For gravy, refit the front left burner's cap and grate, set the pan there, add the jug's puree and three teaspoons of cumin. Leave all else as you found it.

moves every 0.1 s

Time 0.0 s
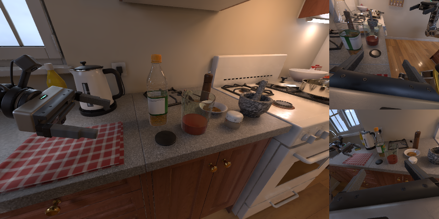C528 R568513283440528575578499563110e626558212 L464534313593533519516511402110e373523243 E512528

hold
R500498500 L500498500
R500494500e500493500 L500493500e500493500
R500487500e499487500 L500487500e500486500
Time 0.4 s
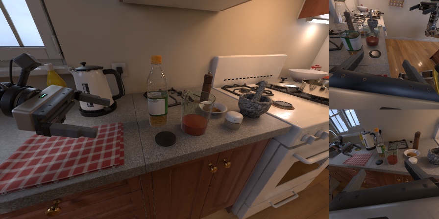C528 R568512283440528575578499563110e626558211 L464534313593533518516511402110e373523243 E512528

R500481500e499481500 L500481500e500479500
R500477500e501476500 L500477500e500478500
R500474500e503472500 L500474500e500480501
R500477500e502476500 L500477500e500482501
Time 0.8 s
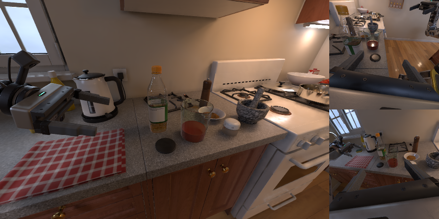C528 R568511283440528575578499563110e626556211 L464533313593533518516511402110e373522243 E512528

R500481500e500482500 L500481500e500482500
R500482500e499482500 L500482500e500481500
R500480500e500480500 L500480500e500480500
R500480500e500481500 L500481500e500480500
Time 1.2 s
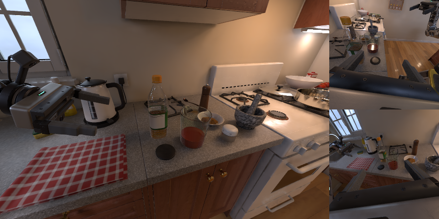C528 R568511283440528575578499563110e627556211 L464532313593533518516511402110e373524243 E512528

R500480500e500481500 L500481500e500480500
R500480500e499481500 L500480500e500480500
R500480500e499480500 L500479500e500479500
R500478500e500478500 L500478500e500478500
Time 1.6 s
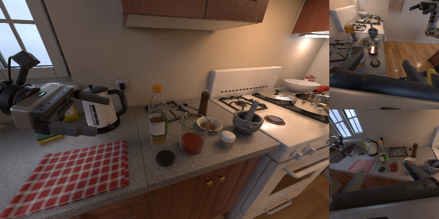C528 R568511283440528575578499563110e626557211 L464533313593533519516511402110e373524243 E512528

R500478500e500478500 L500479500e500478500
R500479500e500480500 L500479500e500478500
R500483500e499484501 L500482500e500478500
R500488500e497489501 L500487500e500481499
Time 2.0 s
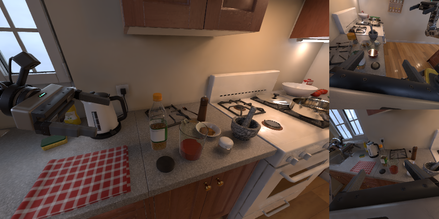C528 R568512283440528575578499563110e626557212 L464533313593533518515511402110e373524243 E512528

R500494500 Le500489499
hold
L500500500
hold
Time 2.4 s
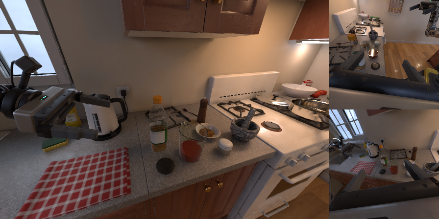C528 R568513283440528575578499563110e626558212 L464534313593533519516511402110e373523243 E512528

hold
hold
E510502
E525505
E534508
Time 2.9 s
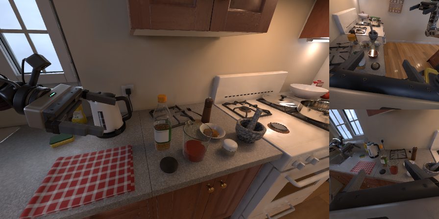C529 R571513280444528578581499559110e625558205 L468534315594533513510511401110e374522250 E516529

E528507
hold
hold
hold
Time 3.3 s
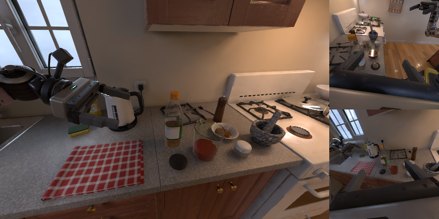C530 R575512274450528582585499552110e622557195 L475534318594533506502511401110e376522260 E520530

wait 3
E499500
E484502
E455507
E424512
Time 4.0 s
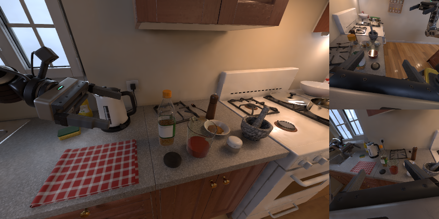C531 R570512282442528577580499560110e625557208 L467533315593533515512511401110e374522247 E514531

E403516
E403516
E424513
hold
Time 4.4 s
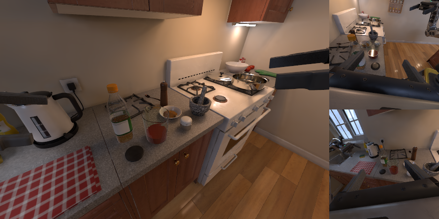C534 R545511304418528550552499586110e624556256 L437532296581533549548511413110e376520199 E492534

hold
hold
hold
hold
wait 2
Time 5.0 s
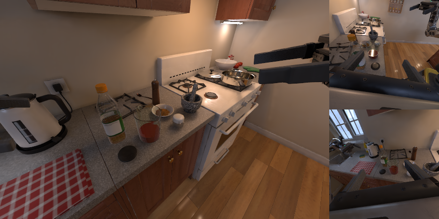C535 R542510306416528546548499588110e623555261 L434532294579533552552511415110e377520194 E490535

R498487503499501500500 L501487499499502501494
R497473507499502499500 L502472497499505501500
R495461510498502499500 L502459496498507501500
R495453512497503499500 L502450495498508502500
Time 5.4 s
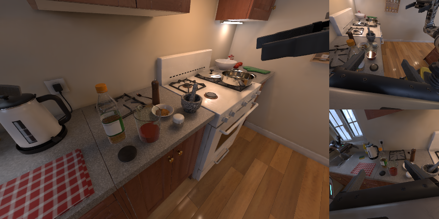C535 R541500309417530547550500587110e627539260 L435521293581535547546511412104e375522199 E490535

R497448512497504498500 L503446494498509502500
R501448510497504497500 L505446494497508502500
R515457502494506496500e495461488 L511449496495505503500e497516582
R531469493492509495500e494474489 L521454499493500505500
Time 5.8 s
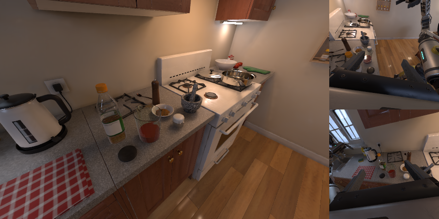C535 R543479312422537551556503583110e626510253 L437499290584540536536508407104e372530226 E490535

R544485484491510495500 L537469501490491509500e511476562
R551497476492510494500 L546487503488482511500e514468547
R552507475492509494500 L547502505488478511500e518465539
R551508477491509494500 L542505507487477512500
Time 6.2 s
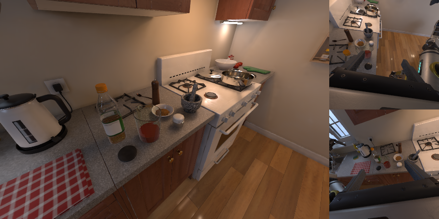C535 R563476303433549556567508574110e627511249 L454491292568558544554500416104e377517249 E490535

R551509478490511493500 L528504510485480514500
R549509480490513493500 L514503513484484515500
R539509488491514493500 L501520516485489513500
R529509497491515493500 L493539518488492509500
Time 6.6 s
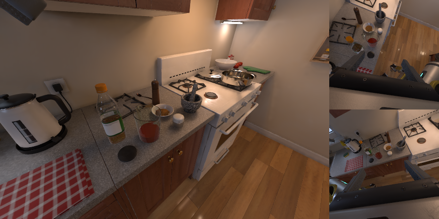C535 R582480295448562559580511559110e627513247 L461495297542580543574497432104e388503261 E490535

R517510506491517493500 L492551518492494506500
R508513512492517494500 L496554516496494503500
R501526518492516495500 L500555514497494502500
R496538522493514495500 L500554514497494502500
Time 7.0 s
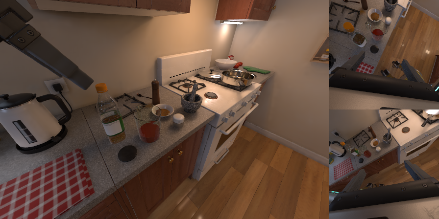C535 R588484298466572560591509540110e627511246 L460515304534585539579496439104e386512262 E490535

R491545525494510496500 L500554515497494503500
R487547524496506498500 L500554515497494503500e497519502
R485548523497504498500 L501554514497494503500e498516502
R485549523497504498500 L500554514497494502500e500520504
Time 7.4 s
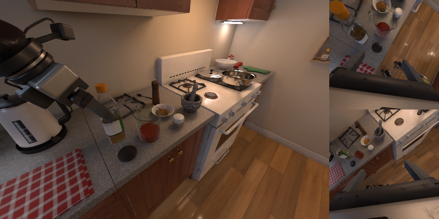C535 R582506310479579558596507525110e628521253 L460542311526589538585497448104e384520263 E490535

R485548523497505498500 L500554514497494502500e502520506
R486548522496505498500 L500554514497494502500e503522507
R486548522496504498500 L500553514497494503500e505521509
R486548522497504498500 L500553514497493503500
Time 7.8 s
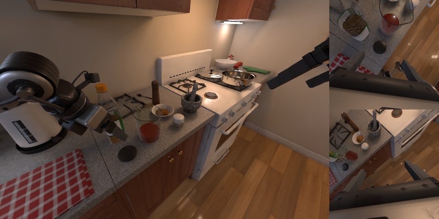C535 R576527320486583555598505518110e628530259 L460565317519592535590498456104e386530266 E490535

R485548522497505498500 L500553514497493503500
R485547523497505498500 L500551513497494502500
R486547523497505498500e499456492 L499542511498496502500
R487546523497505499500e491444501 L499531508499497501500
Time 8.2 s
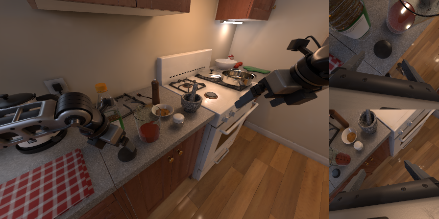C535 R570548329492585551599502511110e627521257 L460586322513594532593500464104e389539270 E490535

R486546522497504499500e483445515 L500517504499498501500
R486545522497504498500e478454528
R487537519498503499500
R490527514499502499500
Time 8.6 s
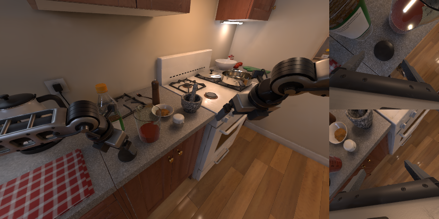C535 R564567338497588547600500505110e619502266 L460591323512594532594500465104e390541270 E490535

R495514508
R498504503500500500500
hold
hold
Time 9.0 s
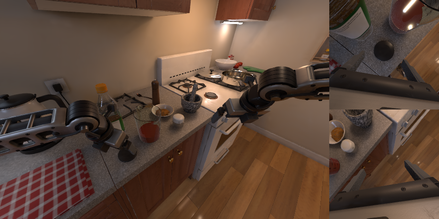C535 R563571340498588547600500504110e617500270 L460591323512594532594500465104e390541271 E490535

hold
hold
L501509502
L502517505
L502522507
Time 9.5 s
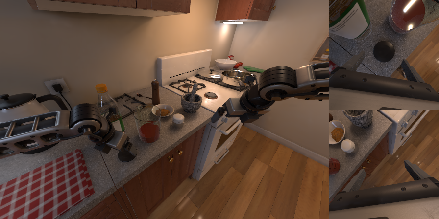C535 R563571340498588547600500504110e617500270 L460594324512594532594500465104e391542271 E490535

L502523507
L502522506
L503519506
L502516505
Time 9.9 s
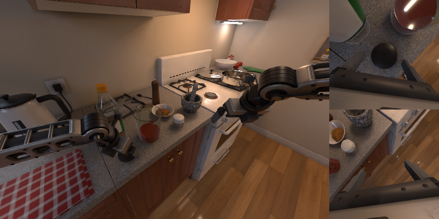C535 R563571340498588547600500504110e617500270 L461604327512594532594500465104e393547272 E490535

L502513505
L501508503
hold
hold
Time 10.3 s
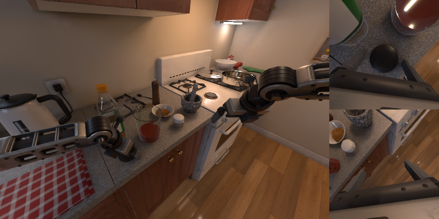C535 R563571340498588547600500504110e617500271 L461607329512594532594500465104e394548273 E490535

hold
L500503501501500500462
hold
hold
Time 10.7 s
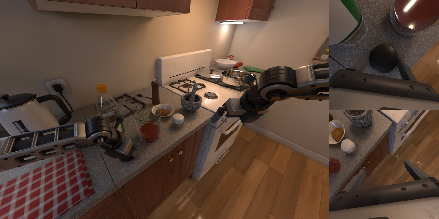C535 R563571340498588547600500504110e617500270 L462606328512594532594500465079e394548273 E490535

hold
L499498501
L499488501
L503480501500499500500
L509479499500498500500
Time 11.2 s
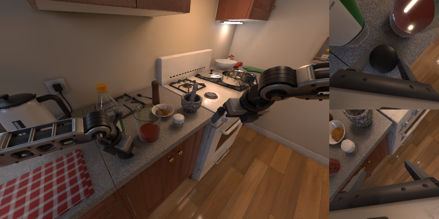C535 R563571340498588547600500504110e617500270 L462601328512594532594500466079e394547273 E490535

L507481499
L497483500500501500500
L491488500
L494494500
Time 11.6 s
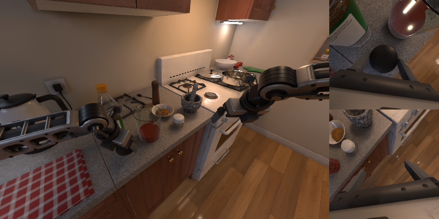C535 R563571340498588547600500504110e617500270 L462595328512594532594500466079e394544273 E490535

hold
hold
hold
B498500498
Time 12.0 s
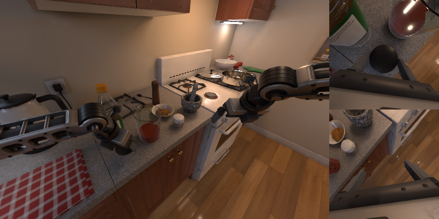C535 R563571340498588547600500504110e617500270 L462595328512594532594500466079e393544273 E490535

B492500490
B482500479
L501498499 B472501468
R502499498 B463502457
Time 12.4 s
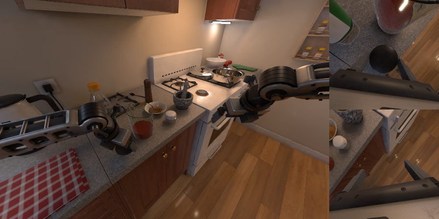C535 R563571340498588547600500504110e616500274 L462595328512594532594500466079e392544273 E490535

R501499498500501500500 L501499499 B456502448
L501500500500501500500e500497501 B449502440
R501500499 Le500496501 B443503433
B439504428
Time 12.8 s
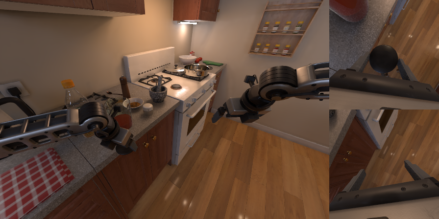C535 R563571340499588547600500503110e615500276 L462595329512594532594500465079e391543274 E490535

R500499499 B436505424
L500499499 B433505421
B432505420
B433505421
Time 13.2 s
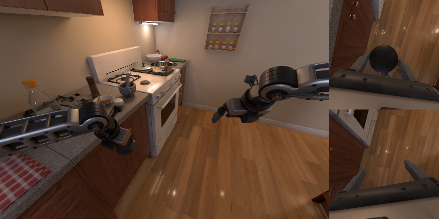C535 R563571340498588547600500503110e614500277 L462595329512594532594500465079e391543274 E490535

B436505424
B439505428
B444504433
L499500500 B450503440
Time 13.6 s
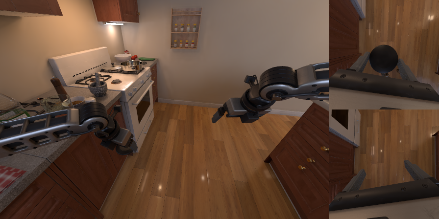C535 R563571340498588547600500503110e615500276 L462595329512594532594500465079e392543274 E490535

B457502448
B464501457
R499500501 B473501467
B482500479
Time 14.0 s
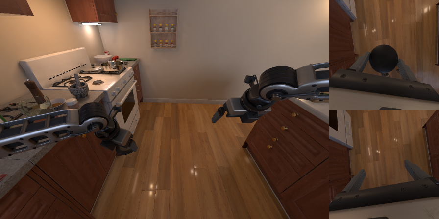C535 R563571340498588547600500503110e616500272 L462595329512594532594500465079e393543274 E490535

R498501502 L498500501 B491500490
B500500498
B507500501
B513500501
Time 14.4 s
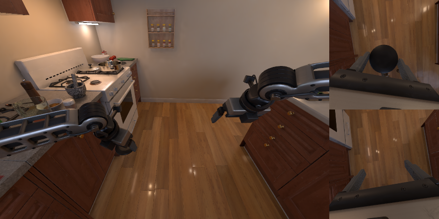C535 R563571340499588547600500503110e617500270 L462595329512594532594500465079e393543273 E490535

B519500500
L500500500 B525500500
B531500501
B536500502
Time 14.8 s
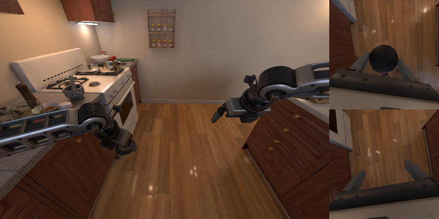C535 R563571340499588547600500503110e617500269 L462595329512594532594500465079e394543272 E490535

B541500502
B546500501
B551500501
B556500502
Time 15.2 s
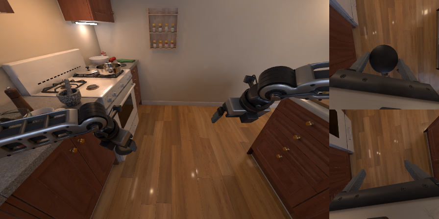C535 R563571340499588547600500503110e617500268 L462595328512594532594500465079e394543271 E490535

B560500503
B563500503
B566500502
L500500500 B569500502
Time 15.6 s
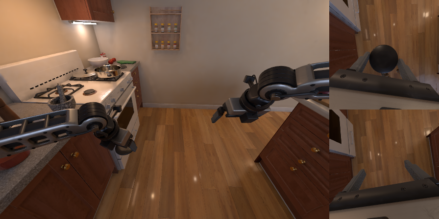C535 R563571340499588547600500503110e617500267 L462595328512594532594500465079e394543270 E490535

B571500503
B572500503
B573500503
B574501502
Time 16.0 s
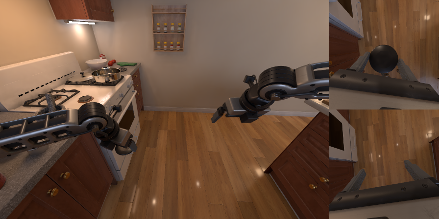C535 R563571340499588547600500503110e617500266 L462595328512594532594500465079e394543270 E490535

B574501503
B574500503
B573500503
B572500502
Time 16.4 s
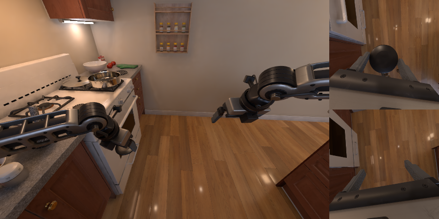C535 R563571340499588547600500503110e617500266 L461595328512594532594500465079e394543269 E490535

B570500502
B567500502
B564500503
B561500503
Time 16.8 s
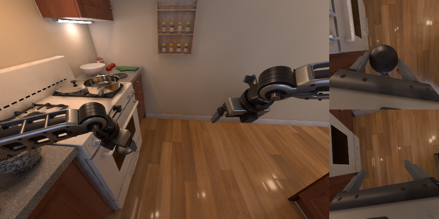C535 R563571340499588547600500503110e617500267 L462595328512594532594500465079e394543270 E490535

B557500502
B553500502
B548500502
B543500502
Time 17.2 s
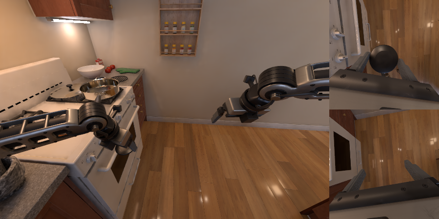C535 R563571340499588547600500503110e617500268 L462595328512594532594500465079e394543271 E490535

B538500501
B533500501
B528500501
B522500501
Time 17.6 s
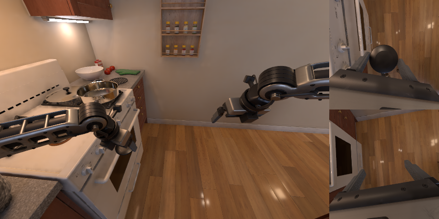C535 R563571340499588547600500503110e617500269 L462595328512594532594500465079e394543272 E490535

B515500500
B509500500
hold
hold
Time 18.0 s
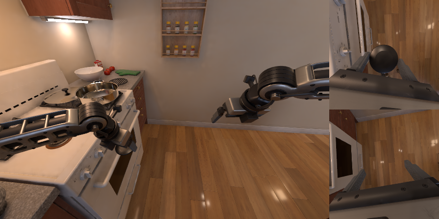C535 R563571340499588547600500503110e617500270 L462595328512594532594500465079e393543273 E490535

hold
hold
hold
E502500
E516499
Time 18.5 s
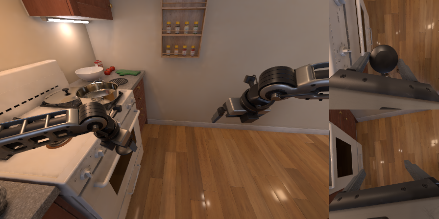C535 R563571340499588547600500503110e617500270 L462595328512594532594500465079e393543273 E490535

E540498
E572498
E603497
E629497
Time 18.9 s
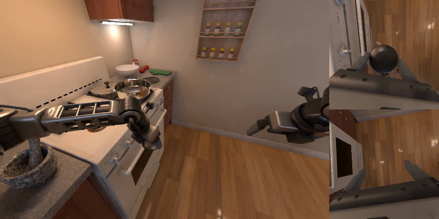C534 R595571315513588545596500472110e624500232 L495595336521594526578500437079e413543305 E508534

E649496
E659496
E661496
E654496
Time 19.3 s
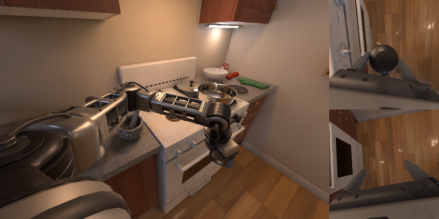C533 R628572237539588527557500418110e599500154 L563596316533594507522500402079e479543343 E547533

E638496
E614497
E583498
E549499
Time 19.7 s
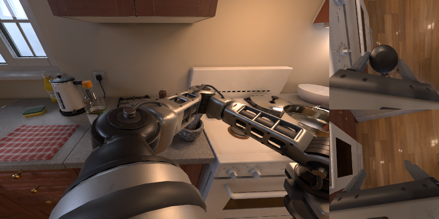C532 R619572181546588507516500401110e557501119 L594596280533594492477500403079e531543341 E573533

hold
hold
hold
hold
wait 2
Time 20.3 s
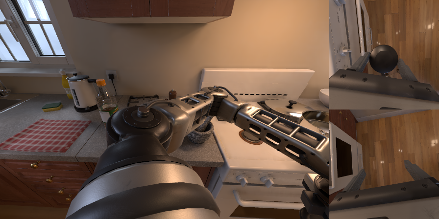C532 R615572172547588504508500400110e548501115 L598596273532594490470500405079e540543338 E577532

L502499512500496500500
L504499525500491500500
L505499537500487500500
L507499545500485500500
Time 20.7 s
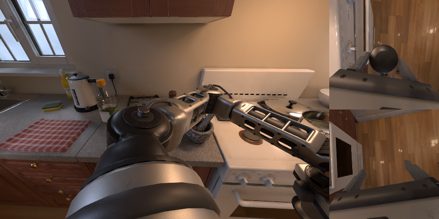C532 R615572172547588504508500400110e548501115 L600596282533594493481500402079e536543342 E577532

L508498550500483500500
L507498551500482500500
L507498551501482500500
L508498550501482500500
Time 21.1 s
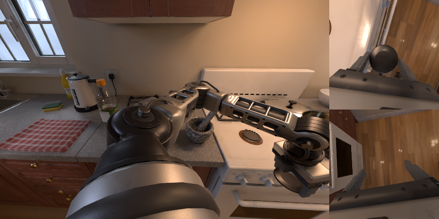C532 R615572172547588504508500400110e548501115 L603595304534594502506500400079e528542347 E577532

L508498550500483500500
L507498551500483500500e488495507
L507498551500482499500e492493505
L507498551501482499500
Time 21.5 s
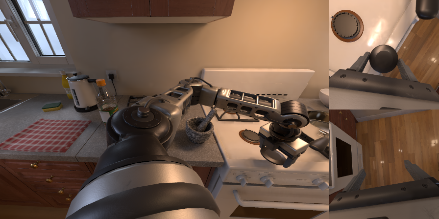C532 R615572172547588504508500400110e548501115 L606595326532594511532500405079e523540350 E577532

L507498550501482500500
L507497550500483500500
L506498549500483500500
L506498547501484500500
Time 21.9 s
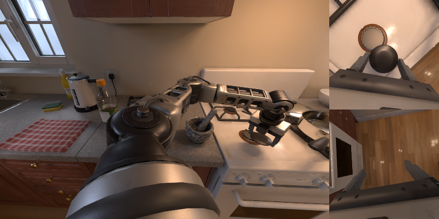C532 R615572172547588504508500400110e548501115 L609594347528594518556500417079e523539350 E577532

L505498538501486499500
L504498528501490499500
L502499515500495500500
hold
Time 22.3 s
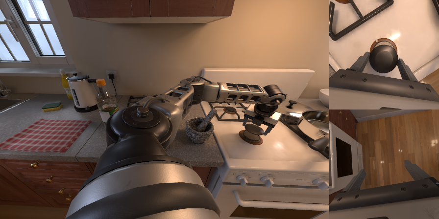C532 R615572172547588504508500400110e548501115 L611594360525594523568500426079e525539349 E577532

hold
hold
L503509503
L507519506
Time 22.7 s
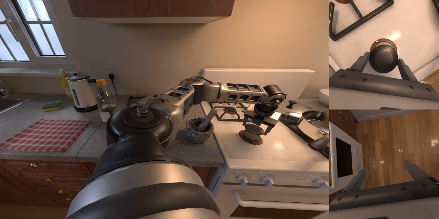C532 R615572172547588504508500400110e548501115 L611595360525594523568500426079e525540349 E577532

L508522506
L506519504
L503515502
L501512501
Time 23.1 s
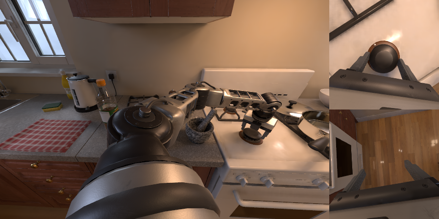C532 R615572172547588504508500400110e548501115 L614604362525594523568500426079e528543347 E577532

L500507500
hold
hold
L500500500
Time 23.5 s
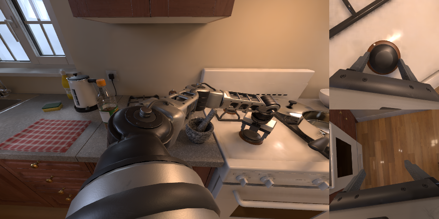C532 R615572172547588504508500400110e548501115 L614605362525594523568500426079e529544346 E577532

L500500500500500500517
hold
hold
hold
L499498500
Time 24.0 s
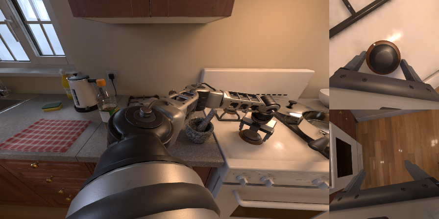C532 R615572172547588504508500400110e548501115 L614605362525594523568500426096e529544346 E577532

L497488497
L494476495
L489467496500499500500
L485464498500498500500
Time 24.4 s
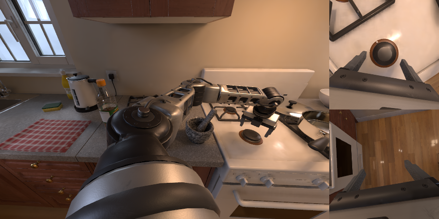C532 R615572172547588504508500400110e548501115 L610594361525594523568500427096e525541349 E577532

L479461506501495500500
L474460515501492500500
L470461520501491500500
L468462522501491500500
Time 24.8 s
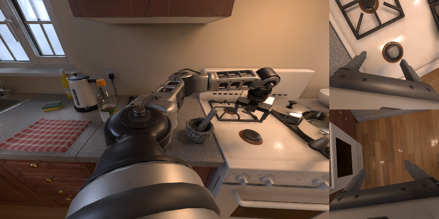C532 R615572172547588504508500400110e548501115 L599578367523593528576501435096e516535353 E577532

L468462523501490500500
L468462523501490500500
L467464523502490500500
L465466524502490500500
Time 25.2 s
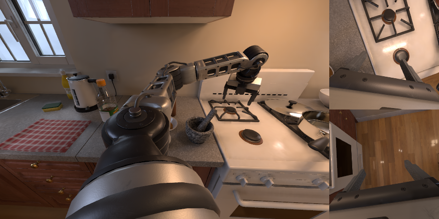C532 R615572172547588504508500400110e548501115 L586563376519593532584501445096e506530356 E577532

L461473526502491499500
L457481527502492499500
L454490527502492500500
L453497526502493500500
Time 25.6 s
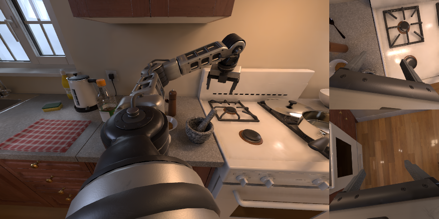C532 R615572172547588504508500400110e548501115 L568554387516591537590502457096e492529358 E577532

L452501525502493500500
L451501525502492500500
L450500524501491499500
L450499524501491499500
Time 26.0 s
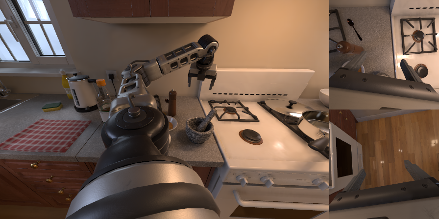C532 R615572172547588504508500400110e548501115 L544555399512590541595501469096e475530356 E577532

Re500500500 L450498523502490500500e469505492
L450498523502490500500
L451498523501490500500
L450498523501490500500
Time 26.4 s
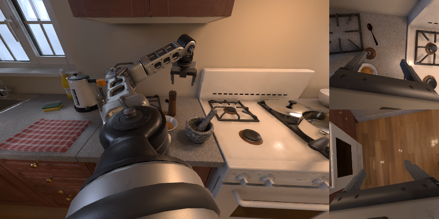C532 R615572172547588504508500400110e548501115 L523554409506589545599502484096e463531352 E577532

L450497523502490500500
L449497523502490500500
L449498523501490500500e483504490
L450499522501490499500e486504492
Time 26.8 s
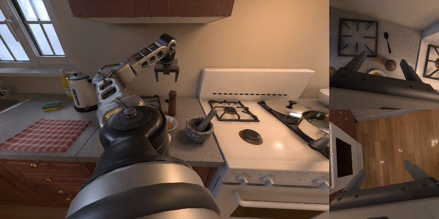C532 R615572172547588504508500400110e548501115 L504553418500588547600501497096e454532348 E577532

L451505522502491499500e485503491
L452513521502492500500e485503490
L456524518501493500500e486506490
L462532516501495500500
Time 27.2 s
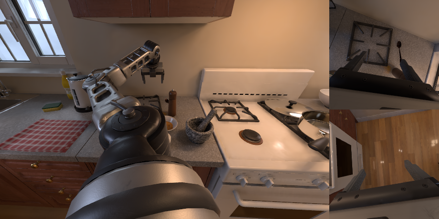C532 R615572172547588504508500400110e548501115 L482560427495588548600500510096e448534344 E577532

L467539514501497500500
L471543512501498500500
L472544511501499500500e492511492
L473542510501499500500e496513496
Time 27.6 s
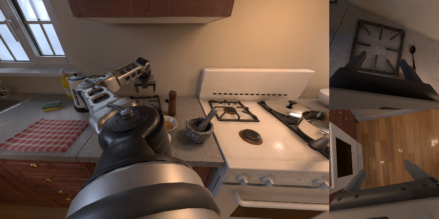C532 R615572172547588504508500400110e548501115 L469579433494587549599500512096e443537340 E577532

L478534508
L484525506501499500500
L492513503
L498504501
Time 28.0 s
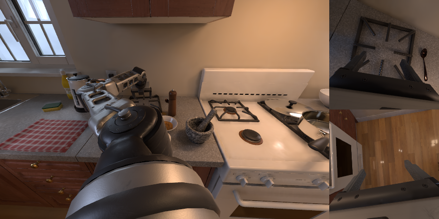C532 R615572172547588504508500400110e548501115 L463588435493586550599500513096e443541339 E577532

hold
hold
L501500500500500500460
L500500500500500500460
L500500500500500500460
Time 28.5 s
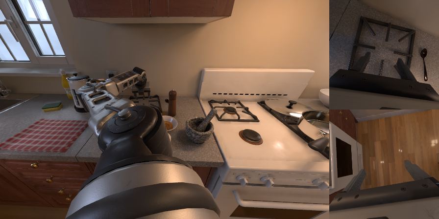C532 R615572172547588504508500400110e548501115 L463588435493586550599500513059e443541339 E577532

L500500500500500500468
hold
hold
L500501501
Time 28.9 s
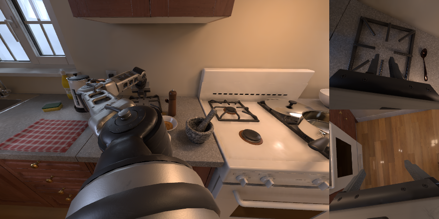C532 R615572172547588504508500400110e548501115 L463588435493586550599500513027e443541339 E577532

L499510506
L499520512
L498525514500499500500
L498523513
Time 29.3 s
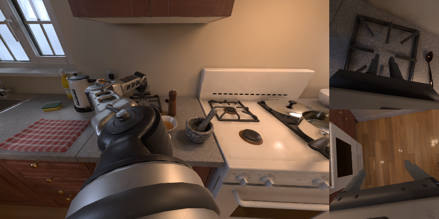C532 R615572172547588504508500400110e548501115 L462596440493587550599500514027e447542342 E577532

L498520511
L499517510
L499510506
hold
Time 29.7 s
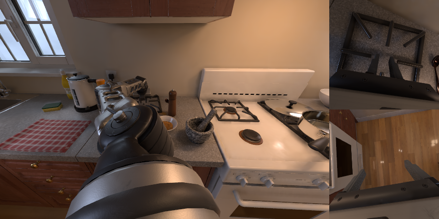C532 R615572172547588504508500400110e548501115 L462602443493586550599500514027e452543346 E577532

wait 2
L500500500
hold
L500500500500500500540
L500501500500500500540
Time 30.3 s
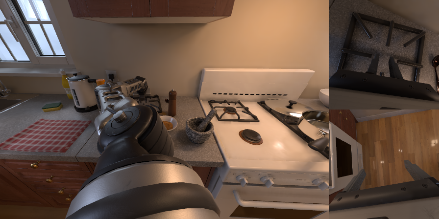C532 R615572172547588504508500400110e548501115 L462602443493586550599500514036e452543346 E577532

L500501500500500500539
hold
L499500500
L498499500
L498493500e499502499
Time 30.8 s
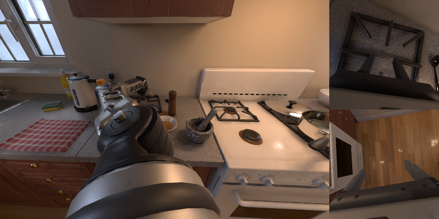C532 R615572172547588504508500400110e548501115 L462602443493586550599500514051e452543346 E577532

L499483500
L499472500
L500462499501502500500
L495457498501503500500
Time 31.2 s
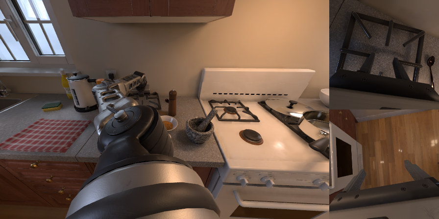C532 R615572172547588503508500400110e548501115 L461594442493587548599500513051e451541345 E577532

L487452498501504500500
L482447498502505500500e492489497
L480445498502505500500e495489497
L481444497502505500500e497486498
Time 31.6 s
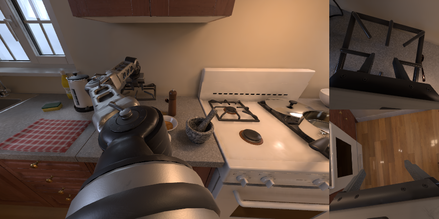C532 R615572172547588503508500400110e548501115 L454574442497587548600500506051e448536344 E577532

L484443496502505500500e499482501
L498447493502505500500
L518455488502504500500
L538468485
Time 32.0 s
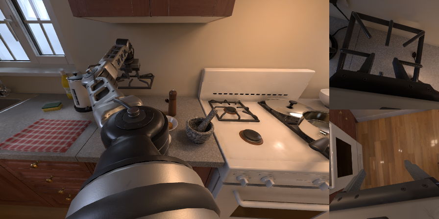C532 R615572172547588503508500400110e548501115 L453555439501588548600500499051e448530344 E577532

L548481484
L552490484
L553493483e503503503
L554493482e507504505
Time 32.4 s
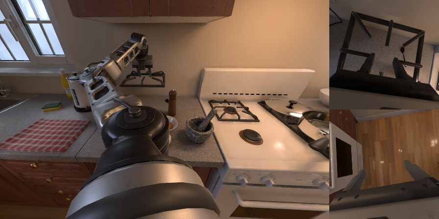C532 R615572172547588503508500400110e548501115 L474551433500587549600501499051e448530343 E577532

L554493482
L554493483
L554493483
L554493483
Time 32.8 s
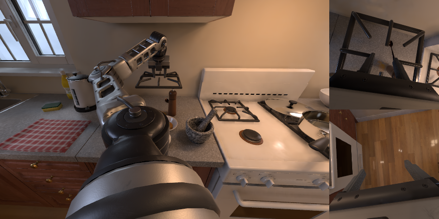C532 R615572172547588503508500400110e548501115 L496550426500587549600500500051e454529347 E577532

L553493482
L552493482
L552493481
L551493479
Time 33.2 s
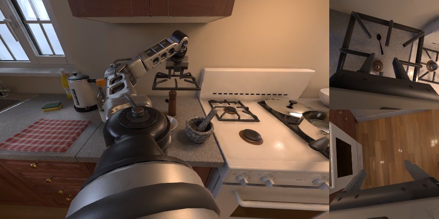C532 R615572172547588503508500400110e548501115 L516550420500587549600500500051e465528352 E577532

L551492477501502499500
L549491475
L548491473501503499500
L547492471501503500500
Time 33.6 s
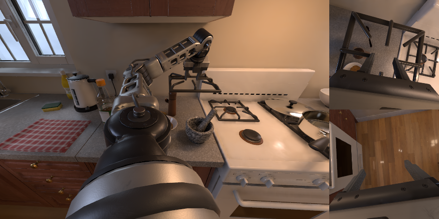C532 R615572172547588503508500400110e548501115 L540548409501587549600500498051e479529356 E577532

L547492470501503500500
L547491470501503499500e536499501
L546491470501503499500e537497499
L546492471501503500500e539496497
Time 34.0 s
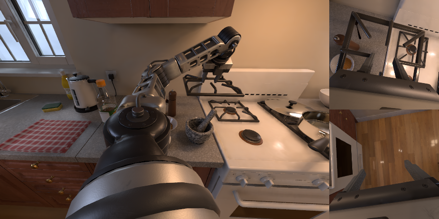C532 R615572172547588503508500400110e548501115 L560548397502587549600500495051e495530357 E577532

L546492471501503500500
L547492470501503499500
L546492470501503499500
L546494470501503500500
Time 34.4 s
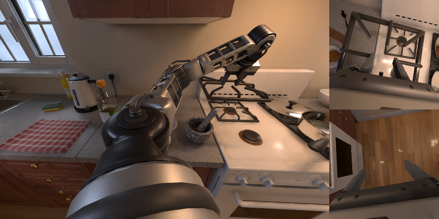C532 R615573172547588503508500400110e548501115 L581547385504587549600500491051e513529354 E577532

L545499470
L542509471501502499500
L535522474501501499500
L527533479
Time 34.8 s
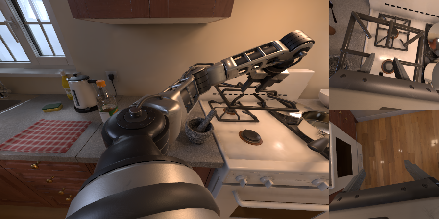C532 R615573172547588503508500400110e548501115 L599553374505587549599500490051e528531347 E577532

L520541483501499500500
L515545485501498500500
L513546486501498500500
L513545486500498500500
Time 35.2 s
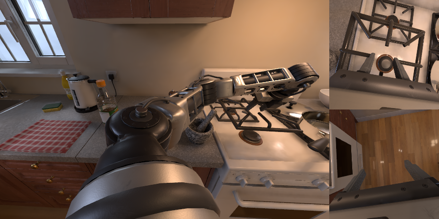C532 R615573172547588503508500400110e548501115 L607573367504587550600500493051e534539343 E577532

L513544486500498500500
L512542487501498500500
L510538489
L506530492
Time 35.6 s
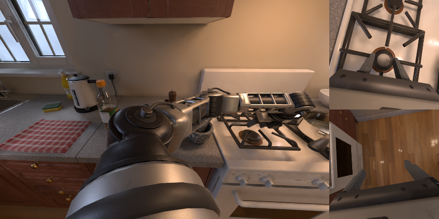C532 R615573172547588503508500400110e548501115 L612594363502587549600500496051e539547338 E577532

L502523496
L499516498
L499511499
L499505499
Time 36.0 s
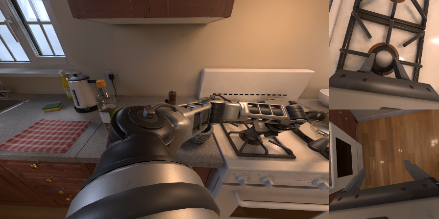C532 R615573172547588504508500400110e548501115 L613604362502587550600500496051e540551336 E577532

hold
L499502498
L499502498500500500500
hold
L499502498500500500490
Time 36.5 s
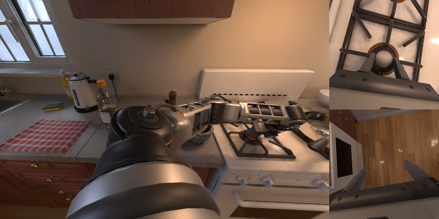C532 R615573172547588504508500400110e548501115 L613604362502587550600500496051e540551336 E577532

L499502498500500500490
L499502498500500500490
L499503500500499500487
hold
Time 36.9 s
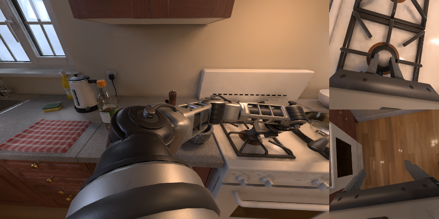C532 R615573172547588504508500400110e549501115 L613604362502587550600499496028e540551336 E577532

L500503500500500500500
L500502500
L500495496
L499484489
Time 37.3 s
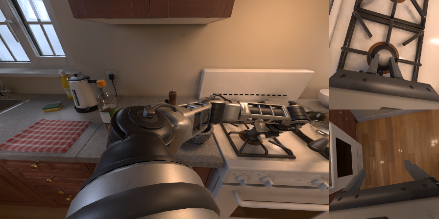C532 R615573172547588504508500400110e548501115 L613602360502587550600500496028e540551336 E577532

L499475485
L499472484
L499480489
L499491495
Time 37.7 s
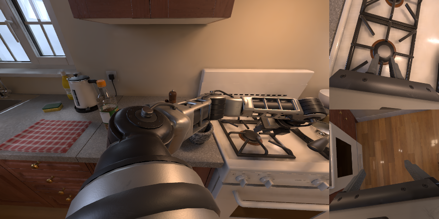C532 R615573172547588504508500400110e548501115 L613592355503587550600499496028e540548337 E577532

hold
hold
L497495497501504500500
L494490493502509499500
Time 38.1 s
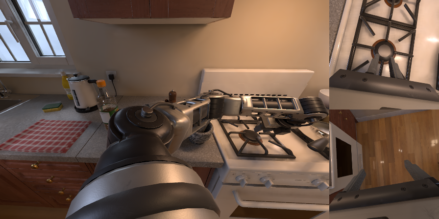C532 R615573172547588504508500400110e548501115 L612591354505586551600499492028e539547338 E577532

L490484490503513498500e481493518
L487481488503515498500
L486478487504516497500
L487478486504517497500
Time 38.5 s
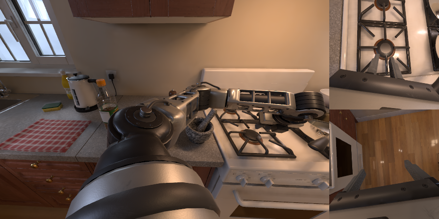C532 R615572172547588504508500400110e548501115 L607581349520583553595496470028e530544345 E577532

L487478486504517497500
L487477485503517498500
L486477485504517498500
L486478485504517497500
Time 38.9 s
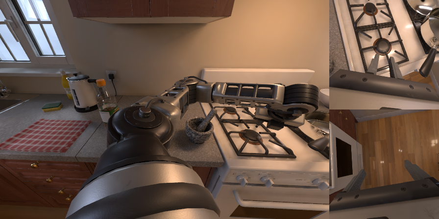C532 R615572172547588504508500400110e548501115 L601572342537578550584495446028e521540351 E577532

L486478485504517497500
L487478485504517498500
L487478485503517498500
L486478484503517497500
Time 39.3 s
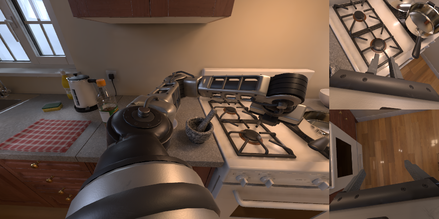C532 R615572172547588504508500400110e548501115 L595562336552574543567496426028e512537355 E577532

L485478484504517497500
L486477484504517497500
L487478484504517498500
L487479485503516498500
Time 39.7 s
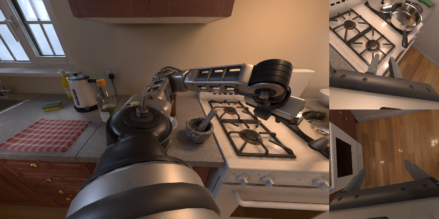C532 R615572172547588504508500400110e548501115 L589552329564569533546499411028e502534357 E577532

L489483488503513498500
L492488491502509498500
L496494495501505499500
hold
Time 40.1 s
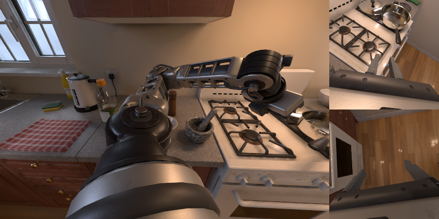C532 R615572172547588504508500400110e548501115 L586548325570567527535500407028e497532358 E577532

L500500500
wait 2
B504500495
B512500488
B522500478
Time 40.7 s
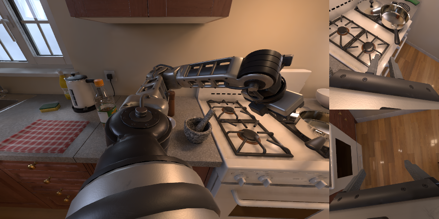C532 R615572172547588504508500400110e549501115 L586548325570567527536500407028e497532358 E577532

B531499470
R501501499 L502501500 B538498461
B545498454
L501500499 B552498447
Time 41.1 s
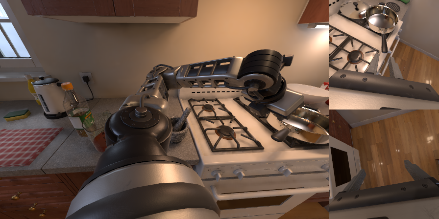C532 R615572172547588504508500400110e548501115 L586548325570567527536500407028e497532358 E577532

B558497442
B563496437
L501500499 B566496433
L501500499 B569496430
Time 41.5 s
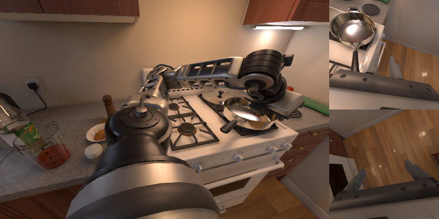C532 R615572172547588504508500400110e548501115 L586548325569567527536500407028e497532358 E577532

R500500499 B570495429
B570495428
B569495429
B568496431
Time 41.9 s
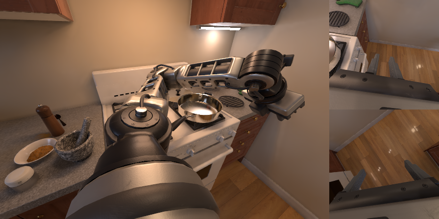C532 R615572171547588504508500400110e548501115 L586548325569567527536500407028e497532358 E577532

B565496435
B560497439
B554497444
R499500500 B548498451
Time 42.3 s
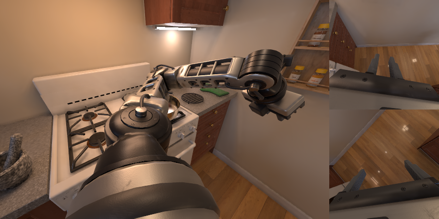C532 R615572172547588504508500400110e547501115 L586548325569567527536500407028e497532357 E577532

B542498458
B534499465
B526499473
R499499500 L498499500 B517500483
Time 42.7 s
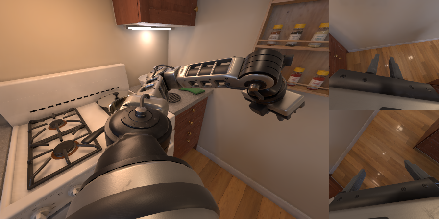C532 R615572172547588504508500400110e547501115 L586548325569567527536500407028e497532358 E577532

R499499501 L497499501 B508500492
B502500500
B500500506
B501500511
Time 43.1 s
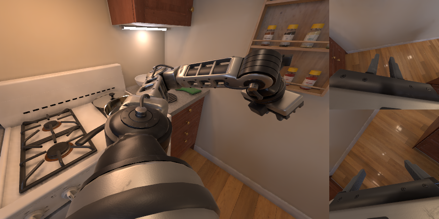C532 R615572172547588504508500400110e548501115 L586548326570567527536500407028e497532358 E577532

B503500516
B504500522
R501500501 B504500527
B505500532
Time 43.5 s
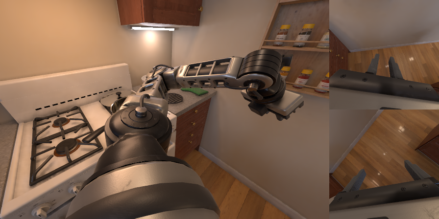C532 R615572172547588504508500400110e548501115 L586548326569567527536500407028e496532358 E577532

B506500536
B506501541
L500500501 B506501546
L499500501 B507500551
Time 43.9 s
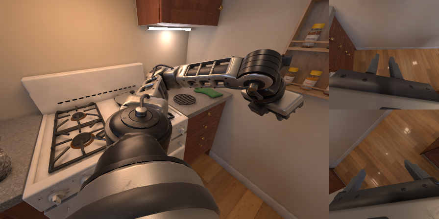C532 R615572172547588504508500400110e551501117 L586548326569567527536500407028e494532358 E577532

B508500555
B509500559
R500500501 B509501563
L499500501 B509501566
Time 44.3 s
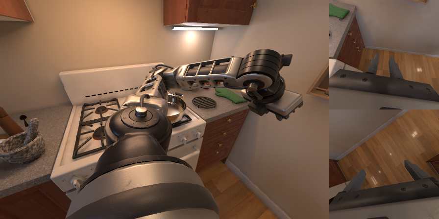C532 R615572172547588504508500400110e548500116 L586548326569567527536500407028e496532358 E577532

B510501569
B510500573
B511500576
B511501578
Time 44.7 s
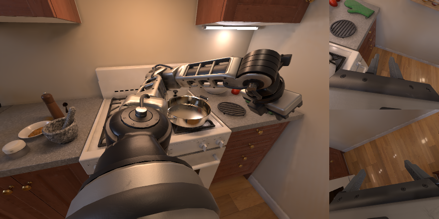C532 R615572172547588504508500400110e548500116 L585548326569567527536500407028e496532358 E577532

B512501580
B512501582
B512501584
B512501585
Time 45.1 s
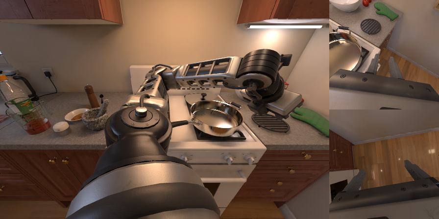C532 R615572172547588504508500400110e548500116 L585548326570567527536500407028e496532358 E577532

R500500501 B512501586
B512501587
B512501587
R500499500 B512501587
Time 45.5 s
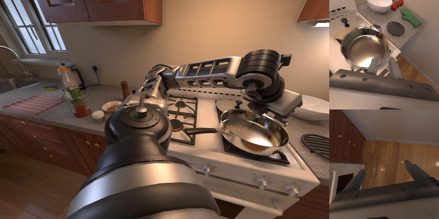C532 R615572173547588504508500400110e549500116 L585548326570567527536500407028e496532358 E577532

B512501587
B513501587
B513501585
B512501584
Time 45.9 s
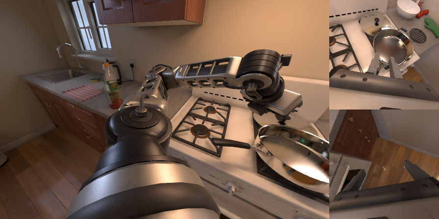C532 R615572173547588503508500400110e553500118 L585548326570567527536500407028e493532358 E577532

B511501582
B511501581
B511501578
B511501576
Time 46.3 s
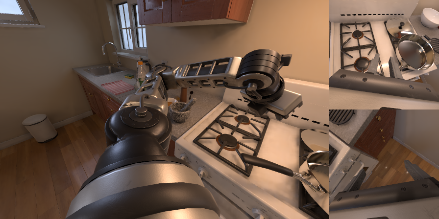C532 R615572173547588503508500400110e549500116 L585548326570567527536500407028e496532358 E577532

B511500573
B510500570
B509501567
B509501563
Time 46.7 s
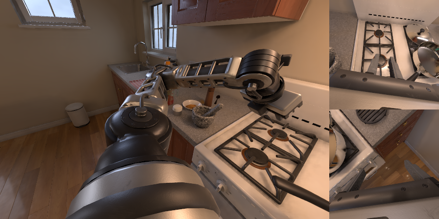C532 R615572173547588504508500400110e549500116 L585548326570567527536500407028e496532358 E577532

B509500559
R500500499 B508500555
B507501551
L500500500 B506501547
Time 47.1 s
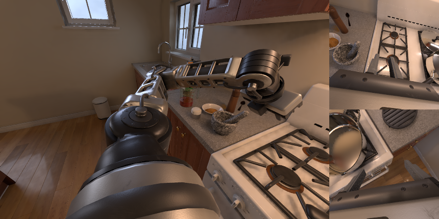C532 R615572172547588504508500400110e548500116 L585548326570567527536500407028e496532358 E577532

B506500542
B506500537
B505500532
B504500528
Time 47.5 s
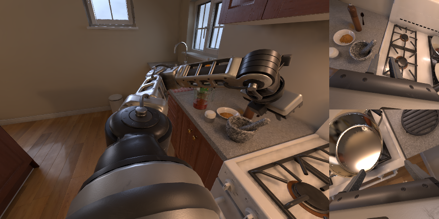C532 R615572172547588504508500400110e548500116 L585548326569567527536500407028e496532358 E577532

R499500500 L500500500 B503500523
R499500499 B502500517
L501500499 B501500511
R500500499 B501500506
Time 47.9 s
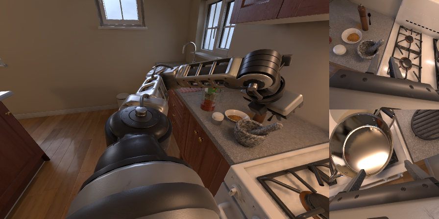C532 R615572172547588504508500400110e548501115 L586548326569567527536500407028e496532358 E577532

hold
hold
hold
hold
hold
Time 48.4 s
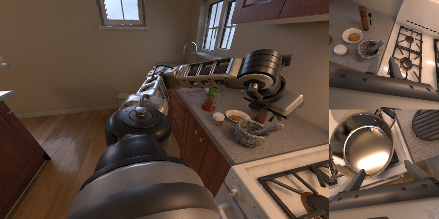C532 R615572172547588504508500400110e548501115 L586548326569567527536500407028e497532358 E577532

E499500
E488500
E465502
E435504
E403507
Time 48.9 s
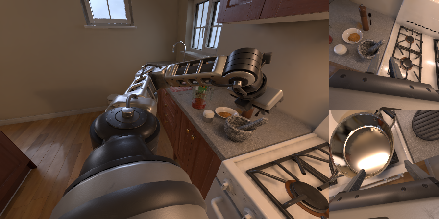C533 R621572186546588509520500402110e561501122 L574548335566567535547500411028e481532356 E570533

E376509
E355511
E343511
E340511
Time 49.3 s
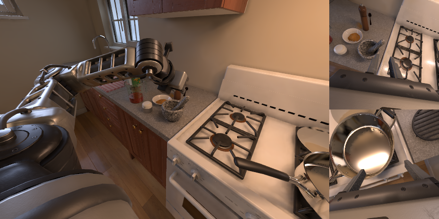C535 R625571259534588533570500428110e610500172 L504547358536567565587500451028e415531326 E537535

E347511
E362510
E385508
E414506
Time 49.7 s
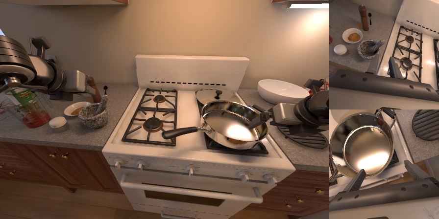C538 R585570325508588546598500482110e623499246 L429546336492567574599500511028e375530258 E502538

E448504
hold
hold
hold
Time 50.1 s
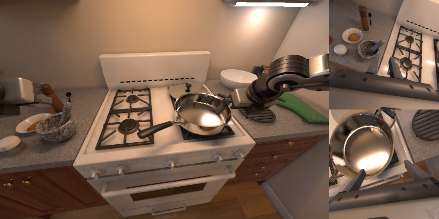C538 R566570339500588547600500500110e618498268 L411546322479567571596500528028e372530236 E492539

hold
hold
hold
R497491491500495500460 L514504501498505501532
R495481480500490500460 L529508503495511502500
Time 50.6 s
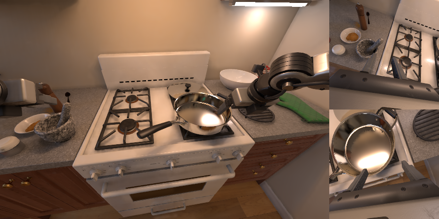C538 R565567336498588547600500505080e619499267 L415547322482568571597501524057e372530237 E492539

R493471470500486500460 L543512504493517502500
R490466464501483501460 L551514505492521502500
R488464460501480501472 L556516505491523503500
R489464459500479500500 L557515505490523503500
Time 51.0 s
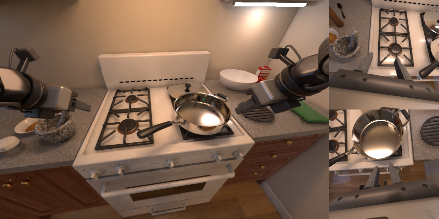C538 R561552321485587546595500531028e627512255 L437553324500576564599507492060e376533252 E492539

R490465461500478500500 L557515505491523503500e521501542
R492470464500476500500 L556516505491523503500
R496484475500473500500e497545514 L556515504491523503500
R502500491500472500500 L556515503490522503500
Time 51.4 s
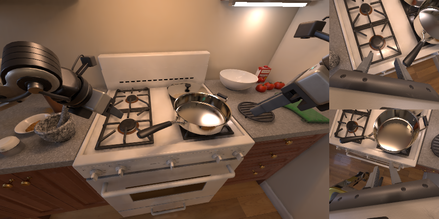C538 R558542309469587538578500563028e628532258 L461559326516585550591508458060e387534270 E492539

R507515510500473501500 L555515504491522503500
R509523526500476501500 L554515504491523503500
R507519536500484501500 L550514503492521502500
R505509542501494501500e500488509 L544513502492518502500
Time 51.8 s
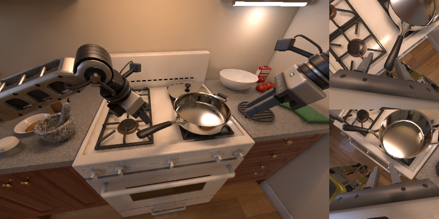C538 R561550320458586527556501583028e625544261 L483566327525591532573504431060e402535285 E492539

R506501547502502501500e493496523 L538511501493516502500
R506498553502507501500e484508536 L533509502495514501500
R508501556501510500500e480513538 L523506502497510501500
R512507555501511500500 L510503500
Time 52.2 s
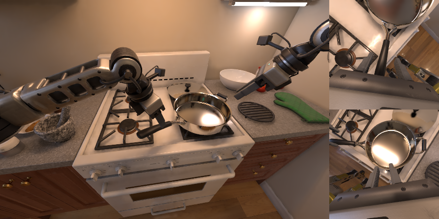C538 R564551342459586532563501577028e620546274 L495569328527594520559500419060e415536291 E492539

R517514551502511500500 L502501499499501500500
R520520549502510500500
R522523548501509500500
R523524547501508500500
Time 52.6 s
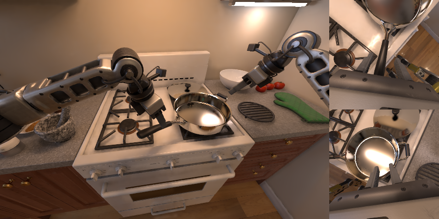C538 R571559360463585537572501570028e614550282 L496569328527594520559500419060e415536292 E492539

R524524546501508500500
R523523546501508500500
R521521541501508500500
R517517533501507500500
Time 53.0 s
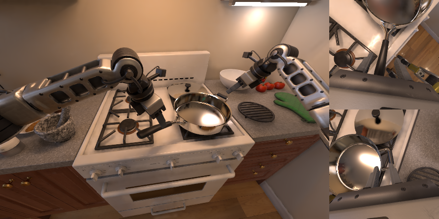C538 R581570380467585541579501561028e606551291 L495569328527594520559500419060e415536292 E492539

R512510521
R506503510
hold
R501499500501501499500
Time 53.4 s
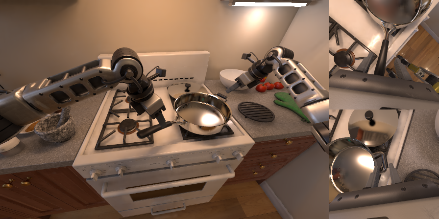C538 R583572384468585542580500560028e603550294 L495569328527594520559500419060e415536292 E492539

hold
hold
R497507505 L504511504
R494514510 L507522507500499500500
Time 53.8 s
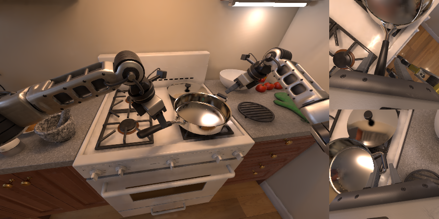C538 R583574386469585543581500559028e603551294 L496573329527594520559500419060e416537292 E492539

R492518513 L508527507
R493518512500499500500 L508525506
R493517510 L507522504
R494516509 L505518504
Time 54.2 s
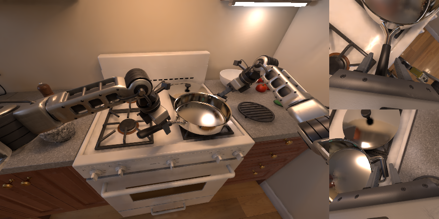C538 R579581390468585542580500560028e598552297 L500583331527594520560500420060e419542292 E492539

R495514507 L503511503
R496512506
R497507503
hold
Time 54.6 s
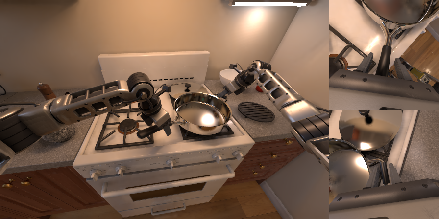C538 R578585392468585542580500560028e596553298 L500585332527594520560500420060e420544292 E492539

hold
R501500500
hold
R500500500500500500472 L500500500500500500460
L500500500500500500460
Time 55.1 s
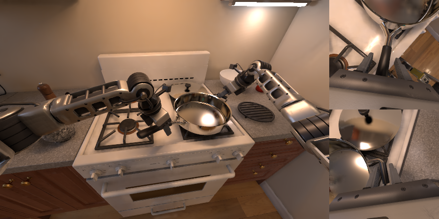C538 R578585392468585542580500560018e596553298 L500585332527594520560500420058e419544292 E492539

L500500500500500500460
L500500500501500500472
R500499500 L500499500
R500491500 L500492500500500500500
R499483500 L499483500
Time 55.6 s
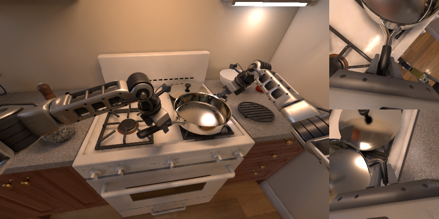C539 R578585392469585542580500559018e596553298 L500584332528594520560499420028e419543292 E492539

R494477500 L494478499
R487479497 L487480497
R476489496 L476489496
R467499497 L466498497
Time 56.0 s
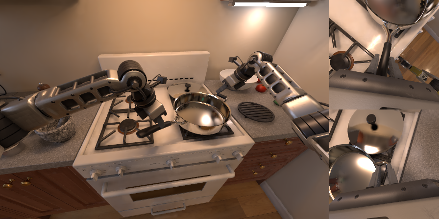C538 R574577392469585543580499560018e595551300 L496577331528594520560500420028e415540291 E492539

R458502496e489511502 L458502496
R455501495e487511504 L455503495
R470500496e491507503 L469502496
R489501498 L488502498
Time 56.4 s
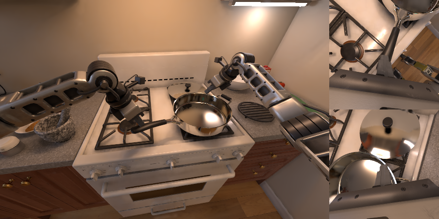C538 R557577390469585542580499560000e591554301 L479576329528594521560500420000e402540284 E492539

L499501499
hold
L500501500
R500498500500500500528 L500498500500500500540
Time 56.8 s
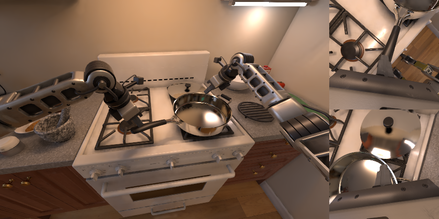C538 R556577390469585542580500560000e591554301 L478576329528594520560500420000e402540283 E492539

R501490499 L501490501500501500540
R505482498500501500500 L505482502500502500540
R518485493500503500500 L518485507500505500523
R530493489500504500500 L529491512500509500500
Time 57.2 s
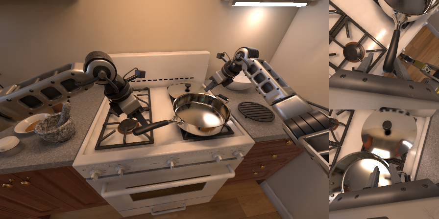C538 R560572389470585543581500558028e594552300 L481571331529594519557500418060e405538286 E492539

R537499486500505500500 L530497512500509500500
R538501485500505500500 L522499509501507500500
R538501485500505500500 L511499504
R536501486500505500500 L504499501
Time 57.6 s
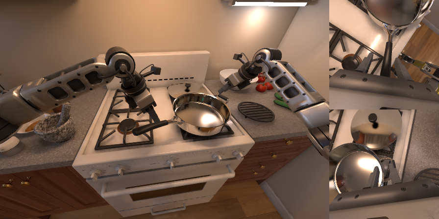C538 R576572382473585546585499552028e604553292 L491570334530594516548500412060e413537291 E492539

R530501488500505500500 L500500501500500500500
R521500491
R511500496499501500500 L500500500
R504500499
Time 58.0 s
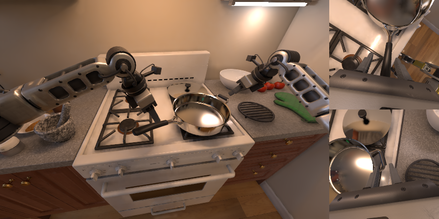C538 R585572379475585547588500548028e609552287 L491570334530594516548500412060e413537291 E492539

hold
hold
R496506506500499500500 L504510496500497500500
R491512512500497500500 L509521493500494500500
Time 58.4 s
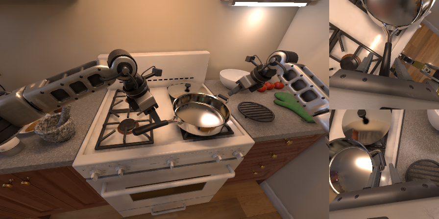C538 R585573380475585546588500548028e608552288 L492571334530594517549500413060e414537291 E492539

R488516515500495500500 L510526495500495500500
R489518515500495500500 L509525499500497500500
R491517513 L507522502
R493516510 L506518503
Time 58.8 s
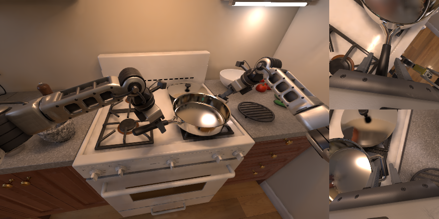C538 R580581386472585544584500554028e603554292 L496583333529594518554500416060e416542291 E492539

R495515508 L503510502
R495513506
R497507504
L500500500
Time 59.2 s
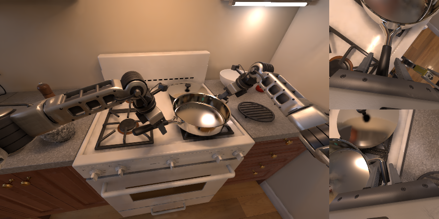C538 R578585388472585544584500554028e600556294 L496584333529594518554500416060e417544291 E492539

hold
hold
R501500500500500500472 L500500500500500500460
L500500500500500500460
L500500500500500500460
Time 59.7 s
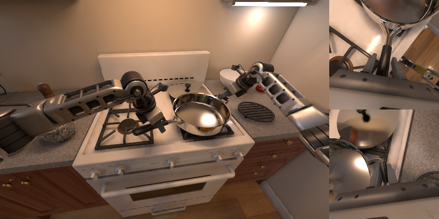C538 R578585388472585545584500553017e600555294 L496584333529594518554500416027e417544291 E492539

L500500500500500500472
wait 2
R500496500 L500495500
R500488500 L500487500
R497480499 L497480500
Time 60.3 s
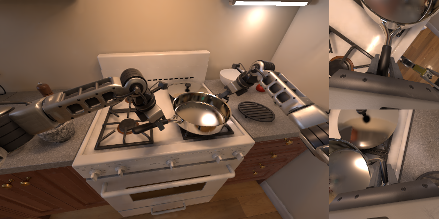C539 R578584388472585544585500553018e600555294 L496583333529594518554499416028e417543291 E492539

R492477498 L492479499
R482482497 L482483497
R471490497e492505504 L471490497
R462495496 L462495496
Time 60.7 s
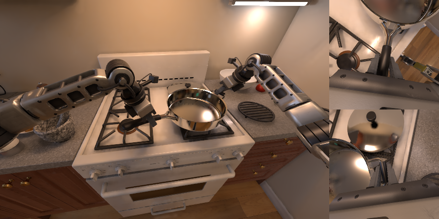C539 R569577387472585544585500553018e598554296 L487576332529594518554500416028e411540289 E492539

R457497495 L457497495
R456497494 L455498494
R455498494 L455499494
R455498495 L455498495
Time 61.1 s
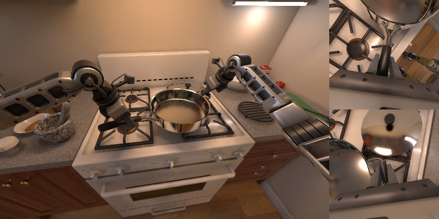C539 R550577385473585545585500553018e593557299 L468576330529594519553500415028e397540279 E492539

R455498495 L455498494
R455497494 L455498494
R455497494 L454499494
R455498495 L454499495
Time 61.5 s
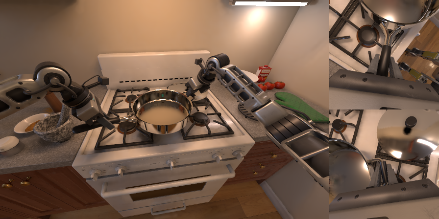C539 R530577383473585544585500553018e584558303 L448576328529594519553500415028e386540267 E492539

R455498495e473504508 L455499495
R456497495 L455498495
R455497494 L454498495
R455498494 L454498494
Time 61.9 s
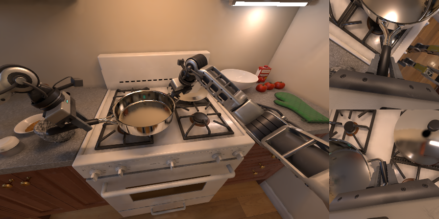C539 R513577382473585545585499553018e572558307 L431576327529594518553500415028e379539256 E492539

R455498494 L455499494
R458498495 L457498495
R462499495 L461499495
R469501496 L468501496
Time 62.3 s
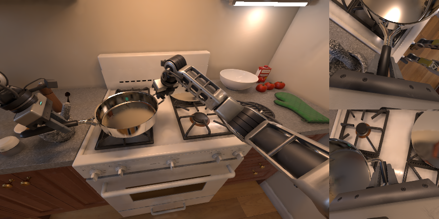C539 R493578379473585544585499553018e560557309 L411577325530594518553500415028e375537247 E492539

R478503497 L477504497
R488507498 L487508498
R496510499 L495511499
R500513499 L498513499499499501500
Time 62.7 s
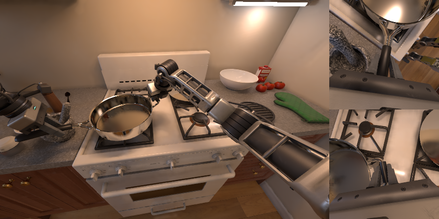C539 R488581379473585545585499553018e555557309 L407581324529594519553500415028e374538244 E492539

R501512499 L499512499
R501509499 L500509499
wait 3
R500498500500500500500 L500498500
hold
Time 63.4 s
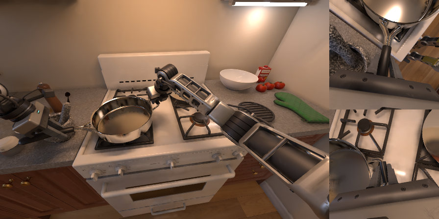C538 R488585379472585545585500553018e555559308 L406585324529594518553500415028e374539244 E492539

hold
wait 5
R500500499500500500511 L500500499500500500511
hold
hold
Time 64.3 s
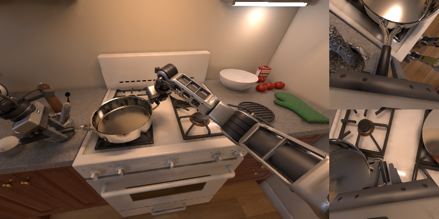C538 R488585379472585545585500553029e555559309 L406584324529594518553500415039e374539244 E492539

hold
R501499499 L499498500
R505490494 L496488497
R510480488 L494476495501499499500
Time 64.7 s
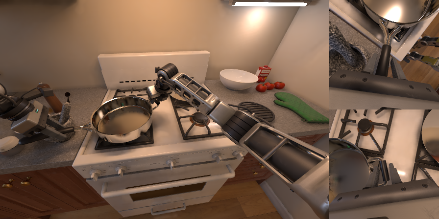C538 R489583378472585545585500553029e556559309 L406582324529594518554500416039e374538244 E492539

R515474483501501501500 L495465495502498499500
R522472481502503501500 L498458497503496499500
R532475481503506501500 L506454501505492497500
R541478481504509501500 L512453504507488496500
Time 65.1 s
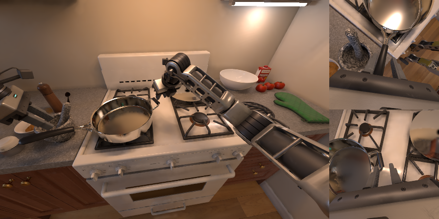C538 R498572371473583549587499549029e566559308 L405565323530592525559503419039e373534241 E492539

R546480480504511501500 L516459506508485496500
R548481480505511501500 L516469506509484496500
R548482480505511502500e535504485 L514481506508483496500
R547481480505512502500e538495485 L512490506507483496500
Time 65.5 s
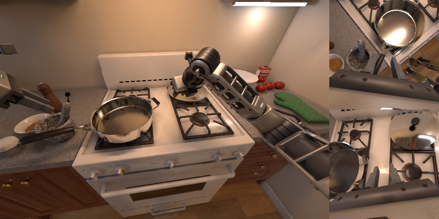C538 R518563362480578559594498535029e583561302 L412552325527586543577508436039e373532240 E492539

R547481481505512501500e541488484 L510497505506482496500
R548481481505511501500 L508499505506482496500
R548482480505511502500 L505497505506482497500
R548482480505511502500 L502495505505482497500
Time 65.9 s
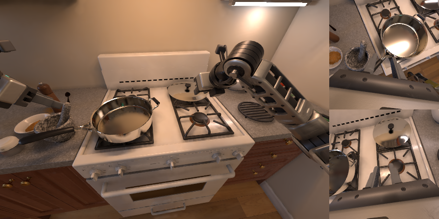C538 R536556355487574567598498521029e600557294 L415550327519581555590508456039e372532238 E492539

R547482480505511501500 L500494503505482497500
R544482481504511501500 L498494501506482497500
R536485485503509501500 L496495498506482497500
R526490489503506501500 L495497495505482497500
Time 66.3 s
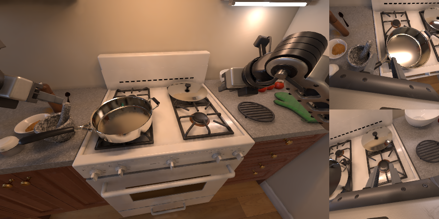C538 R555548346497568573600500505029e613552283 L415548328507576565598507482039e372532237 E492539

R514495494502503500500 L495498493505482498500
L495498491505482498500
L494499491505482498500
L494499492505483498500
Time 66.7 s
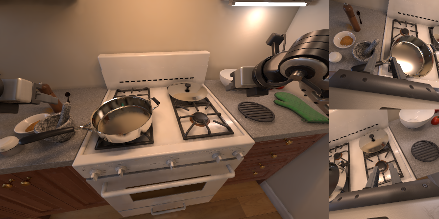C538 R560546344499567575600500501029e616550279 L412547324489570571599503513039e372531235 E492539

L495499493504486498500
L497499494503490498500
L498500497501495499500
hold
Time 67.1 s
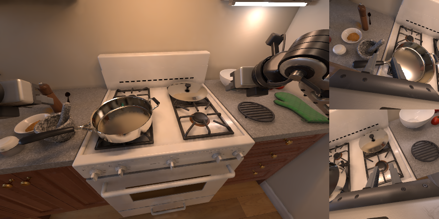C538 R560546344499567575600500501029e616550279 L411546322479567571596500528039e372532235 E492539

hold
L500500500500500500500
hold
B500500496
B500500489
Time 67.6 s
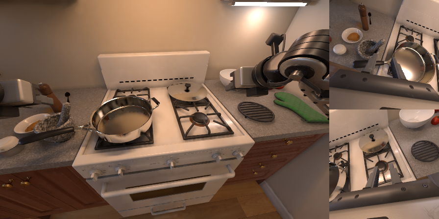C538 R560546344499567575600500501029e616550279 L410547322479567571596500528039e372532235 E492539

B500500481
B500500474
L501500501 B500500466
R501500500 B500500459
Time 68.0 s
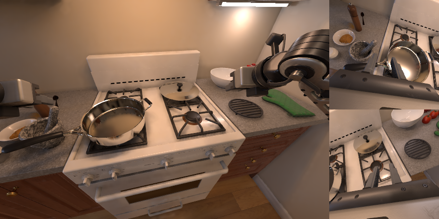C538 R560546344499567575600500501029e616550279 L411547322479567571596500528039e372532236 E492539

B500500453
B500500447
B500500442
L501500500 B500500436
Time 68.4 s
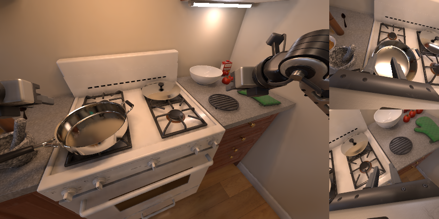C538 R561546344499567575600500501029e616550279 L411547322479567571596500528039e372532236 E492539

R501500500 B500500431
R501500499500501500500 B500500427
B500500424
B500500421
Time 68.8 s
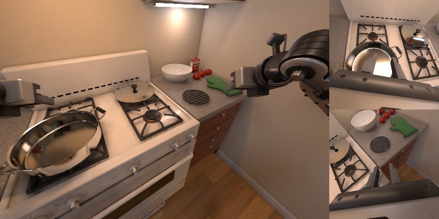C538 R561546344500567575600500500029e616550279 L411547322479567571596500528039e372532236 E492539

B500500418
B500500416
B500500416
B500500416
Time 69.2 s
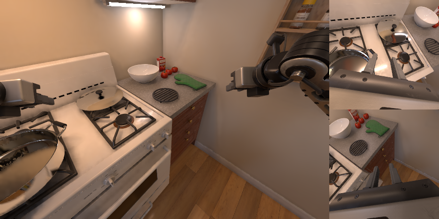C538 R561546344500567575600500500029e616550279 L411547322479567571596500528039e372532236 E492539

L500500501 B500500416
B500500416
B500500418
L500500499 B500500421
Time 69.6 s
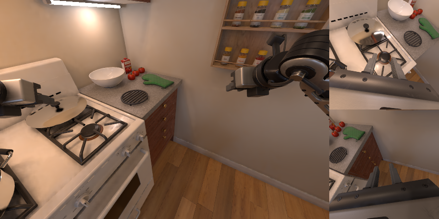C538 R561546344500567575600500500029e616550279 L411547323479567571596500528039e372532236 E492539

B500500424
B500500427
B500500431
B500500437
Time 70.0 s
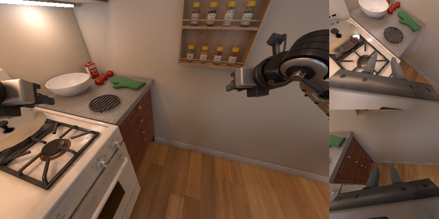C538 R561546344500567575600500500029e616550279 L411547322479567571596500528039e372532236 E492539

B500500442
B500500448
B500500454
R499500501 L499499499 B500500460
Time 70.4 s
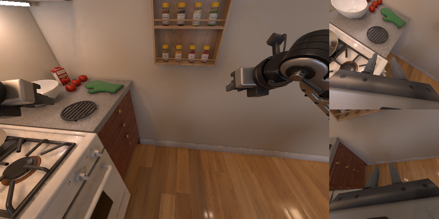C538 R561546344500567575600500500029e616550279 L411547322479567571596500528039e372532236 E492539

B500500467
B500500474
B500500482
R499500500 L499500499 B500500489
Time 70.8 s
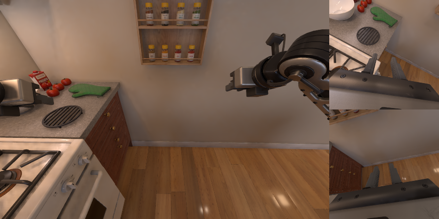C538 R561546344500567575600500500029e615550279 L411546322479567571596500528039e372532236 E492539

B499500496
B494500500
R500500500500499500500 B485500501
L500500499 B475500500
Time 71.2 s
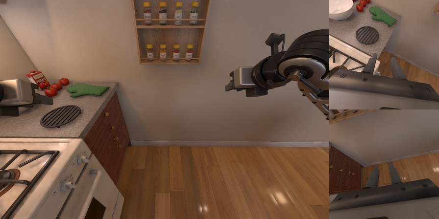C539 R560547344500567574600500501029e615550279 L410547322479567571596500528039e372532235 E492539

R501499498500500500500 B466500500
B458500500
B450500500
R500499499 B444500499
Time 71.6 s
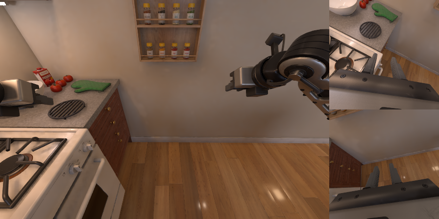C539 R560547344500567574600500501029e615550279 L410547322479567571596500528039e372532235 E492539

B439500499
B435500500
B432500500
B430500500
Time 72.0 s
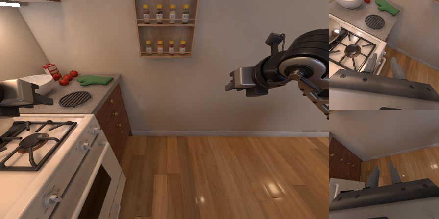C538 R560546344500567574600500501029e615550279 L410547322479567571596500528039e372532235 E492539

B430500500
B431500500
B434500500
B438500500
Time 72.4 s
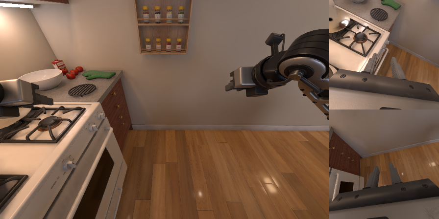C538 R560546344500567574600500501029e616550276 L410547322479567571596500528039e372532232 E492539

B443500500
B449500499
B456500499
B464500500
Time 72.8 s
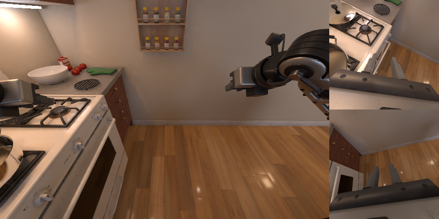C538 R560546344500567574600500501029e615550280 L410546322479567571596500528039e372532236 E492539

B472500500
B482500500
B491500500
B498500504
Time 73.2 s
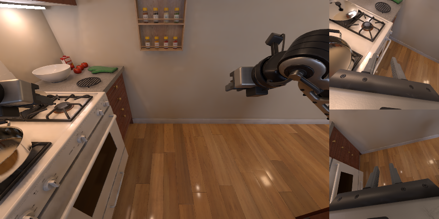C538 R560546344500567575600500501029e615550280 L410546322479567571596500528039e372532236 E492539

B501500512
B501500522
B500500533
B499500543
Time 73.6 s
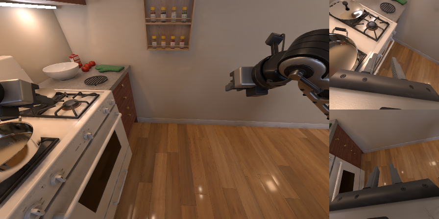C538 R560546344500567574600500501029e615550280 L410547322479567571596500528039e372532235 E492539

R499500500 L499500499 B499500552
B500500560
R499500500 B500500567
B500500572
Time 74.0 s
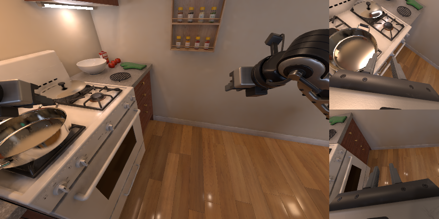C538 R560547344500567574600500501029e615550280 L410547322479567571596500528039e372532235 E492539

R499499500 L500500499 B500500576
B500500579
L499500500 B500500581
B500500580
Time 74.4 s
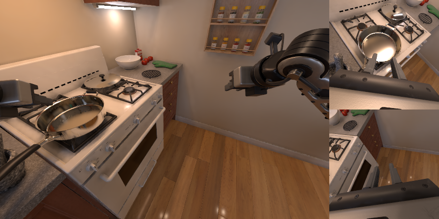C538 R560546344500567574600500501029e615550280 L410547322479567571596500528039e372532235 E492539

B500500578
B500500575
B500500570
B500500564
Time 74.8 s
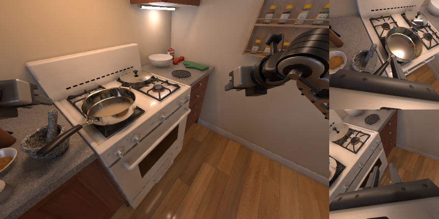C538 R560546344500567574600500501029e615550280 L410547322479567571596500528039e372531235 E492539

L501500500 B500500557
B500500549
R501500500 B500500539
B500500529
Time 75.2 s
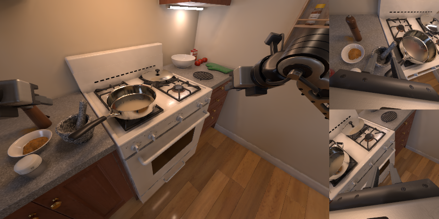C538 R560546344500567574600500501029e615550280 L410547322479567571596500528039e372532235 E492539

L501500501 B500500518
R501500499 B500500508
L501500501
R501500500
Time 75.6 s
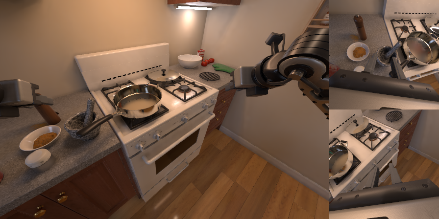C538 R560546344500567574600500501029e615550280 L410547322479567571596500528039e372532235 E492539

hold
hold
hold
E506499
E528496
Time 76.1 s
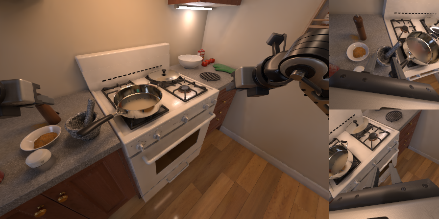C538 R562546343501567574600500499029e616550278 L412547323480567572596500527039e372532237 E492538

E560492
E594488
E616486
E622485
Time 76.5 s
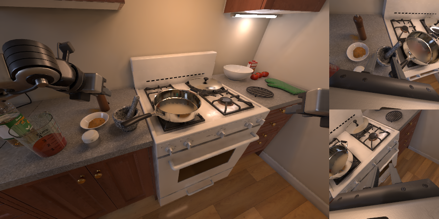C536 R600547311529567569592500462029e626551230 L454548349509567574599500489039e384533285 E515536

E611486
E583489
hold
hold
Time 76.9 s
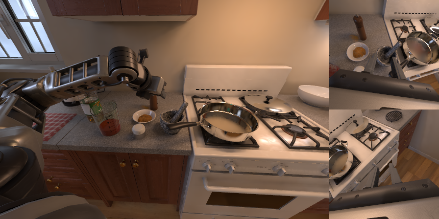C533 R622548272550567555574500433029e619552188 L497549358533567567590500456039e410534320 E534533

hold
hold
hold
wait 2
L501488504500498500495
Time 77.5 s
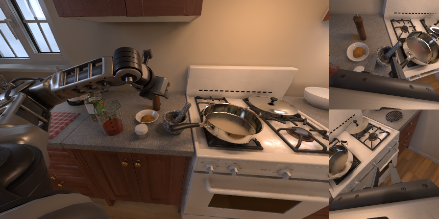C533 R623548271551567554573500432029e618552186 L498548358534567566589500455039e411534321 E535533

L502475508501497500500
L503463512501496501500
L502455515502494501500
L499454516503489501500
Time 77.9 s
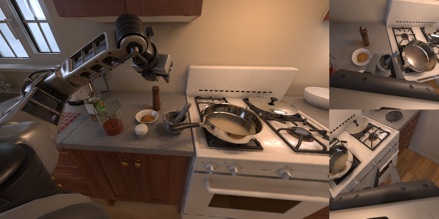C533 R623548271551567554573500432029e618552186 L499531363528566570593501462034e420531327 E535533

L493459516503484502500
L484473514504479502500e518483508
L476489511505476502500e507485502
L473500507506476502500e501488499
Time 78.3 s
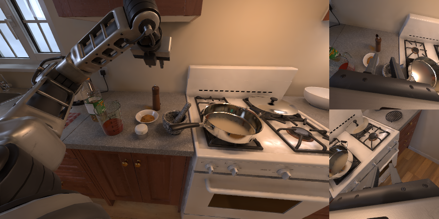C533 R623548271551567554573500432029e618552186 L493522368506563578599505488034e428525331 E535533

L474505504505477502500e496479495
L475507505504477502500e491469491
L474507509504476502500e494465490
L472506514504475502500e499468491
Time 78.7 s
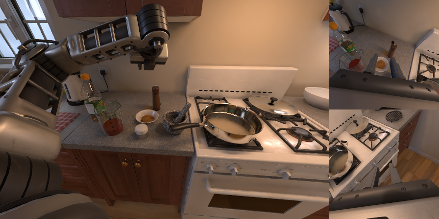C533 R623548271551567554573500432029e618552186 L481525372473556578596508528034e426514328 E535533

L472504521504474502500e506471493
L473502529505474503500e514476497
L474499536505473503500e521485503
L475497540504473502500e527491507
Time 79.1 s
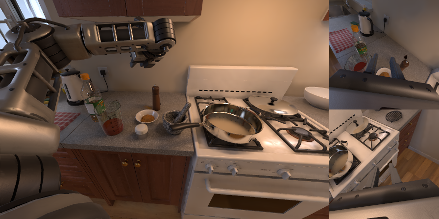C533 R623548271551567554573500432029e618552186 L470525383445550567580507560034e431504327 E535533

L475497542504473502500
L476501540505474503500
L478511535504474503500
L480522527504476502500
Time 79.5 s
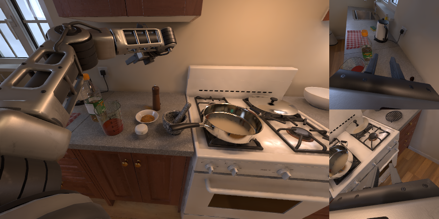C533 R623548271551567554573500432029e618552186 L459526401419544539545504589034e447504331 E535533

L485537513503482502500
L490548501502488501500
L493554492501491501500
L494554489501493500500
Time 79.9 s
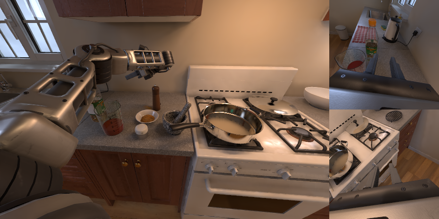C533 R623548271551567554573500432029e618552186 L454546401412541525528501596034e453514335 E535533

L495553487500494500500
L495552487500494500500
L495551487501493501500
L495547488501494500500
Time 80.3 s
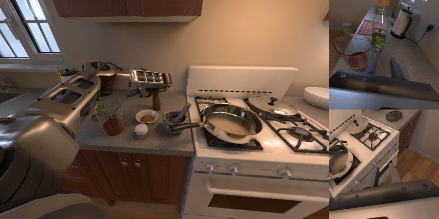C533 R623548271551567554573500432029e618552186 L452568395410540517518500598034e452525337 E535533

L497538490500495500500
L498526493500497500500
L499513497
hold
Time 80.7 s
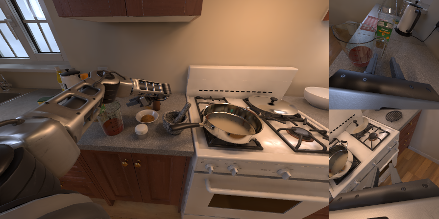C533 R623548271551567554573500432029e618552186 L451578393409540514515500599034e453531337 E535533

hold
hold
L500500500500499500500
hold
L493504501
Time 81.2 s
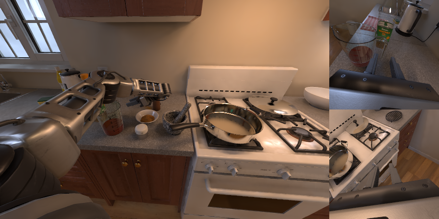C533 R623548271551567554573500432029e618552186 L451578393409540513514500599034e453531337 E535533

L482508503500499500500
L474512504500498500500
L472512505500498500500
L474512504500498500500
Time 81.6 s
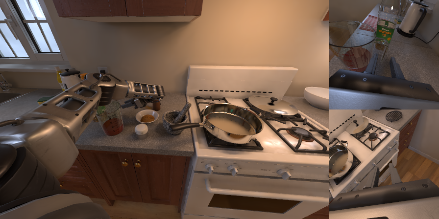C533 R623548271551567554573500432029e618552186 L442582394409540511512500599034e449533337 E535533

L476511503
L479509502
L482508502
L489505501e494498498
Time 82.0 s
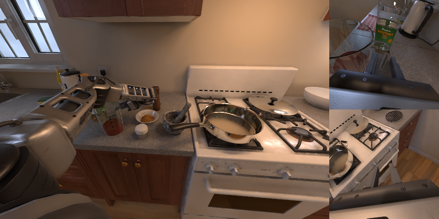C533 R623548271551567554573500432029e618552186 L433586396409540510511500599034e445535336 E535533

L495502501e499498500
Le501498500
L500500500
L500499500500500500466
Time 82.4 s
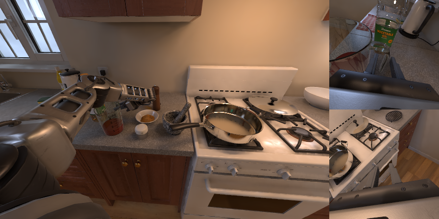C533 R623548271551567554573500432029e618552186 L431587396409540510511500599034e444535336 E535533

L500500500
hold
hold
hold
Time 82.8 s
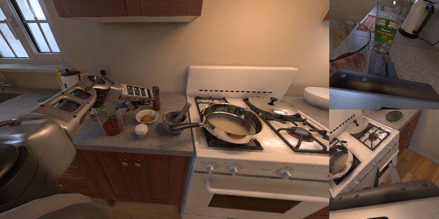C533 R623548271551567554573500432029e618552186 L431587396409540510511501599009e445535336 E535533

L501493500
L501482500
L509471499501504499500
L520467498499508499500
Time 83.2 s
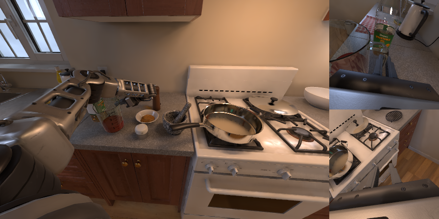C533 R623548271551567554573500432029e618552186 L434579396410542515515498599009e442531335 E535533

L531465498499512498500
L539464499499515497500
L543463498500517497500
L543462498500517497500
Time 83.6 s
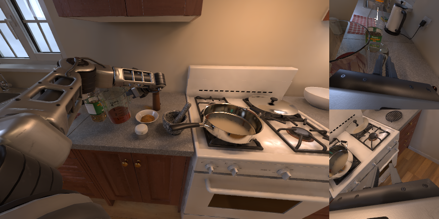C533 R623548271551567554573500432029e618552186 L451563395418545535537496593009e439522334 E535533

L543462498500517497500
L544463498499517497500
L545463498500517497500
L545462498500518497500
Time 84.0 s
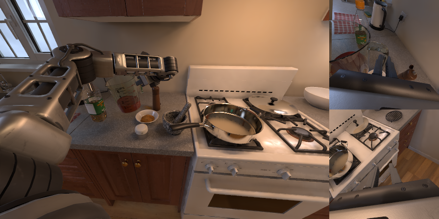C533 R623548271551567554573500432029e618552186 L469548394432549555559493580009e441514333 E535533

L544462498500518497500e510479496
L544462497500517497500
L546464496500517497500
L547465495500518497500
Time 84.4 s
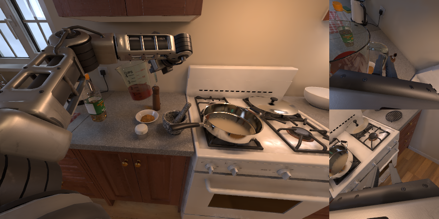C533 R623548271551567554573500432029e618552186 L489532393452552570577488562009e446506332 E535533

L549469492500518497500
L552474488500518497500
L554482484500517497500
L554488481500517496500e520490497
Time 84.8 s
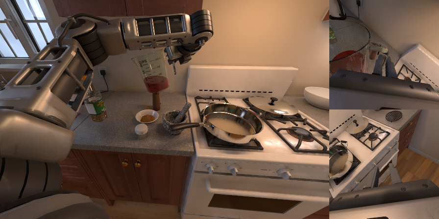C533 R623548271551567554573500432029e618552186 L508523389472553580589483543009e454501331 E535533

L554491479500517496500e522492497
L554492478500517497500e522493496
L555493478500516497500
L556493479501516497500
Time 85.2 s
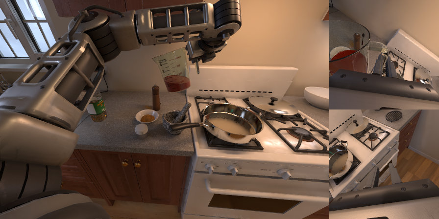C533 R623548271551567554573500432029e618552186 L535519379499554584596476517009e463499329 E535533

L556493480501517496500
L557492483501518496500
L557492486501518495500
L557493488501518494500
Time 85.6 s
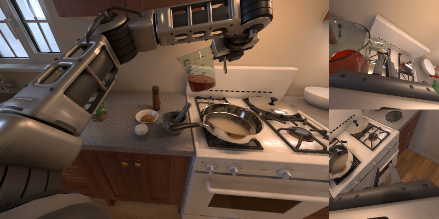C533 R623548271551567554573500432029e618552186 L557517372522552582595469495009e474499328 E535533

L556496487501518494500
L555499485501518494500e522506495
L552507480501518495500e520508496
L549514474502518495500e518512498
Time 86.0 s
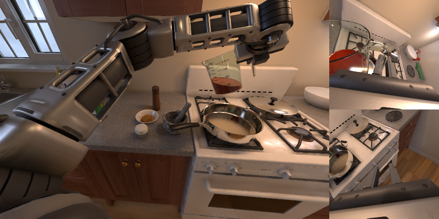C533 R623548271551567554573500432029e618552186 L581517366548548573587460469009e483503326 E535533

L545521469502517495500e517515499
L542524467502516495500e515517499
L539526466502515495500e517517498
L539526466502515495500e518518496
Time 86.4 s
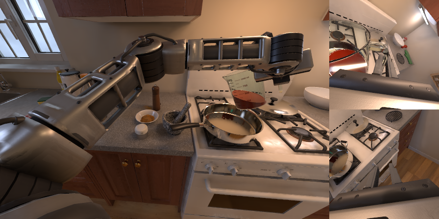C533 R623548271551567554573500432029e618552186 L602529350571540558571453447009e490510326 E535533

L538526466502515496500e521519494
L537525467502514496500e520521493
L532522471502512496500e520519492
L525517477501510497500e514515493
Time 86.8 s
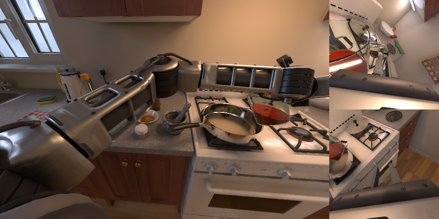C533 R623548271551567554573500432029e618552186 L616538338582534545557450434009e499519323 E535533

L514510487501506498500e510507495
Le504501498
L499499500
hold
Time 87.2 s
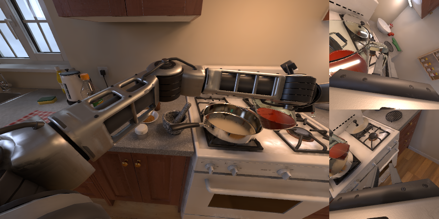C533 R623548271551567554573500432029e618552186 L620541335585533540552449431009e501521322 E535533

L499499500501500501500
hold
L499498501500500500500
L498495502497500497500
L497492503493500493500
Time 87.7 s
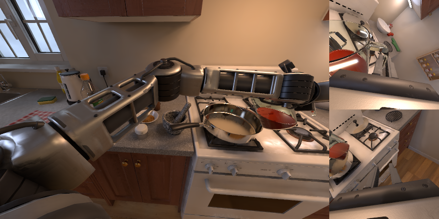C533 R623548271551567554573500432029e618552186 L619540335586532539551445433009e500521322 E535533

L495491505490500490500
L494490507488500489500
L492491509487500488500
L491492510486500487500
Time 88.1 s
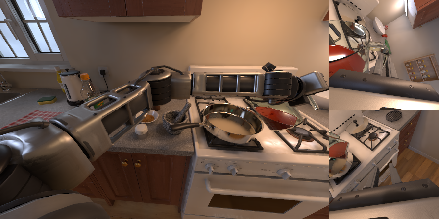C533 R623548271551567554573500432029e618552186 L616536339591523534539425446009e495527326 E535533

L489495512486500487500
L488496512486500488500e485520508
L488499513487499489500e485521506
L488500513488500489500e485521505
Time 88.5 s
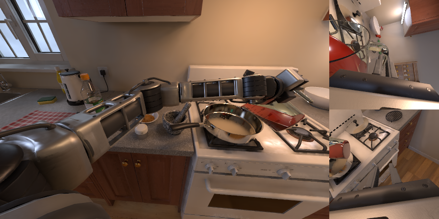C533 R623548271551567554573500432029e618552186 L612536344594513530524410464009e489536330 E535533

L488503514488500489500
L487503515487500489500
L486503515487500489500e488532498
L484501517488500489500e489533496
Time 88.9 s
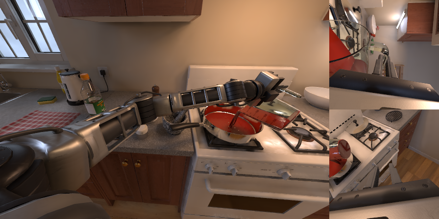C533 R623548271551567554573500432029e618552186 L606537351596503528509402482009e483548330 E535533

L484497518488499488500e490528495
L484492519487499488500e491521496
L484491518487500489500e492518496
L483492519487500489500e492516496
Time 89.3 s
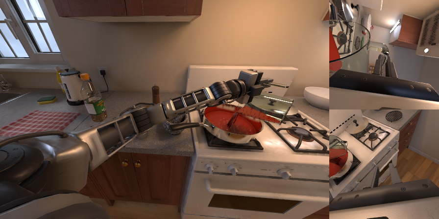C533 R623548271551567554573500432029e618552186 L599534359595493529492400501009e479558329 E535533

L483494520487500488500e493514496
L483496520487500489500e493513496
L483498520487500489500
L483499520487500489500
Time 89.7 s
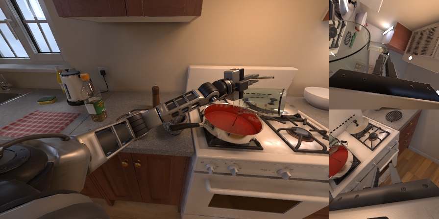C533 R623548271551567554573500432029e618552186 L591533368593483531475405520009e475563327 E535533

L483501520487500489500
L484501519488499489500
L488502515490499491500
L492501509493500494500
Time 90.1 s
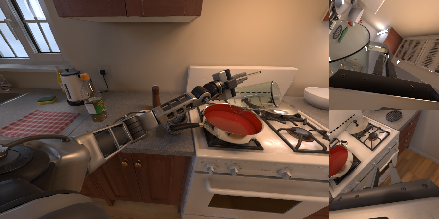C533 R623548271551567554573500432029e618552186 L585534375590475535462414535009e472566327 E535533

L496501504
L499500501499500499500
hold
hold
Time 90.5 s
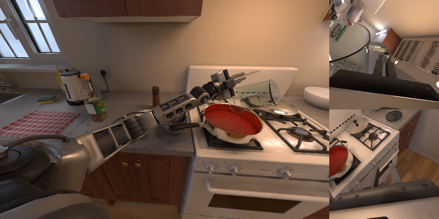C533 R623548271551567554573500432029e618552186 L585534376590474536461415536009e472566327 E535533

hold
hold
hold
hold
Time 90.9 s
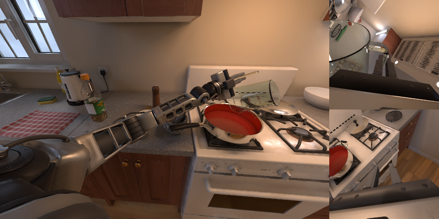C533 R623548271551567554573500432029e618552186 L585534376590474536461415536009e472566327 E535533

hold
hold
hold
hold
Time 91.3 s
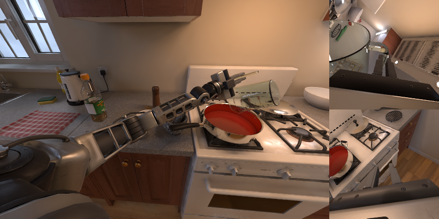C533 R623548271551567554573500432029e618552186 L585534375590474536461415536009e472566327 E535533

L505499495503500502500
L510499489507500506500
L515498482510500509500
L517498479512500511500
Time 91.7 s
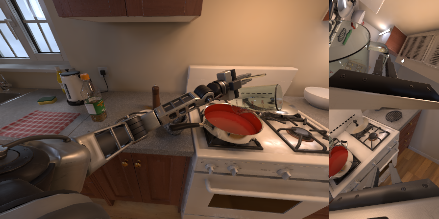C533 R623548271551567554573500432029e618552186 L589533370592480533471408526009e474566326 E535533

L518500478514501512500e508492502
L519502478514501512500e508489503
L518504479514500512500e510491502
L519505478514500512500
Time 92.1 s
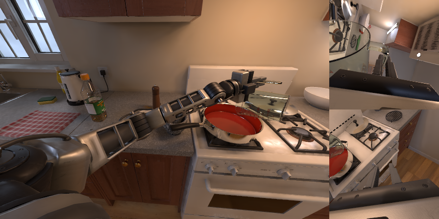C533 R623548271551567554573500432029e618552186 L597535361595491530489401505009e478562327 E535533

L518505478514500512500
L518503479514500512500
L517502480514501512500
L517501480515501512500
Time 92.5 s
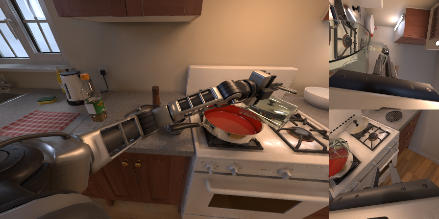C533 R623548271551567554573500432029e618552186 L605536352596502528507402484009e484558327 E535533

L516500481515500512500e513482501
L515498482514500512500e514479501
L514498483514500512500e514479500
L513499484514500513500e514478499
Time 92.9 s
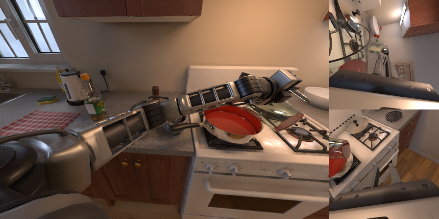C533 R623548271551567554573500432029e618552186 L612536344594513530524410463009e490550327 E535533

L508498489513498513500
L501497495511496513500
L488494506508492513500
L477491516504489513500
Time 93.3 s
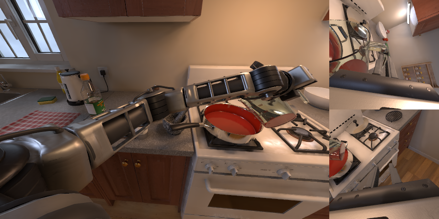C533 R623548271551567554573500432029e618552186 L610534344587527541545423454009e493542327 E535533

L468489524500486511500
L464488527498484510500e488480508
L463487528498483509500
L462487529498483509500
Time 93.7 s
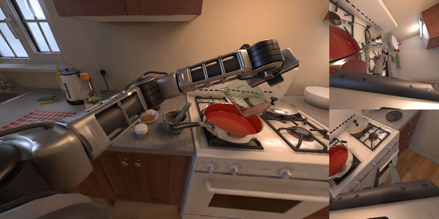C533 R623548271551567554573500432029e618552187 L594528356570540559565431469009e489533330 E535533

L461488527497484509500
L459489526497483509500
L458491523498483509500
L456492521498483509500
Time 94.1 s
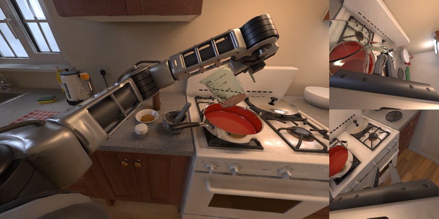C533 R623548271551567554573500432029e618552187 L579525365551549571578438487009e485527331 E535533

L453494517498483508500
L451497514498483508500
L450498511498483508500e483483504
L449498510498482508500e478475503
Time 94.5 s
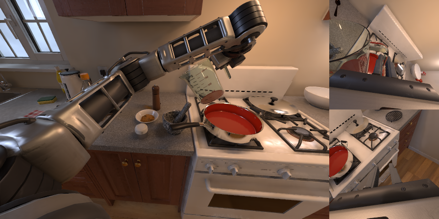C533 R623548271551567554573500432029e618552186 L555523372522557579585449512009e478522333 E535533

L448498511498482508500e476470501
L448500512497483508500e477475500
L448500513497483508500e478479499
L447501514497483508500e478477497
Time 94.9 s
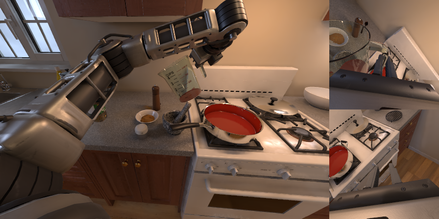C533 R623548271551567554573500432029e618552186 L533523377495561579584460536009e468511334 E535533

L447501516498482508500e478475494
L447502517498482509500e481476493
L447502518497483509500e483480493
L447501518497483508500e485480492
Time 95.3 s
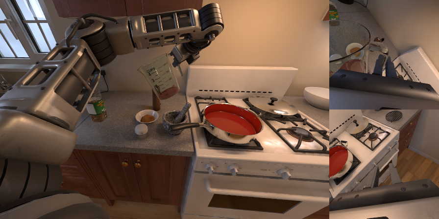C533 R623548271551567554573500432029e618552186 L510524385467561572576471558009e459502331 E535533

L447502517497483508500e488483492
L448501516497483508500e490491495
L448501516497483508500e492500500
L448501517497483508500e493504502
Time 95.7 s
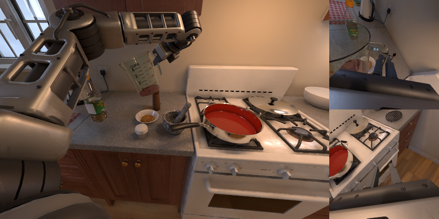C533 R623548271551567554573500432029e618552186 L490525391447559560563481575009e453497329 E535533

L448502516498483508500e495505503
L448502515498483509500
L449505514497483509500
L450511513497483508500
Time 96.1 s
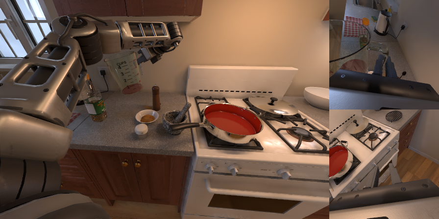C533 R623548271551567554573500432029e618552186 L465527399424553539541492591009e451501330 E535533

L454522509498485507500
L460533504498488506500
L468542499499491505500
L473547495499493504500
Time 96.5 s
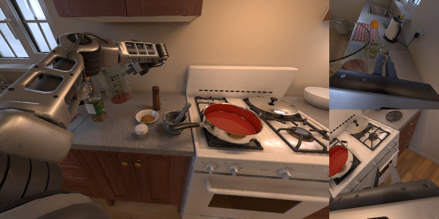C533 R623548271551567554573500432029e618552186 L450540400416547525527496596009e448508333 E535533

L477549494498494503500
L478549494498495502500
L478549494499495502500
L477549494499495503500
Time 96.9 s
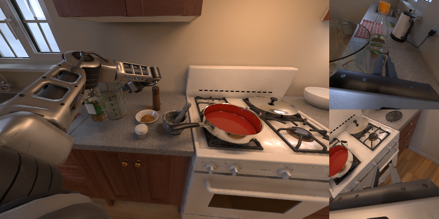C533 R623548271551567554573500432029e618552186 L439564398412543517518498598009e443518335 E535533

L478548494498494503500
L481545495498495502500
L488537496499497501500
L494528498
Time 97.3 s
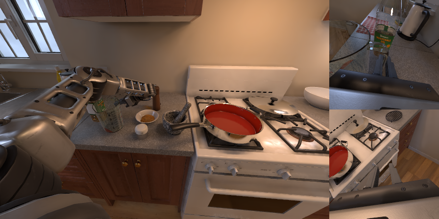C533 R623548271551567554573500432029e618552186 L432582396409541511512499599009e444528336 E535533

L498520499499499500500
L500514499
L500507500
L501503500
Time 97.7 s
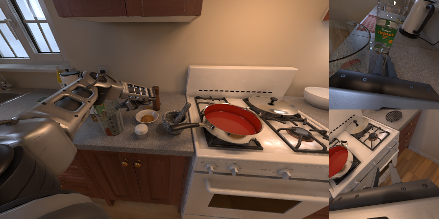C533 R623548271551567554573500432029e618552186 L431586396409541509511502599009e446532336 E535533

hold
hold
L500500500500500500500
hold
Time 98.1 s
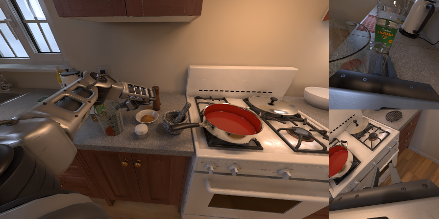C533 R623548271551567554573500432029e618552186 L431586395409540509511502599009e446532336 E535533

hold
hold
hold
hold
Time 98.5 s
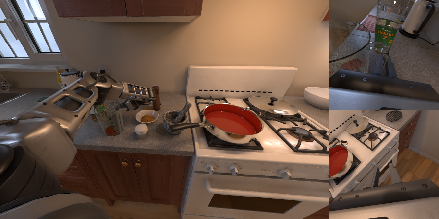C533 R623548271551567554573500432029e618552186 L431586395409541509511502599009e446532336 E535533

hold
hold
L500500500500500500525
hold
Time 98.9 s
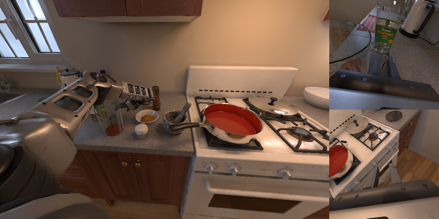C533 R623548271551567554573500432029e618552186 L431586395409541509511502599032e446532336 E535533

hold
hold
L503499500501500500500
L513495499502500500500
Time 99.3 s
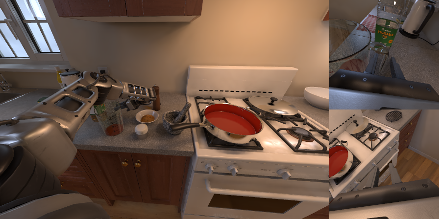C533 R623548271551567554573500432029e618552186 L432586395409540509511501599034e446532336 E535533

L524490498
L532486497
L536485498500503499500
L536486502499511499500
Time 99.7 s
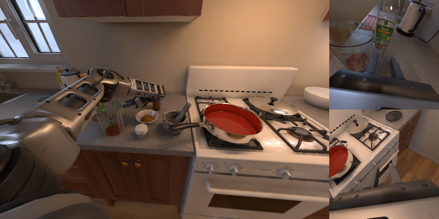C533 R623548271551567554573500432029e618552186 L444581395409541512513500599034e452530337 E535533

L533488507498519498500
L528491511497525498500
L524493513497527498500
L522495513497528498500
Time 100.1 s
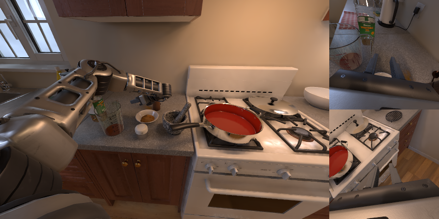C533 R623548271551567554573500432029e618552186 L458576399422544543550503587034e449524336 E535533

L522495513497528497500
L522496512497528497500
L523496512497528497500e477497495
L523496512497528498500e476499494
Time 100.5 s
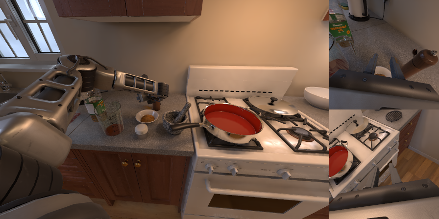C533 R623548271551567554573500432029e618552186 L467575404444549566578504563034e440520334 E535533

L523495512497527498500
L524495510497527497500
L524495509497528497500
L523495509497528497500
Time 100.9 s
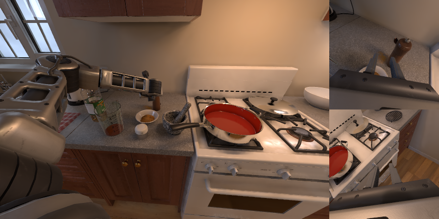C533 R623548271551567554573500432029e618552186 L478572409481554582598503521034e430520331 E535533

L522495508497526498500
L519496506498521498500
L514497504498516498500
L507499502499508499500
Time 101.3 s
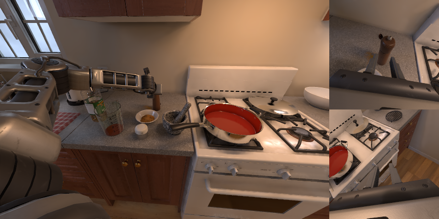C533 R623548271551567554573500432029e618552186 L485571411506557582600500493034e424521329 E535533

hold
hold
L500500500500500500500
hold
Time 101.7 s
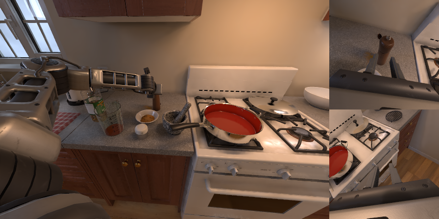C533 R623548271551567554573500432029e618552186 L486571411506557582600500493034e424521328 E535533

L500500500500500500540
L500500500500500500540
L500500500500500500534
hold
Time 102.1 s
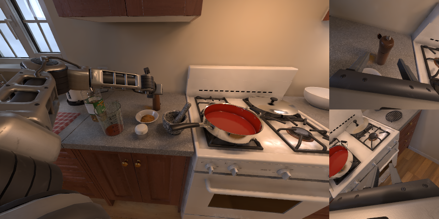C533 R623548271551567554573500432029e618552186 L486571411506557582600500492080e424521328 E535533

L500501502
L500508510
L502514518
L503517522
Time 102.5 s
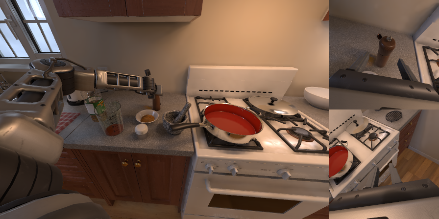C533 R623548271551567554573500432029e618552186 L486575417506557582600500493080e426522330 E535533

L503517522
L502515520
L501513518
L501511516
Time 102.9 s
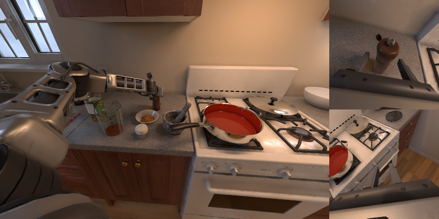C533 R623548271551567554573500432029e618552186 L487581425506557582600500493080e434525333 E535533

L501509513
L501505508
hold
hold
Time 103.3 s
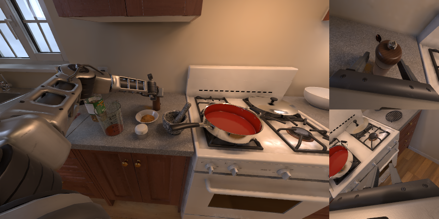C533 R623548271551567554573500432029e618552186 L487583428506557582600500492080e437526334 E535533

L500500499500500500460
L500500500500500500460
L500500500500500500460
L500500500500500500460
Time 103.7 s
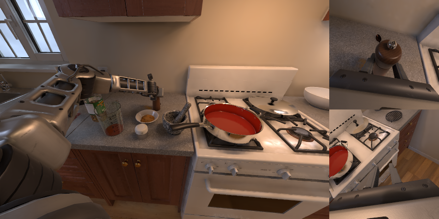C533 R623548271551567554573500432029e618552186 L487583428506557582600500492045e437526334 E535533

L500500500500500500490
L500494500500500500490
L499485500500500500490
L491480500500498500500
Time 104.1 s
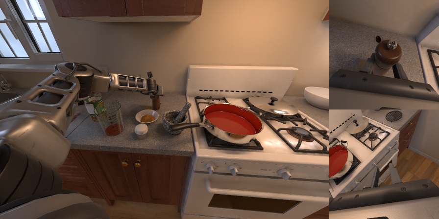C533 R623548271551567554573500432029e618552186 L487580428506557582600500492045e436525334 E535533

L478483501500494500500
L465491502500491500500e485494494
L455496502500489500500
L448499502500488500500
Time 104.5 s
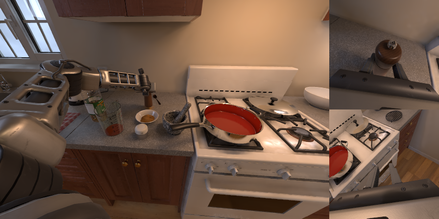C533 R623548271551567554573500432029e618552186 L470576428494558581600500507045e430523331 E535533

L447500502500488500500
L449501502501488500500
L453502502501488500500
L465506501500491500500
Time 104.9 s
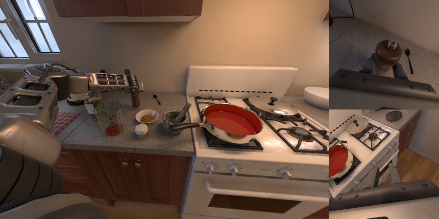C533 R623548271551567554573500432029e618552186 L449577429481557580597500524045e422525328 E535533

L482512500500494500500
L495515500
L500514500
L500509500
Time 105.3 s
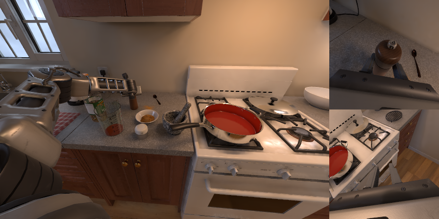C533 R623548271551567554573500432029e618552186 L447583429478557579596500527045e422527328 E535533

hold
hold
L500501500499500500535
hold
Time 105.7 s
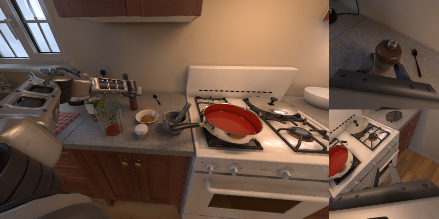C533 R623548271551567554573500432029e618552186 L447583430478558579596500527069e423528329 E535533

hold
hold
hold
L502495493
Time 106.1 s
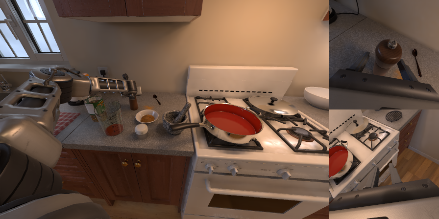C533 R623548271551567554573500432029e618552186 L447583429478558579596500527080e423528329 E535533

L505488483
L508481474
L510477469500501500500
L515477465500504500500
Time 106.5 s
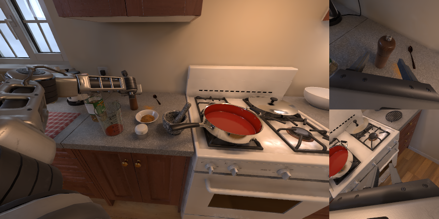C533 R623548271551567554573500432029e618552186 L451575418479557579597500526080e415526324 E535533

L522479463499508500500
L529481461498511500500
L533482459497514500500
L535482458497515501500
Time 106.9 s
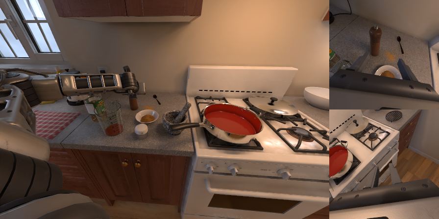C533 R623548271551567554573500432029e618552186 L463566401493560580600501509080e407527318 E535533

L536482458497516501500
L537483457497516500500
L536483457497516500500
L536483457497516500500
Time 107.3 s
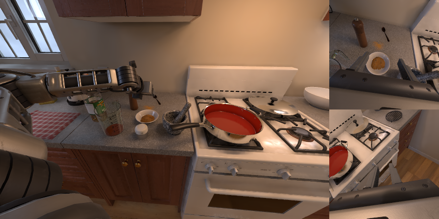C533 R623548271551567554573500432029e618552186 L478559382511562577599501485080e404527315 E535533

L537483457496517500500
L537483457496517501500e506489504
L536483457497516501500e508486506
L531485462498514500500
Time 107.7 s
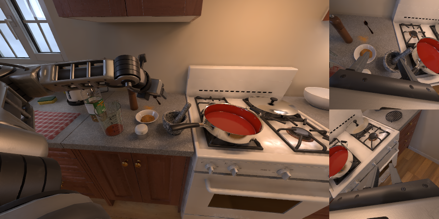C533 R623548271551567554573500432029e618552186 L492552366526566571594501465080e406523317 E535533

L524488470498511500500
L515493482498507500500
L507497493
hold
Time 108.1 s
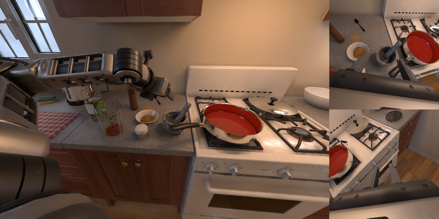C533 R623548271551567554573500432029e618552186 L499549357533567566589500455080e409521319 E535533

hold
hold
B504500494
B512500480
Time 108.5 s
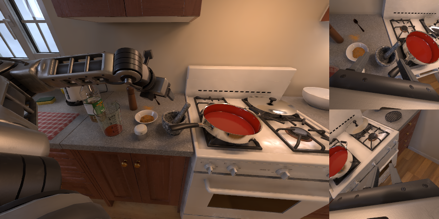C533 R623548271551567554573500432029e619552187 L499549357534567566589500455080e408521318 E535533

B523499462
R502501501 L503501501 B533498448
R502501500 B537498441
B536498442
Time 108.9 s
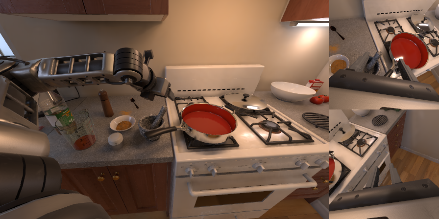C533 R623548270551567554573500432029e618552187 L499549357534567566589500455080e405521315 E535533

B529499452
B519500469
B507500487
R498499500 L497499499
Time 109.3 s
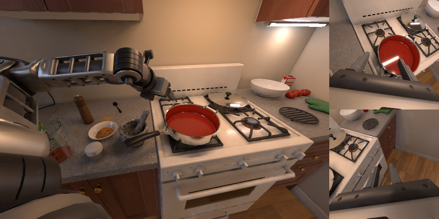C533 R623549271551567554573500432029e618552186 L499549357533567566589500455080e409521319 E535533

hold
hold
hold
hold
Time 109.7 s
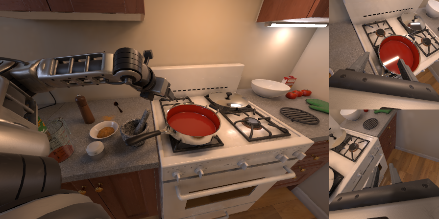C533 R623548271551567554573500432029e618552186 L499549357534567566589500455080e409521318 E535533

hold
L490506505500497500460
L478513512499492500460
L467515522499486500460
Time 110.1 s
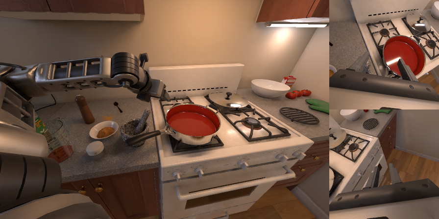C533 R623548271551567554573500432029e618552186 L493552361528568568592500462080e406523317 E535533

L462514531499481500500
L460513536499478500500
L459512537499477500500
L458512537499477500477
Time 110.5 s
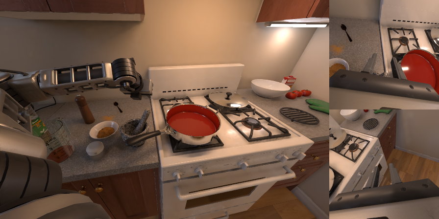C533 R623548271551567554573500432029e618552186 L478557374509569572599499489040e404527315 E535533

L457513535499477500500
L456515532499477500500
L456518530499477500500
L458523528499479500500
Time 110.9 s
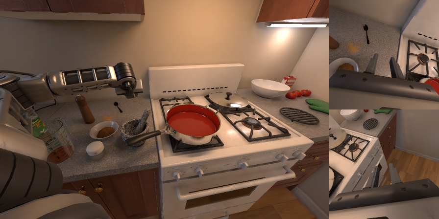C533 R623548271551567554573500432029e618552186 L457565390482570569596499527033e404528315 E535533

L461528526499482500500e505499503
L465531527499486500500e507497506
L469531528499489500500
L471533529499491500500
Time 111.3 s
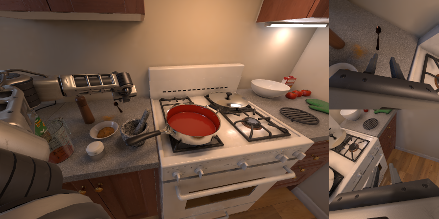C533 R623548271551567554573500432029e618552186 L442578402468571562589499546033e407527318 E535533

L471535529499491500500
L472534529500491500500
L474532527500492500500
L479527522500494500500
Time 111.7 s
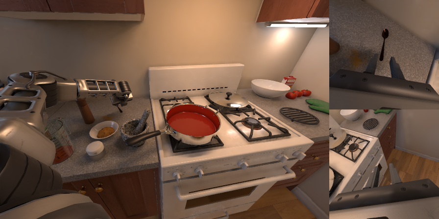C533 R623548271551567554573500432029e618552186 L429592414460572557582500557033e414529324 E535533

L485520517500496500500
L493511509500498500500
hold
L500500500
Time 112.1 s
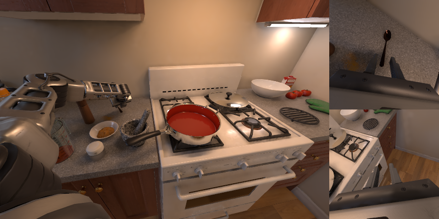C533 R623548271551567554573500432029e618552186 L427596417458572556580500560033e419530327 E535533

hold
L500501501
L497508504
L495515508
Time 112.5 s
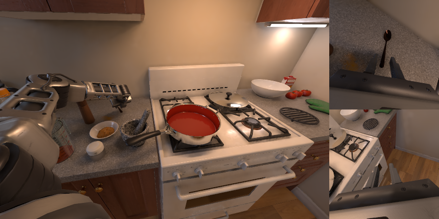C533 R623548271551567554573500432029e618552186 L425599419458572556580500560033e419531327 E535533

L493518511500501500500
L493517511
L493514510
L494511508
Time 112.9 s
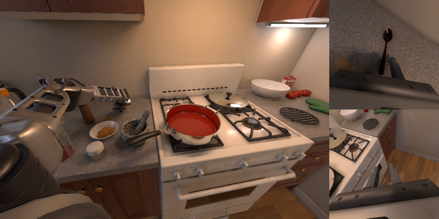C533 R623548271551567554573500432029e618552186 L423605423459572556581500559033e425535330 E535533

L496506505
hold
hold
hold
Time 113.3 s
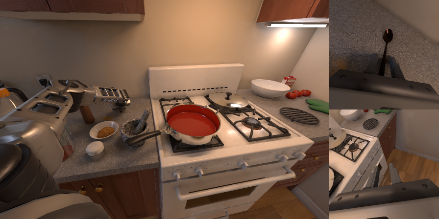C533 R623548271551567554573500432029e618552186 L422606424459572556581500559033e426536330 E535533

L500500500500500500467
hold
hold
hold
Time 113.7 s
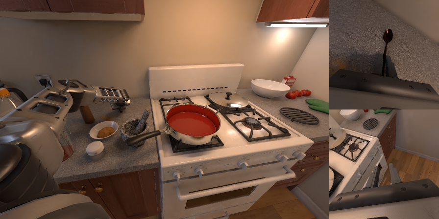C533 R623548271551567554573500432029e618552186 L422606424459572556581500559010e426536330 E535533

L500498500
L500489499
L501480497499500500500
L502477485498499499500e481485491
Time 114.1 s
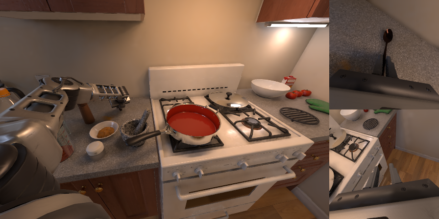C533 R623548271551567554573500432029e618552186 L422601423459572556581500559010e424534329 E535533

Re500498498 L502480470498498498500e471484484
L503482458497497497500
L504484450495496496500
L504483447495496496500
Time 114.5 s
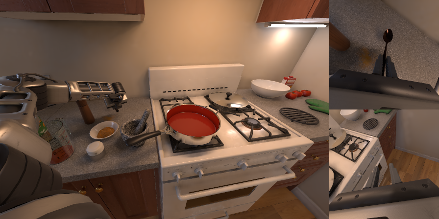C533 R623549271551567554573500432029e618552186 L424593404461577550578499562010e410529320 E535533

L504483447495496496500
L505484446495496496500
L507486446494496495500
L511488446493497495500
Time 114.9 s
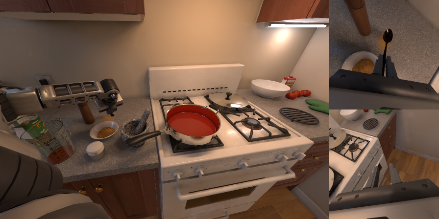C533 R623549271551567554573500432029e618552186 L426587384463582544575499566010e397532308 E535533

L513490446492497493500
L513492445489497490500e488514478
L510493445485497487500
L504493450482500485500
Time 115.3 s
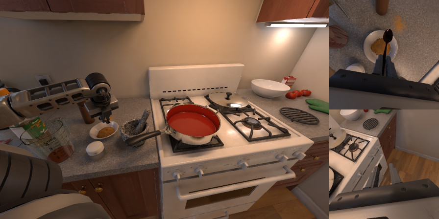C533 R623548271551567554573500432029e618552186 L431582358476593527573499569010e391538297 E535533

L500494457481503484500
L505500466486505488500
L512505475492505494500
L511505486
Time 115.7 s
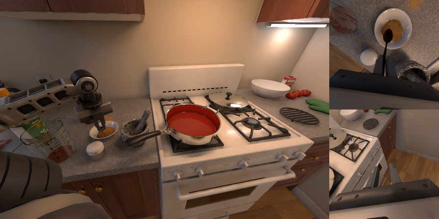C533 R623548271551567554573500432029e618552186 L434582345491599511577500564010e388541290 E535533

hold
L500501500
hold
hold
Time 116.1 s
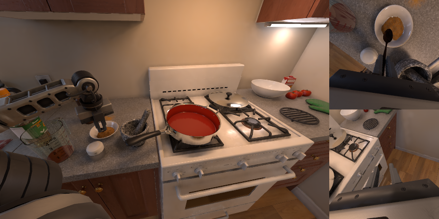C533 R623548271551567554573500432029e618552186 L435583345491599511577500564010e388541290 E535533

hold
L500500500496500497500
L499501500492500493500
L499501500489500491500
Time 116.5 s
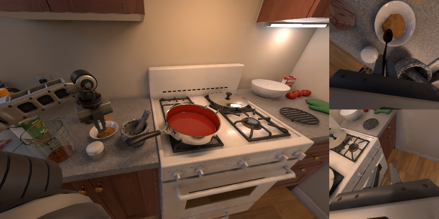C533 R623548271551567554573500432029e618552186 L434583345497600503577500564010e388541290 E535533

L499502499488500490500e502502504
L498505500489500491500
L497510502492500493500
L495514505
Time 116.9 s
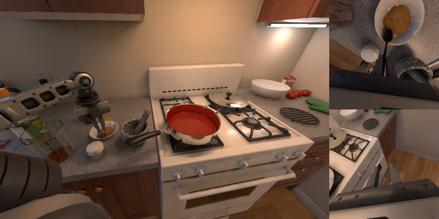C533 R623548271551567554573500432029e618552186 L433586345509599489577500564010e389541291 E535533

L492515508500500500500
L490511512502500502500
L488506515503500502500
L488503516504500503500
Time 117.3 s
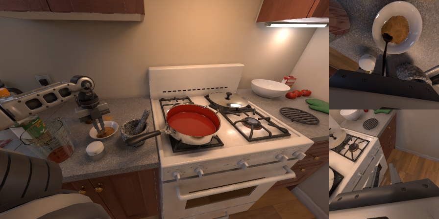C533 R623548271551567554573500432029e618552186 L429590351507599492577500564010e389540292 E535533

L490503515504500504500
L493504511505500505500
L497505505506500505500
L500506501507500505500
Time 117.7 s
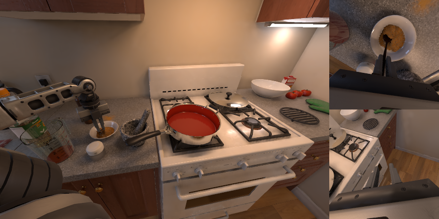C533 R623548271551567554573500432029e618552186 L426592354500600499577500564010e389539293 E535533

L502506499507500505500e498505494
L502506498507500505500e499506495
L502506498506500505500
L502506498506500505500
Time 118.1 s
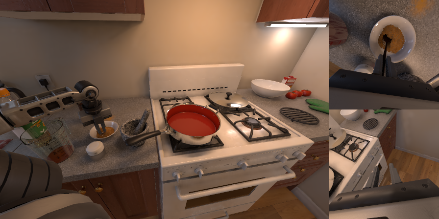C533 R623548271551567554573500432029e618552186 L427595354492599510577500564010e389541291 E535533

L502506498506500505500
L502506498506500505500
L502505498506500505500
L502505498506500506500
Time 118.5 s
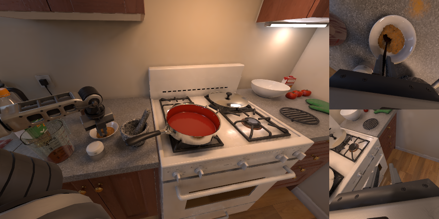C533 R623548271551567554573500432029e618552186 L428597353484597519577500564010e388541289 E535533

L501505498507500506500
L501503499507500505500
L501501500507500505500
L501496500507500506500
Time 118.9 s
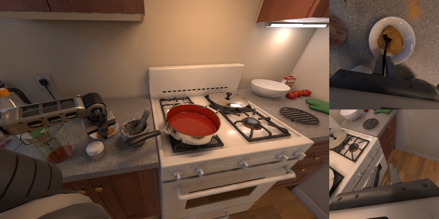C533 R623548271551567554573500432029e618552186 L429598353476593529577500564010e388540289 E535533

L502491500506500506500
L504483498506500505500
L505479497505500504500
L504485498503500502500
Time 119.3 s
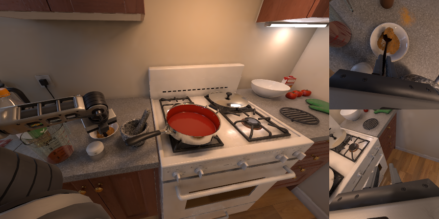C533 R623548271551567554573500432029e618552186 L430591352470588536577500564010e388539290 E535533

L502495500501500501500
L500500500
hold
hold
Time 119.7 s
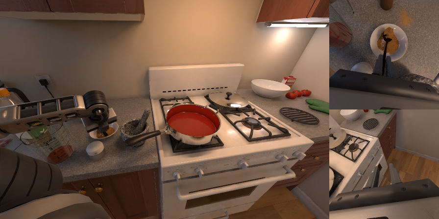C533 R623548271551567554573500432029e618552186 L430590352470588536577500564010e388539290 E535533

hold
L508490503500505500500e501502503
L516478506500511500500e503502507
L524467510500517500500
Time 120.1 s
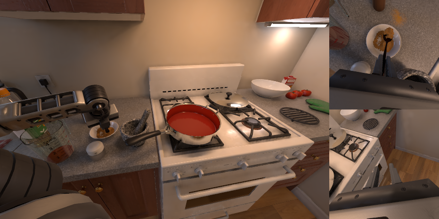C533 R623548271551567554573500432029e618552186 L435584353474588539583500555010e389540291 E535533

L528462512500520500500
L531458512500522500500
L532457512500522500500
L533457513500522500500
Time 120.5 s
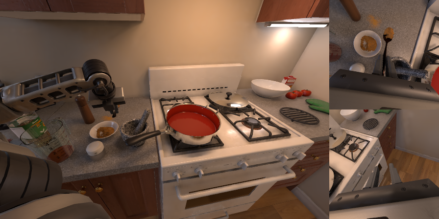C533 R623548271551567554573500432029e618552186 L446568358486588545595500530010e392536299 E535533

L534459513500523500500
L538464513500524500500
L543470514500526500500
L548481515500527500500
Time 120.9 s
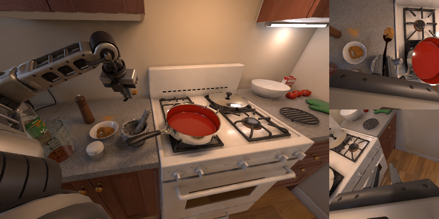C533 R623548271551567554573500432029e618552186 L465552364505588546599501489010e399528310 E535533

L550492515500527500500
L547501514500528500500e519485517
L542506511500528499500e516488513
L535509509500528499500
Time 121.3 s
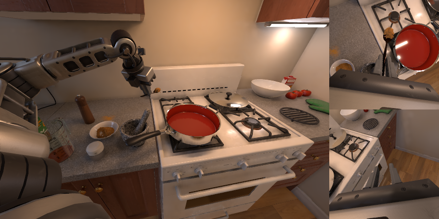C533 R623549271551567554573500432029e618552186 L485552370523589540586501450010e408522318 E535533

L529511506500528500500
L525512505500528500500
L524512504500528499500
L524514504500528499500
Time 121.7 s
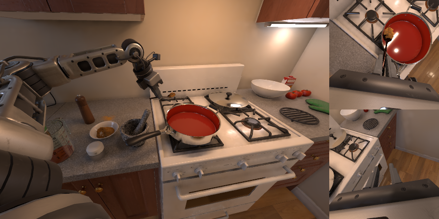C533 R623549271551567554573500432029e618552186 L496557372537589527558500419010e413522322 E535533

L525516504500528500500
L525517504501528500500
L526517503501527501500e523497513
L525516502503526505500
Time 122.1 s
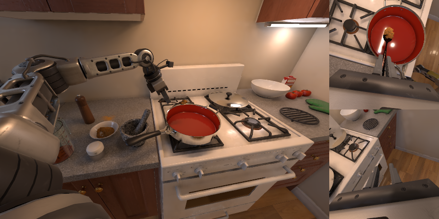C533 R623548271551567554573500432029e618552186 L506564373544589512526500403010e421521327 E535533

L524513501507524509500
L519508498512517514500
L514501496516509518500
L509496494519504520500
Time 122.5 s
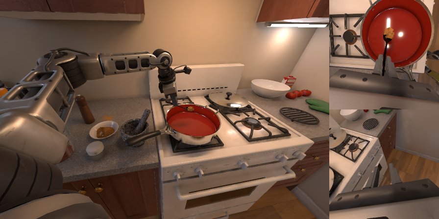C533 R623548271551567554573500432029e618552186 L514567372529594517499518402010e433518332 E535533

L507494494520501520500
L506494494520500519500
L506494494520500519500e531481501
L506496494520500519500e536481500
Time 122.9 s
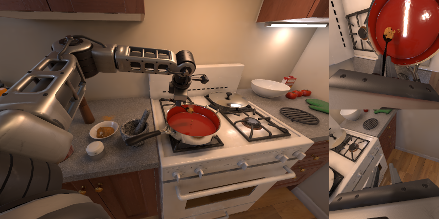C533 R623548271551567554573500432029e618552186 L517565370499588548487547413010e445510333 E535533

L507497493520500520500
L508499492520500520500
L509501491520500519500
L509502491519500519500
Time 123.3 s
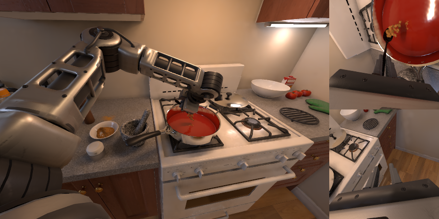C533 R623549271551567554573500432029e618552186 L521565366476566571470565430010e463505332 E535533

L509502491519500519500
L509501491518500518500
L507500492515500515500
L504500495509500509500
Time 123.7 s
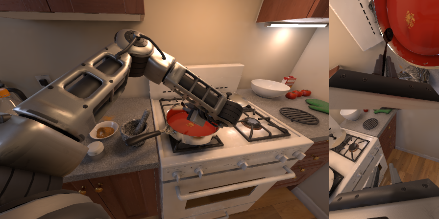C533 R623549271551567554573500432029e618552186 L524565363463540584454571446010e482507328 E535533

hold
L500500500
hold
hold
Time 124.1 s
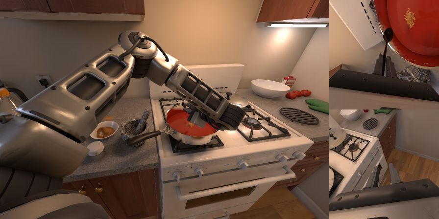C533 R623549271551567554573500432029e618552186 L524565362463538584453571447010e484508328 E535533

hold
L497498503495500495500
L494495506489500489500
L490491509484499484500
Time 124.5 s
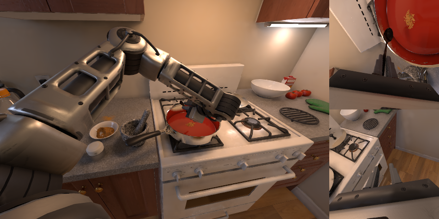C533 R623549271551567554573500432029e618552186 L523564364467551580461569440010e478506329 E535533

L487488512483498481500
L478484518486492480500
L468482523491485481500
L461484522496479483500
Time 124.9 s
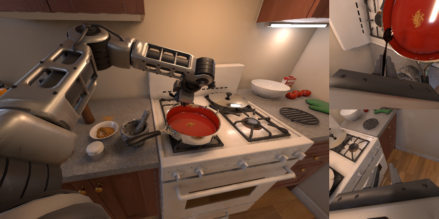C533 R623549271551567554573500432029e618552186 L512557372475572564491564424010e457504332 E535533

L458489516500476485500
L457495509501474486500e468502497
L457499504501474486500
L458501501500474487500
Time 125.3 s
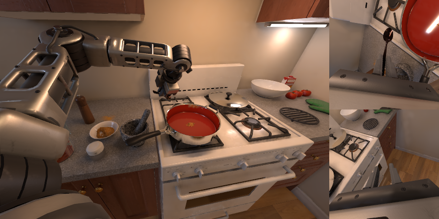C533 R623549271551567554573500432029e618552186 L493555376468578554534562429010e442505331 E535533

L458502501500474487500
L459502500500474487500
L461502499501474488500
L463503497501473488500
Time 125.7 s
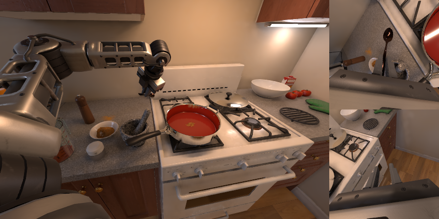C533 R623548271551567554573500432029e618552186 L476556375466584541569553450010e429510328 E535533

L465504495500473488500
L467504493500473489500
L470505491501473490500
L472508488501473490500
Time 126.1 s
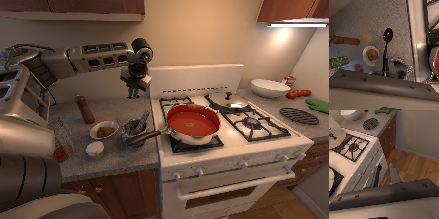C533 R623549271551567554573500432029e618552186 L462558372466590528591539483010e418515324 E535533

L473511487501473490500
L474516484500473489500
L476522480501473488500
L478528477501474488500
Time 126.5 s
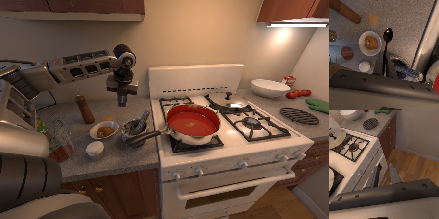C533 R623549271551567554573500432029e618552186 L451566365474595517595523522010e407523318 E535533

L479532475501474487500
L479534474501474487500
L480534474501476487500
L484529478501480489500e479526467
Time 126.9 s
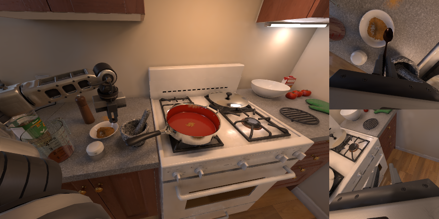C533 R623548271551567554573500432029e618552186 L443580354487599511583505555010e395534304 E535533

L488521484501485492500e486522474
L494511492501492496500
L498504498500497499500
L500500500
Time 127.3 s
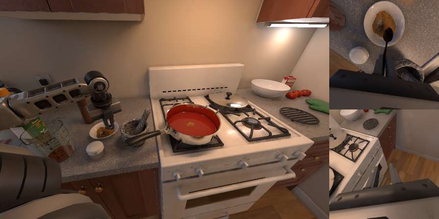C533 R623548271551567554573500432029e618552186 L440584351492599511577500564010e391539297 E535533

hold
hold
hold
L501499501496500497500
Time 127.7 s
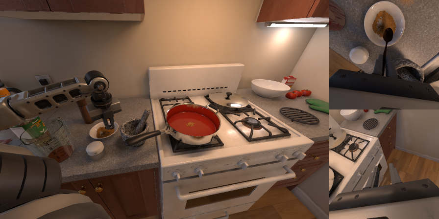C533 R623548271551567554573500432029e618552186 L441584350492599510577500564010e391539297 E535533

L501499501492500494500
L502499501489500491500
L502499500487500489500
L502500500488500489500
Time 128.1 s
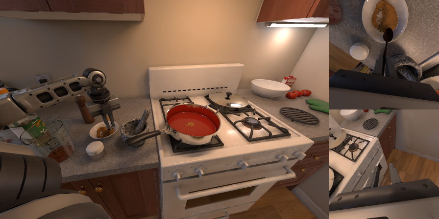C533 R623548271551567554573500432029e618552186 L441584351506600493577500564010e392538299 E535533

L500503501490500491500
L497511504494500495500
L494517507
L491514511501500501500
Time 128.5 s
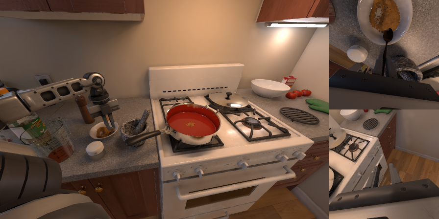C533 R623548271551567554573500432029e618552186 L440589353512598485577500564010e393537301 E535533

L488507514503500502500
L487504515503500503500
L486504514504500503500
L489505510505500504500
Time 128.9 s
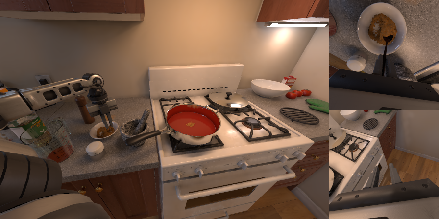C533 R623548271551567554573500432029e618552186 L434591359508599491577499564010e394536302 E535533

L493505505506500505500
L497506501506500505500
L500506499506500505500e498506495
L502506498506500506500e497506494
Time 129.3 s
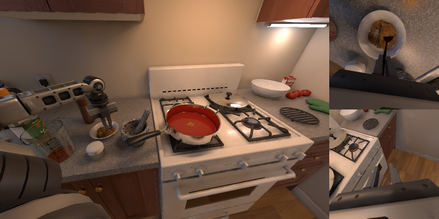C533 R623548271551567554573500432029e618552186 L433593359500600500577500564010e393538300 E535533

L502505498507500506500
L501506497507500506500
L502506497507500505500
L502506498506500505500
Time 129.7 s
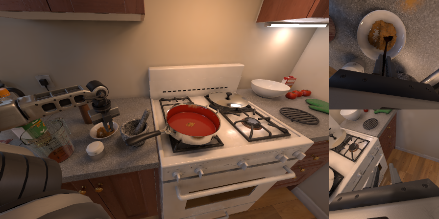C533 R623548271551567554573500432029e618552186 L434596358492599511577500564010e392539298 E535533

L502505498506500505500
L501505498506500506500
L501505498507500506500
L501503499507500505500
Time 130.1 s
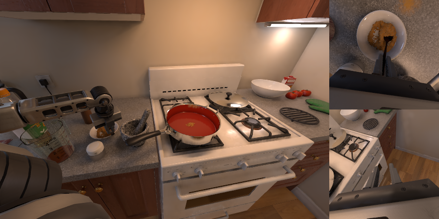C533 R623548271551567554573500432029e618552186 L435598358483597520577500564010e391539297 E535533

L500501499507500505500
L499497499507500506500
L500492498507500506500
L501483496506500505500
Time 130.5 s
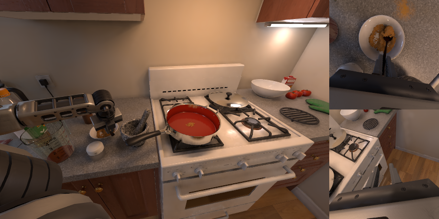C533 R623548271551567554573500432029e618552186 L435596357476592530577500564010e391539297 E535533

L502478494505500504500
L502485496503500503500
L501495499
L500500500
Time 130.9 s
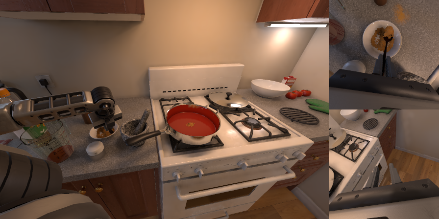C533 R623548271551567554573500432029e618552186 L435591355472590533577500564010e391539296 E535533

hold
hold
hold
hold
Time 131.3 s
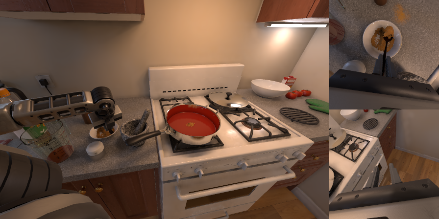C533 R623548271551567554573500432029e618552186 L435591355472590533577500564010e391539296 E535533

L499487499500502500500
L498472497500504500500
L498459495500506500500
L501453496500510500500
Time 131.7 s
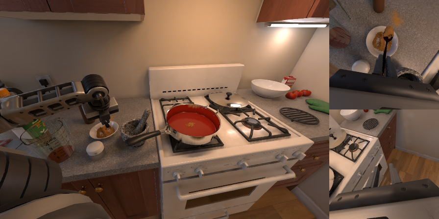C533 R623548271551567554573500432029e618552186 L434580354474590535580500560010e390540294 E535533

L510458502499517500500
L519467509499524500500
L524477515500528501500
L526483517500529500500
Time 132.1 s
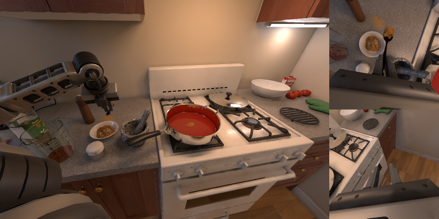C533 R623549271551567554573500432029e618552186 L441565357486590540595501531010e391538297 E535533

L527486517500529500500
L528487516500529500500
L528488515500529500500
L528488515500528499500
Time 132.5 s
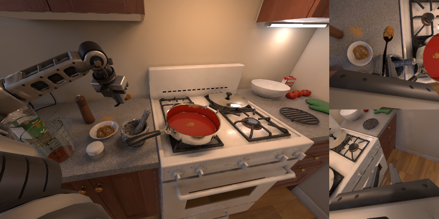C533 R623548271551567554573500432029e618552186 L455559365507591541598501483010e394534303 E535533

L528490514500528499500
L528492513500529500500
L529496512501529500500
L530499511501529500500
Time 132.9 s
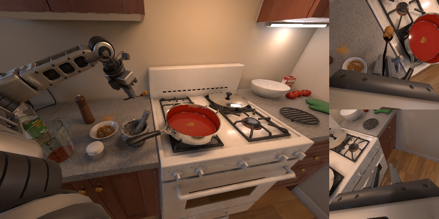C533 R623548271551567554573500432029e618552186 L467556370524591535582500443010e399529309 E535533

L532502509500529500500
L534505508500528500500
L539509507500528500500e520486518
L544512505500529500500e525485521
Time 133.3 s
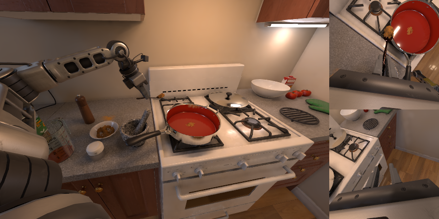C533 R623548271551567554573500432029e618552186 L481559373534591523556500417010e406525317 E535533

L548513503500528500500e531486523
L551517501500527500500
L551516500502526503500
L549514498505524506500
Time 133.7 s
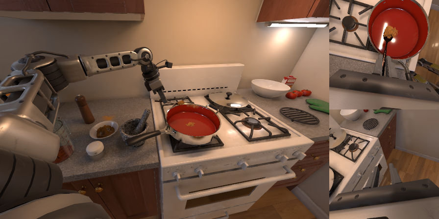C533 R623548271551567554573500432029e618552186 L505565374538592507514502401010e422519327 E535533

L540509496511518512500
L528504495516511517500
L516498494519505519500
L508494494520502520500e528478502
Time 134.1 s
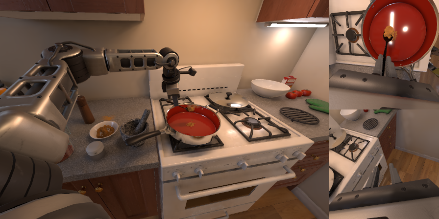C533 R623548271551567554573500432029e618552186 L515567372517595525496526404010e437514332 E535533

L506493494520500520500e530476500
L506493494520500520500
L506495493520500520500
L507497493521500520500
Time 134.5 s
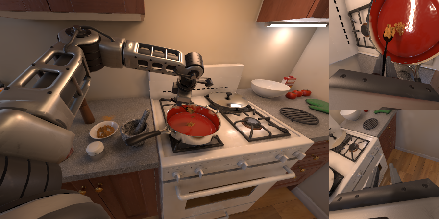C533 R623548271551567554573500432029e618552186 L518564369489584553484551415010e451505332 E535533

L508500492521500520500
L509501491520500520500
L509501491520499521500
L509501491520499520500
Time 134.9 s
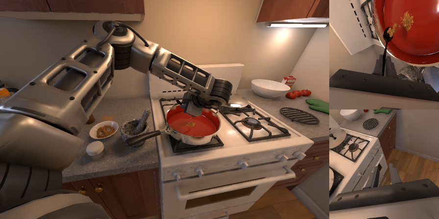C533 R623548271551567554573500432029e618552186 L522565365467557575466567434010e472503330 E535533

L509501491518500518500
L508501492515500515500
L504500495509500509500
L501500498
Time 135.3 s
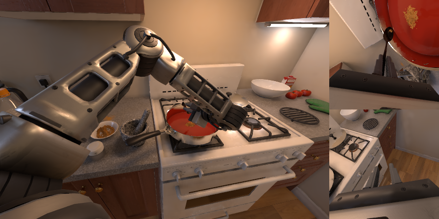C533 R623548271551567554573500432029e618552186 L524565363458536584453571447010e487506326 E535533

hold
L500500500500500500500
hold
hold
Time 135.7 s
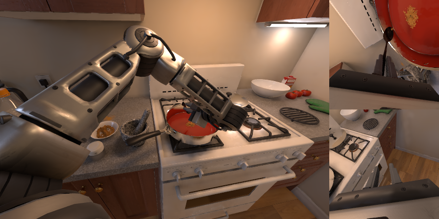C533 R623548271551567554573500432029e618552186 L524565363458536584453571447010e488506326 E535533

hold
hold
hold
hold
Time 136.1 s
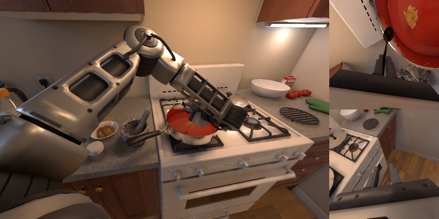C533 R623548271551567554573500432029e618552186 L524565363458536584453571447010e488506326 E535533

hold
hold
L497498503495500495500
L494495506490500490500
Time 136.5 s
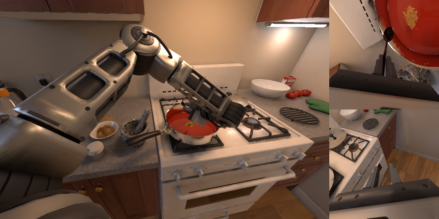C533 R623549271551567554573500432029e618552186 L524565363459539583455570445010e486505326 E535533

L491492508485500485500
L490491508482499481500
L485491506483496478500e450492507
L481492504486492477500
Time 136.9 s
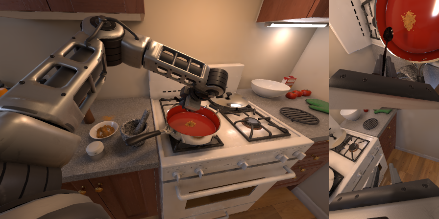C533 R623548271551567554573500432029e618552186 L518560366474569567479564426010e467501330 E535533

L477493502489488477500
L475494501491486477500
L474495500492485477500
L475495500492484477500
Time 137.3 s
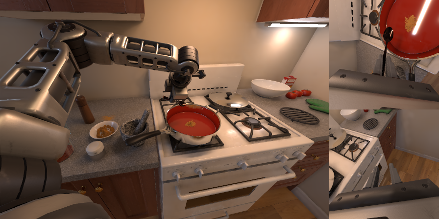C533 R623548271551567554573500432029e618552186 L508558367489584552517554417010e445503331 E535533

L475495500492484477500
L475495500492484478500
L475494500492484478500
L475493500492484478500
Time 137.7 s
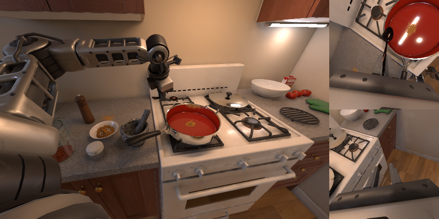C533 R623548271551567554573500432029e618552186 L497555367507591541551532420010e425510327 E535533

L474492501493484478500
L472491502494483479500
L467489506495480482500
L461487509496476485500
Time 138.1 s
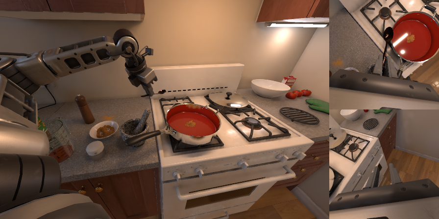C533 R623548271551567554573500432029e618552186 L484551368524589538577507437010e409519319 E535533

L454487509498474491500
L448489505500473496500
L445493498500473499500
L445498491500474500500
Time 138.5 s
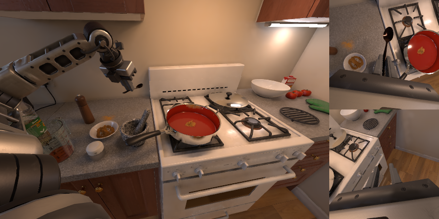C533 R623548271551567554573500432029e618552186 L461547369513588545596500472010e400528310 E535533

L447506484498474500500
L451515479496474500500e485525477
L462527478493474499500e490524481
L473536479491474498500
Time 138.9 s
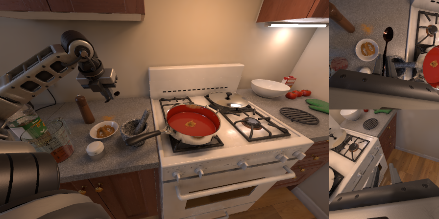C533 R623549271551567554573500432029e618552186 L443556361499591541599497511010e393539301 E535533

L483544480489474497500
L490548480487474497500
L493547481487475496500
L494545482488476496500e496507491
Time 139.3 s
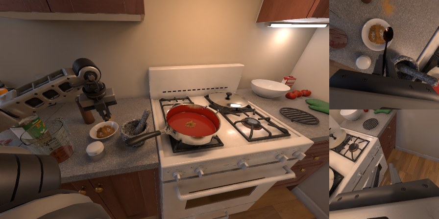C533 R623549271551567554573500432029e618552186 L438576352492597521588497547010e391542295 E535533

L495538485491480496500e497505492
L497528489493485497500e497500494
L499515493496492498500e498496497
Le499497499
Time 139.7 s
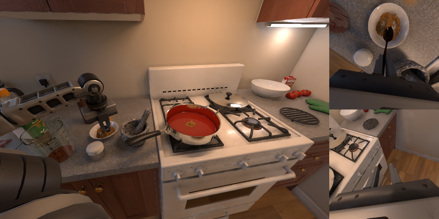C533 R623548271551567554573500432029e618552186 L437586348492599511578499563010e390543293 E535533

hold
L500499501500500500500
hold
hold
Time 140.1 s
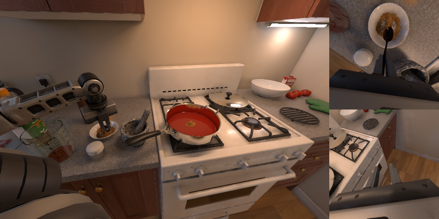C533 R623548271551567554573500432029e618552186 L437585348492599511578499563010e390542293 E535533

L501499499497500497500
L502498498493500494500
L502497498489500491500
L503497497486500489500
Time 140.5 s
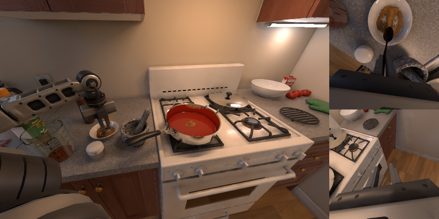C533 R623548271551567554573500432029e618552186 L438584348502600499577499563010e390542294 E535533

L503497497486500489500
L503498497487500490500
L500506499491500493500e503501505
L497514503495500496500
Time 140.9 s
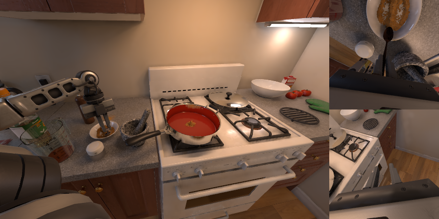C533 R623548271551567554573500432029e618552186 L438586347515597483577499563010e391541296 E535533

L493515508499499499500
L490511512502500501500
L488507515503500502500
L487504515503500503500
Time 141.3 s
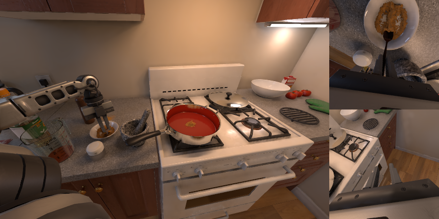C533 R623548271551567554573500432029e618552186 L435590351514598484577499564010e391540297 E535533

L487503515503500503500
L488503515504500503500
L491504511505500504500
L495505505505500505500
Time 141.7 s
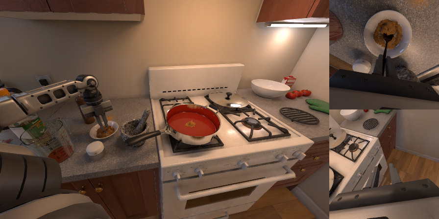C533 R623548271551567554573500432029e618552186 L430591357509599489577499564010e392539298 E535533

L499505501506500505500
L501506499507500505500
L502506498507500505500
L502506497506500506500e499506496
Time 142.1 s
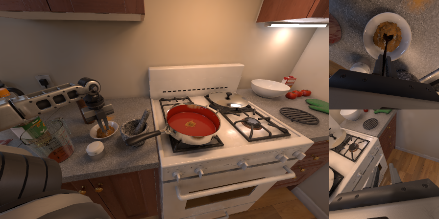C533 R623548271551567554573500432029e618552186 L430594357500600500577499563010e391540296 E535533

L502506498506500506500
L502505498507500505500
L502506498507500505500
L502505498506500505500
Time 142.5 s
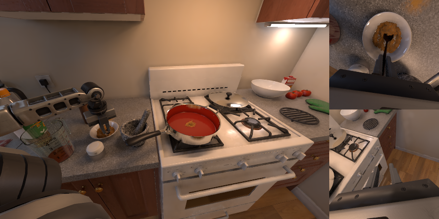C533 R623549271551567554573500432029e618552186 L431597356492599510577499564010e390542294 E535533

L501505498506500505500
L501505498507500505500
L501503499507500506500
L500501500506500506500
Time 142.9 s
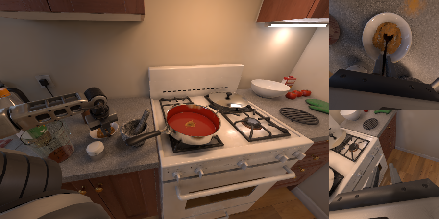C533 R623549271551567554573500432029e618552186 L431598356484597520577500563010e390542293 E535533

L501496499506500506500
L502490498507500505500
L504483496506500505500
L505480494505500504500
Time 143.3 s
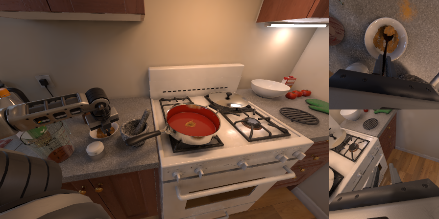C533 R623549271551567554573500432029e618552186 L432593354477593529577500563010e389541292 E535533

L503486495503500503500
hold
hold
L500500501
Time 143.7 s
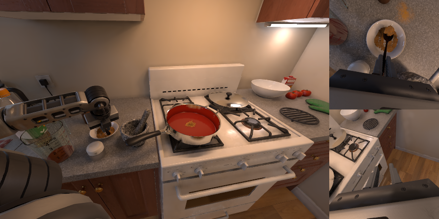C533 R623549271551567554573500432029e618552186 L433591353475592530577500564010e389541292 E535533

hold
hold
hold
hold
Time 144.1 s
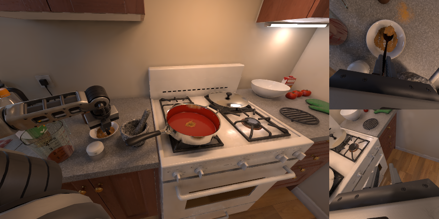C533 R623549271551567554573500432029e618552186 L433591354475592530577500563010e389541293 E535533

L506488501501507500500
L513475501502514500500e501504500
L519463501502520501500e501502503
L523455503502525501500e502498507
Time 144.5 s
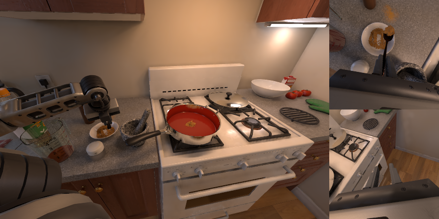C533 R623548271551567554573500432029e618552186 L439578354482591538590499544010e390542293 E535533

L525452503503528501500e505496510
L526452503503528501500e506494513
L527458504503528501500
L530465505502528501500
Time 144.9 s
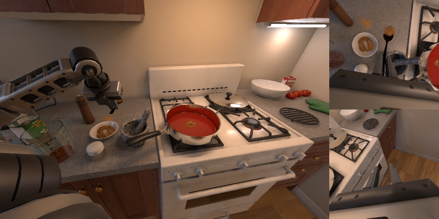C533 R623549271551567554573500432029e618552186 L450560356499589545600500504010e392539298 E535533

L533474507502529501500
L535483509501529500500
L537491511501528500500
L538496513500528500500
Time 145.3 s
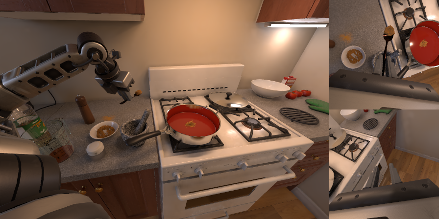C533 R623549271551567554573500432029e618552186 L466553360517589543592501462010e396533305 E535533

L539498516500528500500
L539498517500528500500
L539501517499529500500
L539506517499529501500
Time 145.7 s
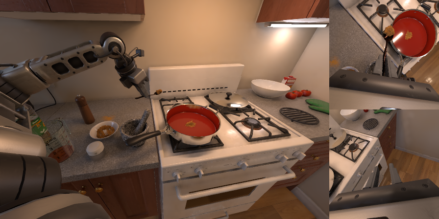C533 R623549271551567554573500432029e618552186 L482553367533589531568500427010e403525314 E535533

L539512514499528502500
L539517511499528502500e529483521
L539521509499528502500e532486521
L538522508500528503500
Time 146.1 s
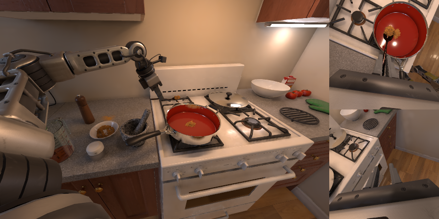C533 R623548271551567554573500432029e618552186 L499560372539591514533500405010e416518324 E535533

L537523506502527507500
L536519505505524510500
L528511501510518515500
L519504498515511518500
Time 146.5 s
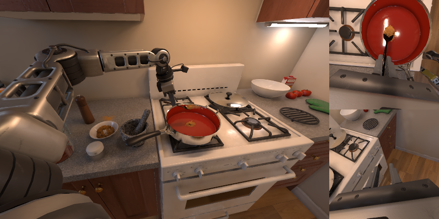C533 R623549271551567554573500432029e618552186 L513567373525596513501513401010e433515331 E535533

L512498495518505520500
L508495495520501520500
L506494494521500520500e531477498
L506493494520500520500
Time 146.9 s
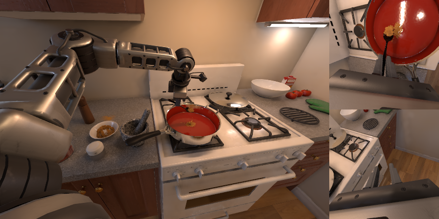C533 R623548271551567554573500432029e618552186 L516566371501593537491537407010e446507332 E535533

L506494493520500520500
L507497493520500520500
L508500492520500520500
L509501491520499520500
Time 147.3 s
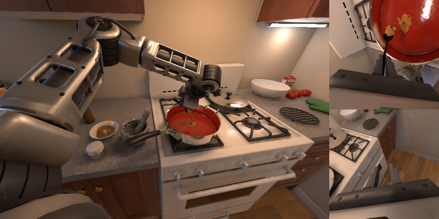C533 R623548271551567554573500432029e618552186 L520564367473571565475560424010e464501330 E535533

L509501491520500520500
L509501491520500519500
L508501491518500518500
L508501492515500515500
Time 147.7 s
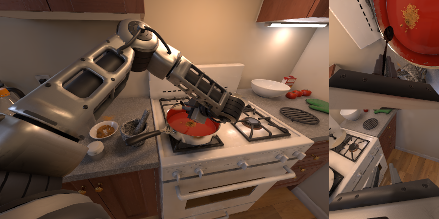C533 R623548271551567554573500432029e618552186 L523565363457540581457569442010e485503326 E535533

L505500495509500509500
hold
hold
hold
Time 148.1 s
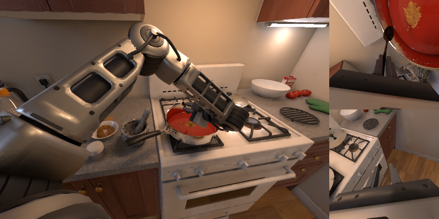C533 R623548271551567554573500432029e618552186 L524565363455533583453570446010e490505324 E535533

L500500500500500500500
hold
L499499501498500498500
L497497504493500493500
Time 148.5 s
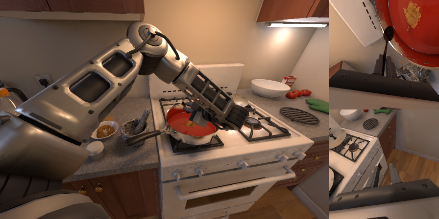C533 R623548271551567554573500432029e618552186 L524564363455535582454570445010e490504324 E535533

L493494507488500488500
L490492509483499483500
L483491511485496480500
L472490515492489480500e453492508
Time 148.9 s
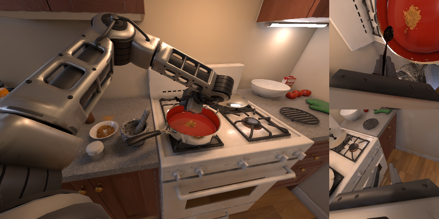C533 R623548271551567554573500432029e618552186 L518561367465562570475566429010e473500328 E535533

L463492518499482482500
L459494519503478485500
L458496519506476487500
L458496519507475488500
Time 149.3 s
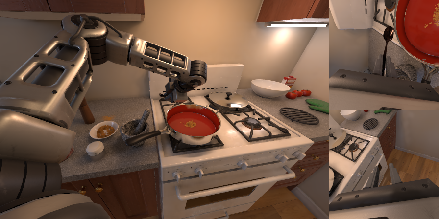C533 R623549271551567554573500432029e618552186 L501559375459568561515571431010e457500330 E535533

L458497519508476488500
L458498520508476488500
L458502523508477487500
L460507527509478486500
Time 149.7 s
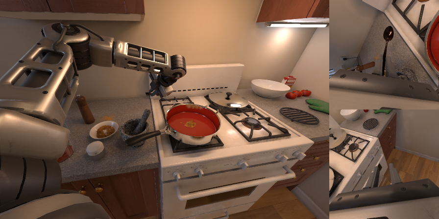C533 R623548271551567554573500432029e618552186 L483559385452570553550571451010e445504331 E535533

L462513531510479485500
L464516534511480485500e479521502
L465516535511480485500e481524502
L467515533511480484500e482523500
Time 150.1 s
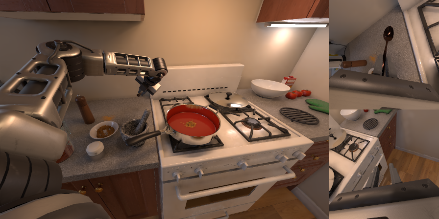C533 R623549271551567554573500432029e618552186 L467565399452573549576562482010e436512331 E535533

L468514530511481484500
L468513527511481484500
L467516524511480484500
L464523522510480484500
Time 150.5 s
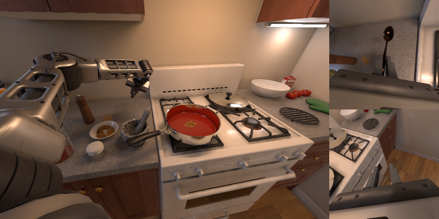C533 R623548271551567554573500432029e618552186 L453572411456577547589542515010e430519331 E535533

L463528520509482484500
L462532517508484485500
L462534515507485487500
L463535515507486487500
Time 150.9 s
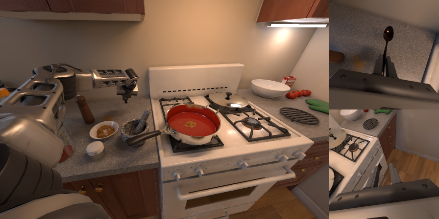C533 R623548271551567554573500432029e618552186 L436586418462580546589519541010e426526330 E535533

L464535515507486487500
L465534514507487488500
L473530511506490491500
L485526507503494495500
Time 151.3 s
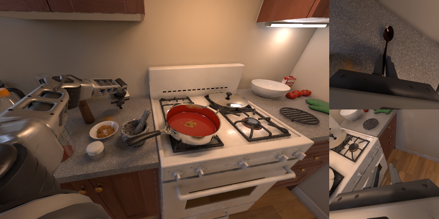C533 R623548271551567554573500432029e618552186 L423600423467582547582501557010e426533330 E535533

L495521503501497498500
L499516501
L499510500
L500505499
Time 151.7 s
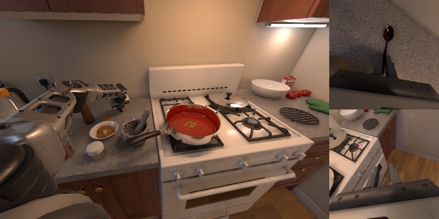C533 R623548271551567554573500432029e618552186 L422606424467582547581500558010e429537331 E535533

hold
hold
L500500500500500499500
hold
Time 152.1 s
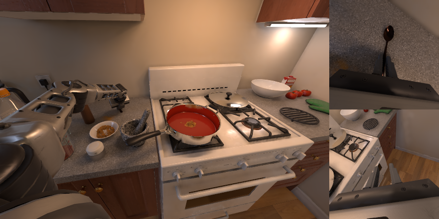C533 R623548271551567554573500432029e618552186 L422607424467582547581499558010e428537331 E535533

hold
L500500500500500500524
hold
hold
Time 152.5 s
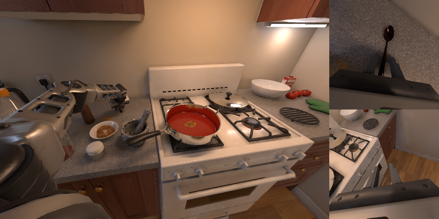C533 R623548271551567554573500432029e618552186 L422607424467582547581499558034e428537331 E535533

hold
L502494497
L506485492
L508475485e479480492
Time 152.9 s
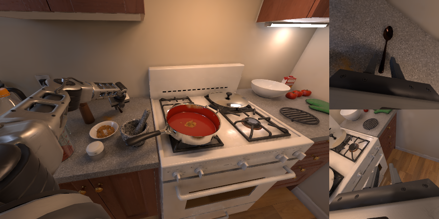C533 R623548271551567554573500432029e618552186 L424602421467582547581499558034e425535330 E535533

L507468480499501500500
L505463476
L501459473498501499500
L498456472498501499500
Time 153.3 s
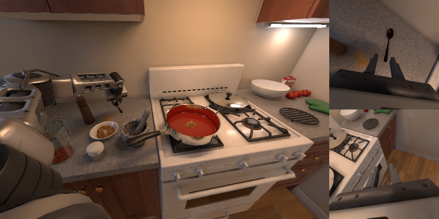C533 R623549271551567554573500432029e618552186 L425586411469583546582500557034e413528323 E535533

L497455472498501499500
L496456472497501499500
L495456472497501499500
L488459472497502498500
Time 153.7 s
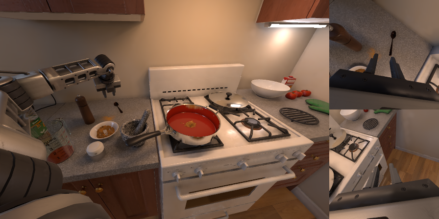C533 R623549271551567554573500432029e618552186 L423567399471585545583500555034e403528314 E535533

L478464473496502497500
L468474473495501497500
L461486472494499497500
L457497474494499497500e487517479
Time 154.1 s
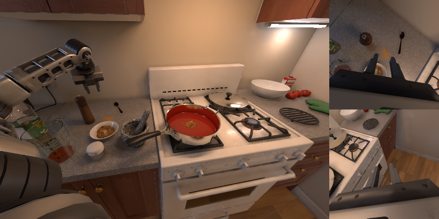C533 R623549271551567554573500432029e618552186 L409558387475589539584500555034e395532305 E535533

L456502480494500497500e489517481
L461504489494502497500e494510489
L468503499495505497500e499503498
L479502504497505498500e501500502
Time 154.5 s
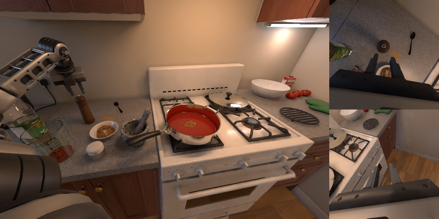C533 R623548271551567554573500432029e618552186 L394559383481593533586500550034e393537300 E535533

Le500497501
L498500501
hold
hold
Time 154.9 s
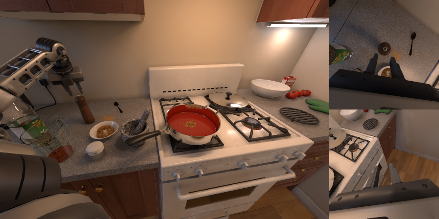C533 R623548271551567554573500432029e618552186 L392559384482593533587500549034e393536300 E535533

L500500500500500500540
L500499500500500500540
L500499500500500500540
L501500500500500500513
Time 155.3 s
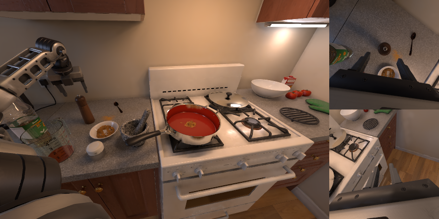C533 R623548271551567554573500432029e618552186 L392558384482593533587500549080e393536300 E535533

hold
hold
L498506502
L495516506
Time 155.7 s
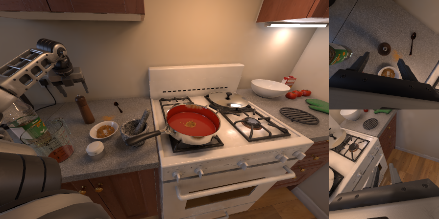C533 R623549271551567554573500432029e618552186 L392560385482593533587500549080e393536300 E535533

L494524509
L494527510
L494526509
L495523508
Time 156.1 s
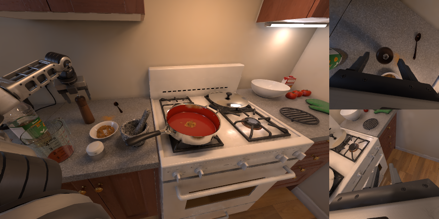C533 R623548271551567554573500432029e618552186 L389572388482593532587500550080e393536300 E535533

L496520507
L497518506
L497513505
L498506502
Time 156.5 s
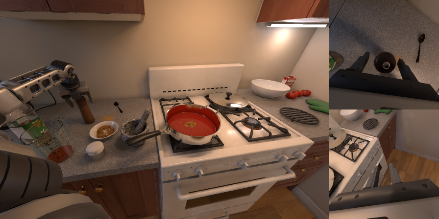C533 R623548271551567554573500432029e618552186 L388578391482593532587500549080e393535301 E535533

hold
hold
L500500500
L500500500500500500460
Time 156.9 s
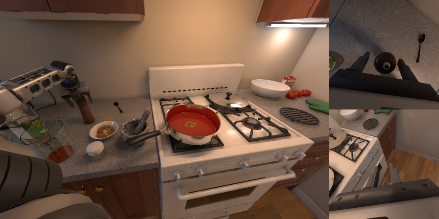C533 R623548271551567554573500432029e618552186 L388578391482593533587500549077e393535301 E535533

L500500500500500500460
L500500500500500500460
L500500500500500500490
L500495500500500500490
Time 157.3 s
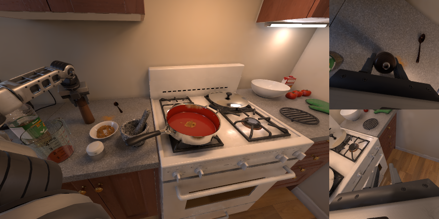C533 R623548271551567554573500432029e618552186 L388578391482593532587500549046e393535301 E535533

L500485500500500500490
L506479505
L515479511
L524482520
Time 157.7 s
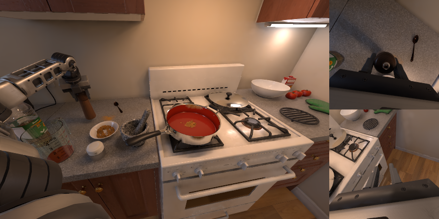C533 R623548271551567554573500432029e618552186 L392570394482593532587500549046e395533304 E535533

L531485526
L538486525
L544487518501502500500
L547491506501504500500e512490511
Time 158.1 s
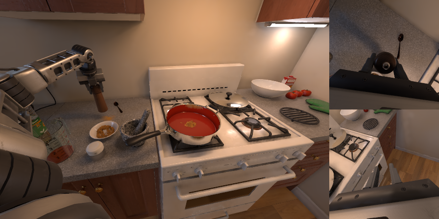C533 R623548271551567554573500432029e618552186 L409565403482593533588500548046e404527314 E535533

L547496495500506500500
L542506489500505500500
L533521488
L521527491
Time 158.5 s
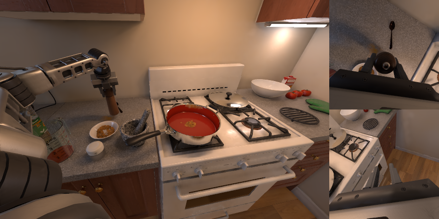C533 R623548271551567554573500432029e618552186 L425570399484593534590500543046e404526315 E535533

L510524496
L504519498
L501515499
L500509499
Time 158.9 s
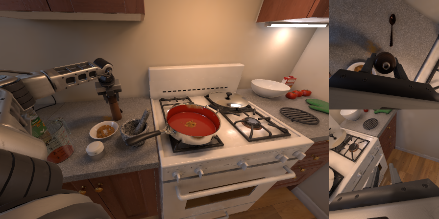C533 R623548271551567554573500432029e618552186 L427578398484593534590500543046e404528315 E535533

L499503500
hold
hold
L500501500500500500533
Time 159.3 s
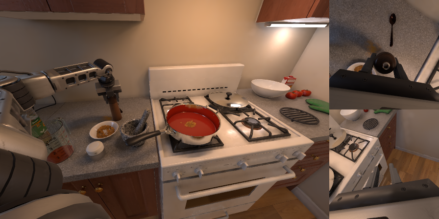C533 R623548271551567554573500432029e618552186 L427578398484593534590500543047e404528315 E535533

hold
hold
hold
L500498499
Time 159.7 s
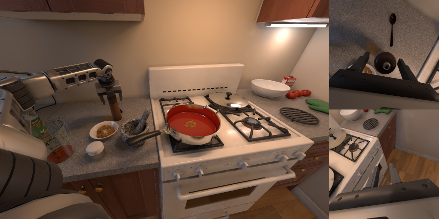C533 R623548271551567554573500432029e618552186 L427578398484593534590500543079e404528315 E535533

L502488496
L504477492
L507468487500499500500
L510467483
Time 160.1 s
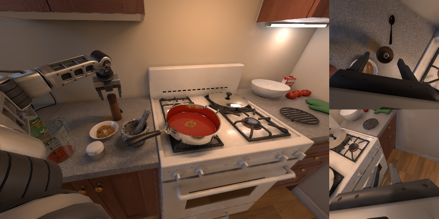C533 R623548271551567554573500432029e618552186 L429568394484593534590500544079e403528314 E535533

L520475477500502500500
L530487471501505500500
L539495471502510500500
L545498473502514500500
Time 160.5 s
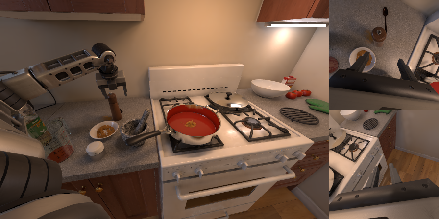C533 R623548271551567554573500432029e618552186 L443562382487592538594499534079e401528311 E535533

L546498477501517500500
L546497480501518500500
L546495480501519500500
L546493477501519500500e508491507
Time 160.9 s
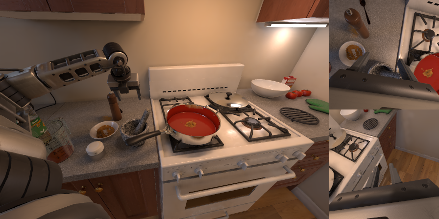C533 R623548271551567554573500432029e618552186 L460561374496591542599499511079e403527314 E535533

L544493475502519500500e508490507
L542496475502518499500e509490507
L539504476502518499500
L535511477502519500500
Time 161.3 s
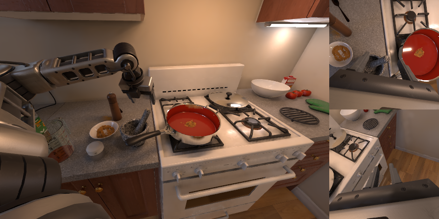C533 R623548271551567554573500432029e618552186 L480560362510589544598499480079e406523317 E535533

L530520480501519500500
L526525484501518500500
L520524488501514500500
L515518491501511499500
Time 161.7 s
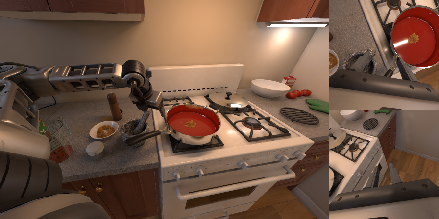C533 R623548271551567554573500432029e618552186 L490570356519589542591500458079e409524319 E535533

L508510495
hold
L500500500500500500500
hold
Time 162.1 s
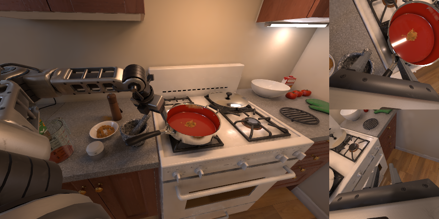C533 R623548271551567554573500432029e618552186 L492572355521588542589500455079e409524319 E535533

L500498500
L500493501
L500487501
L500484500
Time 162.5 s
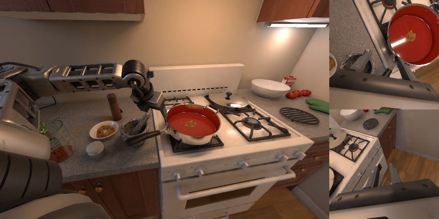C533 R623548271551567554573500432029e618552186 L492568355521588542589500455079e409524319 E535533

L500481499
L499475495
L497468490
L495464482
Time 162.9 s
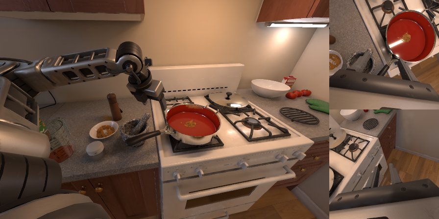C533 R623548271551567554573500432029e618552186 L491556352522588542589500455079e409522319 E535533

L494466476
L494473477e498491496
L495481483
L498490491
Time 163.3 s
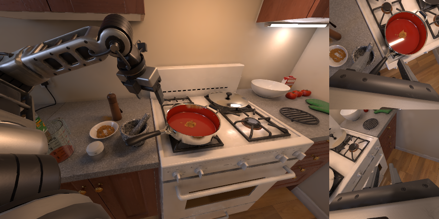C533 R623548271551567554573500432029e618552186 L489545344522588542589500455079e408519317 E535533

hold
hold
hold
hold
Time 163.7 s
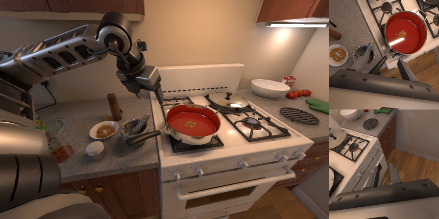C533 R623548271551567554573500432029e618552186 L489545343521588542589500455079e408518317 E535533

hold
hold
hold
hold
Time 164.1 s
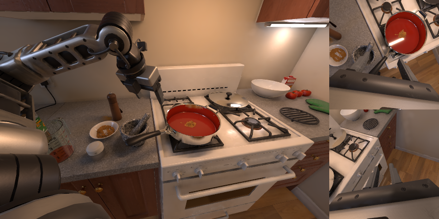C533 R623548271551567554573500432029e618552186 L489545343521588542589500455079e408518317 E535533

hold
hold
hold
hold
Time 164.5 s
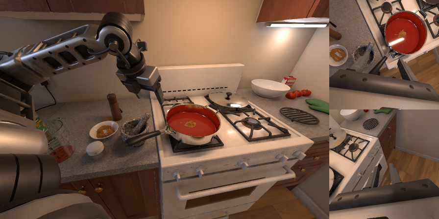C533 R623548271551567554573500432029e618552186 L489545343521588542589500455079e408518317 E535533

hold
hold
hold
hold
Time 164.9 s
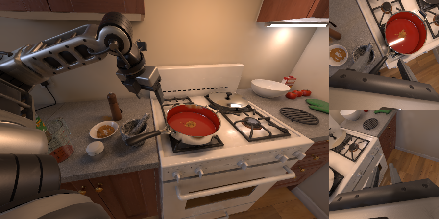C533 R623548271551567554573500432029e618552186 L489545343521588542589500455079e408518317 E535533

done
